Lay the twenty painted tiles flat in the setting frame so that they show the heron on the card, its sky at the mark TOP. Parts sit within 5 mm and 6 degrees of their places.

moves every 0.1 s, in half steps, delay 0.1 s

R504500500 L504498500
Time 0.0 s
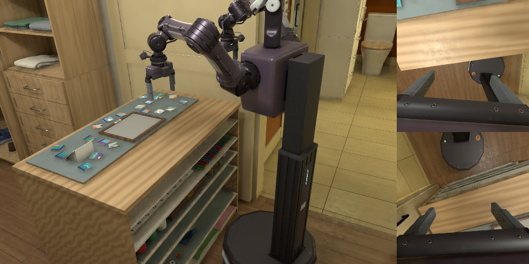C528 R533620643500600500433500426110e593552689 L459625575500600500567500574110e505554515

R504494500 L504492500
R504478500e499482498 L502478499e497480503
R502462499e497464499 L502462499e497464503
R502456499e497458499 L504456500e497456503
R504460500e498460501 L504460500e497458503
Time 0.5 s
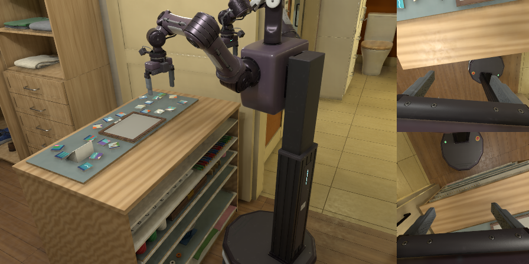C528 R533614643500600500433500426110e593548688 L459620575500600500567500574110e506550516

R504472500e497468503 L504470500e496466500
hold
R503498501
hold
hold
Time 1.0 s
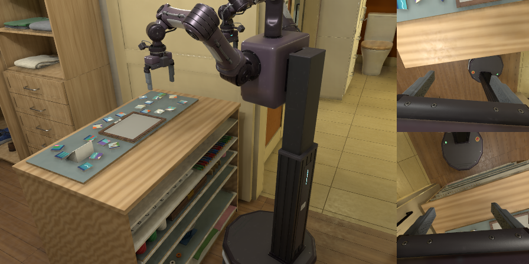C528 R533610643500600500433500426110e592541689 L459615575500600500567500574110e505543515

hold
hold
B500500504
B501499511
B502498518
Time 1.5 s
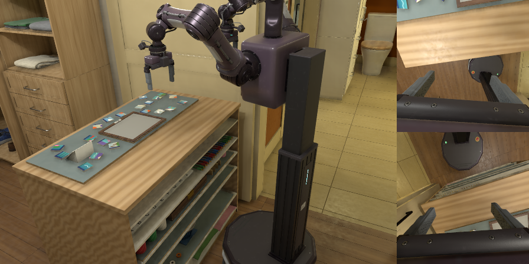C528 R532609643500600500433500425110e592541689 L460615574500600500567500575110e506543515

L502498499 B502498525
B502498532
B503497539
B503497545
B504496550
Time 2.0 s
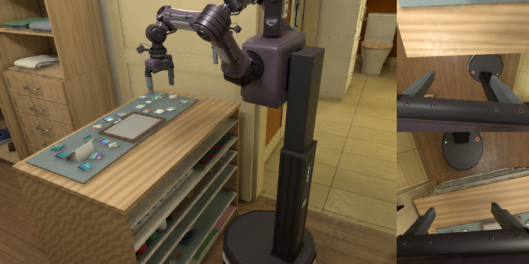C528 R526609638500600500443500418110e581541690 L462615561500600500557500582110e514543509

B504496556
B505495562
B505495566
B505495570
B506495573
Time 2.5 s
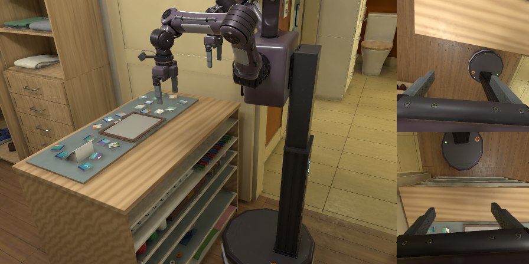C528 R516609626500600500463500407110e559541690 L471615537500600500537500593110e533543498

B506494576
B506494579
B506494581
B507494582
B507494583
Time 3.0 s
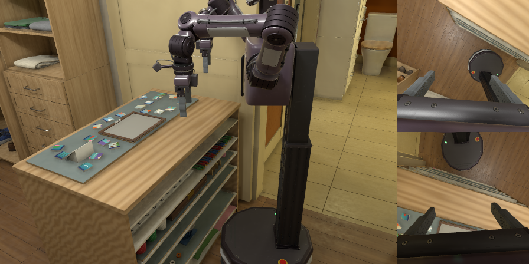C528 R507609608500600500492500400110e530541682 L491615509500600500508500600110e561543491

B506494583
B506494582
B506494581
B506495580
B506495577
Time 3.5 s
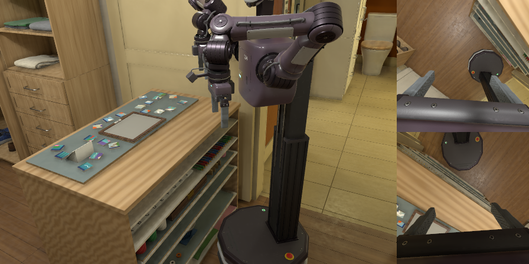C528 R504609587500600500524500403110e502541664 L519615488500600500476500597110e592543492

B506494574
B506494570
B505495566
B505496561
B504496557
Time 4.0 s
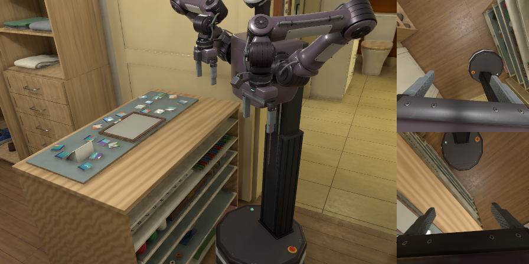C528 R507609569500600500549500413110e484541642 L548615478500600500451500587110e617543501

B504496551
B503497545
B503497539
B502497533
B502498525
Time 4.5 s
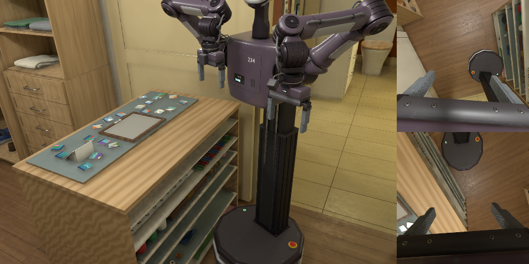C528 R512609558500600500564500423110e476541625 L568615475500600500436500577110e633543512

B502499518
B501499512
hold
hold
hold
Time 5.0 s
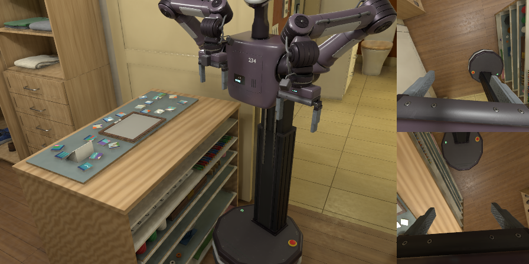C528 R513609555500600500567500426110e473541619 L574615475500600500433500574110e638543516

B500500500 E494500
E476502
E448504
E416506
E388507
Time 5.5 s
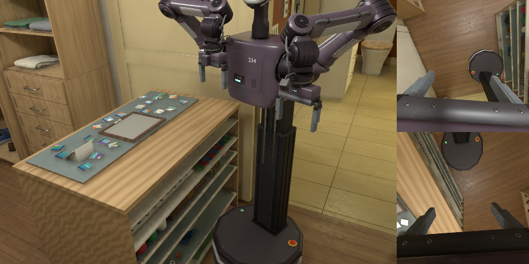C528 R513609555500600500567500426110e473541619 L574615475500600500433500574110e638543516

E365509
E350510
E343511
E345511
E356510
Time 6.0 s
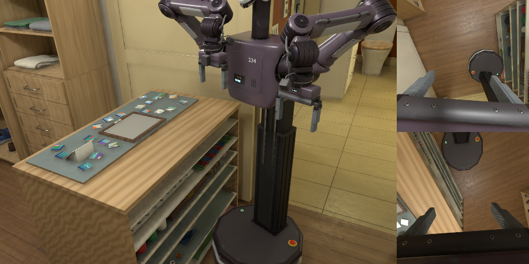C528 R513609555500600500567500426110e473541619 L574615475500600500433500574110e638543516

E375508
E401506
E433504
hold
hold
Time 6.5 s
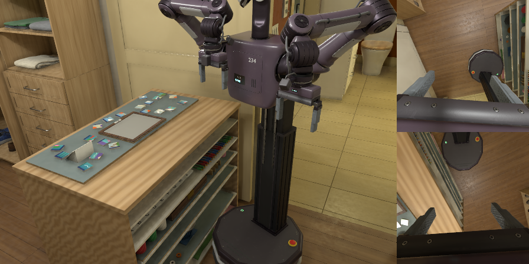C528 R513609555500600500567500426110e473541619 L574615475500600500433500574110e638543516

hold
hold
hold
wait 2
R491502510500516500460e498498512
R480508519502534499460e497494529
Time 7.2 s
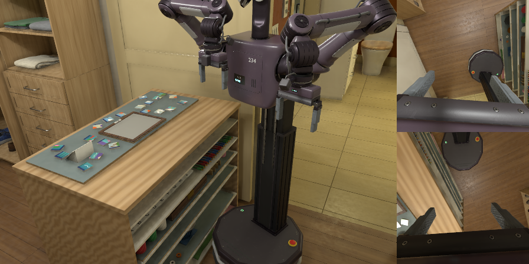C528 R513610555500600500566500425110e473541619 L574615475500600500433500574110e638543516

R464514533501554497460e498492555
R448520542500572496500e500492576
R436524549500578496460e500496585
R430526550500580496466e489512575
R428526546500580496500e473532564
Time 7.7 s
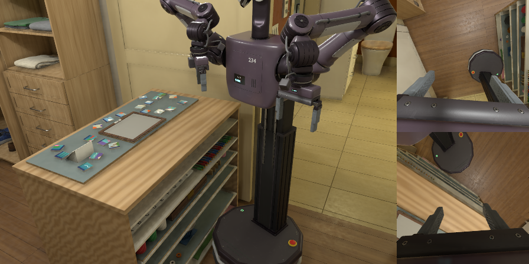C528 R500615565504600500512500401070e473540635 L574615475500600500433500574110e638543516

R427526542498580496500e471540558
R424528541498580496500e483532562
R424528541498580496500e486532558
R422526540498580496500e483542551
R416526538497580499500e481548547
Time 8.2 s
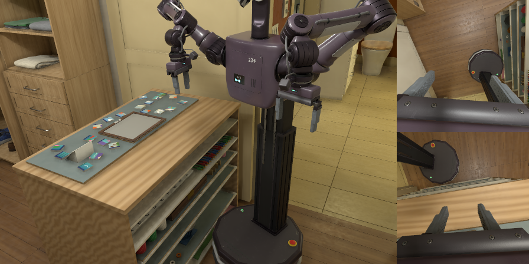C528 R479623576507600495439500421057e467549653 L574615475500600500433500574110e638543516

R412528538497580499500e485548546
R409528537497578499500e488548542
R405526537496580500500e491548539
R402526540496580502500e495542535
R399526544496580502500e500534530
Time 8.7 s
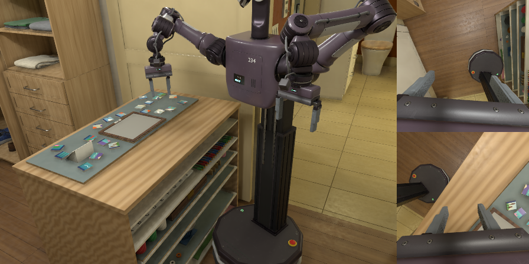C528 R454631585503599487401501485057e464563666 L573615475500600500433500574110e638543516

R395526545497580503500e502526525
R393526550497580503500e501526522
R392526553495580504500e498528516
R390526558496580506500e498524512
R392526564498580505500
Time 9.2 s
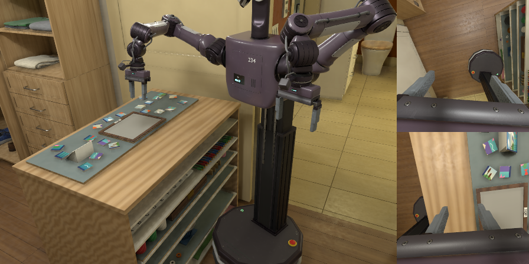C528 R425639599492599486418501558057e464572674 L573615476500600500433500574110e638543516

R392524568498580505500
R394524572499580507500e489520494
R398524577501580506500e486516488
R402524581501582506500
R413520581501582508500
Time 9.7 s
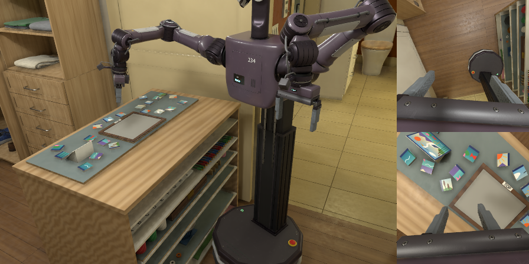C528 R397647619481598496481501598057e462578674 L573615476500600500433500574110e638543516

R428516575501578508500
R450510556502560506500e484504474
R470504537502542506500e486504478
R486500519502522504500
hold
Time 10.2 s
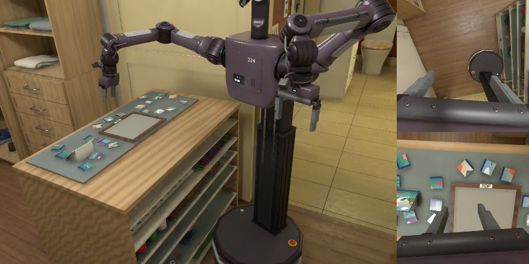C528 R382651635478597509537500593057e458579669 L573615476500600500433500574110e638543516

hold
hold
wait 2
R504496498
R506496498
hold
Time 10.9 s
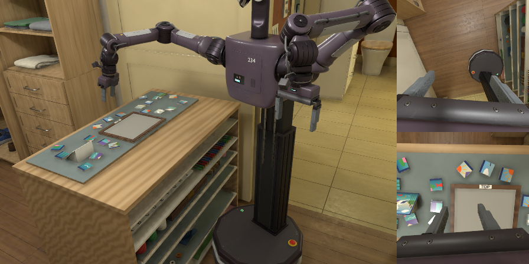C528 R382651635478597509538500593057e458579668 L573615476500600500433500574110e638543516

hold
hold
R508516508500492500500
R511538515499480498500
R518562531498468496500e512550538
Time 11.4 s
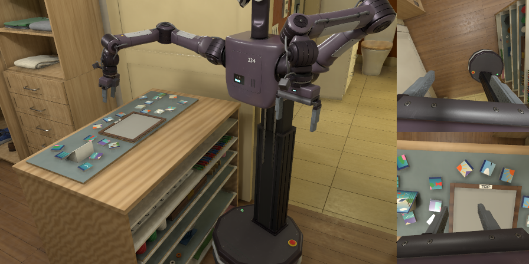C528 R382654635478597508534500594057e458580670 L573615476500600500433500574110e638543516

R526578545498458496500e524568555
R537588565499450494500e536568563
R542584573499444492500
R546574581501442491500
R549564583501440491500
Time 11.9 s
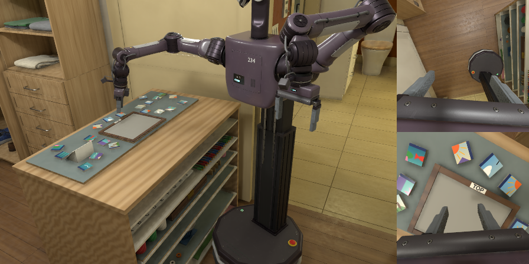C528 R391676651482598498489500599057e466596684 L573614476500600500433500574110e638543516

R551554589502440490500e537520536
R553542593504442489500e534508529
R555532596507442491500e531500526
R556524595507442491500e527492523
R553514593508446492500e524484520
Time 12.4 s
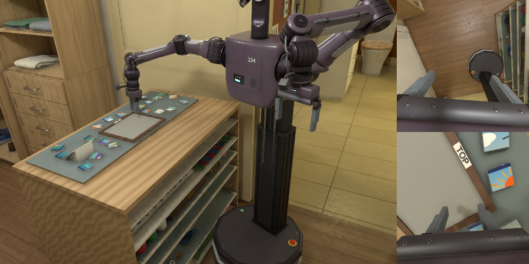C528 R404689676494600495438500579057e477601694 L573615476500600500433500574110e638543515

R546506582508452492500e522480515
R534502559507464495500e511480510
R523500538506478498500
R512498517502490499500
hold
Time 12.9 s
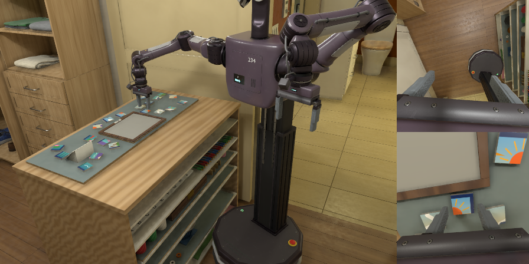C528 R414690693500600500415500553057e483597698 L573615476500600500433500574110e637543515

hold
hold
R502516499
R504532498502498499500
R504532498
R501522497500500500484
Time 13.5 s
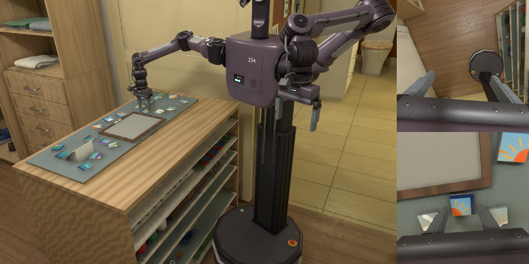C528 R414694693500600500415500553057e482597697 L573615476500600500433500574110e637543515

R502510499
hold
R504498500
hold
hold
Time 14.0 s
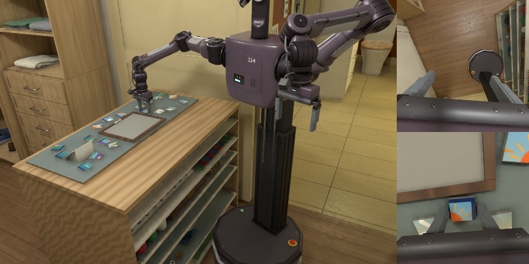C528 R414698693500600500415500553049e481597696 L573615476500600500433500574110e637543516

R502496499
R502482499
R502466499501504502490
R497462493501522502500
R491468484500542500500
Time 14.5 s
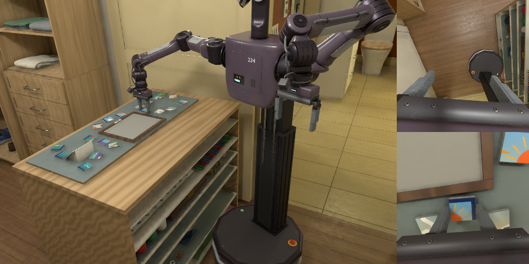C528 R414694693500600500416500554049e482597697 L573615476500600500433500574110e637543515

R483478477500560500500
R478488470500572500500
R476494469500576500500
R478496468500576500500
R478496470501578502500
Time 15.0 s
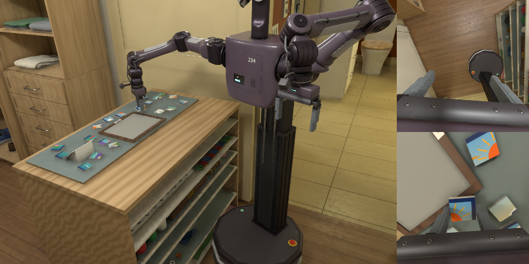C528 R408689686500600500459500591049e478597694 L573615476500600500433500574110e637543515

R478498470501578502500
R482500473500578500500
R483504475500574500500
R488506481500560500500
R494506487500540500500
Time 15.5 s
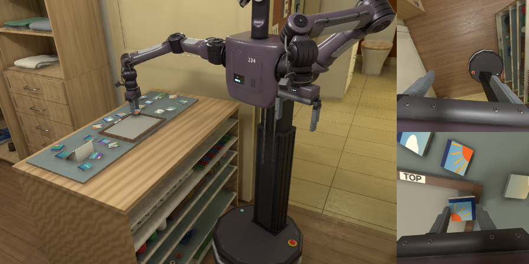C528 R402690679500600500530500595049e471598689 L573615476500600500433500574110e638543516

R498502496501522502500
R502498499
hold
hold
R502508499
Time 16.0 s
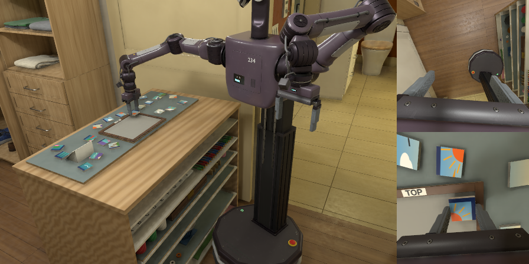C528 R401691677500600500548500588049e470598687 L573615476500600500433500574110e638543516

R500518500
R501514502
R501506502
R502506506
R501508508498500501514
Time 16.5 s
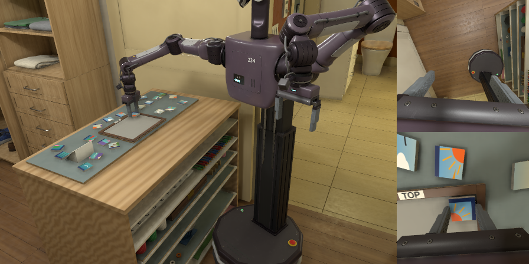C528 R400694677500600500548500588049e469598686 L573615476500600500433500574110e638543516

R501504506498500501509
hold
hold
hold
R503498501
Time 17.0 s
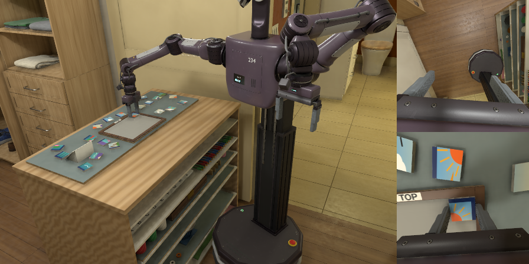C528 R400696678500600500548500588057e468599686 L573615476500600500433500574110e638543516

R503494501
R502480499
R496468500
R473472507500508500500
R448484516502516499500
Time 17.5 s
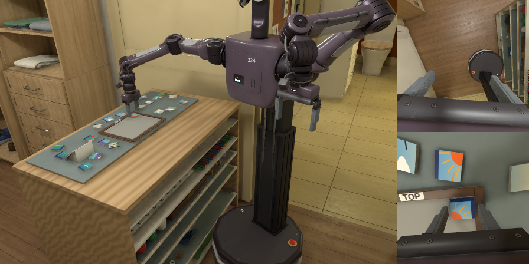C528 R399692679500600500548500588058e469598686 L573615476500600500433500574110e638543516

R437490516501518497500
R444494516499516498500e438514402
R458500514500516500500e447516403
R466498512502514504500
R467498510502512506500e474540420
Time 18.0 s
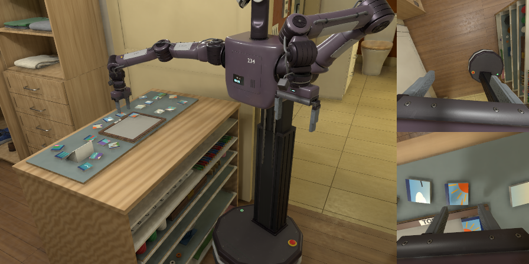C528 R385691683502600499561500579058e454602665 L573615476500600500433500574110e637543516

R475496507501508502500e487530449
Re494512481
R503498501
hold
hold
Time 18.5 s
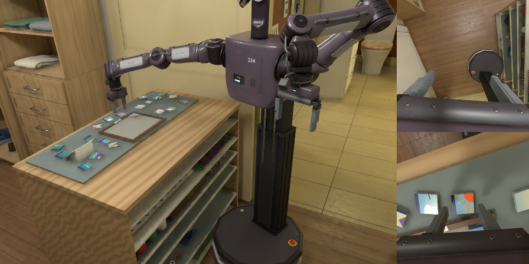C528 R379690684500600500566500576058e451607654 L573615476500600500433500574110e638543516

hold
hold
R506498498
hold
R506498499
hold
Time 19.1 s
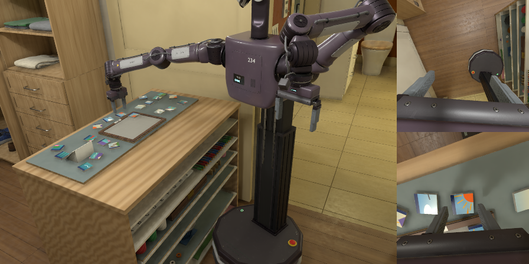C528 R379690684500600500566500576058e451607655 L573615476500600500433500574110e638543516

hold
R506514498
R505530496
R503532497
R504522498500500500484
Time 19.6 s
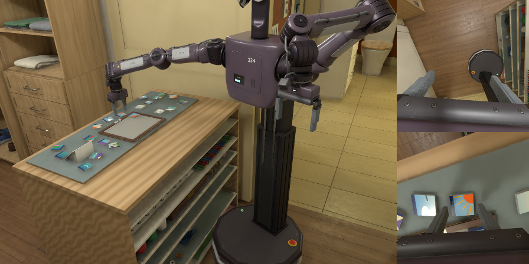C528 R380694684500600500566500575058e451609655 L573615476500600500433500574110e638543516

R504510500
hold
hold
hold
hold
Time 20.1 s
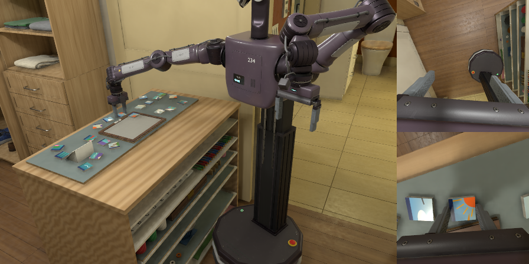C528 R380698684500600500566500575049e451611654 L573615476500600500433500574110e638543516

R504494498
R504480498
R506466498501504502490
R512462493501520502500
R521468484500538500500e504464529
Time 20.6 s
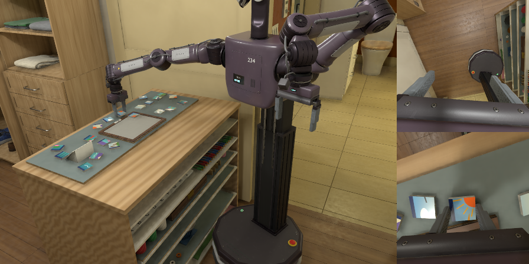C528 R379694684500600500567500575049e451608655 L573615476500600500433500574110e638543516

R530480474499554498500e518456562
R535486465499564498500
R534490463500568500500
R532494464500568500500
R534496462500570500500
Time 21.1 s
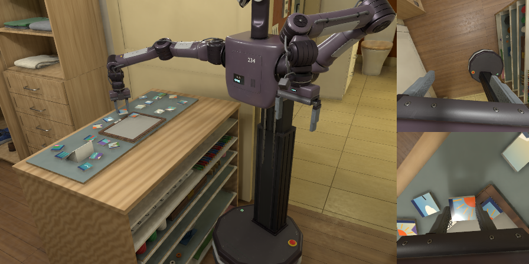C528 R386689677500600500595500532049e457600671 L573615476500600500433500574110e638543516

R534498462500570500500
R530502468500570500500
R528504473498566501500
R521506478498552501500
R514506487500538500500
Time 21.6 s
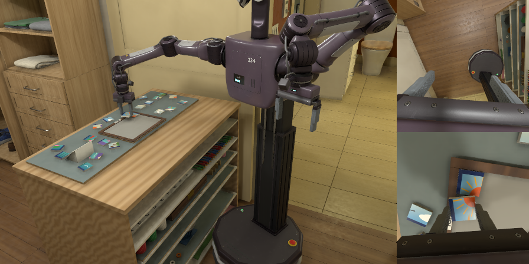C528 R393690667500600500595500468049e463599680 L573615476500600500433500574110e638543516

R508502494499520498500
hold
R504498498
hold
R502500499
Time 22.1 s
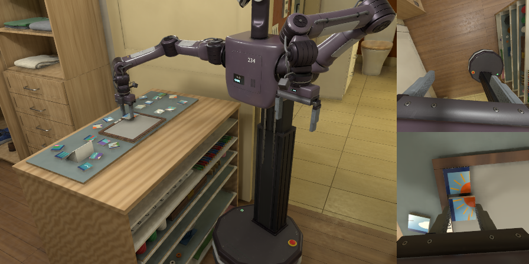C528 R395691666501600500588499452049e463599680 L573615476500600500433500574110e638543516

R500508500501500502500
R500516500
R503514503
R503508507
R502506510
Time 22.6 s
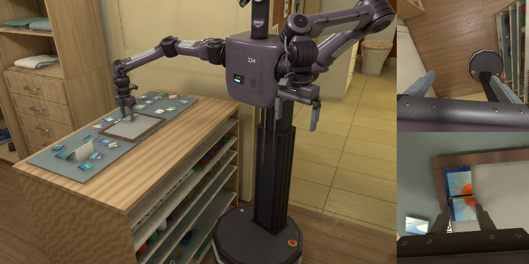C528 R395694666500600500588500452049e463600680 L573615476500600500433500574110e638543516

R501506506500500500514
R501504502500500500509
hold
hold
R503494501
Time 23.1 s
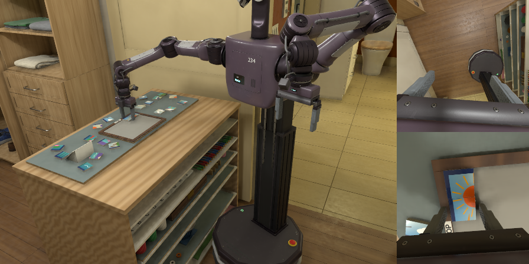C528 R394696667500600500588500452063e462600679 L573615476500600500433500574110e638543516

R503480501
R504468509500498500500
R513466540504488498500
R522474576509476496500
R528484616514466496500
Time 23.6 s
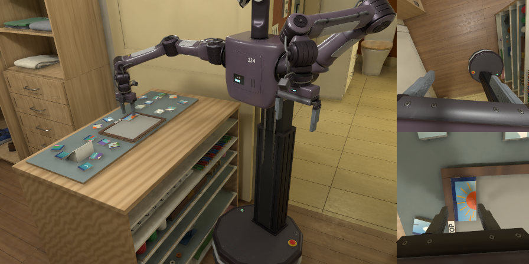C528 R396690673501600502591500458058e464599681 L573615476500600500433500574110e638543516

R532494645515458495500
R530496659515456495500
R522496658516456497500
R517496656517454499500
R511496652518454501500
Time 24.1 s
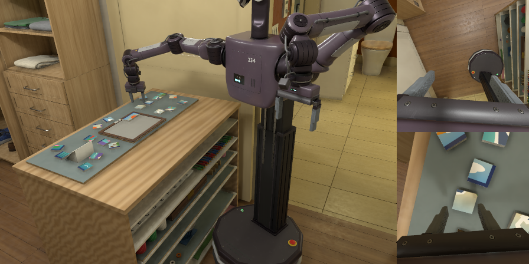C528 R402689714501599517600500496058e470598688 L573615476500600500433500574110e638543516

R503496643519454503500
R496498626518456505500
R491502591515466504500
R491504556511476504500
R493504525
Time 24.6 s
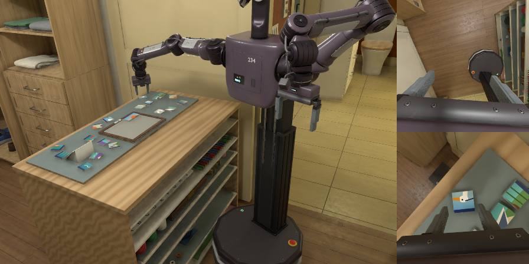C528 R402689746490595529594500533058e470599687 L573615476500600500433500574110e637543515

R501500506503496501500
hold
hold
hold
hold
R502498499
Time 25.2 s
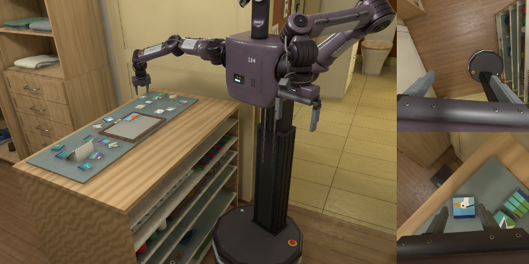C528 R401690748488594531593500536058e469600687 L573615476500600500433500574110e637543515

R500498500
hold
hold
hold
R506518498498504501500
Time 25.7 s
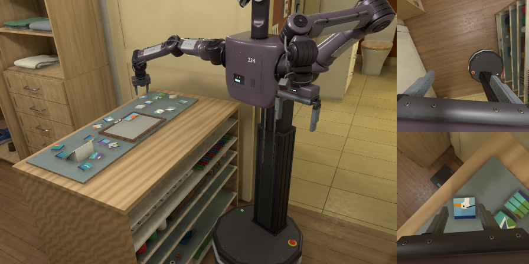C528 R401690748488594531593500536058e469601686 L573615476500600500433500574110e637543515

R510536498498508501500
R510536498
R506522499501502502484
R504510498
hold
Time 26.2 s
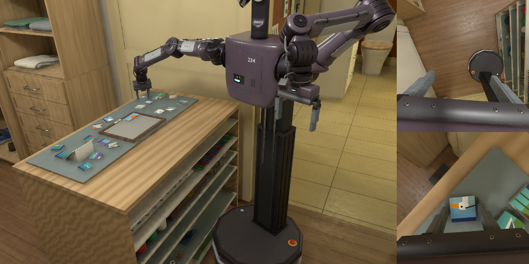C528 R402697748489595531594500533058e468602685 L573615476500600500433500574110e637543515

hold
hold
hold
R502494499
R502480499
R506464498500504500490
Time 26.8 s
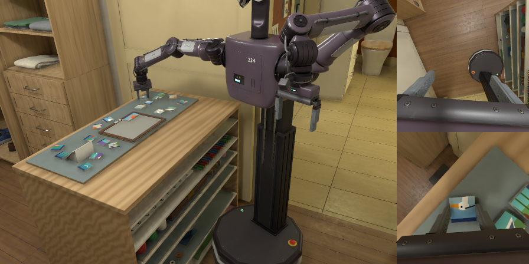C528 R402697748489595531594500533049e468602685 L573615476500600500433500574110e637543515

R520462491500522500500
R535466480500542500500
R550476463499560498500
R557484451499572498500
R559492440500576500500
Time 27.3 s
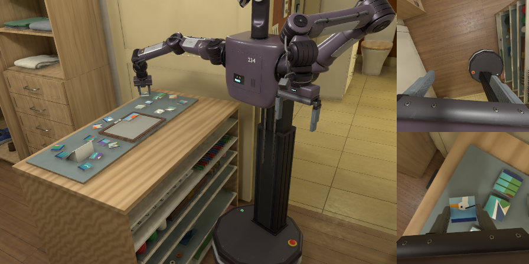C528 R408689744498595532600501504049e472598689 L573615476500600500433500574110e637543516

R558498433500578500500
R553500427499580498500
R547498423499576498500
R533498436499558498500
R521498454498542501500
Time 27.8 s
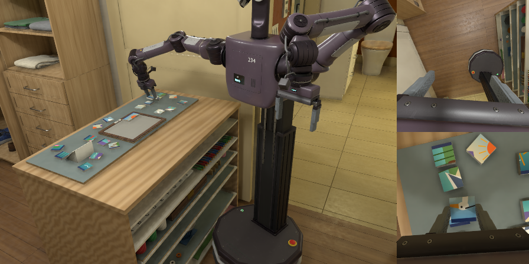C528 R422688725520595526578501437049e474596691 L573615476500600500433500574110e637543515

R516500461498534501500e492494492 Le497500497
R516500462500532500500e489488490 Le497500497
R515500463499530498500e492490491
R507498471500526500500e489494490 Le499500498
R501498482500520500500e488498488
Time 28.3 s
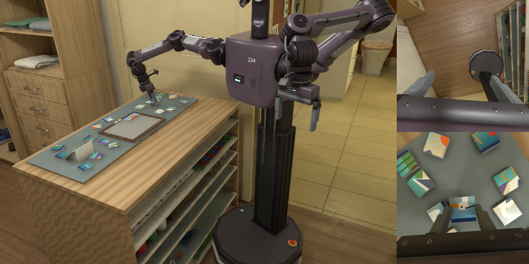C528 R426688714528595517552500415048e473594690 L573615476500600500433500574110e637543515

R499498487500518500500e486502487 Le499500498
R499498487498518501500e486500487 Le498500501
R502500488500518500500e488502488 Le496500500
R499498487500518500500e489502490 Le496498500
R499498487500516500500e488502492
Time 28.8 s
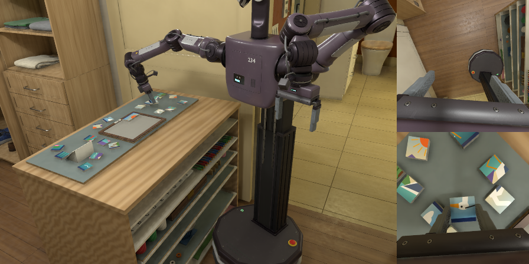C528 R425688710530595512535500406048e469594687 L573615476500600500433500574110e638543515

R499496487500516500500e490502491
R500496489500518500500e490500491
R499496494500518500500e486496488
R498498496500518500500
R498500496500518500500
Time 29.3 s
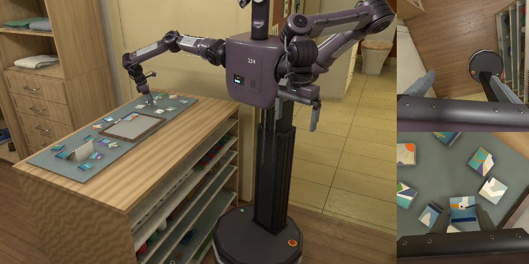C528 R423688707532595506519500402048e466594683 L573615476500600500433500574110e637544516

R497498497501518502500
R497496497499518503500
R497496499498518501500
R497498499500518500500
R496498495500520500500e488490481
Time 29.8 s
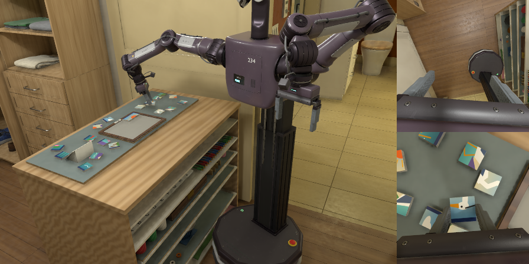C528 R421688706532595500502500400048e463592679 L573615476500600500433500574110e638543516

R486500493500542500500
R476502491500562500500e483500477
R479506492500558500500e493500490
R483504492501544502500
R492502497501524502500
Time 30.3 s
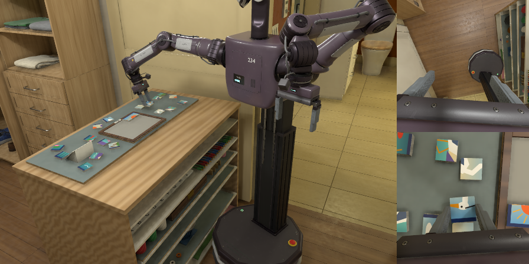C528 R416690704531594487462500408048e459592674 L573615476500600500433500574110e638543515

hold
hold
hold
B502501500
B508503500
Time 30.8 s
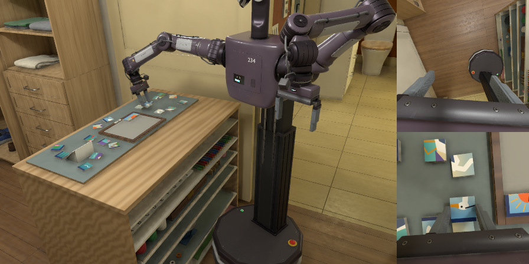C528 R415690704529595485452500412048e459592675 L573615476500600500433500574110e638543515

B518506500
B528509500
B537512500
B544515500
B548517500
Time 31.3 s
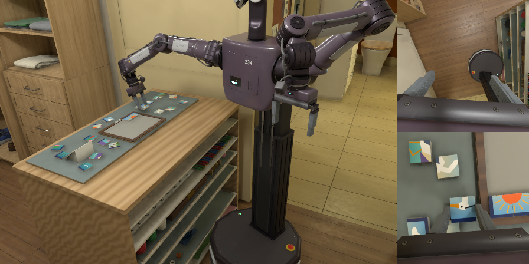C528 R410690694528595484452500412048e454592664 L568614466500600500433500574110e631543505

B550517500
B551517500
B550517500
B547516499
B541514499
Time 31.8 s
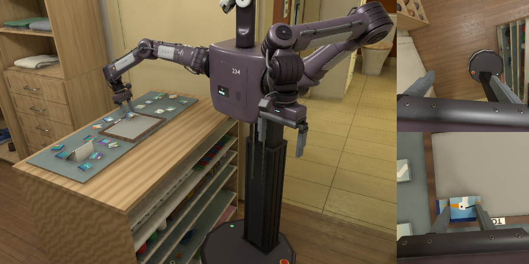C528 R395690668529595485452500412048e440592639 L553615440500600500433500574110e618543480

B534512500
B526509501
B516506500
B506502500
hold
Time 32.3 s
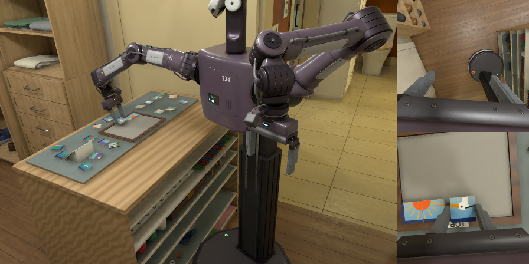C528 R386690652529595485452500412048e431592623 L544615423500600500433500574110e610543464

hold
hold
hold
hold
hold
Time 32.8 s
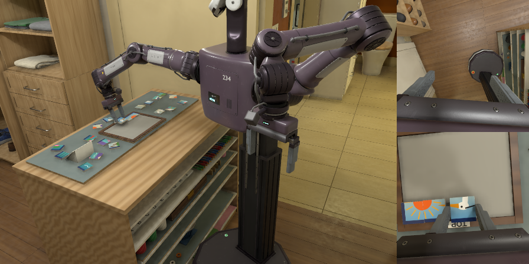C528 R387690653529595484452500412048e431592623 L545614425500600500433500574110e609543464

hold
hold
hold
R504510500
R506522499
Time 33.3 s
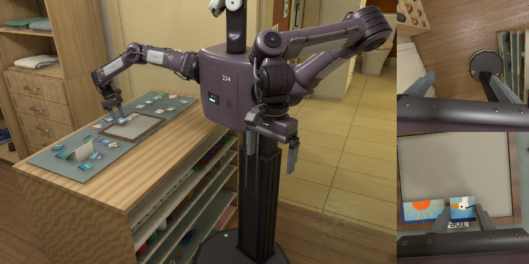C528 R387690653529595484452500412048e431592623 L545615424500600500433500574110e609543464

R506518499e500502504
R503508501e499498503
R499504503e498500496
R499506503500502500514e497502497
R499506503501500502509e499504498
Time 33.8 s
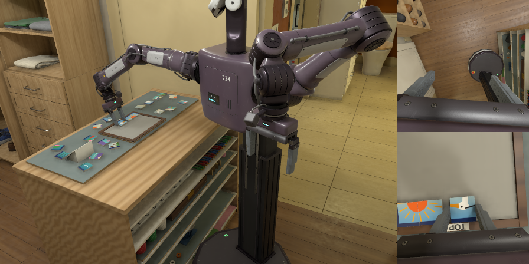C528 R387694653529594484452500412048e431593623 L545615424500600500433500574110e609543464

Re500506500
R501504502501500502500
hold
hold
R502496499502500499500
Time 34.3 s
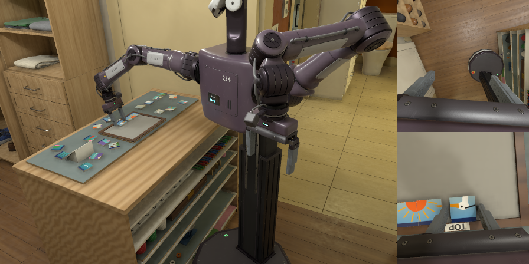C528 R386696653529595484452500412057e431594623 L545615424500600500433500574110e609543464

R504490498514500492500
R504486498525500487500
R508488508520500491500
R513494520e499492498
R517498523e502496506
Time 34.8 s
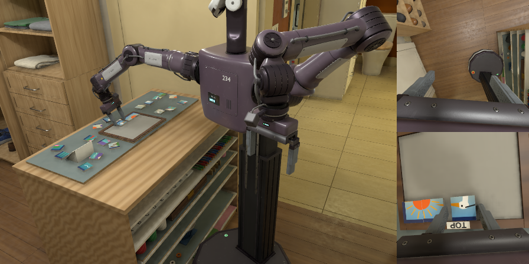C528 R387694653535594496452514413057e428592618 L545615424500600500433500574110e609543464

R514498518e504496505
R508498509
R503496501
R501492497
R499488494
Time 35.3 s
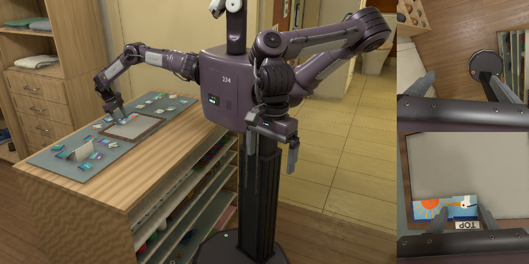C528 R389694657535594496452514413058e429591619 L545615424500600500433500574110e609544464

R500476496
R504466500500496500500
R507474512496478500500
R506488524492456501500
R502496536490438502500
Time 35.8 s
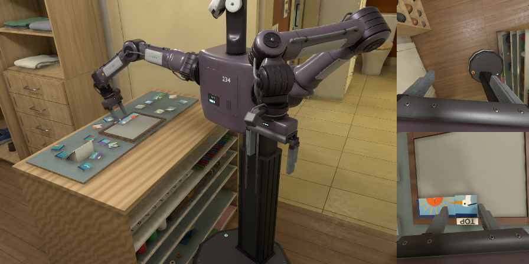C528 R388689658535594498459513410057e429587618 L545615424500600500433500574110e609544464

R497498543488426503500
R493498544489420505500
R485498541490420507500
R478498536489420509500
R473496529491420508500
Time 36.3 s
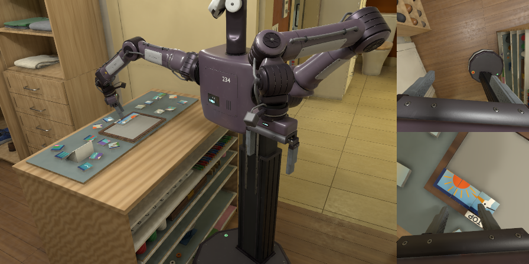C528 R386689669529595510525503403057e429585618 L545615424500600500433500574110e609544464

R471498523492420508500
R468498521495420504500
R467498514495422504500
R465498509495422504500
R468498501495422504500
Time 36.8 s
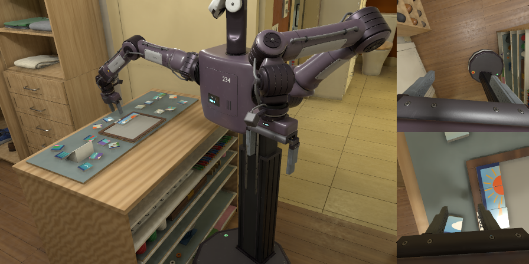C528 R377689675512597519585500448057e429584618 L545615424500600500433500574110e609544464

R468498496494420502500
R471498489494420501500
R475498487496422500500e503498507
R478498484496422500500
R481500480496424500500
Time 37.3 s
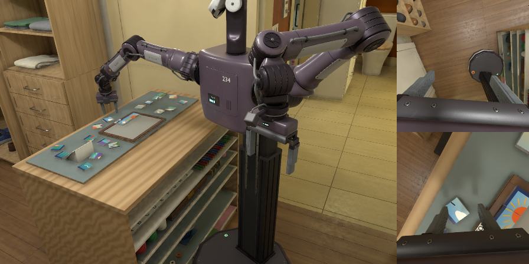C528 R368689674497599517598499521057e429584618 L545615424500600500433500574110e609543464

R491504484497438499500
R494504487497458499500e504504505
R499502494498478501500
R504498498498494501500
R504498500
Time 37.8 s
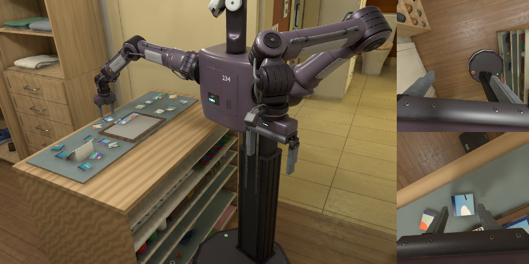C528 R364690670491599511576500565057e429585619 L545615424500600500433500574110e609543464

hold
hold
R502516499
R504532498
R504532500e504522509
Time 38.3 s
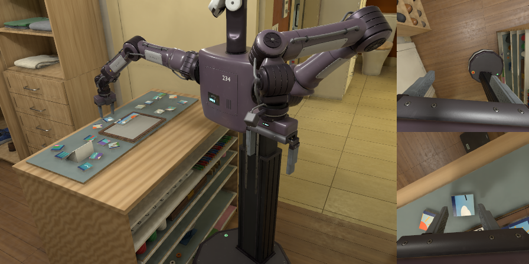C528 R364692670491599510576500565057e429586619 L545615424500600500433500574110e609543464

R502520499500500500484e502520510
R503508501e503510503
hold
hold
R504498498
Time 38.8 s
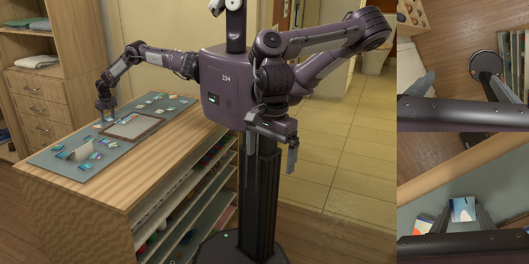C528 R364697670491599511576500565049e430590621 L545614424500600500433500574110e609543464

hold
R504496498
R504482498501500502490
R505466496501502502500
R513460486500520500500e505456496
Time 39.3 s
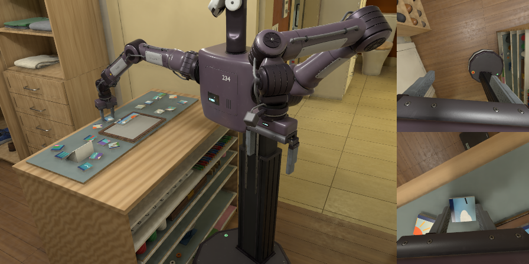C528 R364695670491599511576500565049e430589621 L545615424500600500433500574110e609543464

R526466474499542498500
R536476458500560500500
R543484449500572500500
R546492441499576498500
R547496438499578498500
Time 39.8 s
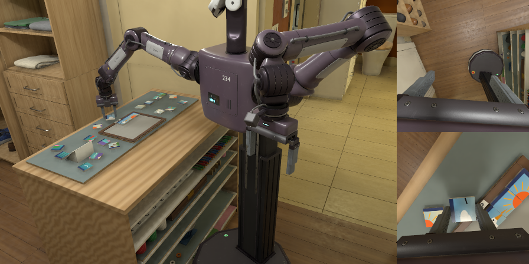C528 R372689659496599513598501520049e432575619 L545615424500600500433500574110e609543464

R545500439500578500500
R542504445500574500500e508486503
R532506458499558498500
R522506471499540498500
R513504484500520500500
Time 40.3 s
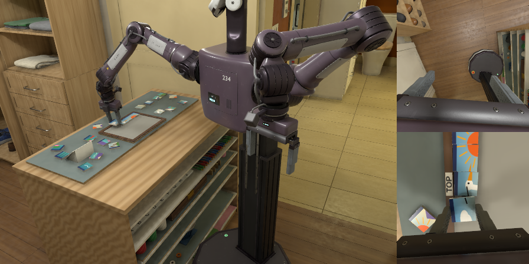C528 R382690645506599513590500457049e435569620 L545615424500600500433500574110e609543464

R505500496500506500500
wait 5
R503496501
hold
hold
hold
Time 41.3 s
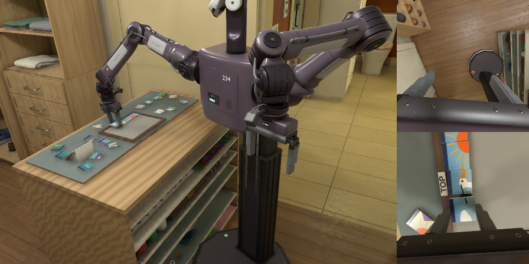C528 R383690644507599512588500452049e435570621 L545615424500600500433500574110e609543464

R504508498
R506520499
R506518504
R503508507
R501504508
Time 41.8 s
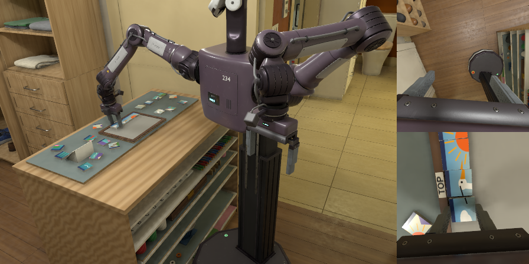C528 R383694645507599512588500452049e435572621 L545615424500600500433500574110e609543464

R501506506500500500514
R501504502500500500509
hold
R503500501
hold
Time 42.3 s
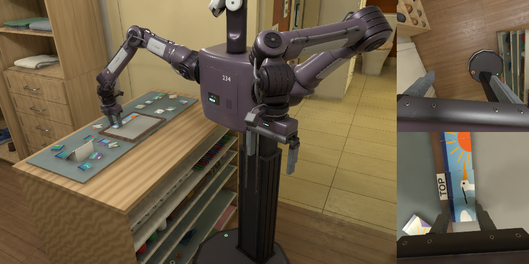C528 R383695646507599512588500452055e434574622 L545615424500600500433500574110e609543464

hold
R504494498
R502480499
R498468501501498502500
R480466504500482500500
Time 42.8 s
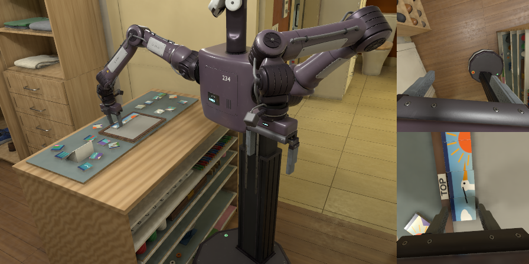C528 R382693646507599512588500452058e435573621 L545615424500600500433500574110e609543464

R458474509500464500500
R436486513500448500500
R420494513500438500500
R418498512500436500500
R427500508500438500500
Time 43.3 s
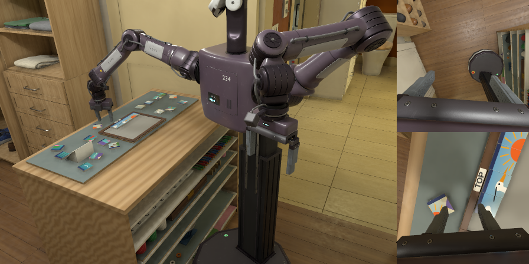C528 R366689649501599514600500494058e430575616 L545615424500600500433500574110e609543464

R448502505501450502500
R467504504499466503500
R486502502499482503500
hold
hold
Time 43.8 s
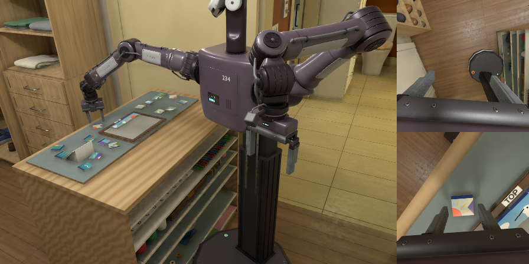C528 R355690650496599513596500528058e425585611 L545615424500600500433500574110e609543464

hold
R502504495515502504500
R503512492527502508500
R505518491526502509500
R505524496518500505500
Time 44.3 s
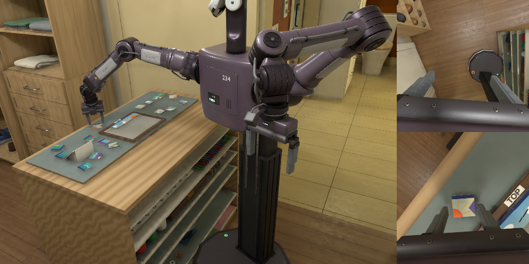C528 R355692649493596526596500527058e424583607 L545615424500600500433500574110e609543464

R502524499e496526502
R503516503503500501484e507528532
R509506505e508516529
hold
hold
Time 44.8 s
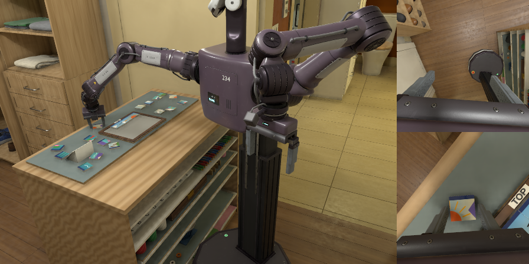C528 R355697649491595531596500527058e424587610 L545614424500600500433500574110e609543464

hold
hold
R503496501
R501482502
R508466503500502500490
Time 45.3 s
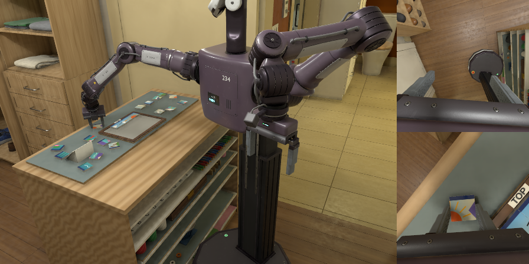C528 R355697649491595531596500527049e424587610 L545615424500600500433500574110e609543464

R539460514500514500500
R573464527500528500500
R599476538500534500500e534446538
R618486545500538500500e534438522
R631488550500544500500e537444525
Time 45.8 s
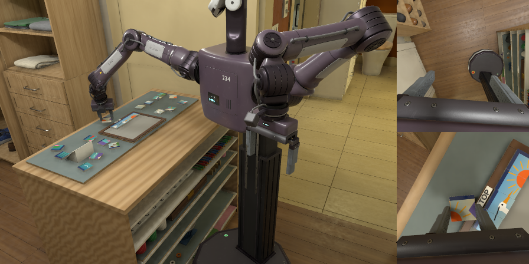C528 R372689655497595532600501506048e431576618 L545615424500600500433500574110e609543464

R639494549500548500500e542454532
R637500545501548497500e541464528
R631502541501550497500e534474522
R604504529500542500500
R573506517500530500500
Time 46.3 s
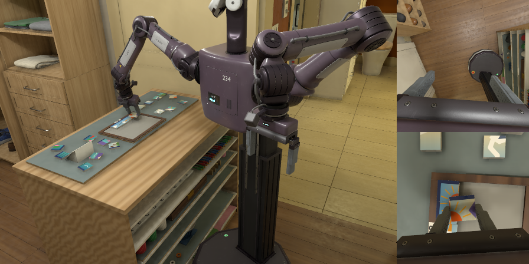C528 R407689667512595530593501462048e442564625 L545615424500600500433500574110e609543464

R541504509499518498500
hold
hold
R503498501
hold
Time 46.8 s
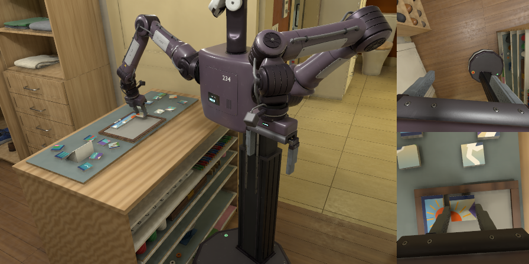C528 R414690668516595528588500452048e444563627 L545615424500600500433500574110e609543464

R503508501
R502520504
R502522506
R503514503
R505508502
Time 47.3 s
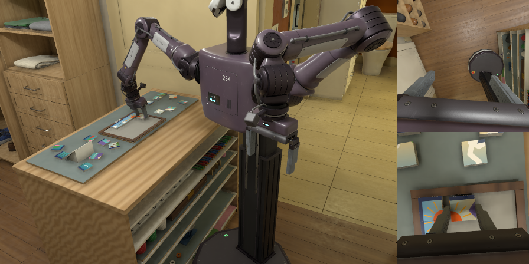C528 R414694669516595528588500452048e443566628 L545615424500600500433500574110e609543464

R506506504501500502515
R504504505501500502509
R503502503
hold
hold
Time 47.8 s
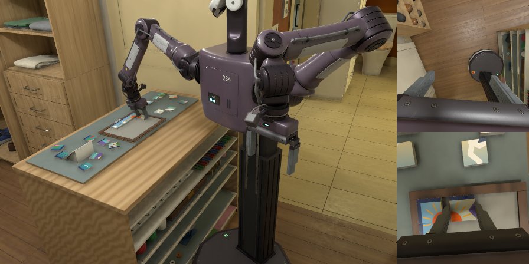C528 R415695670515595529588500452054e443567629 L545615424500600500433500574110e609543464

R503500501
hold
R504494500506498508500
R506488504512492523500
R500486509512490523500
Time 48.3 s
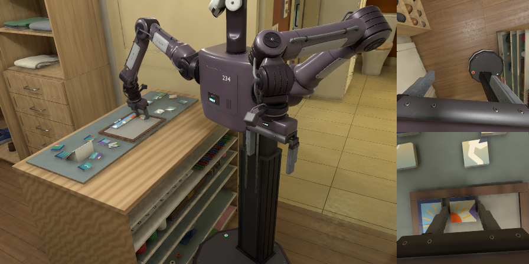C528 R415695671510594532588506454057e444566629 L545615424500600500433500574110e609543464

R488492512506496513500
R481498512
R482500510
R490500507
R497498503
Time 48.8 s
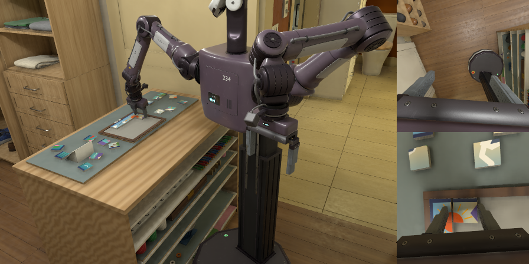C528 R411694673501593535589515457057e445564629 L545615424500600500433500574110e609543464

R504494500
R509490496
R509482496
R504470500
R489472505497488497500
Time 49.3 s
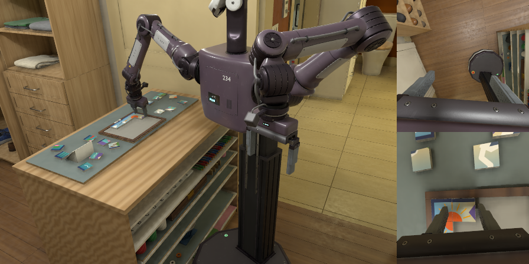C528 R412691673501593536589515457057e446562628 L545615424500600500433500574110e609543464

R470482511495470493500
R450494515492452492500
R438500518490438491500
R436500514487432490500
R441498510484432489500e480528498
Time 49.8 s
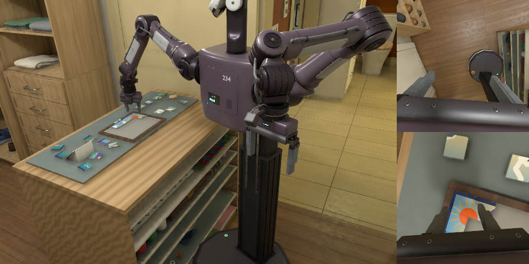C528 R400689677495596528600507495057e444563627 L545615424500600500433500574110e609543464

R450498506484432489500
R459498505484432489500
R465498504486430488500
R472500506487428490500
R482500508490428491500
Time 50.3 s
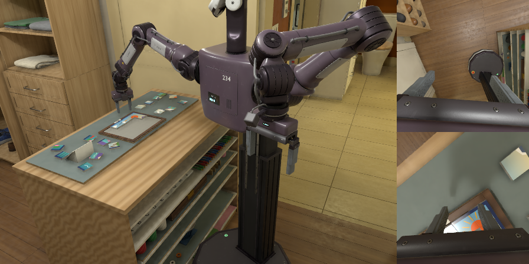C528 R387689678494599510582499557057e440572628 L545615424500600500433500574110e609543464

R491500508492430491500
R498502505492440491500
R502506506495456493500
R504504505498474496500
R505500502499490498500
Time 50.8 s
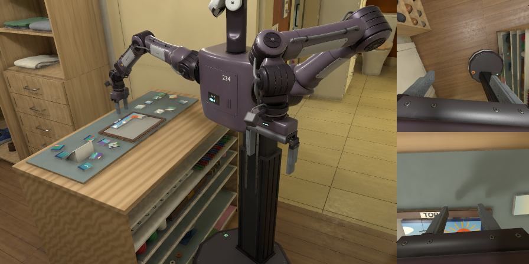C528 R384690680500600500541500591057e438581629 L545615424500600500433500574110e609543464

hold
hold
hold
B496498498
B484494493
B469489486
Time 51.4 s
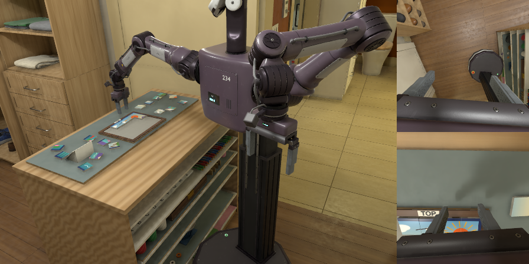C528 R385690682500600500539500592057e438582630 L544615424500600501433500574110e609543464

B457484480
B451482477
B451482477
B458484480
B470488486
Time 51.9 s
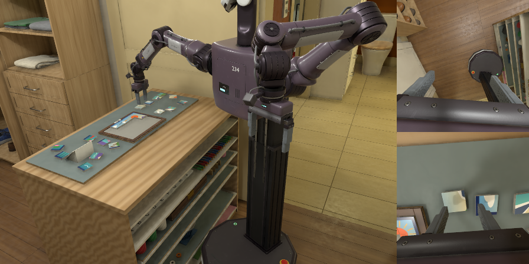C528 R410691718500600499546501589057e455583659 L548614450500600499439500579110e615543481

B484494493
hold
hold
hold
hold
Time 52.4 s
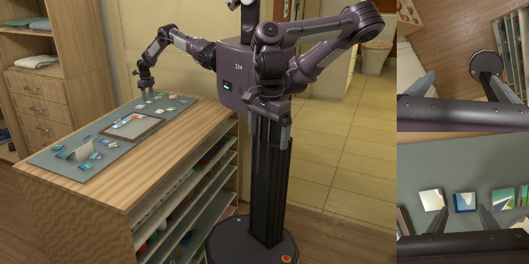C528 R414690724500600500548500588057e462582669 L548615453500600501440500580110e616543486

hold
R506500506
hold
hold
hold
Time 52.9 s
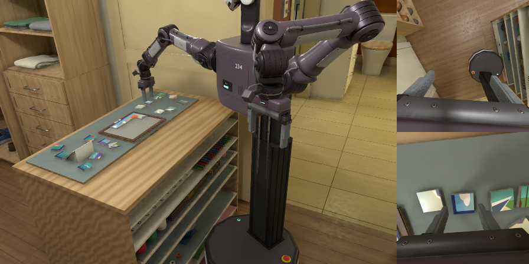C528 R415690725500600500548500588057e462583669 L548614454500600500440500580110e616543487

R502500499
R505518502
R506534503
R505532502
R503522501500500500484
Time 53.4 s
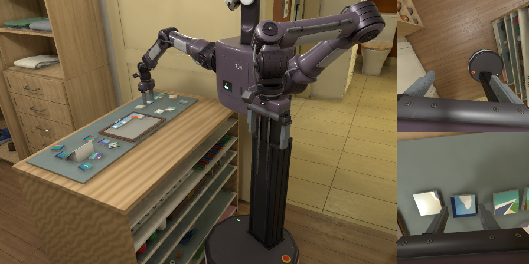C528 R415695725500600500548500588057e462586670 L548615454500600500440500580110e616543487

hold
hold
R503496498
hold
hold
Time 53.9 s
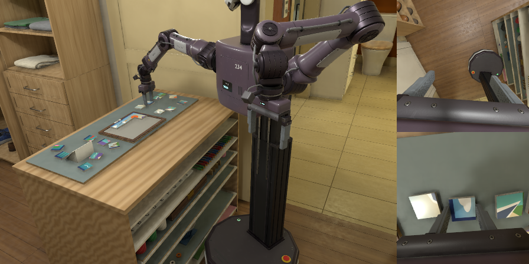C528 R415697725500600500548500588049e462588670 L548615454500600500440500580110e616543487

R503496501
R502482499
R501466493501502502490
R493462472501514502500
R483466445500528500500
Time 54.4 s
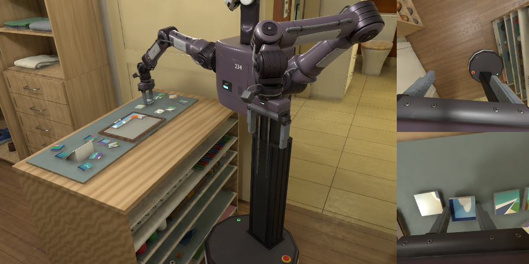C528 R414693724500600500550500587049e462585670 L548615454500600500440500580110e616543487

R470476418499540498500
R460486399500546500500
R457494391500550500500
R459496390500550500500
R460496392500550500500
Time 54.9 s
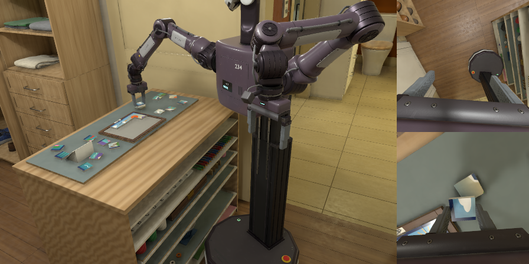C528 R404689699500600500580500559049e459573662 L548615454500600500440500580110e616543487

R459496390498550501500
R459498390498550501500e480500472
R457498391500550500500
R457496391500550500500
R457496391500550500500
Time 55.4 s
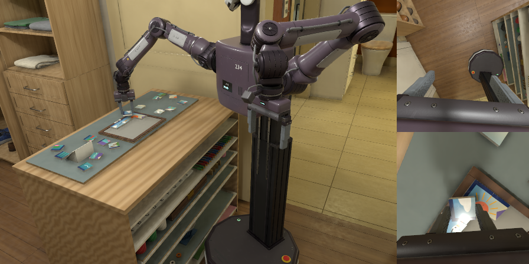C528 R392689669500600500599500515049e454571655 L548615454500600500440500580110e616543487

R459496390498550501500
R460498392498550501500
R462500400498550501500
R465502409500548500500
R476504433500538500500
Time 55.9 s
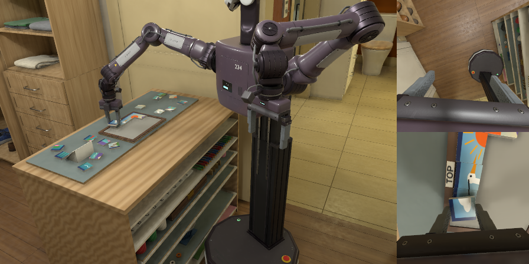C528 R380690640500600500595500468049e447576645 L548615454500600500440500580110e616543487

R486506459498528501500
R495502482498514501500
hold
hold
hold
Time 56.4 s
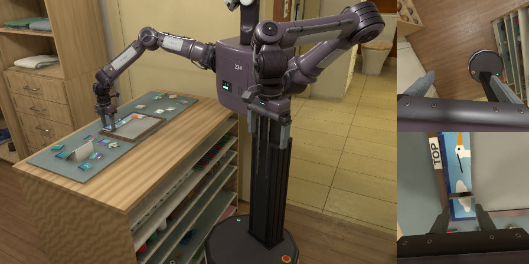C528 R377691633500600500588500452049e444580639 L548615454500600500440500580110e616543487

R503508501501502502500
R502518503
R504514507
R505506509
R502506508
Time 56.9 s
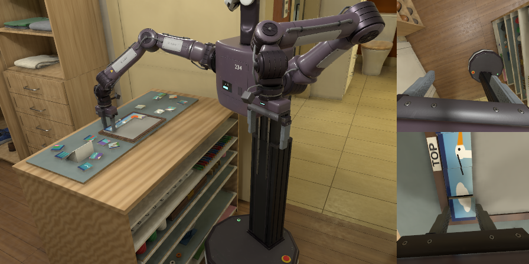C528 R377694634500600500588500452049e443581639 L548615454500600500440500580110e616543487

R498508505500500500515
R499504503500500500509
hold
hold
R503496501
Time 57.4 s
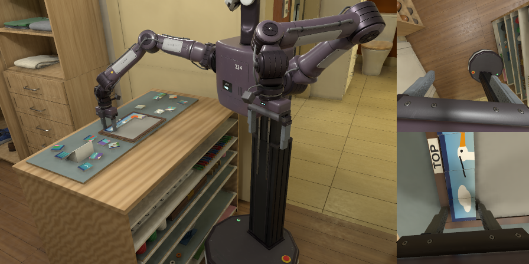C528 R376696635500600500588500452061e443583639 L548615454500600500440500580110e616543487

R504480500
R507466505
R520466528500506500500
R535474551500514500500
R554484580500520500500e534482566
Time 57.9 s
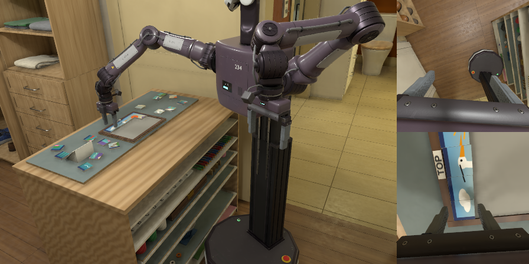C528 R379690639500600500586500449058e445579642 L548615453500600500440500580110e616543487

R566494598500522500500e546488578
R570498601500522500500
R566500594500522500500e546496561
R564498590502522499500e542482543
R567496595502522499500e543476536
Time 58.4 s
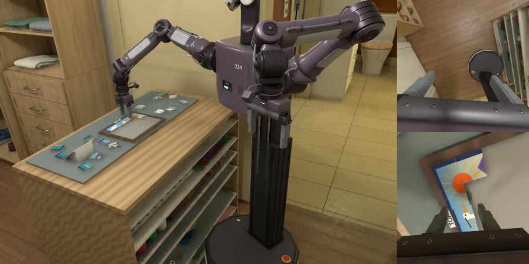C528 R396689664499600500573500432058e458576663 L548614454500600500440500580110e616543487

R573498601500524500500e542474529
R575498605500524500500e542478527
R575496609502524499500
R574498608500524500500
R572498609500524500500
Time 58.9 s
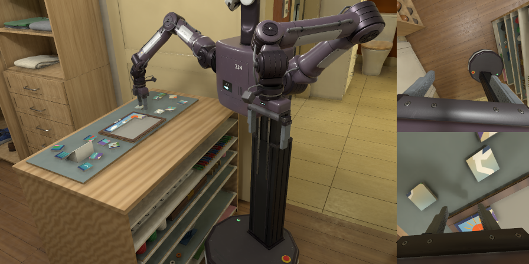C528 R414689692500600500556500417058e470570671 L548615454500600500440500580110e616543487

R573498606500524500500
R573498606502524499500
R573498606502524499500
R573498606500524500500
R573498606500524500500
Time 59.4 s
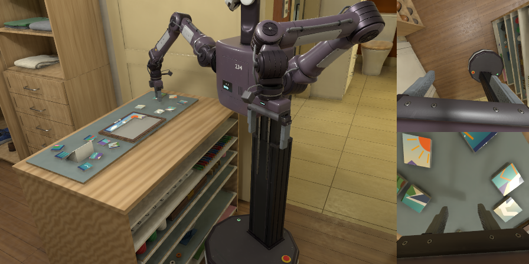C528 R434689721500600500536500407058e478570676 L548615454500600500440500580110e616543487

R569498599500524500500
R561500589501524502500
R549502571503522501500
R535504547502516499500
R521504525500508500500
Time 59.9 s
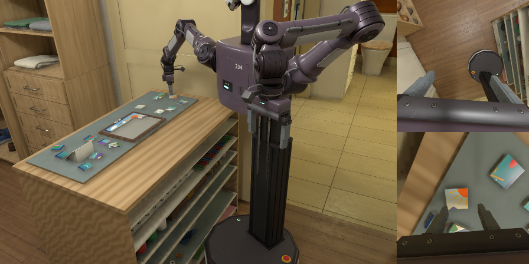C528 R450690745500600500515500401058e483578682 L548615454500600500440500580110e616543487

R509502509
hold
hold
R503500501
R504518503
R501534502
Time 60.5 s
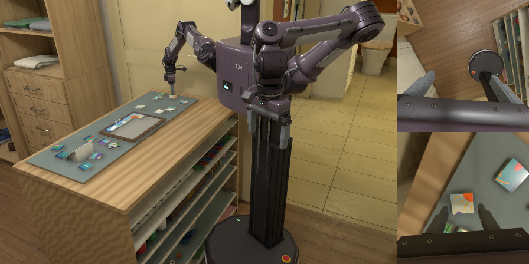C528 R451690747500600500513500401058e484581683 L548615454500600500440500580110e616543487

R500534500
R501522502502502499484
R503510501
hold
hold
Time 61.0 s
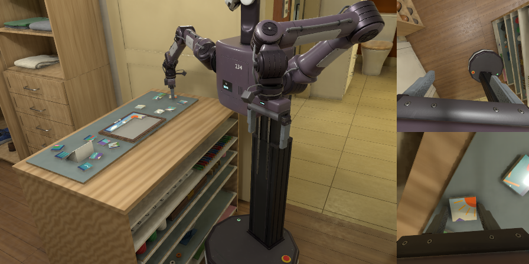C528 R451698748500600500512500401058e482587684 L548615454500600500440500580110e616543487

R503498498
hold
R502496499
R503482498
R502466495500496500490
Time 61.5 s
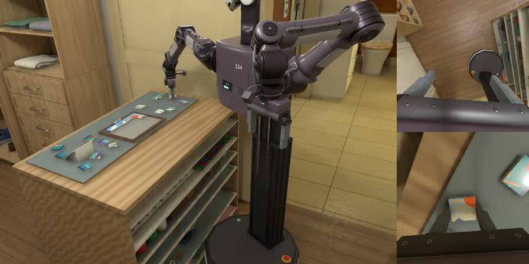C528 R451697747500600500512500401049e482587683 L548615454500600500440500580110e616543487

R490462474500476500500
R477466446498456501500
R462476420498438501500
R451484399500424500500e469444465
R446494391500418500500e463452459
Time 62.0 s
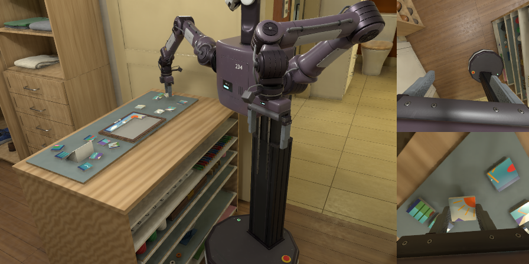C528 R444689734500600500548500412049e481574680 L548615454500600500440500580110e616543487

R447498392500418500500
R448498394498420501500
R448498394498420501500
R448498394500420500500
R448498394500420500500
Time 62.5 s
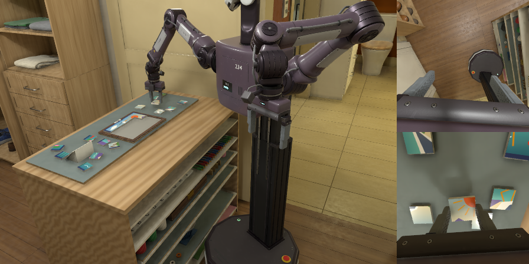C528 R429689704500600500596500472049e472564669 L548615454500600500440500580110e616543487

R448498391500420500500
R449498393500420500500
R448498394500420500500e459492447
R449498396498420501500e457496444
R454500402498420501500
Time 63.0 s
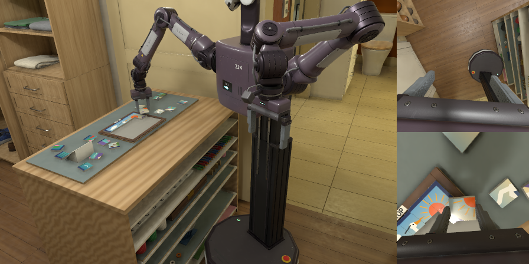C528 R414689675500600501588500547049e462560657 L548615454500600500440500580110e616543487

R459502415500422500500
R471504436500438500500
R482506460498458501500
R492502482498478501500
R500498496
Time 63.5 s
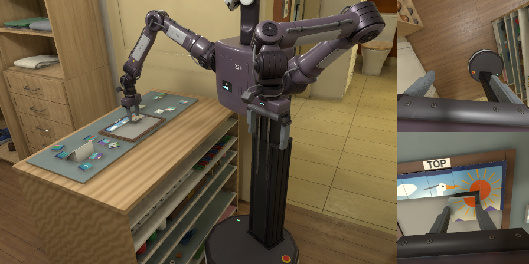C528 R405691657500600500549500587049e454561645 L548615454500600500440500580110e616543487

hold
hold
R504510500
R504520500
R502518503
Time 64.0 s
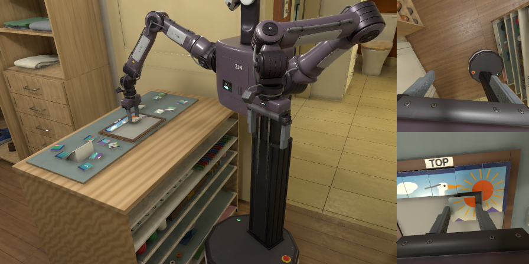C528 R405693657500600500548500588049e453562645 L548615454500600500440500580110e616543487

R496508505
R497506504
R500506500500500500514
R500504500501500502509
hold
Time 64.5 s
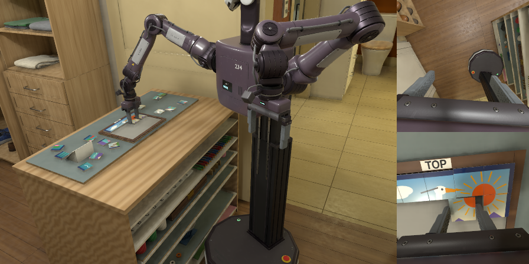C528 R404696658500600500548500588049e452565645 L548615454500600500440500580110e616543487

R503500501
hold
hold
R502496499503500498500
R502492499516500491500
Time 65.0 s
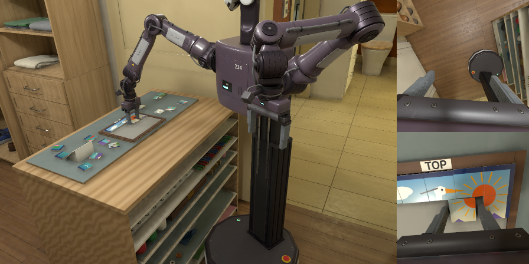C528 R404696658500600500548500588058e452565645 L548615454500600500440500580110e616543487

R503488501524500486500
R509490509517500490500e488504475
R515496519507500496500e501502506
R515498523
R512498518
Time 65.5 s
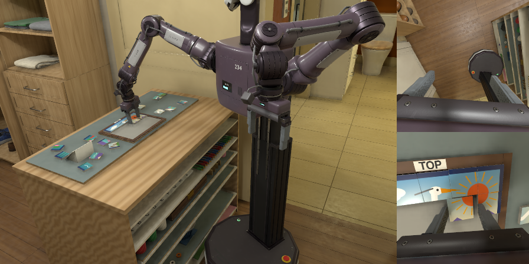C528 R405695660507599513548485587058e449565640 L548615453500600500440500580110e616543487

R507498508
R503498501
R501494497
R499488494
R500476496
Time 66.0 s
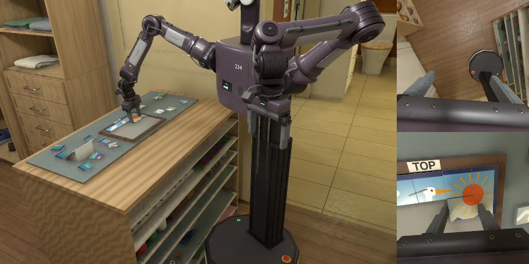C528 R406694662507599513548485587058e450565641 L548615454500600500440500580110e616543487

R506468503
R521474518497500502500
R539488533493500504500
R556498556491498505500
R570498571491496505500e532482537
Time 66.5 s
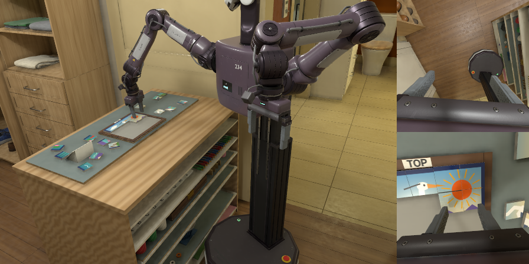C528 R411689667505599510548489587058e454559644 L548615454500600500440500580110e616543487

R576498574491498505500e530484534
R575498573491498505500e529490532
R571500566491498505500
R562500557493498504500
R545502544495498503500
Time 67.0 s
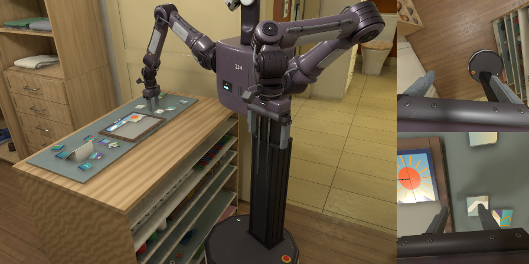C528 R431689686501600502546498589058e463556654 L548615454500600500440500580110e616543487

R530506529498498501500
R515504515
hold
hold
hold
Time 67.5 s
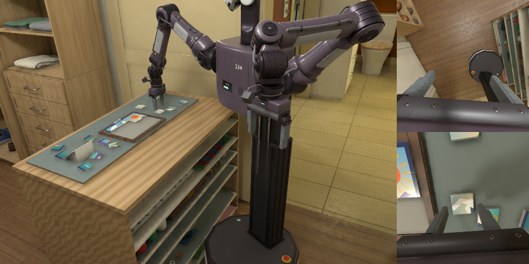C528 R436690691500600500545500589058e465557657 L548615454500600500440500580110e616543487

R504518500
R503536498
R503536498
R502524499500500500484
R503510501
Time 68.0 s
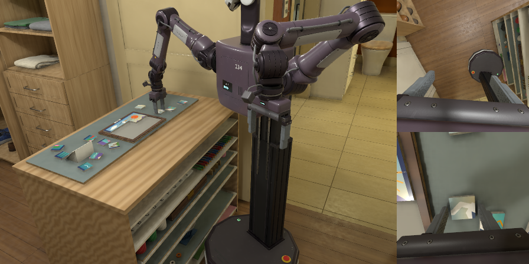C528 R436697691500600500545500589058e463561659 L548615454500600500440500580110e616543487

hold
R503498498
hold
hold
R502496499
R502482499500500500490
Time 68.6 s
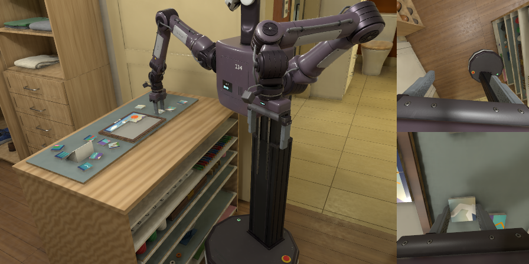C528 R436698691500600500545500589049e463562660 L548615454500600500440500580110e616543487

R500466496500502500500
R490462483500518500500
R477466467500538500500
R464476447500554500500
R452486435500564500500e503492498
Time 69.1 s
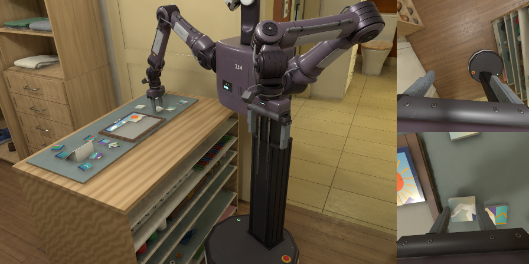C528 R433691687500600500557500582049e465557657 L548615454500600500440500580110e616543487

R449492430500568500500e498502501
R449496430500568500500e497510506
R449498430500568500500e494518510
R450498432501570502500e490524510
R450498432501570502500e485530511
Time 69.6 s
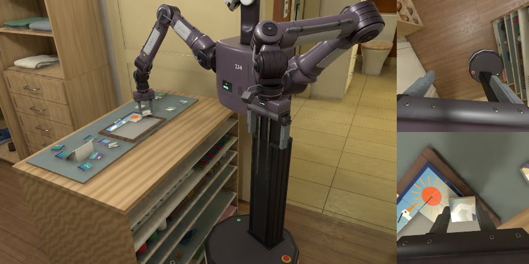C528 R419689668501600500595499532049e465558659 L548615454500600500440500580110e616543487

R452500431498568501500e482536508
R455502436498568501500
R460504445500566500500
R470504459500552500500
R484506475500536500500
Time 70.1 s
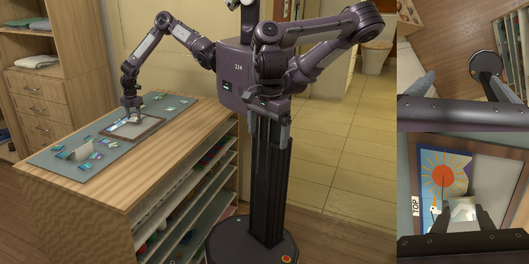C528 R405690651500600500595500468049e461568661 L548615454500600500440500580110e616543487

R496502489501520502500
R501498497
hold
hold
R502510499500498500500
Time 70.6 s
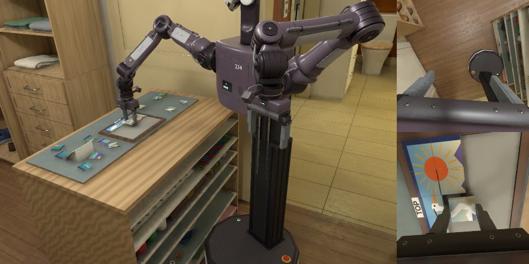C528 R403691647500600501587500452049e459571661 L548615454500600500440500580110e616543487

R502522499
R505518504
R505508509
R506504506
R505506502500500500514
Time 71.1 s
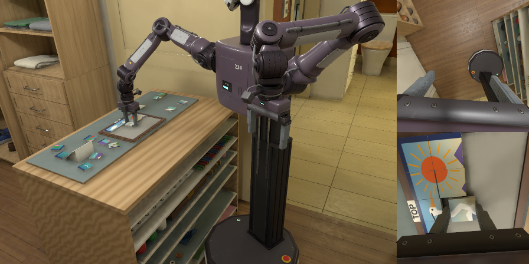C528 R403695648500600500588500452049e458574662 L548615454500600500440500580110e616543487

R504504500500500500509
R503500501
hold
hold
hold
hold
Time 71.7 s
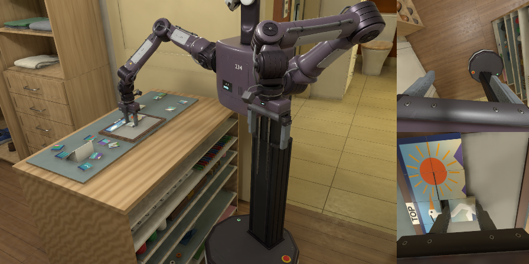C528 R403696648500600500588500452049e458575662 L548615454500600500440500580110e616543487

hold
R502496499502500503500
R502492499506500515500e508482502
R501488502512500525500e515476506
R494490506511500519500
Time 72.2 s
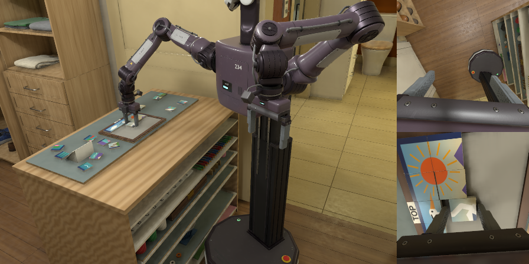C528 R403696648496600502588505452058e459573662 L548615454500600500440500580110e616543487

R484494512
R481498511
R486500508
R493498504
hold
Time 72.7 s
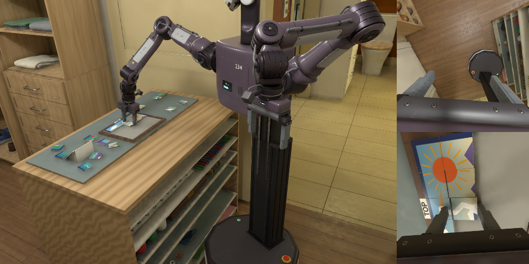C528 R399695650487599507587514453058e459573662 L548615454500600500440500580110e616543487

R507494501
R510488497
R508476498
R505466504500496500500
R506474524500480496500
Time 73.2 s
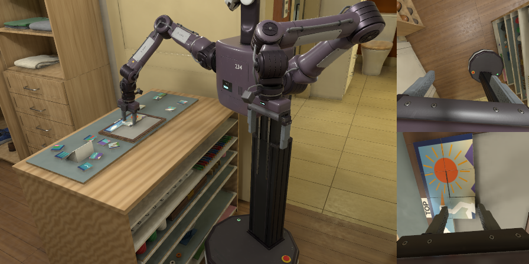C528 R399692650487599507587514453058e460571663 L548615454500600500440500580110e616543487

R507488546501462490500
R508496571501446490500
R509500589500436488500e495490487
R508498596500430488500e489496485
R508498596499430489500e487506489
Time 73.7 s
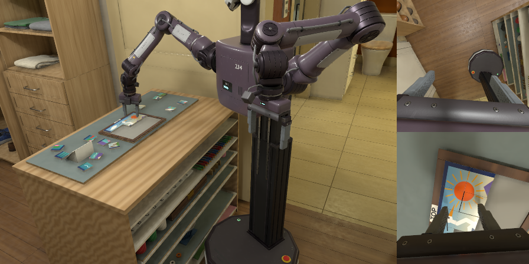C528 R401689665493600504599507490058e461566661 L548615454500600500440500580110e616543487

R508498596498430492500
R511498597498430492500
R508498596500430496500
R507498595500430500500
R508498587500430500500
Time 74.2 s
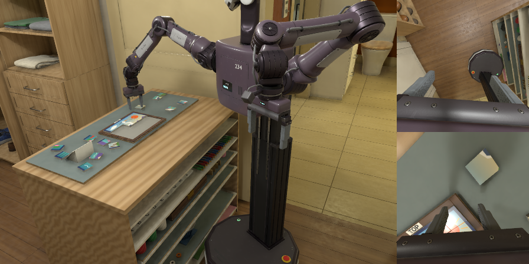C528 R402689692500600500584499554058e458571660 L548615454500600500440500580110e616543487

R507500578500434500500
R504502557500446500500
R504504537501462502500
R504502516501482502500
R505500504
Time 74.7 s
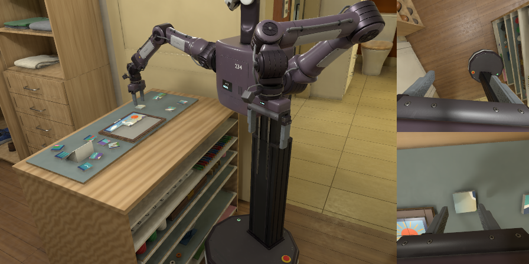C528 R403690710500600500543500590058e457580663 L548615454500600500440500580110e616543487

hold
hold
R502516499
R503534501
R504534503
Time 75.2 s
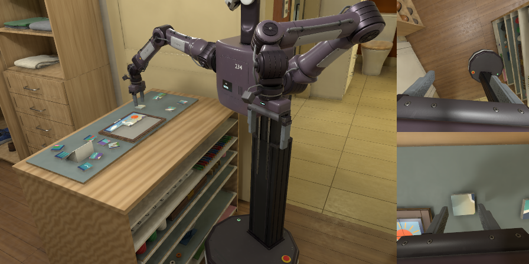C528 R403693711500600500542500591058e457582663 L548615454500600500440500580110e616543487

R503524501500500500484
hold
R503500498
hold
hold
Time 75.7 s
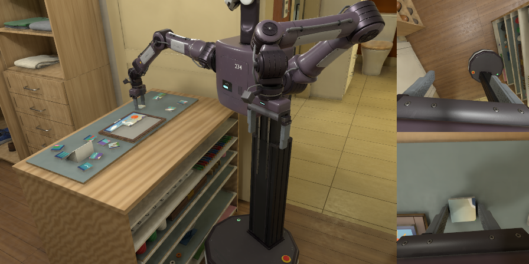C528 R403698711500600500542500591052e457586664 L548615454500600500440500580110e616543487

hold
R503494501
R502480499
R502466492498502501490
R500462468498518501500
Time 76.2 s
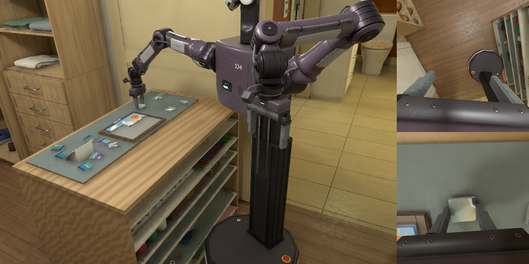C528 R403696711500600500542500591049e457585664 L548615454500600500440500580110e616543487

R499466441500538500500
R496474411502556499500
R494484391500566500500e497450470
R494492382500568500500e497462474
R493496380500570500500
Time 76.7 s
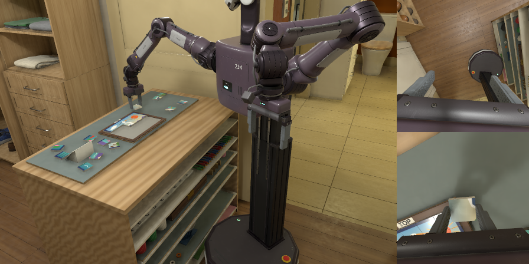C528 R401689689500600500578500563049e457571659 L548615454500600500440500580110e616543487

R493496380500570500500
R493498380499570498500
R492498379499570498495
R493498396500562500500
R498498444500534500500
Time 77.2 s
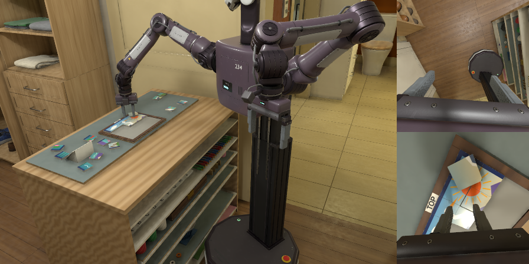C528 R398689656500600500600500501039e457567656 L548615454500600500440500580110e616543487

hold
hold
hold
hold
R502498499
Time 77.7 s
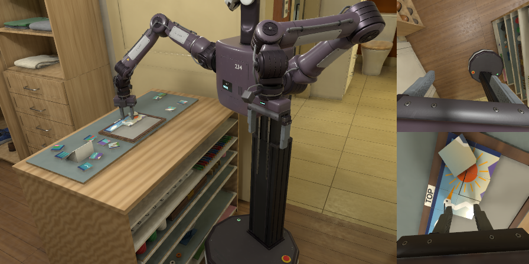C528 R398689653501600500600499492041e456568656 L548615454500600500440500580110e616543487

R501496502500500500517
R494494517
R484490537
R466486567
R452482586
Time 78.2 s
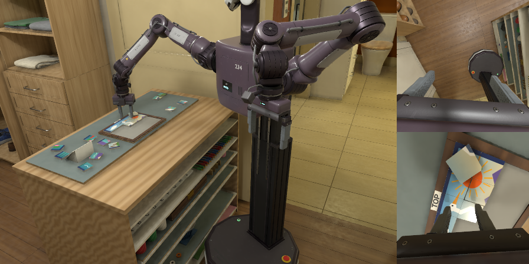C528 R395688658501600500600499492053e456569656 L548615454500600500440500580110e616543487

R460484575
R476488548501500502500
R489492522
hold
hold
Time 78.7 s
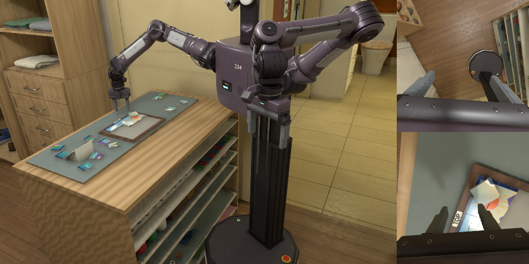C528 R386685672500600500600500492058e453574655 L548615454500600500440500580110e616543487

hold
R516496505500486500500
R530496508500470500500
R546496513498454501500
R557496516498444501500e522462506
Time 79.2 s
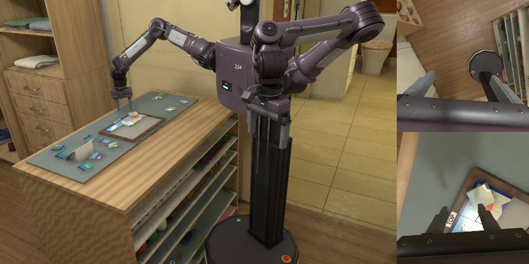C528 R390685674500600500600500508058e455572656 L548615454500600500440500580110e616543487

R552496512500450500500
R539496508500464500500
R521498504500482500500
hold
hold
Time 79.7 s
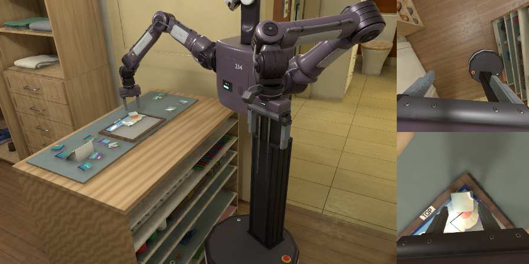C528 R400685676500600500591500540058e459565657 L548615454500600500440500580110e616543487

R503498501500500500500
R503502501
R503522501
R503540501
R503538501
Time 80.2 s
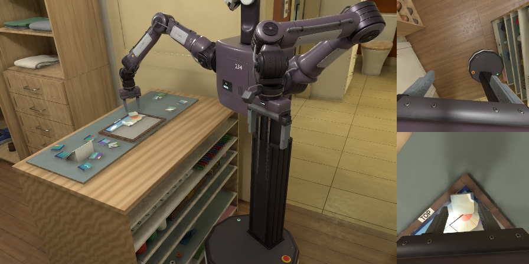C528 R400688676500600500591500540058e458567657 L548615454500600500440500580110e616543487

R502524499500498500483
R503510498
R504500500501500502500
hold
hold
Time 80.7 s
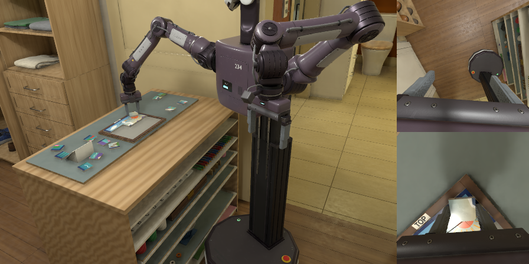C528 R400693676500600500591500541049e457571658 L548615454500600500440500580110e616543487

hold
R503496501
R502482499500500500490
R503468494500502500500
R501474474500516500500
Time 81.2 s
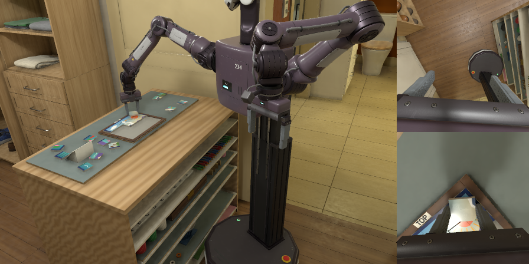C528 R400691676500600500591500541049e457570658 L548615454500600500440500580110e616543487

R500488452500532500500
R496496427500546500500
R495498409500554500500
R494498403500558500500
R494498403500558500500e485510485
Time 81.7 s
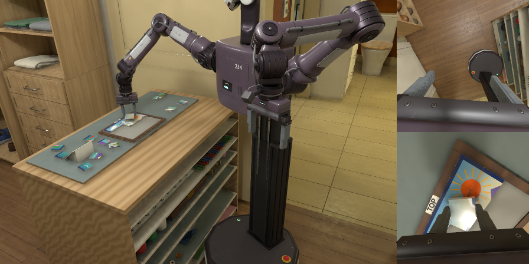C528 R398689658500600500600500504049e458568658 L548615454500600500440500580110e616543487

R497502408499558498500
R497504421500556500500
R498506444498544501500
R500504463498530501500
R502502483500516500500
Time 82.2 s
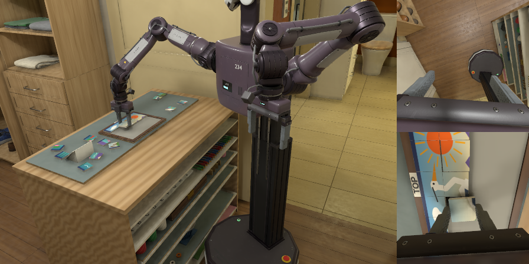C528 R396691638500600500590500457049e454572655 L548615454500600500440500580110e616543487

hold
hold
hold
R503508501498502501500
R504518503
R506514506
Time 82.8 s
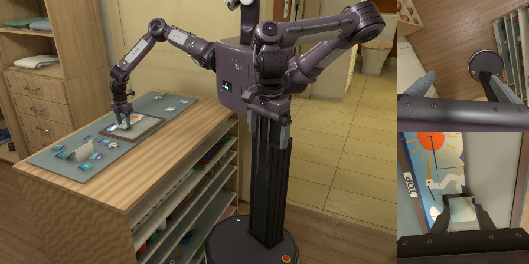C528 R396692636500600500588500452049e453574655 L548615454500600500440500580110e616543487

R505506509
R505506504
R504508503500500500514
R503504501500500500509
hold
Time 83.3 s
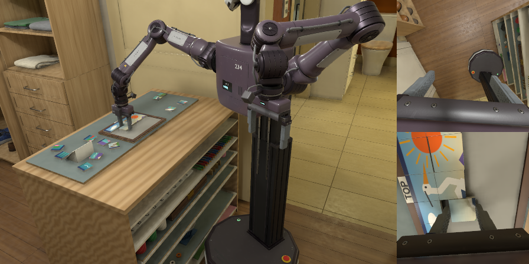C528 R397695638500600499588500452049e453576655 L548615454500600500440500580110e616543487

hold
R503496501502500503500
R503494501509500516500
R503490501515500526500
R494492506511500519500
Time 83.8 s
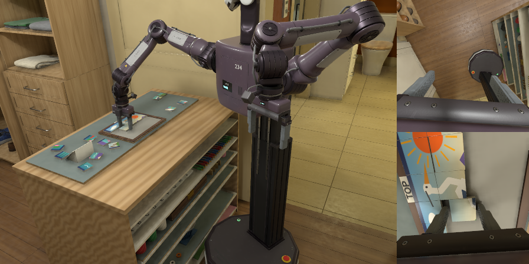C528 R397695638495600502588505452058e454575656 L548615454500600500440500580110e616543487

R484496512
R482498512
R486498508
R493498504
R499496503
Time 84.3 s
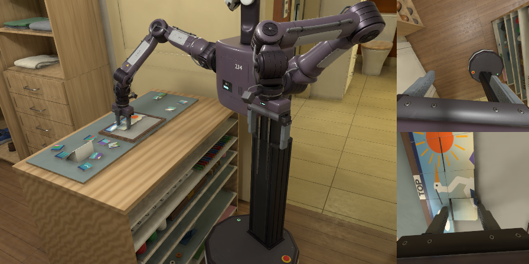C528 R393695640487599507587515452058e454575657 L548615454500600500440500580110e616543487

R506494499
R510488497
R508476498e505482497
R503466494500498500500
R502474471500486496500
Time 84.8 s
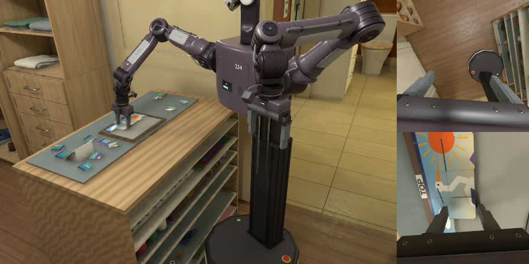C528 R393692640487599507587515452058e455573657 L548615454500600500440500580110e616543487

R500488447500470491500
R497496421500456488500
R496498399500448488500
R497498387500446491500
R498498389498446492500
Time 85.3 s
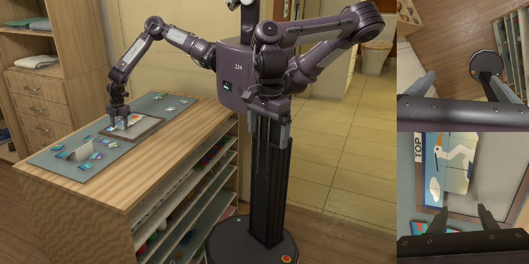C528 R392689623493600504598507482058e449570645 L548615454500600500440500580110e616543487

R500498397497444490500
R499500411497446490500
R499504436497458495500
R501506461497472499500
R500502484498486501500
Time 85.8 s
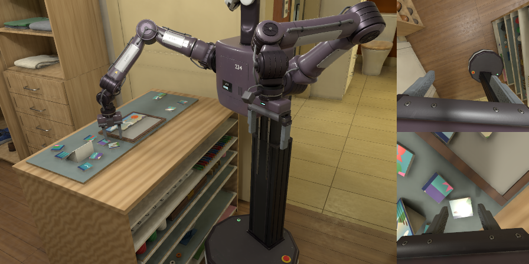C528 R391690597500600501595500530058e444570625 L548615453500600500440500580110e616543487

R501498497
hold
R501498502500500500500
hold
R503502501
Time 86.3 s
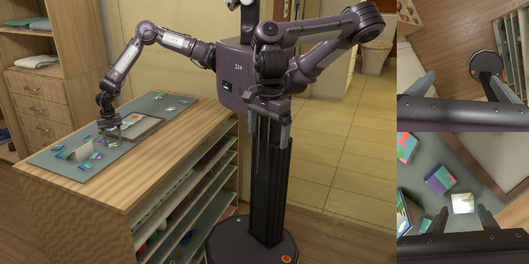C528 R391690595500600500593500536058e443570624 L548615454500600500440500580110e616543487

R504520503
R504536503
R501534502
R501522502500500500484
R501510502
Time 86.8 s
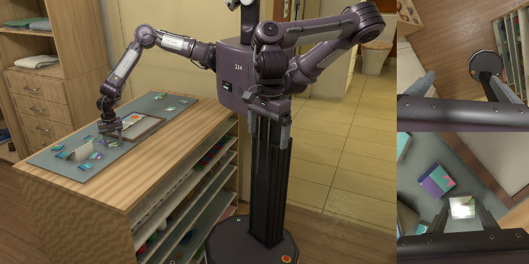C528 R391696595500600500593500536058e442574622 L548615454500600500440500580110e616543487

R503502501
hold
hold
hold
R501494502
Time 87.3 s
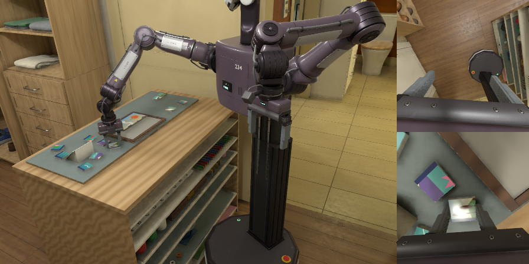C528 R391698595500600500593500536049e441575622 L548615454500600500440500580110e616543487

R501480502
R501466506498502501490
R501464527500520500500
R503468551500540500500
R500476578500558500500
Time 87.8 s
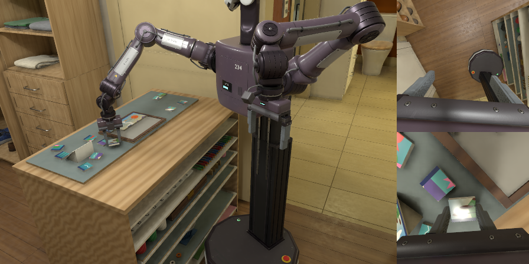C528 R391693597500600500595500530049e443572625 L548615453500600500440500580110e616543487

R498484595500568500500
R498496595500572500500
R498504583500570500500
R502506561502556499500
R503504537502538499500
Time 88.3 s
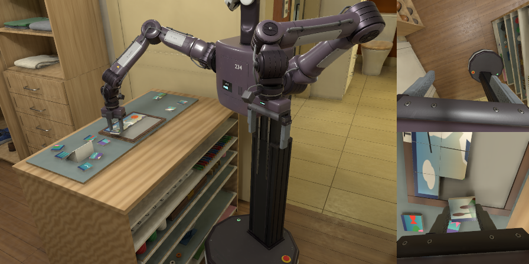C528 R390690620500600499595500469049e447574644 L548615454500600500440500580110e616543487

R503502517501520502500
R503500505
R503498501500500500500
hold
hold
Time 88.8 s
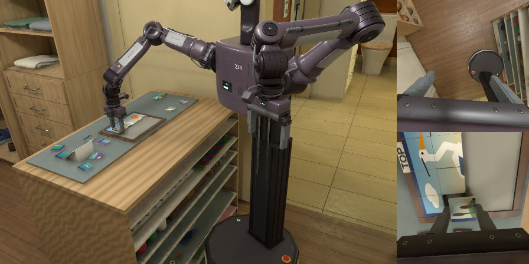C528 R390691625500600500588500452049e448576647 L548615454500600500440500580110e616543487

R503508501
R504518500
R505516504
R507508508
R506506506
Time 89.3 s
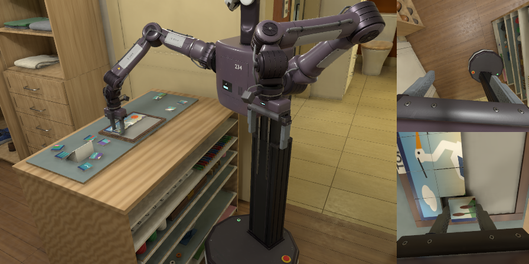C528 R390694626500600500588500452049e447577647 L548615454500600500440500580110e616543487

R504506503500500500515
R503504501500500500509
hold
hold
R504496503502500503500
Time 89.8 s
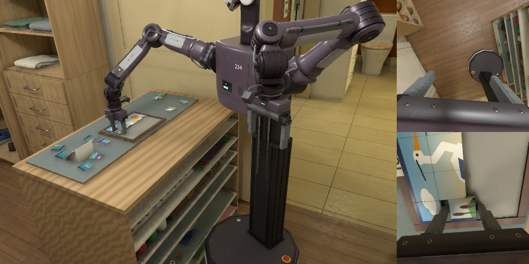C528 R391696626500600500588500452063e447578647 L548615454500600500440500580110e616543487

R503492501509500516500
R501488502514500524500
R492490507511500519500
R484496512
R481500511
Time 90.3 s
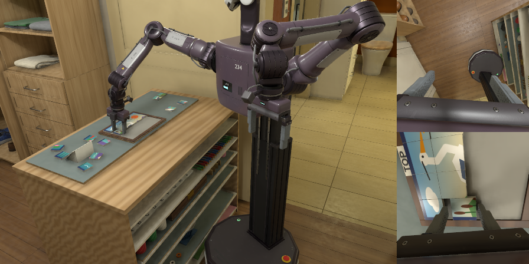C528 R390694627487599507587514452058e449576650 L548615454500600500440500580110e616543487

R485498506
R493498504
hold
R507492501
R510486497
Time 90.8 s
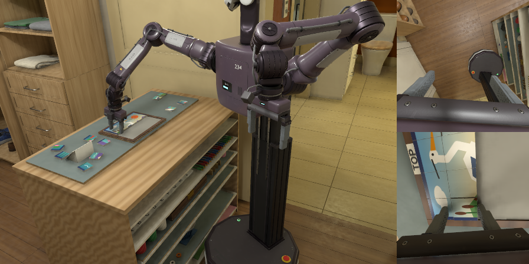C528 R386695629487599507587515453058e448577648 L548615454500600500440500580110e616543487

R507476496
R501468493
R487476468497504495500
R473488439493508492500
R461498414492510491500
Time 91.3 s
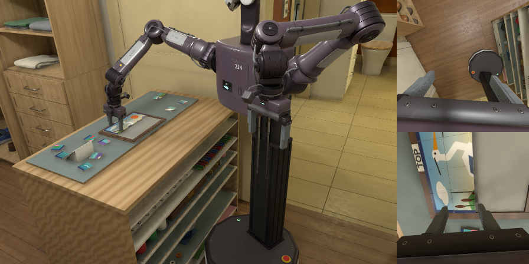C528 R386689626488599506586513451058e449574647 L548615454500600500440500580110e616543487

R456502405493510488500
R467506420493510488500e470528409
R482506448492508490500e485508424
R495500480e494496453
R501494497
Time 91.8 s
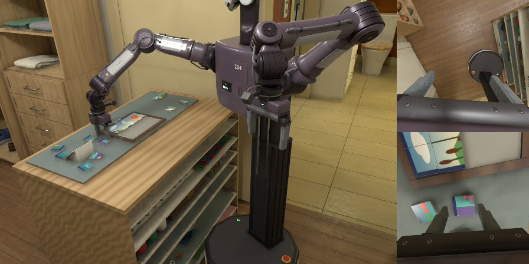C528 R376691605500600501582501443058e441579625 L548615453500600500440500580110e616543487

hold
R501498502500500500500
hold
hold
hold
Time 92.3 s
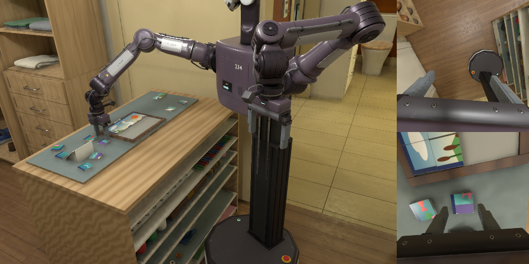C528 R376690604500600500582500443058e441578623 L548615454500600500440500580110e616543487

R504496503 L505502502
Re501506497 L504510503e496508497
Re503510498 L503518501e494518497
Re504514500 L503524501e494524497
Re504514500 L503528501e495528498
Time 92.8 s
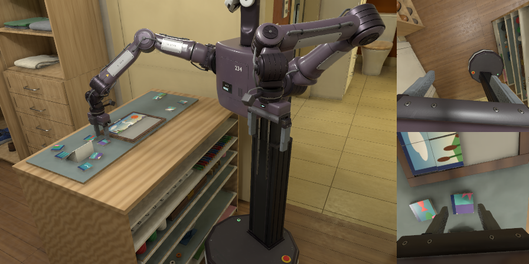C528 R376690604500600500582500443058e441579623 L548617454500600500440500580110e617546487

R503496501e506516499 L503534501e495534498
Re506518499 L503536501e495536498
Re506520499 L503538501e495536498
Re507520496 L503538501e495538498
Re507520496 L503536501e495536498
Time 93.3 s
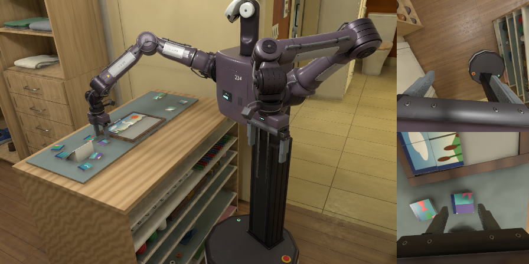C528 R376690604500600500582500443058e443582625 L548627454500600500440500580110e616555487

Re505520497 L503532501e495532498
Re504518495 L503528501e496528497
R503500501e503516494 L503524501e495524496
Re502512495 L503516501e496516497
L503510501e495508498
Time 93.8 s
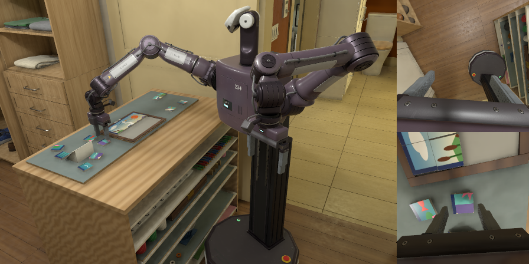C528 R376690604500600500582500443058e445586625 L548635454500600500440500580110e616564487

hold
hold
hold
hold
R500520500
R500536500
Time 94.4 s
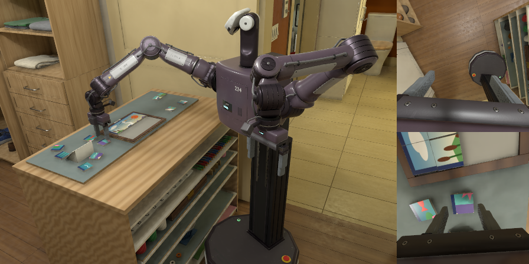C528 R376690604500600500582500443058e446587625 L548637454500600500440500580110e616565487

R501536502
R503524501500500500484
hold
hold
R503498501498500501500
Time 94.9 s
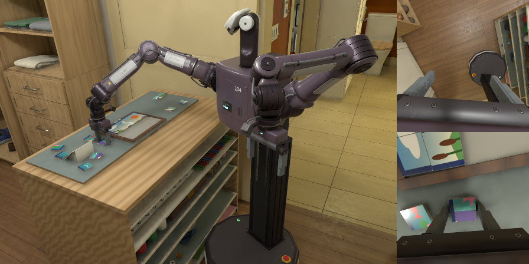C528 R376698604500600500582500443058e444591624 L548637454500600500440500580110e616565487

hold
hold
R502498499
hold
R503494501
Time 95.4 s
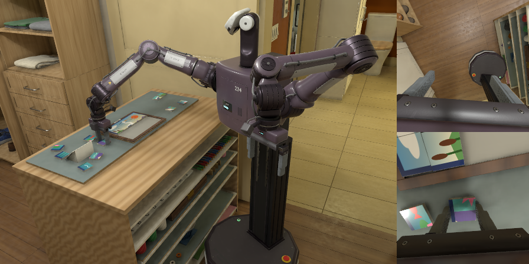C528 R376698604500600500582500443049e444591625 L548637454500600500440500580110e616565487

R504482503
R506468506500504500490
R521462525500518500500
R538466548500534500500
R558478575500548500500
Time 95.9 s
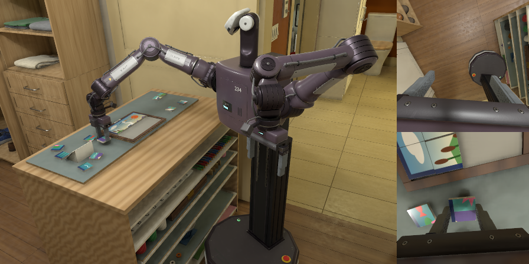C528 R377692606500600500579500438049e446588628 L548637453500600500440500580110e616565487

R571486593500558500500
R576494599500562500500e550500605
R577498597501562497500e554506596
R571498591501558497500e558506582
R567498584502556499500e560504570
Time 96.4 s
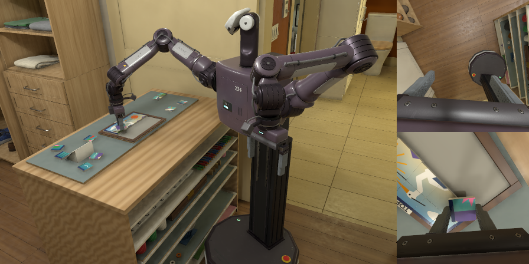C528 R395689630499600499536500407049e459586656 L548637454500600500440500580110e616565487

R568498585502556499500e564496558
R571498591502556499500e569484546
R571500591500560500500e568478535
R567502584500562500500
R556504567499554498500
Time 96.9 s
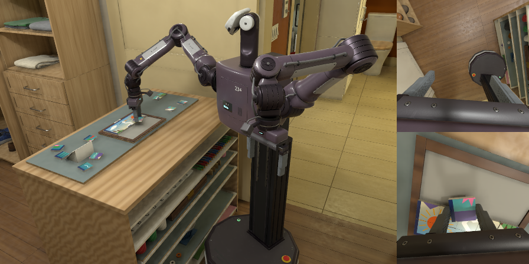C528 R414690654499600500483500402049e478583672 L548637454500600500440500580110e616565487

R538506548499540498500
R521506525502524499500
R510502510
R504498503500502500500
hold
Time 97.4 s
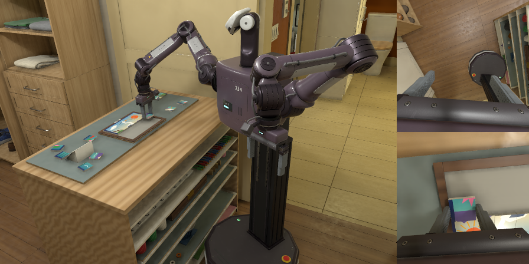C528 R423691665500600500452500412049e486581675 L548637454500600500440500580110e616565487

hold
R504508500
R504516500
R501514502
R497508506501500502500
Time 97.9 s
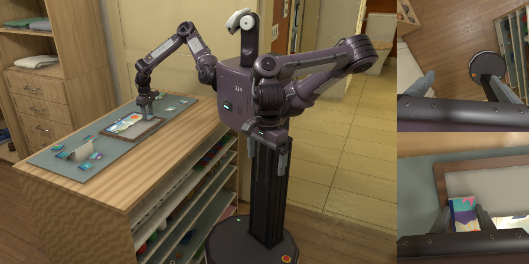C528 R423693665500600500452500412049e486582675 L548637454500600500440500580110e616565487

R498506508
R503508505500500500514
R505504504500500500509
hold
hold
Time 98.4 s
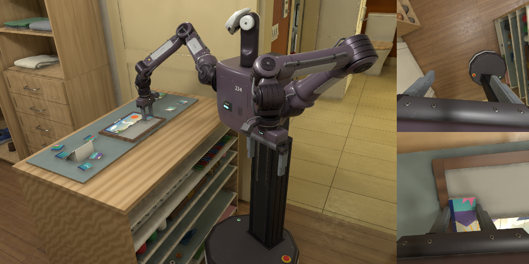C528 R422696666500600500452500412053e485584676 L548637454500600500440500580110e616565487

R502496499
R502482499
R496468500
R466468510502498503500
R433476519504494507500
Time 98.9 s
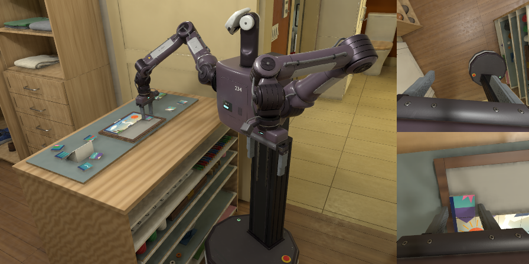C528 R422692667500600500452500412058e486582675 L548637454500600500440500580110e616565487

R396488526506490510500e443528484
R373496532507488512500e428540478
R385500528505488513500
R409498521504490511500
R421494519505492509500
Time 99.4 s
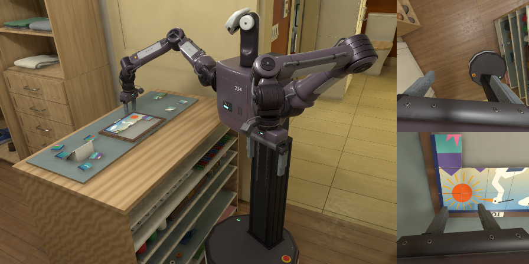C528 R394689673491599504460500408058e471590671 L548637454500600500440500580110e616565487

R426494519505494509500
R427498518504494511500
R426500516504492511500
R428498515504492511500e456510449
R439502509503492510500
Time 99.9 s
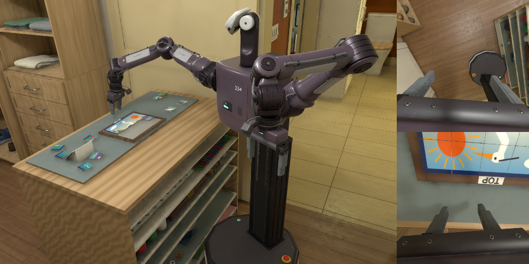C528 R373689679482598506466500406058e458598662 L548637454500600500440500580110e616565487

R455502505502494508500
R479500503
R497496499499498503500
hold
R504498500
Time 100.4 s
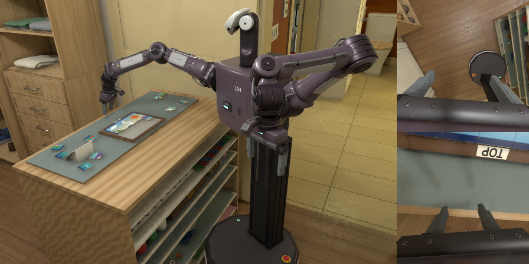C528 R362690680477597507471500404058e451601655 L548637454500600500440500580110e616565487

hold
B501500500
B507502503
B516506507
B525510511
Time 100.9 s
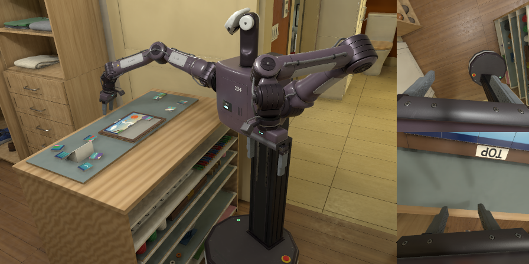C528 R362690679477597506471499404058e451601654 L548636453500600500440500580110e616565486

B534513515
B541516518
B546518520
B549519522
B551519523
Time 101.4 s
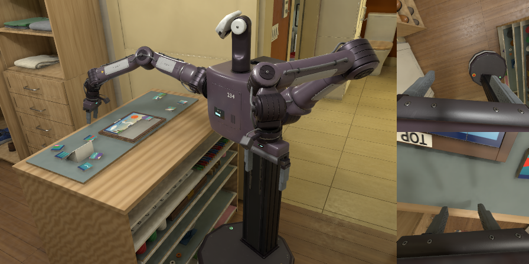C528 R345690649477597505477500403058e436601629 L544637434500600500436500576110e610565472

L505498502 B550519522
B547518520
B542517519
B536514516
B529511513
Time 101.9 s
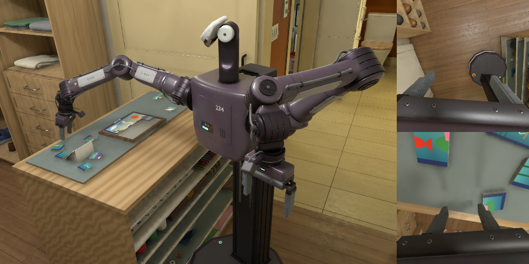C528 R325690607476597504485500401058e418601595 L542637409500600500430500571110e605565452

B520507509
B510504504
hold
hold
hold
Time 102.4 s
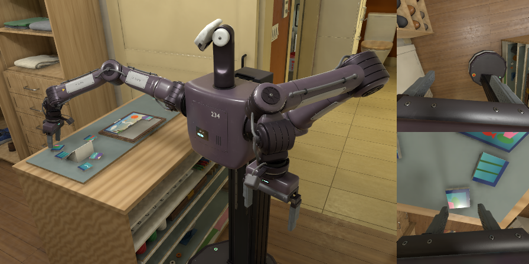C528 R320690592476597503487500401058e412601583 L541637400500600500428500569110e603566445

hold
hold
hold
hold
hold
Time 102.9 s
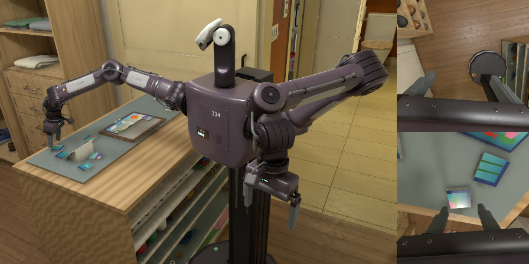C528 R320690592476597503487500401058e412601583 L541637401500600500428500569110e603565445

hold
R504500501
R510516503
R515532507
R511532507
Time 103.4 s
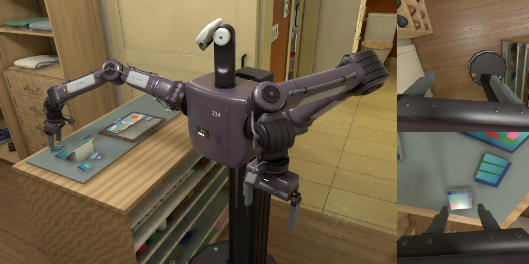C528 R320692593476597503487500401058e412601583 L541637401500600500428500569110e603565445

R506522504500500500484
R504510501
hold
R504496499
R504492501
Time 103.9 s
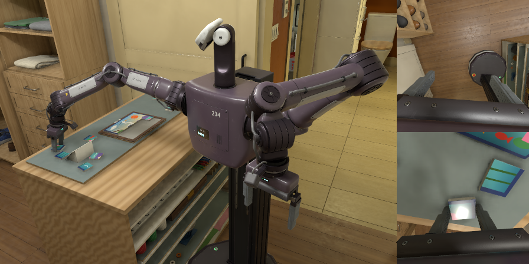C528 R322698594476597503487500401049e412604584 L541637401500600500428500569110e603565445

R504480501
R508466504501498502500
R521462512501494502490
R539468520500488500500
R547478526500484500500
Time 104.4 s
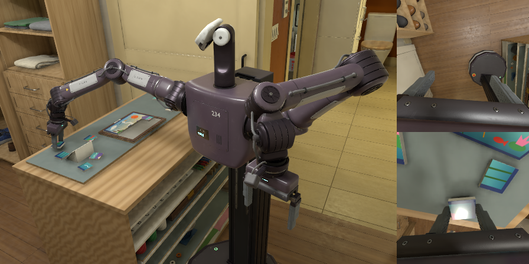C528 R323692595475597503490500401049e414601588 L541637401500600500428500569110e603565445

R549486525500484500500
R548490523500486500500e533474535
R548490523500486500500e533458522
R553490530502486499500e535460522
R572494541500480500500e549458530
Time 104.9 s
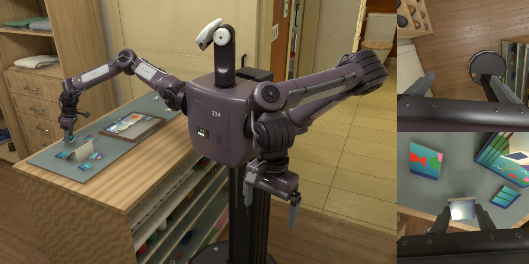C528 R335689602475597499504500400049e425594600 L541637401500600500428500569110e603565445

R592496550500474500500
R605498558499472498500
R609498561499470498500
R609498561500470500500
R608500560500470500500
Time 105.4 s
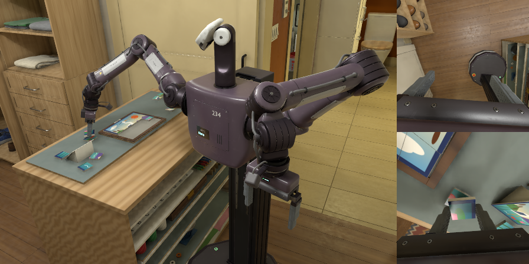C528 R359688615477597494528500404049e442581608 L542637401500600500428500569110e603565445

R608500560499470498500e554466502
R608498560499470498500e544466493
R610496561500470500500e540470492
R610498561500468500500
R612498560500468500500
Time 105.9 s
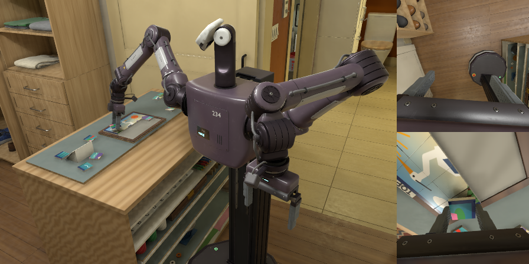C528 R389688631480597487554500416049e457572609 L541637401500600500428500569110e602565445

R611498563500470500500
R611498563500470500500
R611498563500470500500
R605500558502470499500
R596504551501470497500
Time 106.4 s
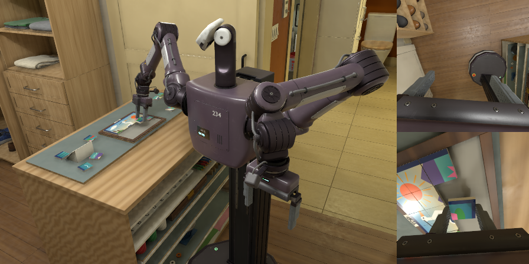C528 R419688648484597481576500436049e466569609 L542637401500600500428500569110e602565445

R573506538500476500500
R547508524500484500500
R526506512500492500500
hold
hold
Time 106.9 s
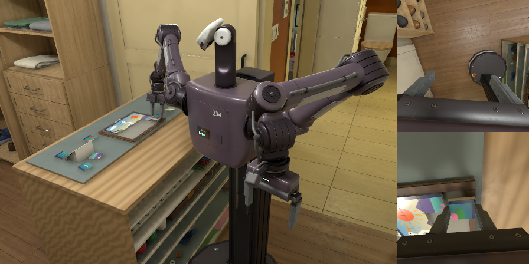C528 R436690657488597479587500451049e468572612 L542637401500600500428500569110e602565445

hold
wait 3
R500500500
hold
hold
hold
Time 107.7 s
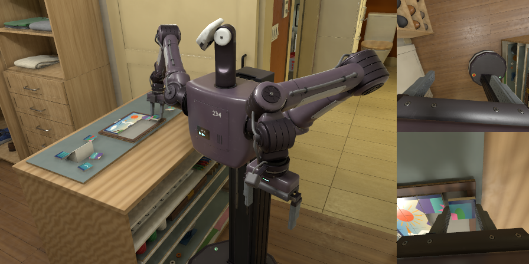C528 R436690657488597479587500451049e468572612 L542637401500600500428500569110e602565445

R502510499499498498500
R504520501499498496500
R504516501498500494500
R503508503497500492500
R502504506494500489500
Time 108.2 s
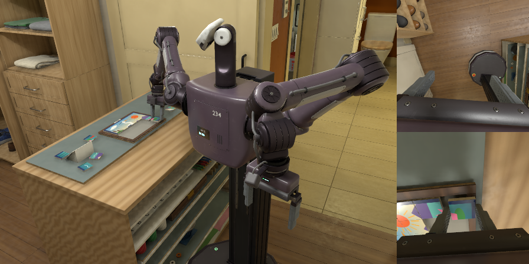C528 R437694658491597477588497452049e466574613 L542637401500600500428500569110e602565445

R504506505493500487514
R503504503495500493509
hold
hold
hold
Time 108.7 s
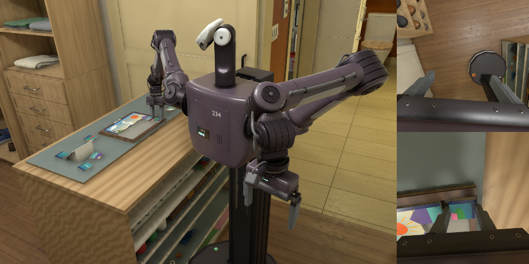C528 R437695658498596473587489452049e462577615 L541637401500600500428500569110e602565445

hold
R502498499503500503500
R501496497511502519500
R499492496519504536500e548468487
R492492503516504528500e520480491
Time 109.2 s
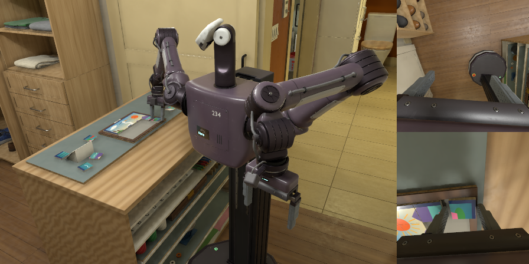C528 R436695658488597479587500451058e466575614 L541637401500600500428500569110e602565445

R482496510e496500499
R479500512e491510505
R482502509
R489500506
hold
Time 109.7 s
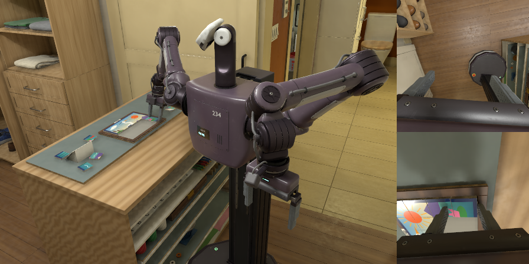C528 R432694661480597484586510450058e467574613 L541637401500600500428500569110e602565445

R506494498
R507488495
R505476496
R502468493500498500500
R495478474501484496500
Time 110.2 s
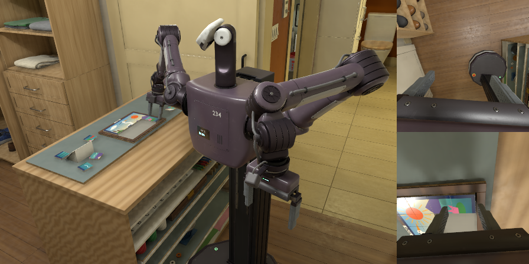C528 R433690660479597484586510451058e468572612 L542637401500600500428500569110e602565445

R487492450502470493500
R473498425506456492500
R464498409507448491500
R460500404505446490500
R459500406506444492500
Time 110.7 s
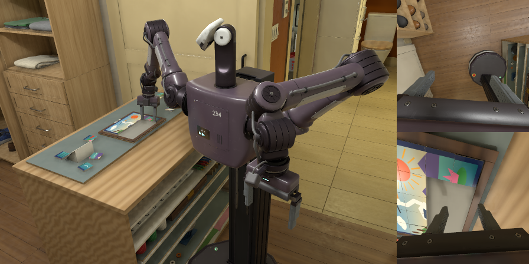C528 R426688642493598484599505485058e457565602 L542637401500600500428500569110e602565445

R455500408504444494500
R452500411502444495500
R449500414504446499500
R444500414505446502500
R442500412505446502500e480490456
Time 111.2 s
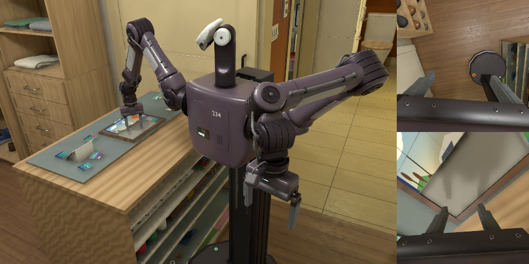C528 R412689617505599488593500538058e443561586 L541637401500600500428500569110e602565445

R438498414506446504500e498492482
R434498415506446504500e499496490
R432498414504446505500e490504491
R428500411504446505500e487512505
R428500411505446507500e483520519
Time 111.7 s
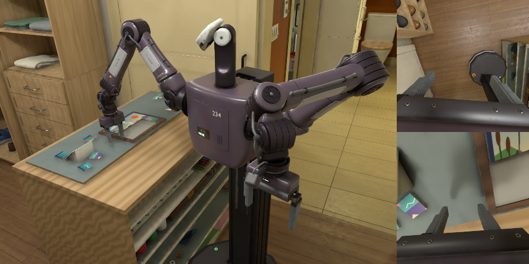C528 R393689593506600496561499579058e440560579 L542637401500600500428500569110e603565445

R430500416503446508500e476526521
R437502425501448508500e469530515
R453504444500460506500e472528512
R470506464501472504500e478524510
R488504483501486502500
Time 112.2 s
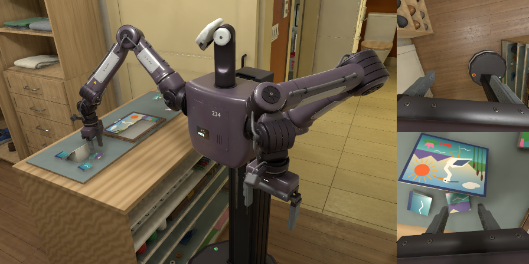C528 R376690573501600500521500598058e433566583 L541637401500600500428500569110e603565445

hold
R503498501
hold
R502498499
hold
R503508501
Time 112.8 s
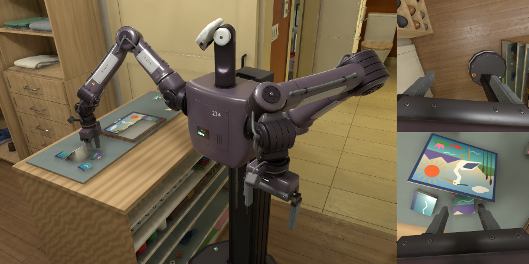C528 R375691572500600500517500599058e432568584 L542637401500600500428500569110e603565445

R503526503
R503534503
R503528501
R503516501501498502484
R502506499
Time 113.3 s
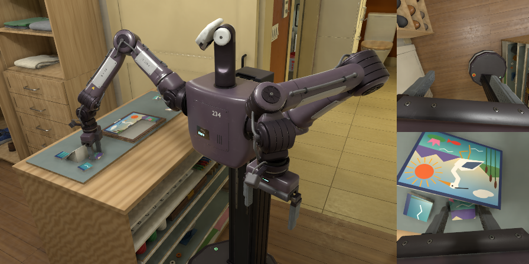C528 R375697572500600500517500598058e429572584 L541637401500600500428500569110e603565445

R502500499498500501500
hold
hold
R503498501
R503488501
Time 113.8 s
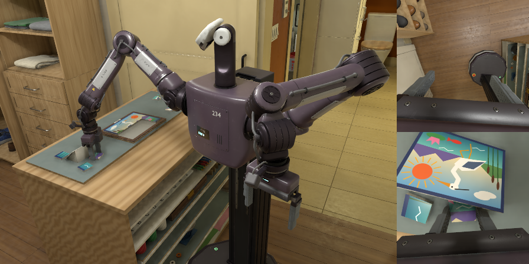C528 R375698572500600500517500599049e428572585 L542637401500600500428500569110e603565445

R503474501500500500490
R511464507500512500500
R524464519500534500500
R536472536500556500500
R545482550500570500500
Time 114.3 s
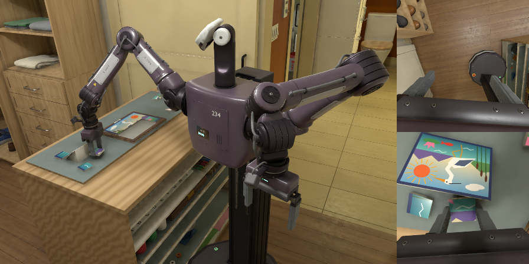C528 R377692574500600500528500596049e434568587 L541637401500600500428500569110e603565445

R550490557502578499500
R550494559500582500500e543494532
R549498561500582500500
R547498562500580500500
R545498563499580498500
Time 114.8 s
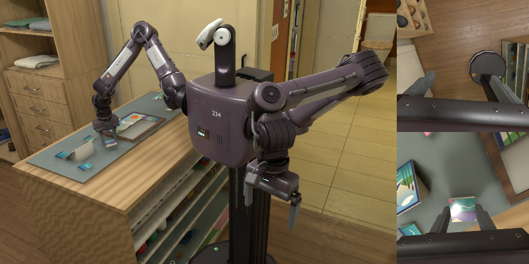C528 R390689589499600500586500552049e446566597 L542637401500600500428500569110e603565445

R544498565499582498500
R540498566502582499500
R538498567502582499500
R535498568500582500500
R533498569500580500500
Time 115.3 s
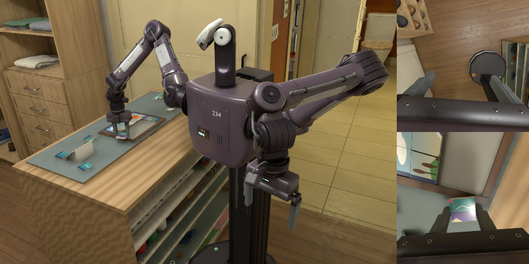C528 R401689607500600500597500476049e458567605 L542637401500600500428500569110e603565445

R533498571500580500500
R530498572500582500500
R527498571500582500500
R526498574502580499500
R522498575502580499500
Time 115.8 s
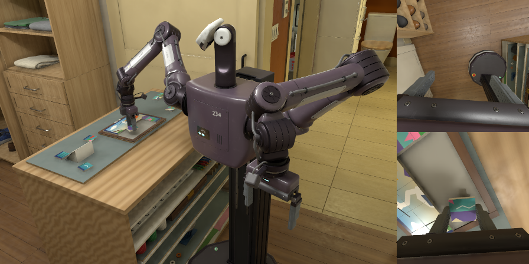C528 R409689626500600500552500415049e467571611 L542637401500600500428500569110e602565445

R520498574500582500500
R518500570500582500500
R514504565503580501500
R510506552503570501500
R508506535500552500500
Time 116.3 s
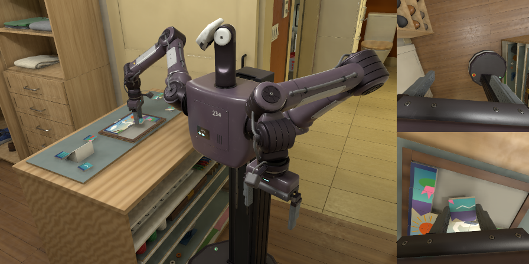C528 R414690646500600500477500403049e472578617 L542637401500600500428500569110e602565445

R505504521500532500500
hold
R502498499500502500500
hold
R502498499
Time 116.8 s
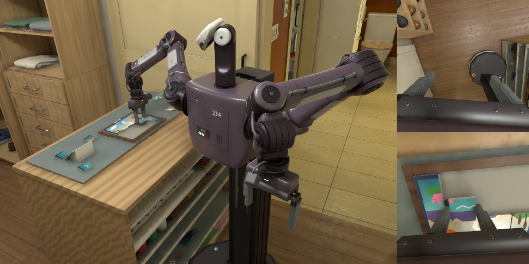C528 R415691651500600500452500412049e472582619 L542637401500600500428500569110e602565445

R502506499
R504516499
R502520499501502502500
R497512503
R495506504
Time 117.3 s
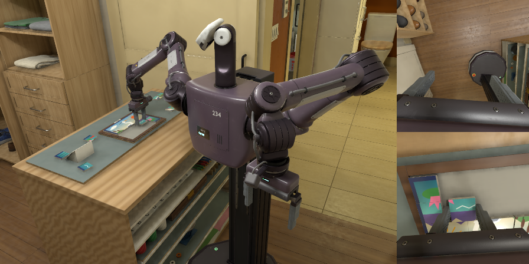C528 R415694651500600500451500413049e472583620 L541637401500600500428500569110e602565445

R499506503
R502508499500500500514
R502504499500500500509
hold
hold
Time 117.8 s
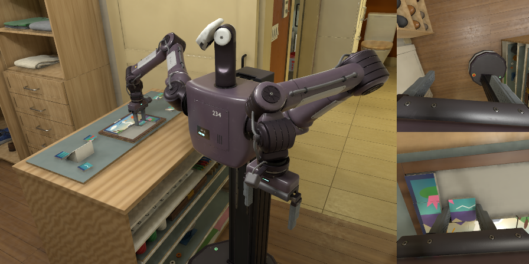C528 R414696652500600500451500413055e471585621 L542637401500600500428500569110e602565445

hold
hold
R502494499507500495500
R502490499521500488500
R504490505523500488500
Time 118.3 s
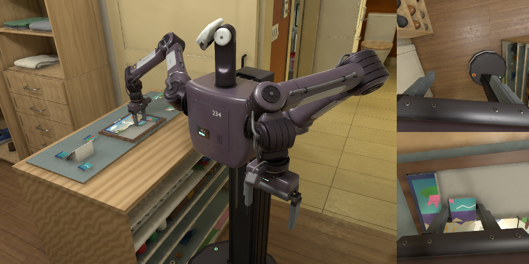C528 R414696652502600504451505413058e470584621 L542637401500600500428500569110e602565445

R512494517513500493500
R514498523
R514498521
R508498512
R506498504
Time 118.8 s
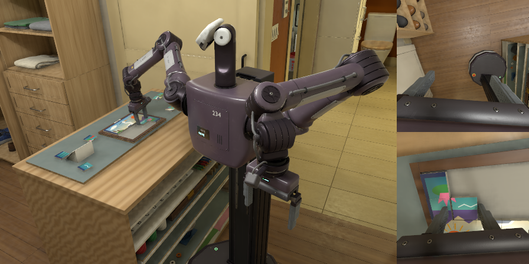C528 R417695656507599513452515414058e467582619 L542637401500600500428500569110e602565445

R502496499
R498494494
R498484494
R501470496e502480489
R490470489498500501500
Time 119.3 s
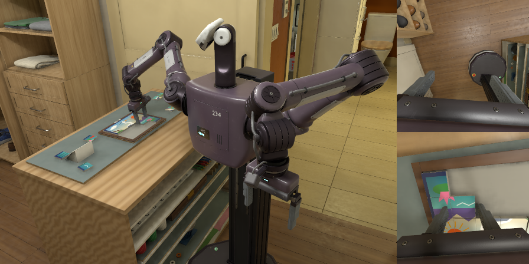C528 R416692655507599513452515413058e468582619 L541637401500600500428500569110e602565445

R468482475494498502500
R441494459493496505500
R416500447491496505500
R406500438491496503500
R403500436491496505500
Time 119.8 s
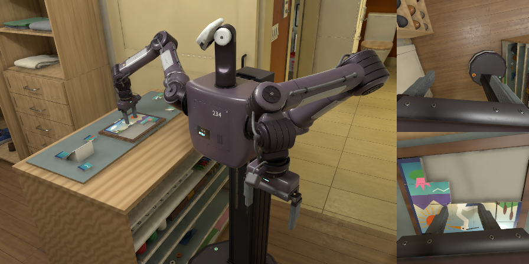C528 R401689645504600507454508412058e462582617 L542637401500600500428500569110e602565445

R403498436491496505500
R405498434491496505500
R407498435495496504500
R406498438497496503500
R409498441499496503500
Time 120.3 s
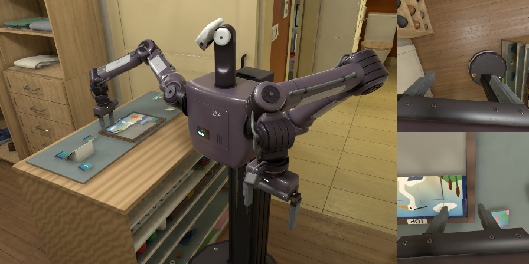C528 R374689628500600500457500410058e445590614 L541637401500600500428500569110e602565445

R418500446500496500500
R434502457500496500500
R458506470e458528470
R478504485501498502500e476512481
Re488506491
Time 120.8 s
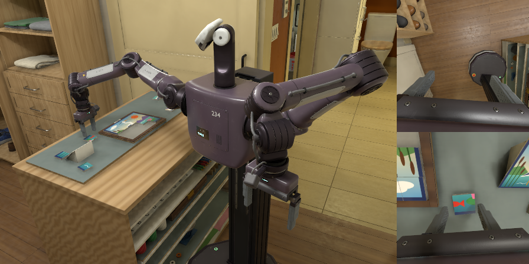C528 R355691616501600500460500408058e427600606 L541637401500600500428500569110e603565445

hold
hold
hold
hold
hold
R506498500
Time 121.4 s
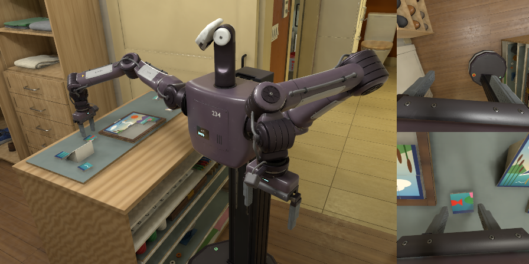C528 R354690616500600500460500408058e426601605 L541637401500600500428500569110e603565445

hold
hold
hold
R502516499
R502534499500498500500
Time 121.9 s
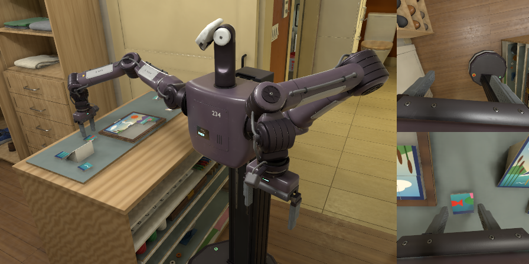C528 R355691616500600500460500408058e427601605 L541637401500600500428500569110e603565445

R503534501
R503522501500500500484
R504510501
R504502501
hold
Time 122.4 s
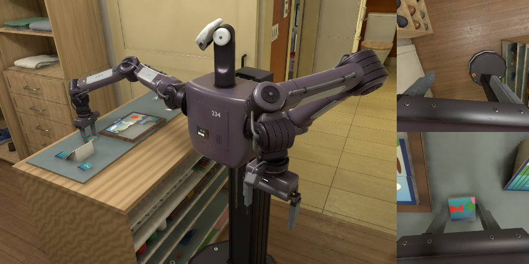C528 R355698616500600500461500408057e425605605 L541637401500600500428500569110e603565445

hold
hold
R504494499
R504480501
R507466502500496500490
R519462506500478500500
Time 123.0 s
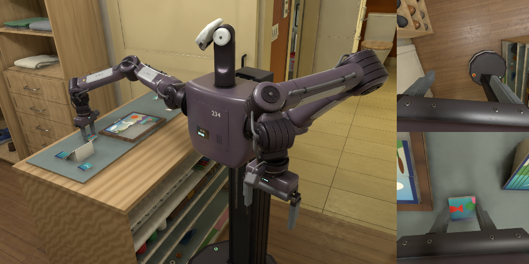C528 R355695616500600500461500408049e426604605 L541637401500600500428500569110e603565445

R536468513500458500500
R552474522500438500500
R567484527500426500500
R571492528498424501500e550440510
R569496527500422500500
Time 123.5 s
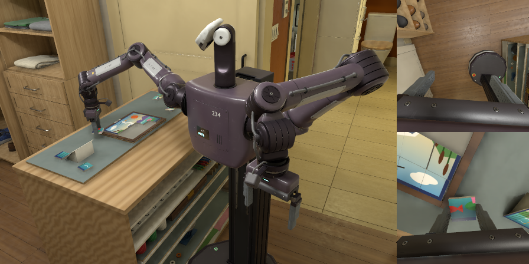C528 R367689621500600500512500401049e435591609 L542637401500600500428500569110e603565445

R569498527500422500500
R569498527500422500500
R569498529500422500500
R569496529500422500500
R569496529500422500500
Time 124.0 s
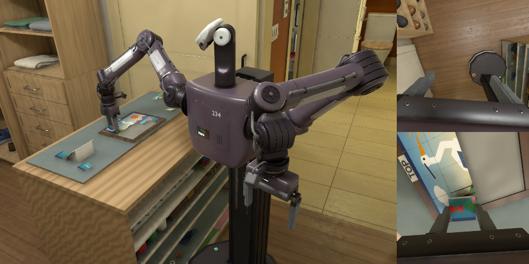C528 R385689628500600500576500436049e447578609 L541637401500600500428500569110e603565445

R569498529500422500500
R569498529500422500500
R569498527500422500500
R569498527500422500500
R569498529500420500500
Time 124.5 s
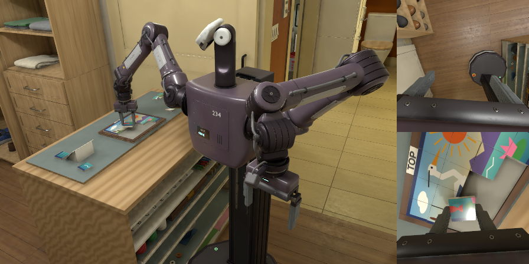C528 R404689636500600500600500505049e454569604 L541637401500600500428500569110e602565445

R569498529500420500500
R567498527500422500500
R564500526500422500500
R557504524500424500500
R542508517500440500500
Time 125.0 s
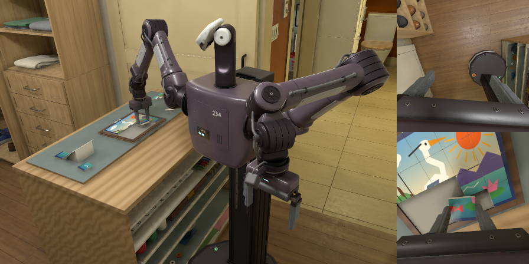C528 R422689643500600500570500572049e456563599 L542637401500600500428500569110e602565445

R525508510500460500500
R513504506500478500500
hold
hold
hold
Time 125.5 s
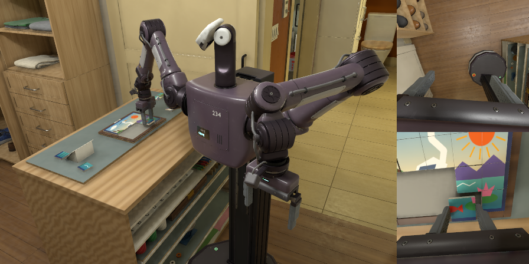C528 R426691645500600500548500588049e453564598 L541637401500600500428500569110e602565445

R502510499
R503520501
R499518503
R495510504
R497506503
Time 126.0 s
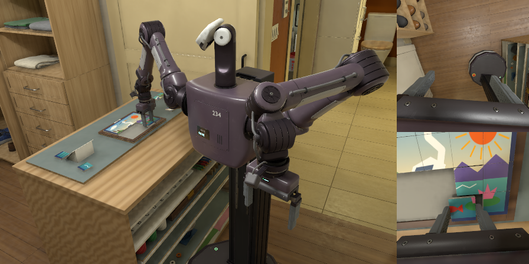C528 R426694645500600500548500587049e452566600 L541637401500600500428500569110e602565445

R500508500501498502514
R500506500501500502509
R502500499500500500500
R503498501
R503498501502500499500
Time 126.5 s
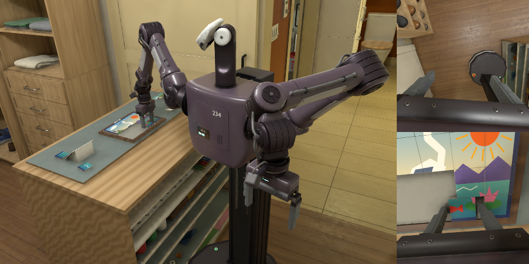C528 R425696645500600500548500588062e452567601 L542637401500600500428500569110e602565445

R503494501514500493500
R503490501525500487500
R508492510519500489500
R514496521
R514498523
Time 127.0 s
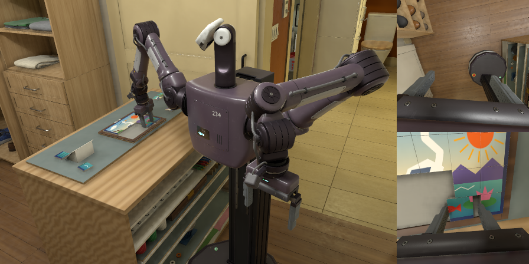C528 R426695647507599513547485587058e447565596 L541637401500600500428500569110e602565445

R512500517
R508500510
R503498503
R499494496
R497488492
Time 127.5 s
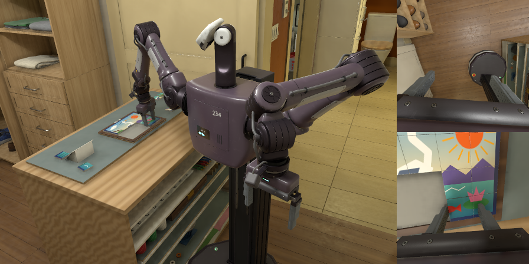C528 R428694650507599513547485587058e447566597 L542637401500600500428500569110e602565445

R500476494
R500468494
R488476477496498501500
R471490455493498505500
R455498433491496505500
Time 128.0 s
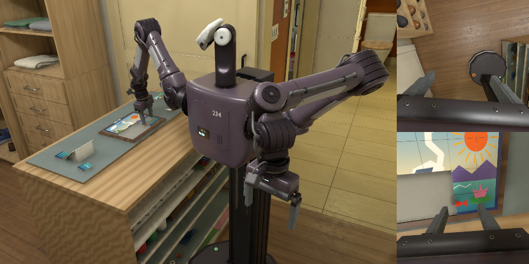C528 R425689645506599511547487587058e449562594 L542637401500600500428500569110e602565445

R442500414491494503500
R438500409491496503500
R440500409491496505500
R445500416491494505500
R453500426491494505500
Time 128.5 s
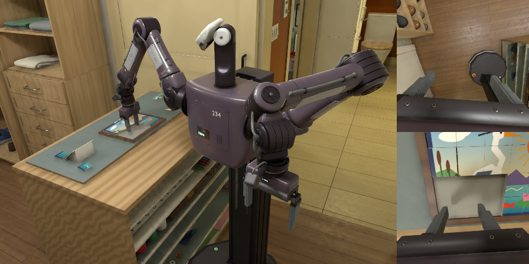C528 R409689622502600504543496590058e449560590 L541637401500600500428500569110e602565445

R466504446
R480506467496498501500
R490504484498498501500
hold
hold
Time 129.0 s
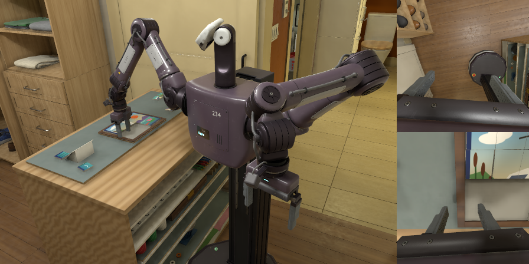C528 R401690612500600500541500591058e447561590 L541637401500600500428500569110e603565445

hold
hold
hold
R501500502
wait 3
B498499500
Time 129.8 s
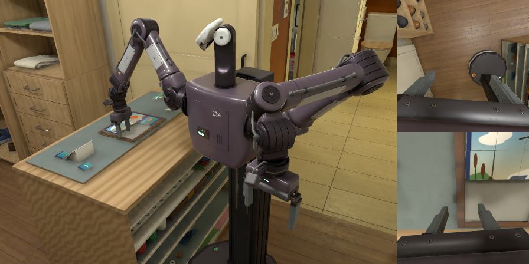C528 R401690612500600500541500591058e447561590 L541637401500600500428500569110e603565445

B490497498
B480494496
B469490494
B460487493
B452485492
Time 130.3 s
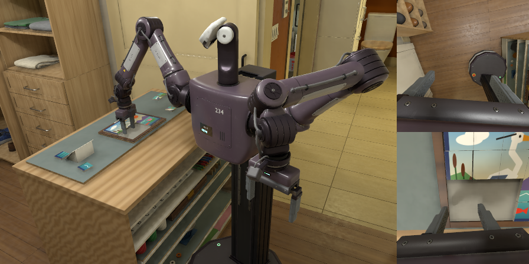C528 R407690623500600500542500591058e452561598 L544637410500600501429500570110e606565452

B445483490
B441482489
B438481488
B437481488
B438481489
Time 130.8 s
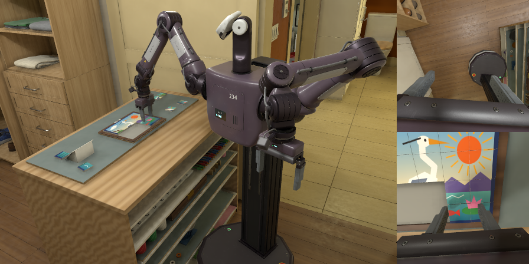C528 R426690658500600500546500589058e469561629 L555637439500600500431500573110e617565477

B441482489
B445483490
B451485491
B460487493
B468490494
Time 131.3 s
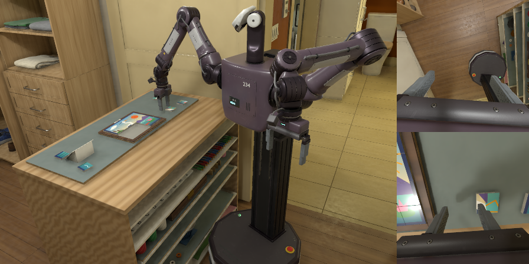C528 R446691690500600500549500587058e488561661 L566636467500600500434500575110e630565503

B478493496
B489496498
hold
hold
hold
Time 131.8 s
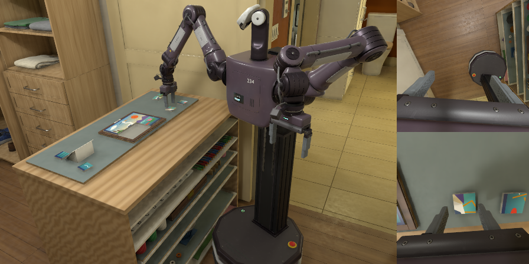C528 R451690698500600500550500587058e494561672 L569637474500600500435500576110e634565512

hold
hold
hold
hold
hold
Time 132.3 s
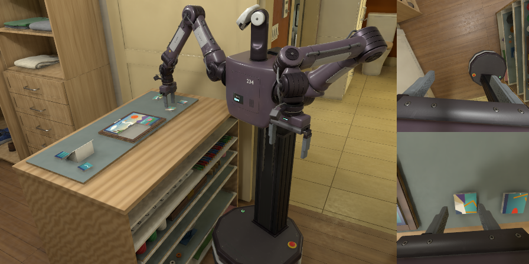C528 R451690698500600500550500587058e494561671 L569637474500600500435500576110e634565511

hold
hold
R507518506500502500500
R511536510500504500500
R509536509
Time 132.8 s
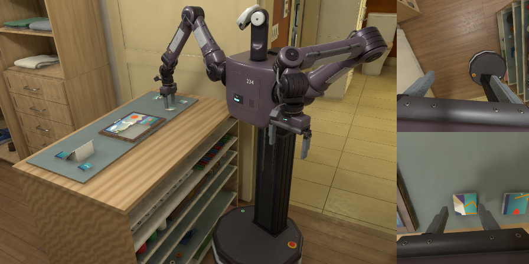C528 R451693698500600500551500586058e493562672 L569637474500600500435500576110e634565511

R502524504500500500484
R502512499
hold
hold
hold
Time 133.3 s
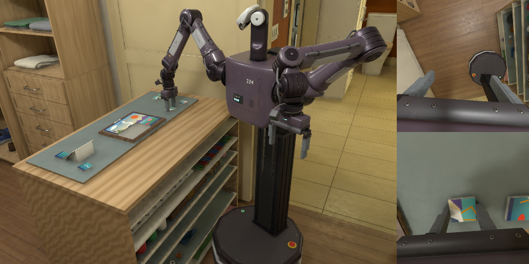C528 R452698699500600500551500586049e491565675 L569637474500600500435500576110e634565511

hold
R501494502
R500480500500500500490
R499468494500504500500
R489464476500518500500
R472468456500536500500
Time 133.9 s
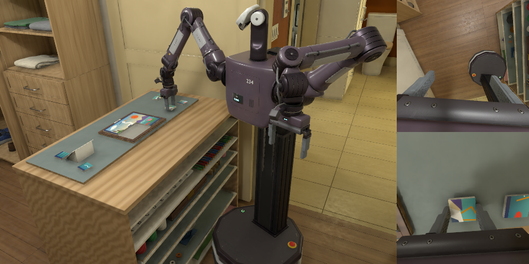C528 R451695699500600500552500585049e492563674 L569637474500600500435500576110e634565511

R457476432500552500500
R447486415500560500500e506516526
R441494408500564500500e499538549
R440496409498566501500e479546541
R441498408498566501500
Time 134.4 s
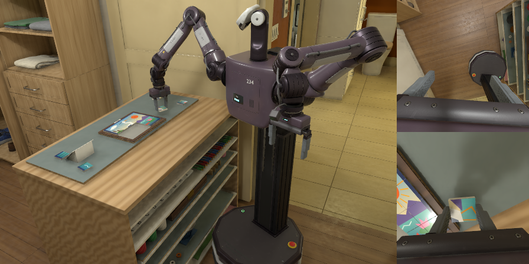C528 R439689680500600500586500551049e494566678 L569637474500600500435500576110e634565511

R441498408500566500500
R440498406500566500500
R443500407500566500500
R447502415501566502500
R454504426501562502500e441546479
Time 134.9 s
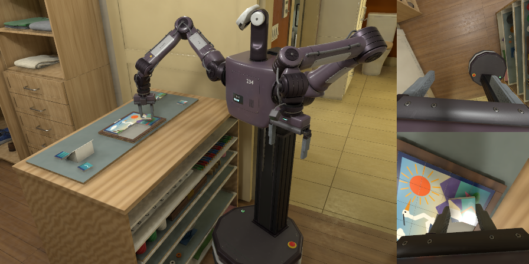C528 R422689654500600500600500491049e480579681 L569637474500600500435500576110e634565512

R468506446498550501500e457532478
R481506465498534501500e471524485
R491502482498518501500
hold
hold
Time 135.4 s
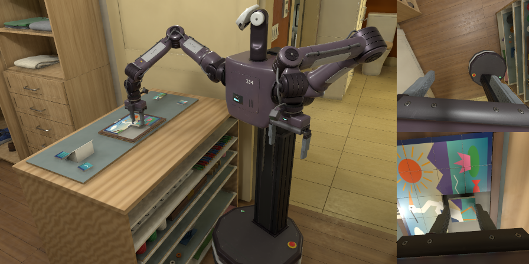C528 R413691641500600500588500452049e470587677 L569637474500600500435500576110e634565512

hold
R503510501
R504520503
R505516506
R506508508
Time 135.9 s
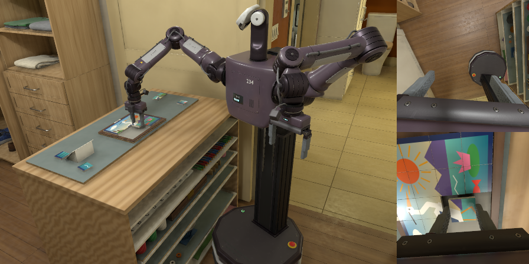C528 R413694642500600500588500452049e470588677 L569637474500600500435500576110e634565512

R507506506
R505506502501500502514
R504504503503500501509
hold
R503498501500500500500
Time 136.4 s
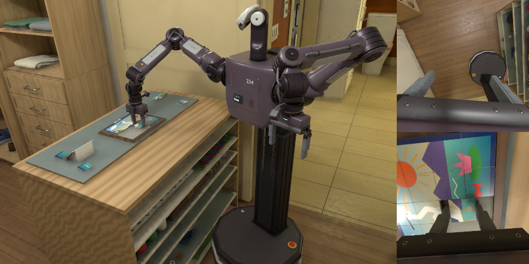C528 R414696643500600500588500452049e470590678 L569637474500600500435500576110e634565512

hold
R503498501
R503498501501500502500
R502494499507500514500
R502488499514500524500
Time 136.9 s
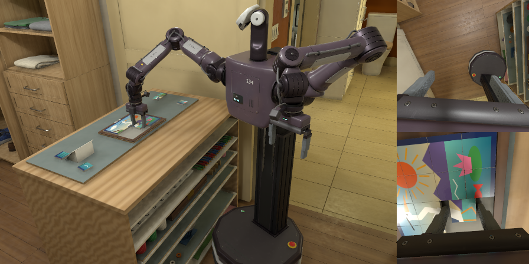C528 R414696643499600500588501452058e470590678 L569637474500600500435500576110e634565512

R493490508511500519500
R482494513
R482498513
R486500509
R494500505
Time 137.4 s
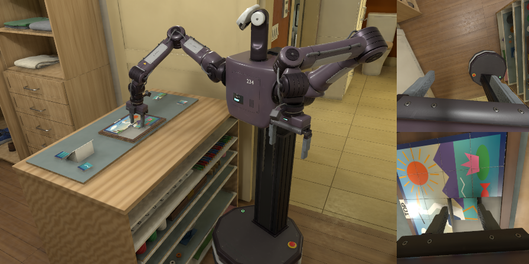C528 R411694644487599507587515453058e471588678 L569637474500600500435500576110e634565512

hold
R506492499
R510486498
R508476498
R509470505
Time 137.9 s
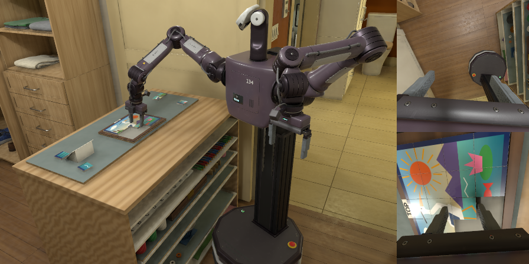C528 R410694645487599507587515453058e471588678 L569637474500600500435500576110e634565512

R523476525498500496500e525478510
R540488552495502494500e539476521
R559496578494502492500e558468530
R574498600496502491500e567462526
R582498607496502491500e574460521
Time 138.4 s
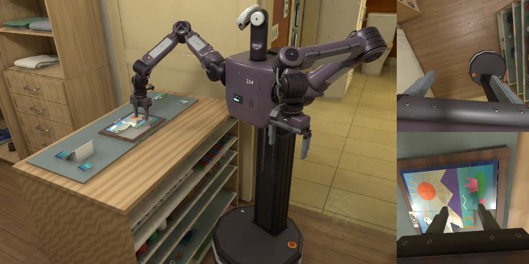C528 R418689655491600505587510452058e481581683 L569637474500600500435500576110e634565512

R581498606496504491500e571464515
R581498606496504491500e564468510
R581500606497502493500e557472504
R579500607497502495500
R579498607499504498500
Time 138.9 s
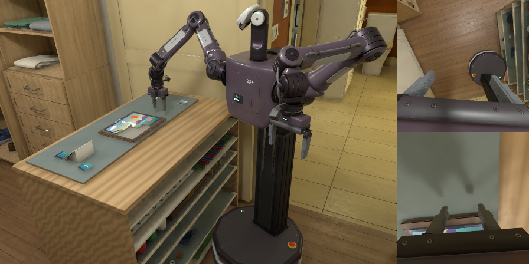C528 R440689684499600500586501449058e500571687 L569637474500600500435500576110e634565511

R577496607
R576498606500502500500
R571500599502504499500
R562502586
R545504563
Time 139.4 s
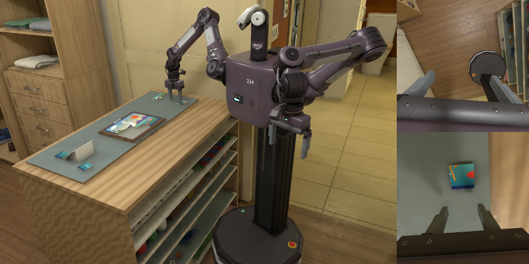C528 R461689713500600500585500447058e513568687 L569637474500600500435500576110e634565511

R530504541500502500500
R516502519
R507500506
hold
hold
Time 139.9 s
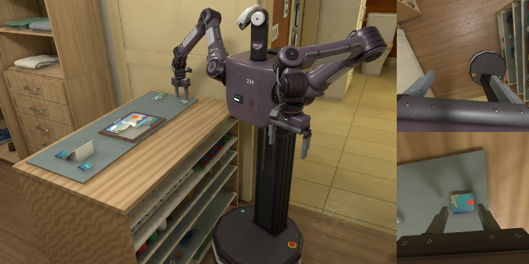C528 R468690723500600500584500446058e515569688 L569637474500600500435500576110e634565511

R501520497
R501538497
R499536498
R501524502501498502484
R503512501
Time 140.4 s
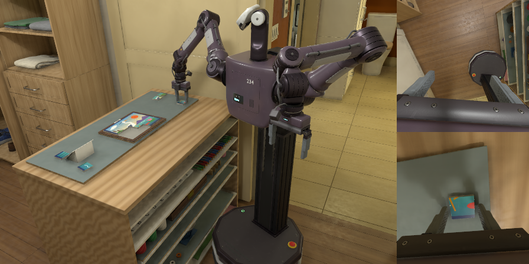C528 R467696722500600500584500446058e512572691 L569637474500600500435500576110e634565511

R504502500500500500500
hold
R502498499
hold
R502496499
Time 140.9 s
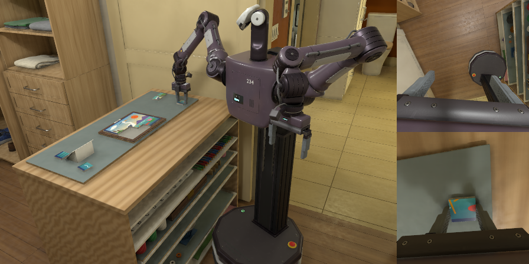C528 R467698722500600500584500446049e512573691 L569637474500600500435500576110e634565511

R502480499500500500490
R500466496500498500500
R490464474500486500500
R475468448500472500500
R462476423500458500500
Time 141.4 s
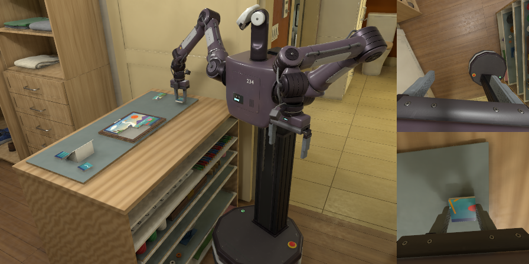C528 R465692718500600500588500453049e513569689 L569637474500600500435500576110e634565511

R450484404500450500500
R447492397500448500500
R447498397500448500500
R447500397498446501500
R449500396498446501500e460508495
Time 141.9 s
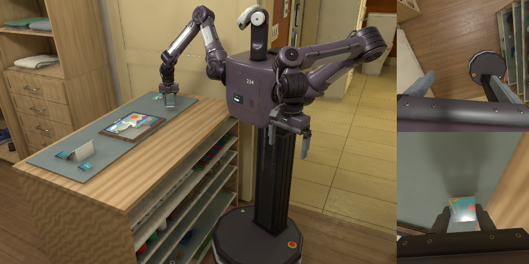C528 R451689692500600501600500498049e506565683 L569637474500600500435500576110e634565511

R447498397500448500500e459518502
R447498397500448500500
R447498397498448501500
R447498397498448501500
R447498397500448500500
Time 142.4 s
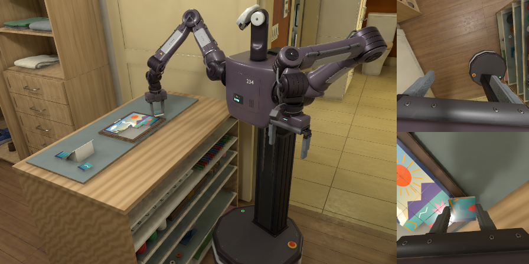C528 R436689663500600500588500547049e493569680 L569637474500600500435500576110e634565512

R449500396500448500500e430518460
R452502403498448501500e436514453
R458504416498450501500
R469504439499460503500
R482504462499472503500
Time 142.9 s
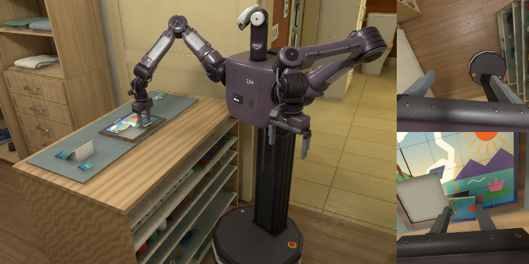C528 R422690638501600501556499583049e475573670 L569637474500600500435500576110e634565512

R493502481498486501500
hold
hold
hold
R500510504
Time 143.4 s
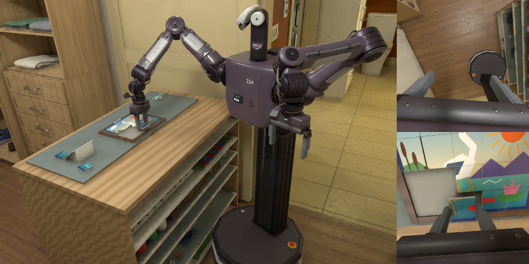C528 R420691634500600500548500588049e472574666 L569637474500600500435500576110e634565512

R498520505
R496516506
R494508505
R495506504
R499508503501500502514
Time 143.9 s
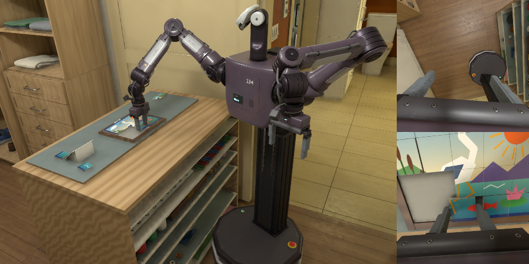C528 R419695635501600500548500588049e470576666 L569637474500600500435500576110e634565512

R499506503501500502509
hold
hold
R503496501504500498500
R503492501514500493500
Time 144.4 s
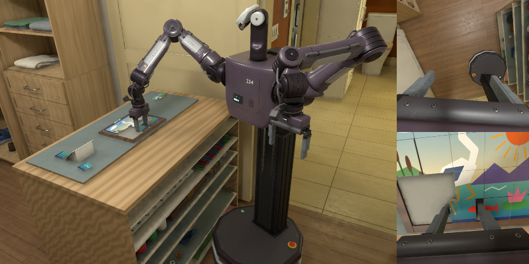C528 R419696635500600500548500588058e469577666 L569637474500600500435500576110e634565512

R504490503525500488500e470498437
R509492509520500491500e478508468
R513496518
R514498524
R512498521
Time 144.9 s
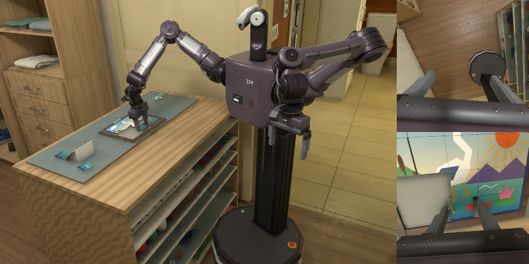C528 R420695638507599513547485587058e466577660 L569637473500600500435500576110e634565512

R507498510
hold
R501496497
R499488494
R499476498
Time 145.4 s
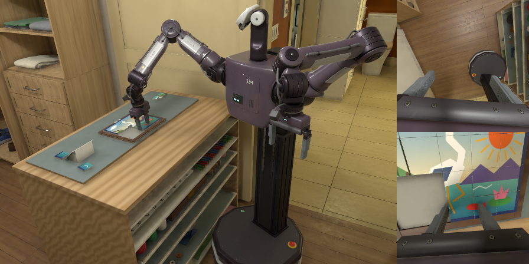C528 R421694639507599513547485587058e467577661 L569637474500600500435500576110e634565512

R501468506500502500500
R504476531497514504500
R504488560494526507500
R506498592493538508500
R506500616493544508500
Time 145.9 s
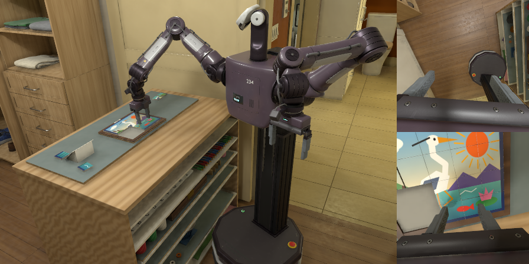C528 R421689648505599510559489580058e472575667 L569637474500600500435500576110e634565512

R506500625493546508500
R508498625494548507500e543500539
R508498625494548505500e537500531
R508496625494548505500
R509498626497548504500
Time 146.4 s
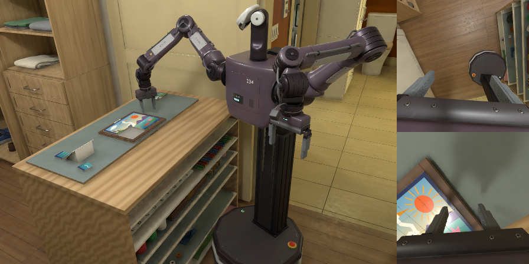C528 R422689682501600501589499546058e485576682 L569637474500600500435500576110e634565512

R508498629501548502500
R507498627500548500500
R509498626500548500500
R509498626501548502500
R508498625503548501500
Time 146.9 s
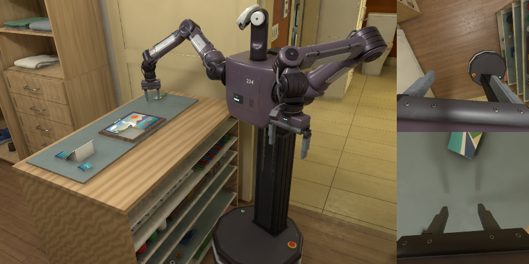C528 R424689717500600500600500501058e488581688 L569637474500600500435500576110e634565511

R508498616502546499500
R508500602500546500500
R506502574501536502500
R504504547503524501500
R503502521503512501500
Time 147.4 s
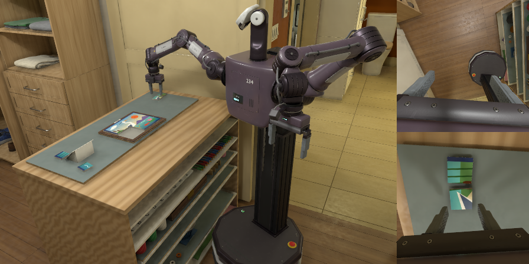C528 R426690744500600500593500463058e482594692 L569637474500600500435500576110e634565511

hold
R504496500500500500500
hold
hold
R502520499
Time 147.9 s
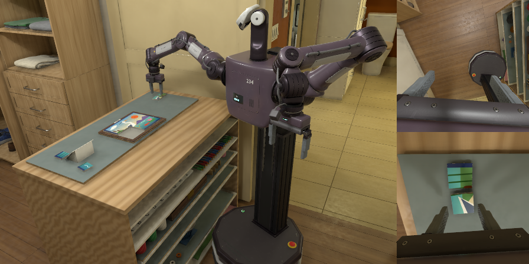C528 R426690745500600500592500460058e481596692 L569637474500600500435500576110e634565511

R502540499
R501538497
R502524499500500500484
R502510499
hold
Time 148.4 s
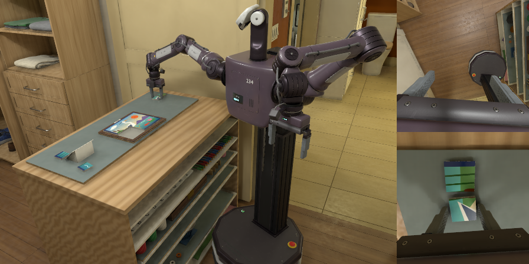C528 R426698745500600500592500460058e480601693 L569637474500600500435500576110e634565511

hold
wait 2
R503496501
R504480498501500502490
R504464494501496502500
R501460473500478500500
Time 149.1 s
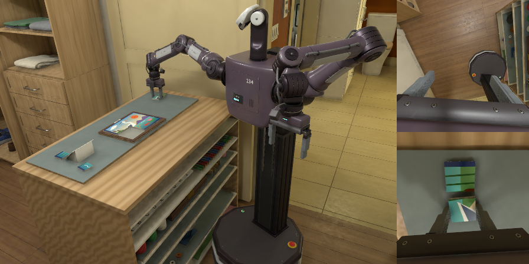C528 R425697745500600500592500460049e481600693 L569637474500600500435500576110e634565511

R495466447499458498500
R488476419500438500500
R486484400500426500500
R487492393500422500500
R487496393500422500500
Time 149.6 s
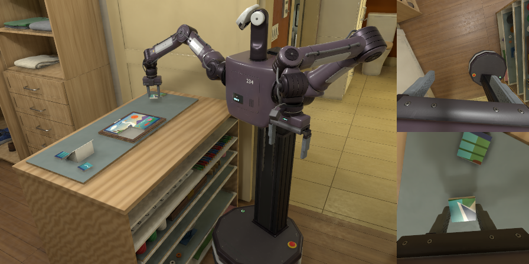C528 R423689729500600501600500504049e484586689 L569637474500600500435500576110e634565511

R485498392498422501500
R485498392497422499500
R485498394499422498500
R485498392500422500500
R486498391498422501500
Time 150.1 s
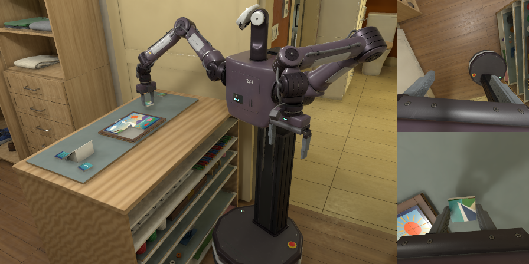C528 R418689699501600501570499571049e482577680 L569637474500600500435500576110e634565511

R487498393498422501500e478478453
R485498394500422500500
R485498392500422500500
R486498391498422501500
R487498393498422501500e477500465
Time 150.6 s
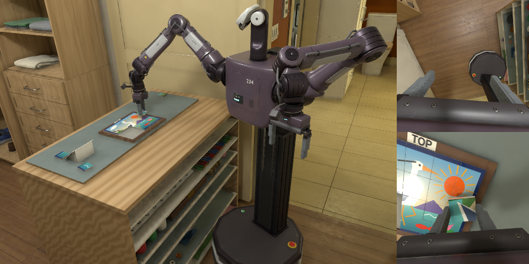C528 R413689669500600501502499600049e475571667 L569637474500600500435500576110e634565512

R486498391500422500500e476514482
R485498394500422500500e474520481
R486500405498422501500e470518474
R489502415497424499500e470520474
R493504437500440500500e476516476
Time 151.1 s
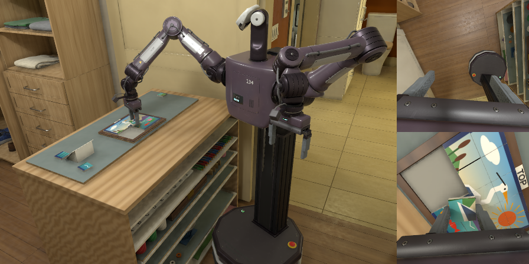C528 R409690640500600500433500575049e469573659 L569637474500600500435500576110e634565512

R497506461500460500500e483512482
R498502481498478501500e491508491
Re496504495
hold
hold
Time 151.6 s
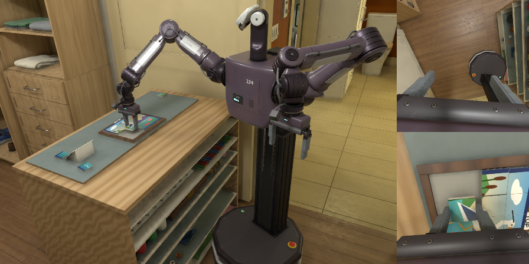C528 R407691630500600500412500548049e465576656 L569637474500600500435500576110e634565512

R503510501
R505520502
R505516506
R506508508
R506506508
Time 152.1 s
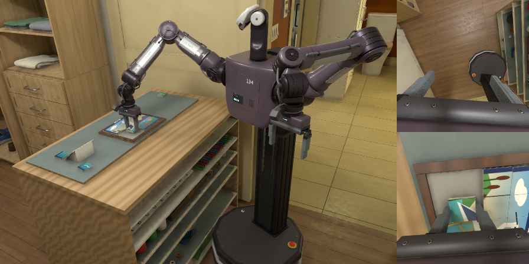C528 R407694631500600500412500548049e464577656 L569637474500600500435500576110e634565512

R504508505501500502514
R503504501501500502509
hold
hold
hold
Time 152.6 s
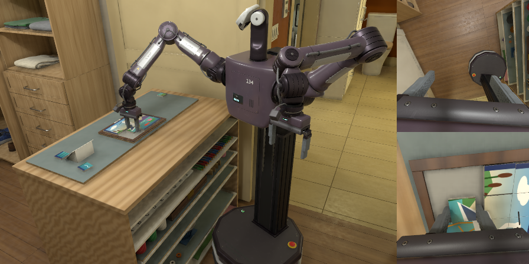C528 R408696632499600500412499548049e464578657 L569637474500600500435500576110e634565512

hold
R503498501501500502500
R502494499509500514500
R500490500514500524500e511490504
R492490506511500519500e502504514
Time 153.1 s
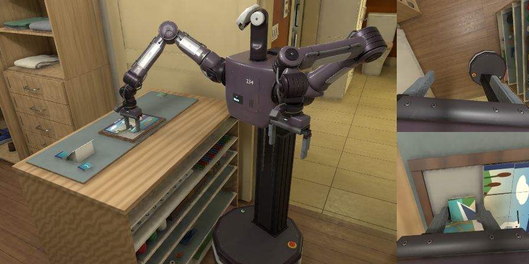C528 R408696632495600503413495548058e465577656 L569637474500600500435500576110e634565512

R484494512
R480498514
R487502510
R494500505
hold
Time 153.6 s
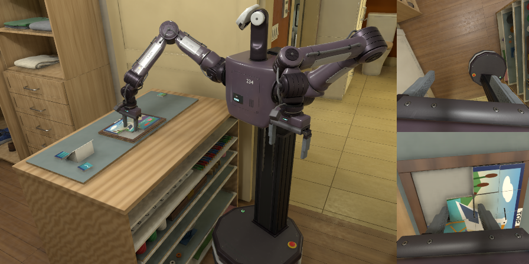C528 R404695634487599508413485548058e465578658 L569637474500600500435500576110e634565512

R504494500
R508488498
R508476498
R506466504
R509476529496500497500
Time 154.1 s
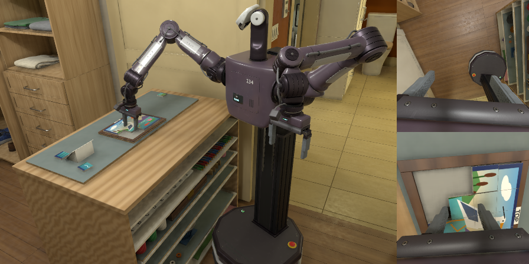C528 R404692634487599508413485548058e466576658 L569637474500600500435500576110e634565512

R516490557495500494500
R522498589496500491500
R525498610496500491500
R529498617496500491500
R529498617496500491500
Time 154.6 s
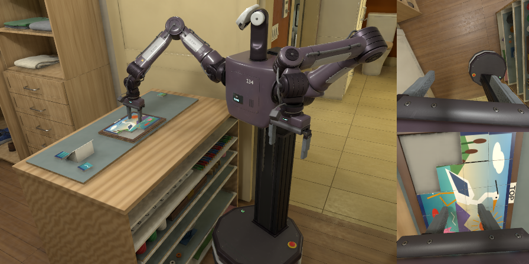C528 R409689652493600504413492548058e473574668 L569637474500600500435500576110e634565512

R529498617496500491500
R529498617497500493500
R529498619
R529498619
R527498618
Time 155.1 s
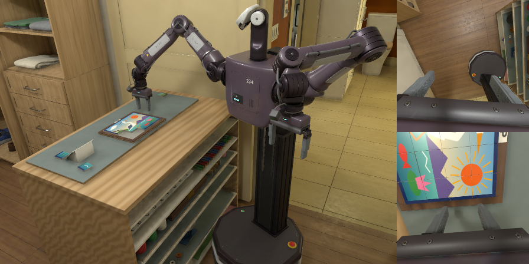C528 R416689684500600500412500548058e480574676 L569637474500600500435500576110e634565511

R527498618500500500500
R527498618
R527498618
R527498618
R527496618
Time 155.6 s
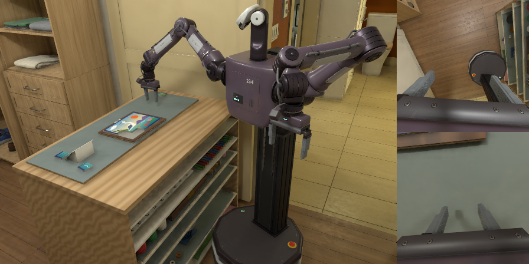C528 R423689717500600500412500548058e483578682 L569637474500600500435500576110e634565511

R527496618502498499500
R526498616
R524500608
R523500595501500502500
R517502569
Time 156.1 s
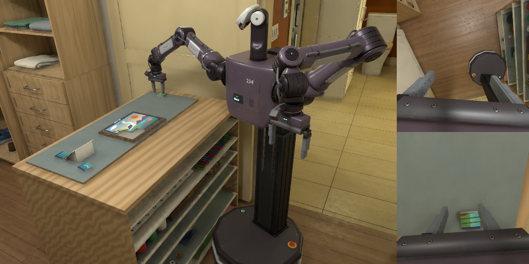C528 R430689749501600500412500547058e481590689 L569637474500600500435500576110e634565511

R512504543
R507504519
R504500505
hold
hold
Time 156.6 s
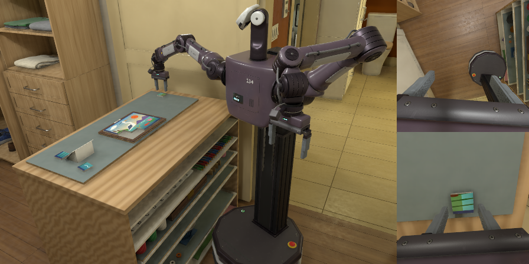C528 R432690760500600500412500547058e481599693 L569637474500600500435500576110e634565511

hold
hold
R502518499
R502538499
R502538499
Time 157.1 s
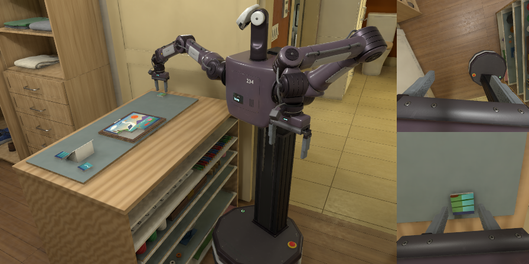C528 R432693759500600500412500547058e481600693 L569637474500600500435500576110e634565511

R500522500500500500484
R502508499
hold
hold
hold
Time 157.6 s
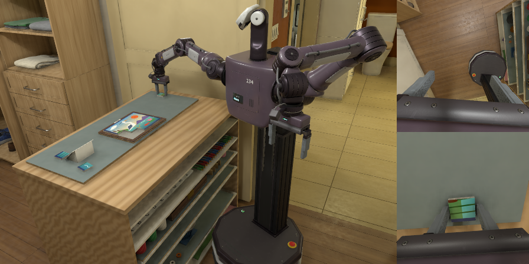C528 R432698760500600500412500547049e480604693 L569637474500600500435500576110e634565511

hold
R503496501
R504482498
R501466493500504500490
R498460472500520500500
R491466443500540500500
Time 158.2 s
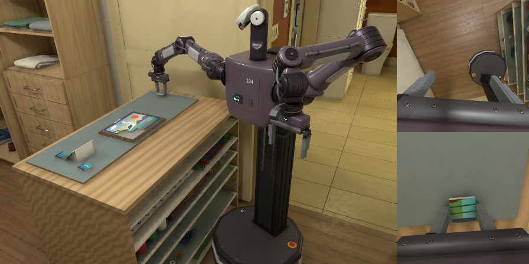C528 R432693758500600500413500550049e480601693 L569637474500600500435500576110e634565511

R484476410500558500500
R478484389498568501500e520444486
R477490380498572501500e523460493
R477496380500574500500e520476500
R478498382500574500500e515488504
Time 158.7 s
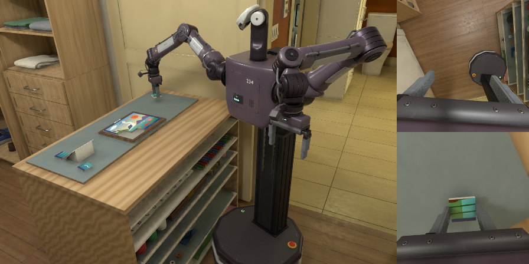C528 R426689731500600500457499590049e485586689 L569637474500600500435500576110e634565511

R478498382498574501500
R477498380498574501500
R477498380500574500500
R477500380499574498500
R477500380498576501500
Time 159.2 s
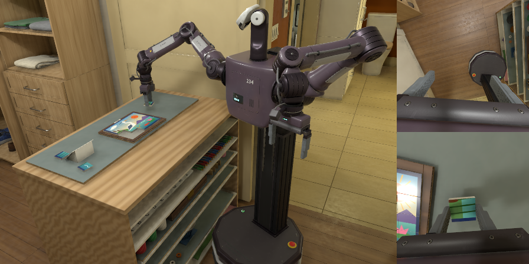C528 R418689698500600501526499597049e487586691 L569637474500600500435500576110e634565511

R478500382498576501500
R478498382500574500500
R478498382500574500500e454538482
R478498382500574500500e450520468
R481498398500564500500e452522468
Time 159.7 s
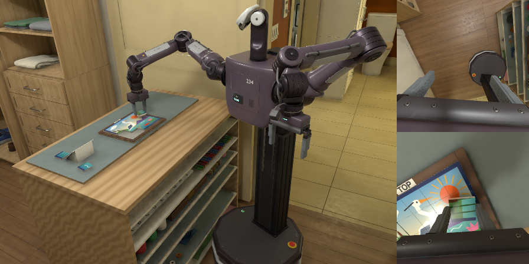C528 R411689666500600501583500556049e479596690 L569637474500600500435500576110e634565512

R483498413498554501500e459518469
R485496421498552501500e462502462
R484494419499552503500e462476447
R482496411499554503500e463456431
R484500406498558501500e462464425
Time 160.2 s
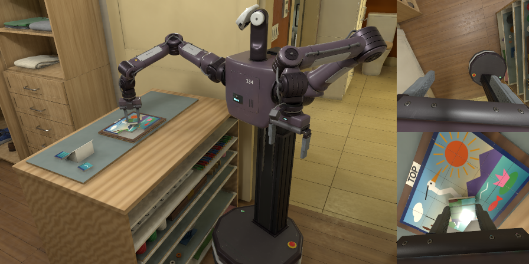C528 R406689642500600501600500507049e468596679 L569637474500600500435500576110e634565512

R483502404498564501500
R484504415498564501500
R489506439498552501500
R494504463498534501500
R499500485498516501500
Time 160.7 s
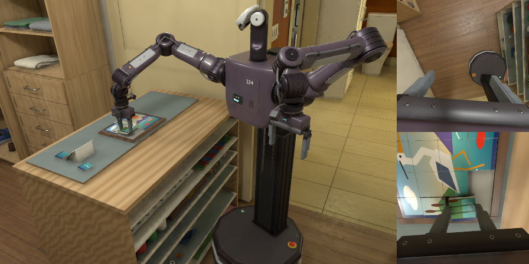C528 R401691620500600501589500455049e458592662 L569637474500600500435500576110e634565512

hold
hold
hold
hold
R504510503
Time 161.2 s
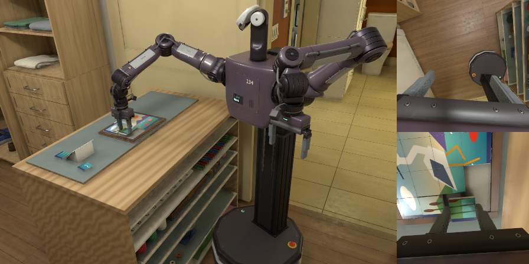C528 R401691619500600500587500451049e458592661 L569637474500600500435500576110e634565512

R504520503
R505516506
R506508508
R505506506
R504508503500498500514
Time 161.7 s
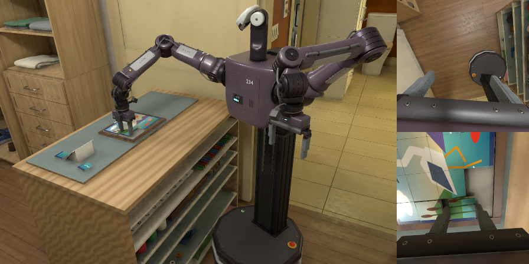C528 R402695621500600500587500452049e457594661 L569637474500600500435500576110e634565512

R504504503500500500509
hold
hold
hold
hold
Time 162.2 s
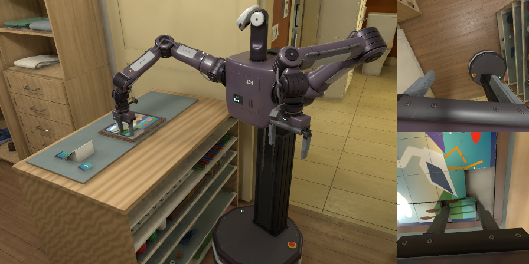C528 R402696621500600500588500452058e457594661 L569637474500600500435500576110e634565512

R502498499502500504500
R502494499509500514500
R500488500514500524500
R492488506509498520500
R482494513
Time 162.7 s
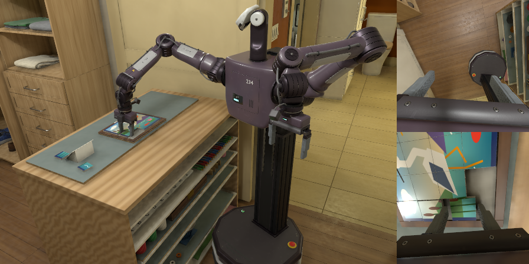C528 R401695621488599506587513452058e458593663 L569637474500600500435500576110e634565512

R480500514
R486500509
R494498505
hold
R506494499
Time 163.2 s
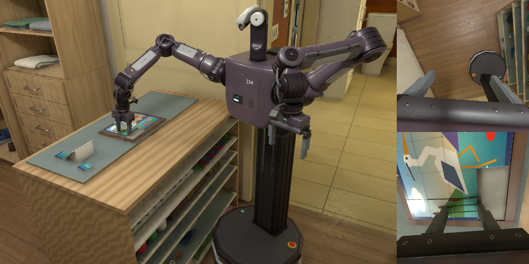C528 R397695623487599507587515453058e458593662 L569637474500600500435500576110e634565512

R508488498
R508476498
R510468506500502500500
R525468530498510496500
R543474555494518492500
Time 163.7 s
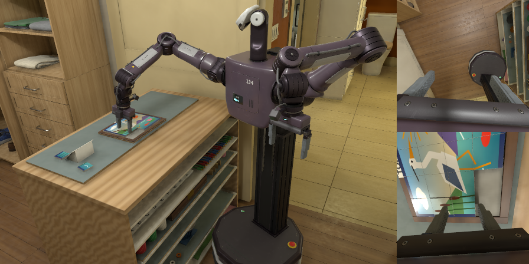C528 R399690624487599507586514452058e460592664 L569637474500600500435500576110e634565512

R544474557494520492500e529536570
R538470548495518494500e525540559
R534466544497516495500e524536546
R534466539498514496500e526518536
R534466539497514495500e531486528
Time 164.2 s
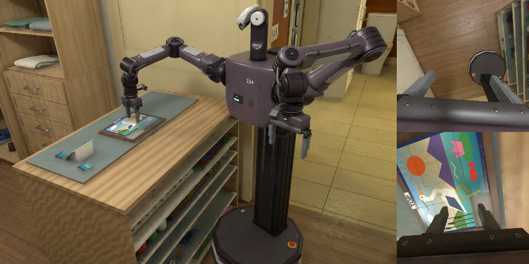C528 R410682637494600503578506437058e468601681 L569637474500600500435500576110e634565512

R536466538496516491500e531466519
R531472534496514491500e526468512
R517484518
R505496506499502498500
R503500501
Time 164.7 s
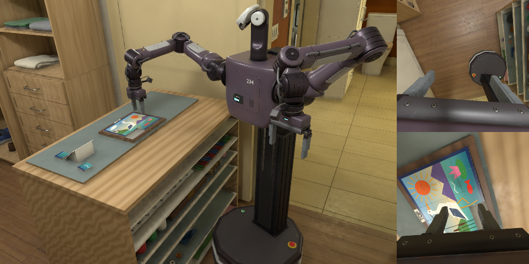C528 R416675645500600500571500430058e475596687 L569637474500600500435500576110e634565512

hold
hold
hold
hold
hold
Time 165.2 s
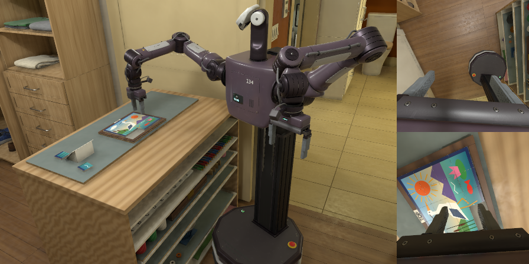C528 R416676645500600500571500429058e475596687 L569637474500600500435500576110e634565512

R503498501
hold
R505498502
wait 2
B503501500
B509503502
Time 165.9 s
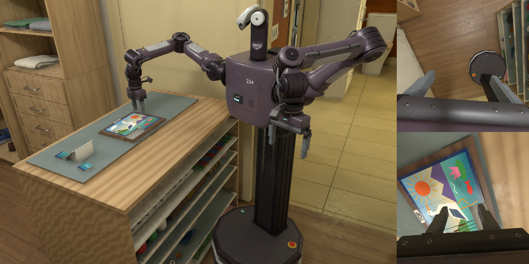C528 R416676645500600500571500429058e475596687 L569637474500600500435500576110e634565512

B517506503
B525508504
B533510505
B539513507
B544515508
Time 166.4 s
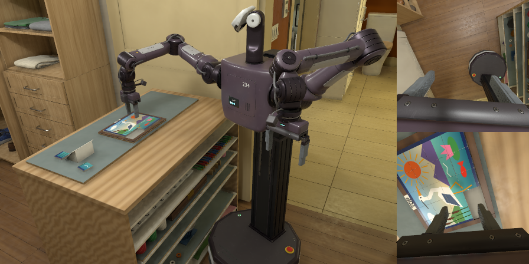C528 R409676631500600500572500430058e468596676 L564637463500600500434500575110e629565503

B548516508
B551516509
B553517509
B555518509
B555519509
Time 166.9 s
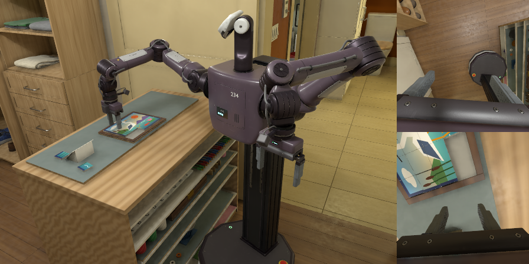C528 R393676601500600500574500433058e451596649 L553637437500600500431500573110e618565480

B554518510
B552517509
B548516508
B544514507
B539513507
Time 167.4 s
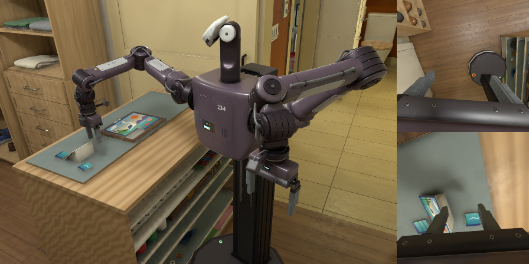C528 R377676568500600500576500435058e434596618 L543637410500600500429500570110e607565456

B533511506
B526508504
B518506503
B511504502
R504498505
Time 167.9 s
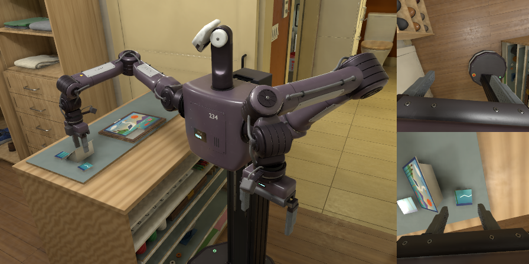C528 R370676551500600500577500437058e425596601 L539637397500600500428500569110e601565442

hold
hold
hold
hold
hold
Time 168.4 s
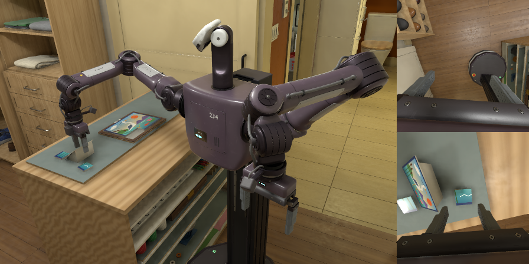C528 R370676552500600500578500437058e424596599 L539637397500600500428500569110e600565441

hold
hold
R503512501e499494496
R503530501e497488491
R504548499e495484487
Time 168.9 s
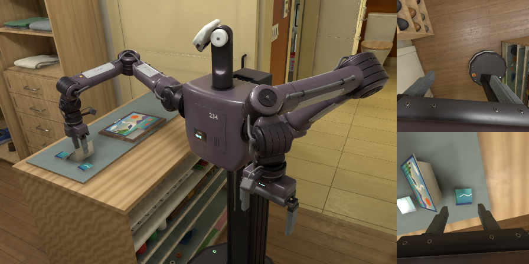C528 R370678551500600500578500437058e424596599 L539637397500600500428500569110e600565441

R501556497e492486484
R502548499e492488484
R504534499e492498490
R504516499
hold
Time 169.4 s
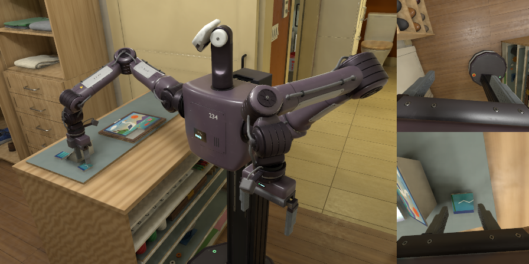C528 R370690551500600500578500437058e423593595 L539637397500600500428500569110e600565441

hold
R503498501
R503502501
R500518500500498500500
R500534500
R501534502
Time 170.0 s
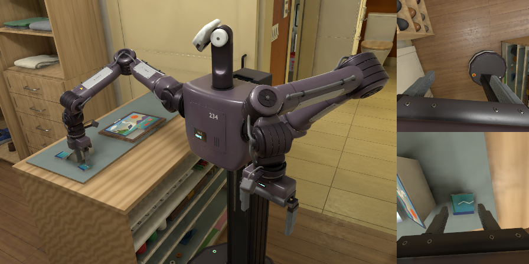C528 R369692551500600500578500437058e422594595 L539637397500600500428500569110e600565441

R503524501500500500484
R503510501
hold
hold
hold
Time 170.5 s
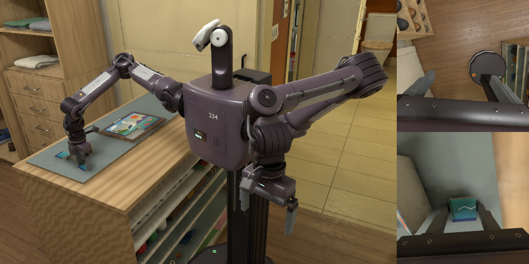C528 R369698551500600500578500438054e420598595 L539637397500600500428500569110e600565441

hold
R503496501
R504482501497500499500
R508466504497496497490
R524462521495482493500
R543466542492466490500
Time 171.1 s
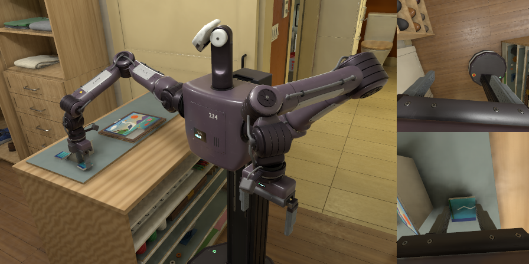C528 R370695551502600499579498439049e421596596 L539637397500600500428500569110e600565441

R561474565489450487500
R572484585487440488500
R576492594487438492500e565436511
R575496597485438495500
R570498596487436498500
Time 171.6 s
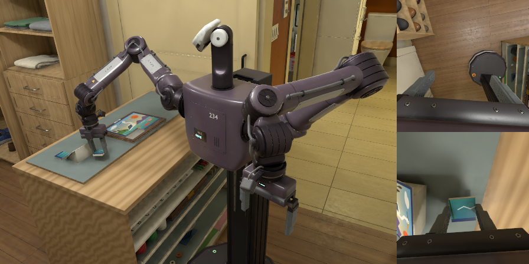C528 R386689569513599492597486482049e436581601 L539637397500600500428500569110e600565441

R564498598491436503500
R561498601494436508500
R558498603496436514500
R554500604498436518500
R550500605502436518500
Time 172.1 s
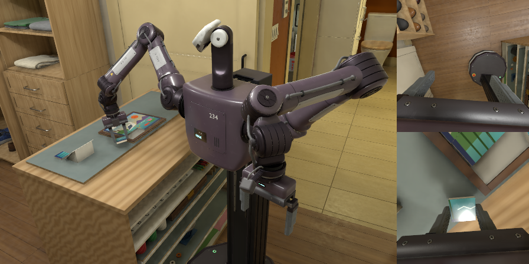C528 R403689597513599493590491542049e452568600 L539637397500600500428500569110e600565441

R544502601503436516500
R538504588505438513500
R525506565504452511500
R517508541503466508500
R507504521501482504500
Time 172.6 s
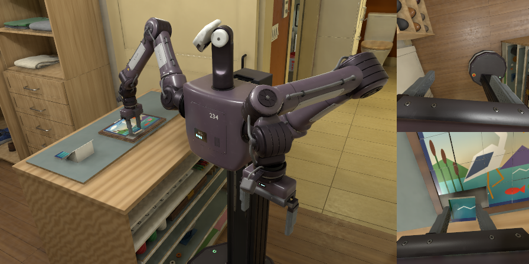C528 R414691621502600499555500584049e459563597 L539637397500600500428500569110e600565440

hold
hold
hold
hold
R503500501
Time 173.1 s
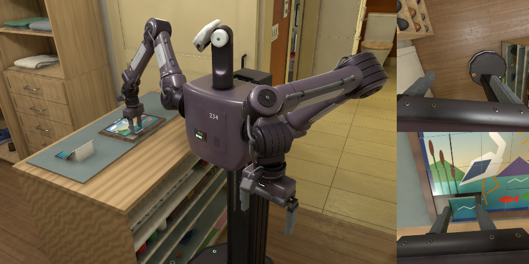C528 R414691623500600500548500588049e459563598 L539637397500600500428500569110e600565440

R502500499
R502500499
hold
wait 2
R502508499
R500516500
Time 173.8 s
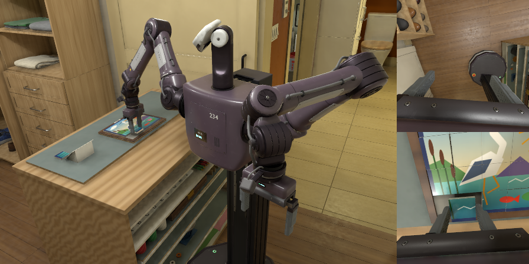C528 R414692623500600500548500588049e459563598 L539637397500600500428500569110e600565440

R497514503
R496508506
R497508503
R501508502501500502514
R501504502503500501509
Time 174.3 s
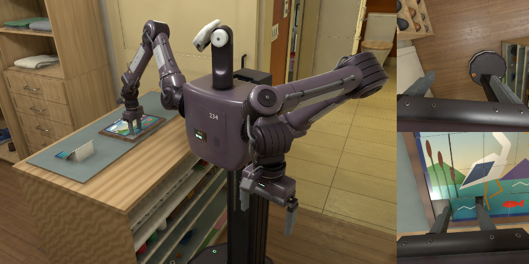C528 R413695624500600499548500588049e456566600 L539637397500600500428500569110e600565440

hold
R501500502500500500500
hold
hold
R502498499502500499500
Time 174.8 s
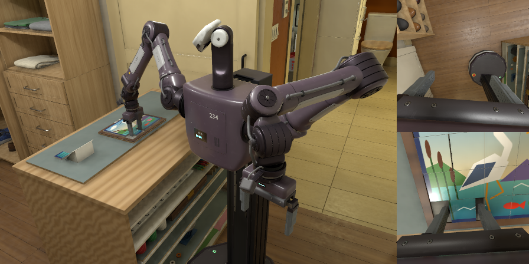C528 R413696624500600500548500588058e456566600 L539637397500600500428500569110e600565440

R504492499514500493500
R504490501525500487500
R508492510519500489500
R512496521
R514498523
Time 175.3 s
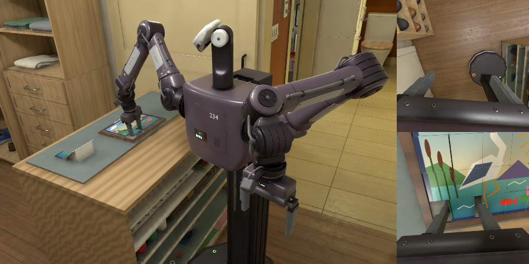C528 R413695625507599513548485587058e451565596 L539637396500600500428500569110e600565441

R512500517
R508500510
R503498503
R499494496
R498490494
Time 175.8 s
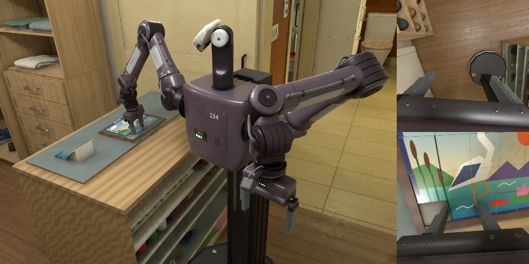C528 R415695628507599513548485587058e452565596 L539637397500600500428500569110e600565440

R501478496
R497468499
R473476497497500503500
R444490492493500505500
R414498486491500503500
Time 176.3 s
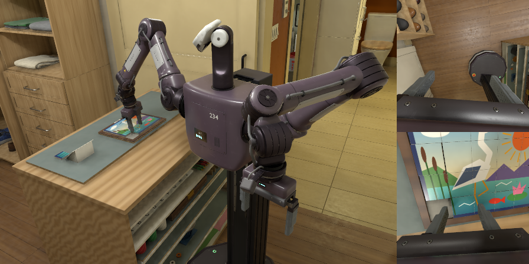C528 R412689627506599512548486587058e453563594 L539637397500600500428500569110e600565441

R393500479491500503500
R386500470491500505500
R389500463491500505500
R393498455491500505500
R397496448494502506500
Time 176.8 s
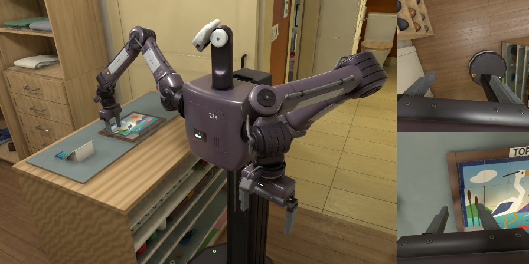C528 R384690620503600504548496588058e441572596 L539637397500600500428500569110e600565440

R401498442495502504500
R405498436
R410498430
R413498423501500502500
R419498416
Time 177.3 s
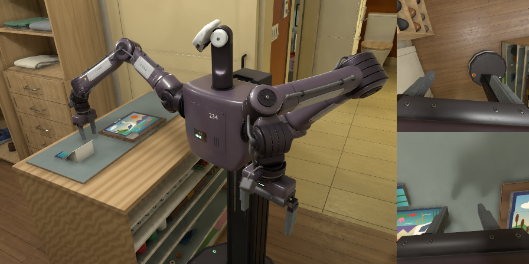C528 R356689604501600500549500587058e425582591 L539637397500600500428500569110e600565441

R425496414501500502500
R436498416
R449500423
R466502440
R480506462
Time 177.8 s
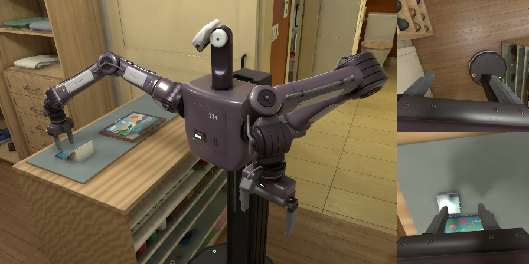C528 R336690582500600501549499587058e411591575 L539637397500600500428500569110e600565441

R492502484
R501498496
hold
hold
hold
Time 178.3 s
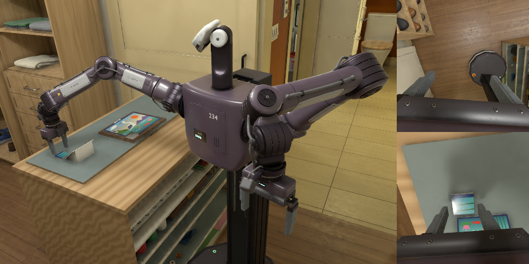C528 R333691576500600500549500587058e410593571 L539637397500600500428500569110e600565441

hold
hold
R503496501
hold
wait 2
R506516500500502500500
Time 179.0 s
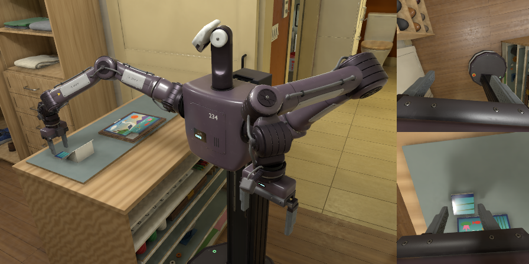C528 R333691576500600500549500587058e409593571 L539637397500600500428500569110e600565441

R507532502
R505532502
R503522501500500500484
R504510499
R504500499
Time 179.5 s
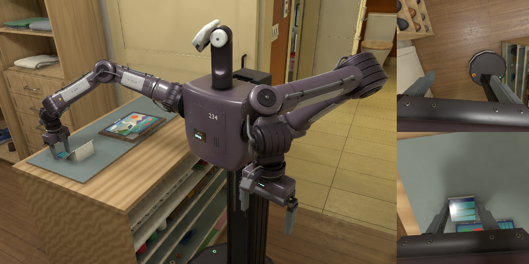C528 R333698577501600500550499587058e408596571 L539637397500600500428500569110e600565441

hold
hold
hold
R503494501
R503482501500500500490
R506466506500498500500
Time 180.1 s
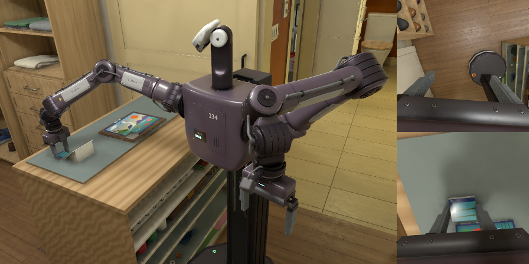C528 R334697577500600500550500587049e408596571 L539637397500600500428500569110e600565441

R518462527500484500500
R533466556500468500500
R551476584500454500500
R570486602500446500500
R585492603500442500500e549454548
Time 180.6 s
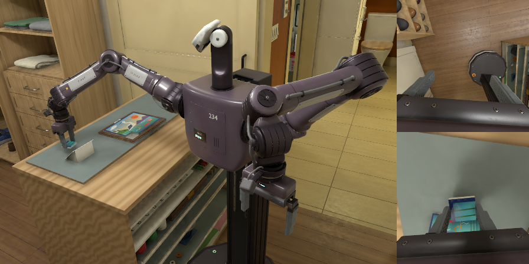C528 R342690591500600500524500597049e414588578 L539637397500600500428500569110e600565441

R595496594500442500500e551450535
R603496582500442500500
R613496568502442499500
R622496552502442499500
R630498537499442498500
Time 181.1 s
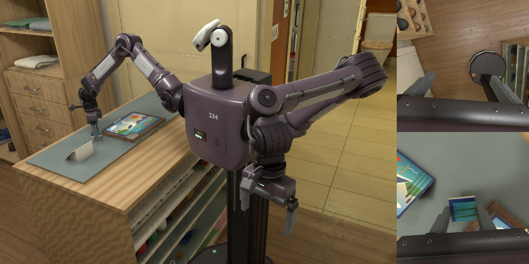C528 R369689613499600500469499595049e429574588 L539637397500600500428500569110e600565441

R632498519499442498500
R631498505500442500500
R623500493500442500500
R603504487499446498500e535470485
R563504492502462499500e563490539
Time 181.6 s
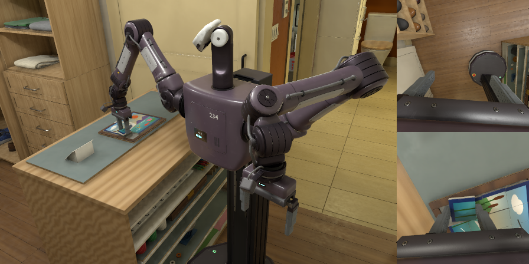C528 R403689615499600500424499564049e442561583 L539637397500600500428500569110e600565440

R531504498500480500500e593516590
R518502498499490498500e599540607
R516502498499492498500e590558600
R516502497499490498500e577568585
R511502494501492497500e547552554
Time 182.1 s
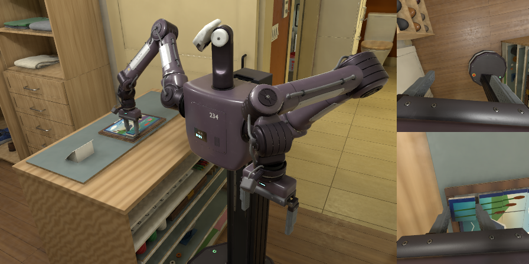C528 R412691614499600499414500550049e465566603 L539637397500600500428500569110e600565441

R505498496e516522520
hold
hold
hold
hold
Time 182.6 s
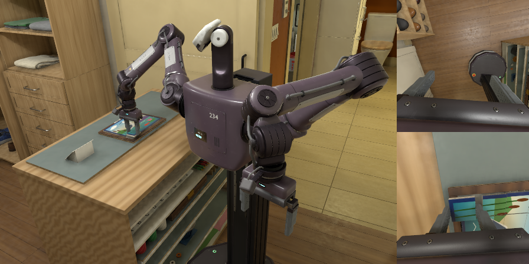C528 R412691613501600500412500548049e471573610 L539637396500600500428500569110e600565440

R501500502
R501500502
hold
R501498502
hold
hold
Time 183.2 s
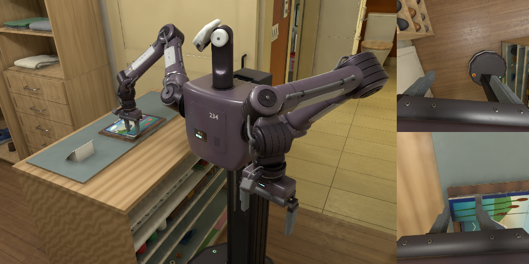C528 R412691614500600500412500548049e471573610 L539637397500600500428500569110e600565440

R504510499498500501500
R504520499497500499500
R505516502496500495500
R507506508495500491500
R505504507494500489500
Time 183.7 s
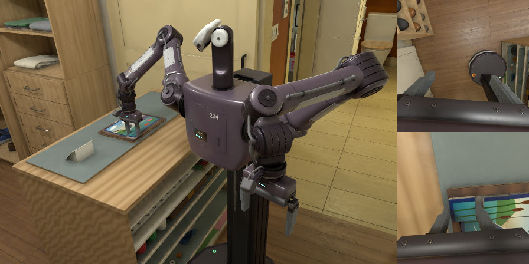C528 R412694614502600498412503548049e468575611 L539637397500600500428500569110e600565440

R503506503494500489514
R503502501497500492509
R503500501
hold
hold
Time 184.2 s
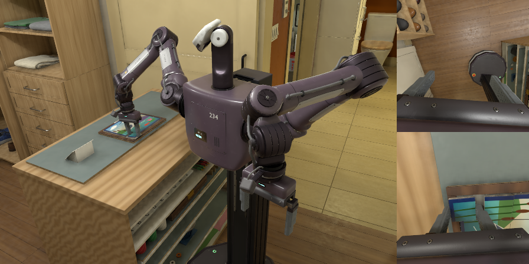C528 R413695615510599495413511548053e464576611 L539637397500600500428500569110e600565440

hold
hold
Re488484485
Re474468469
Re467464461
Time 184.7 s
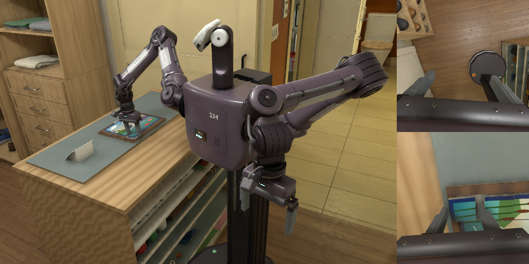C528 R413695615510599495413511548058e463575609 L539637397500600500428500569110e600565440

Re464466458
Re464470458
Re464476458
Re463480456
Re461482456
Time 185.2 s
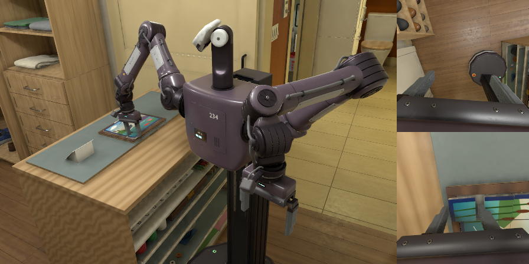C528 R413695615510599495413511548058e453566598 L539637397500600500428500569110e600565440

Re459486457
Re459492457
Re459496455
Re459500455
Re459504457
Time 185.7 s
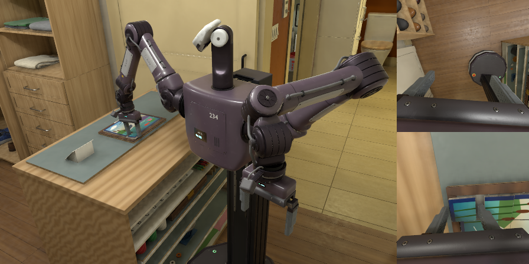C528 R413695615510599495413511548058e441563586 L539637397500600500428500569110e600565440

Re457508458
Re457512458
Re458516460
Re459520462
R503498501501500504500e460520459
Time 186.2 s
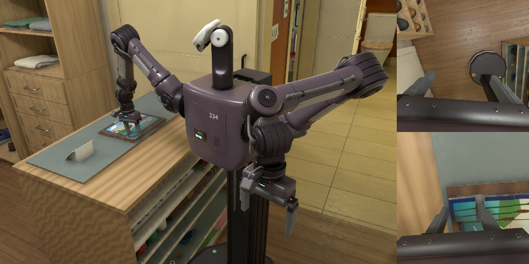C528 R413695615510599495413511548058e430565574 L539637397500600500428500569110e600565441

R503498501510500522500e478506457
R501496502520500538500
R493494505514500529500
R482494510
R479500514
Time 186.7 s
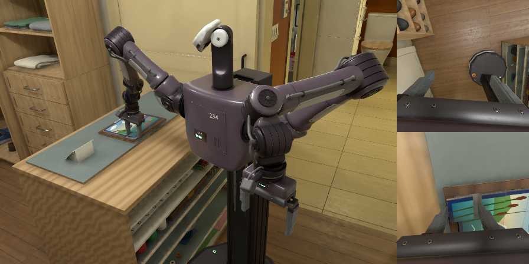C528 R412694615491599505413489548058e426566565 L539637396500600500428500569110e600565441

R484502510
R492500507
hold
R506494500
R508488497
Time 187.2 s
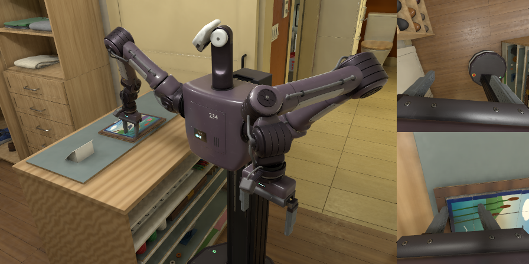C528 R408695617491599505413490548058e425567567 L539637397500600500428500569110e600565441

R508478497e500492477
R504468501500500500540e467520442
R501466502500500500540e431562414
R502470499499500498540e424588419
R502472499497500497540e446576445
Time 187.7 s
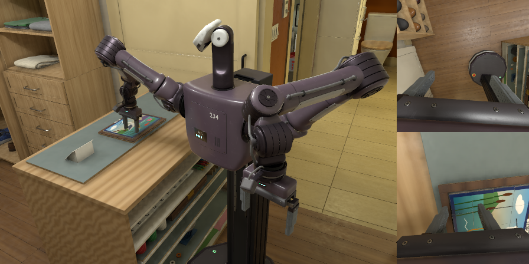C528 R409688617491599505413490548058e418572555 L539637397500600500428500569110e600565441

R504466501496500495540e466558465
R505456502496500495540e476548475
R506448500495500493529e483536483
R504450499495500493500e492520490
R504456499496500495500e497508497
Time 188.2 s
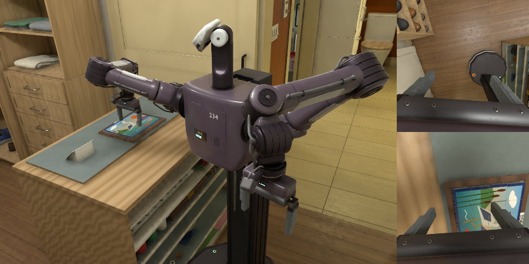C528 R410676617497600502412496548109e409588545 L539637397500600500428500569110e600565441

R504466499497500497500e500502500
R504474501497500497500e501498502
R503484501
R503492501
hold
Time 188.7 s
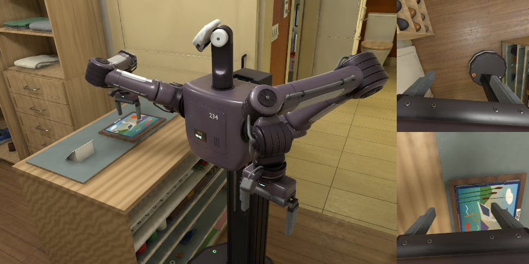C528 R410669616500600500412500548109e408588544 L539637397500600500428500569110e600565441

R500498500
hold
R503498501
hold
hold
hold
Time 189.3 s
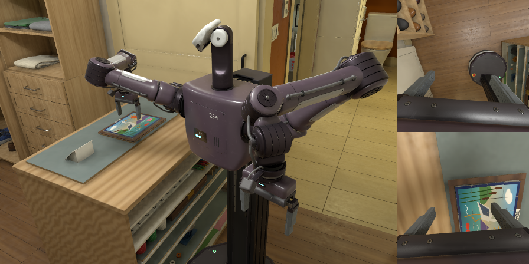C528 R410669616500600500412500548109e409588544 L539637397500600500428500569110e600565441

hold
hold
hold
hold
hold
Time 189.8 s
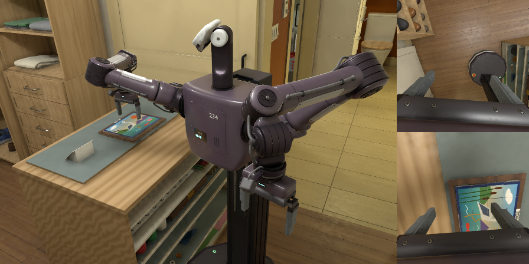C528 R410669616500600500412500548109e409588544 L539637397500600500428500569110e600565441

done
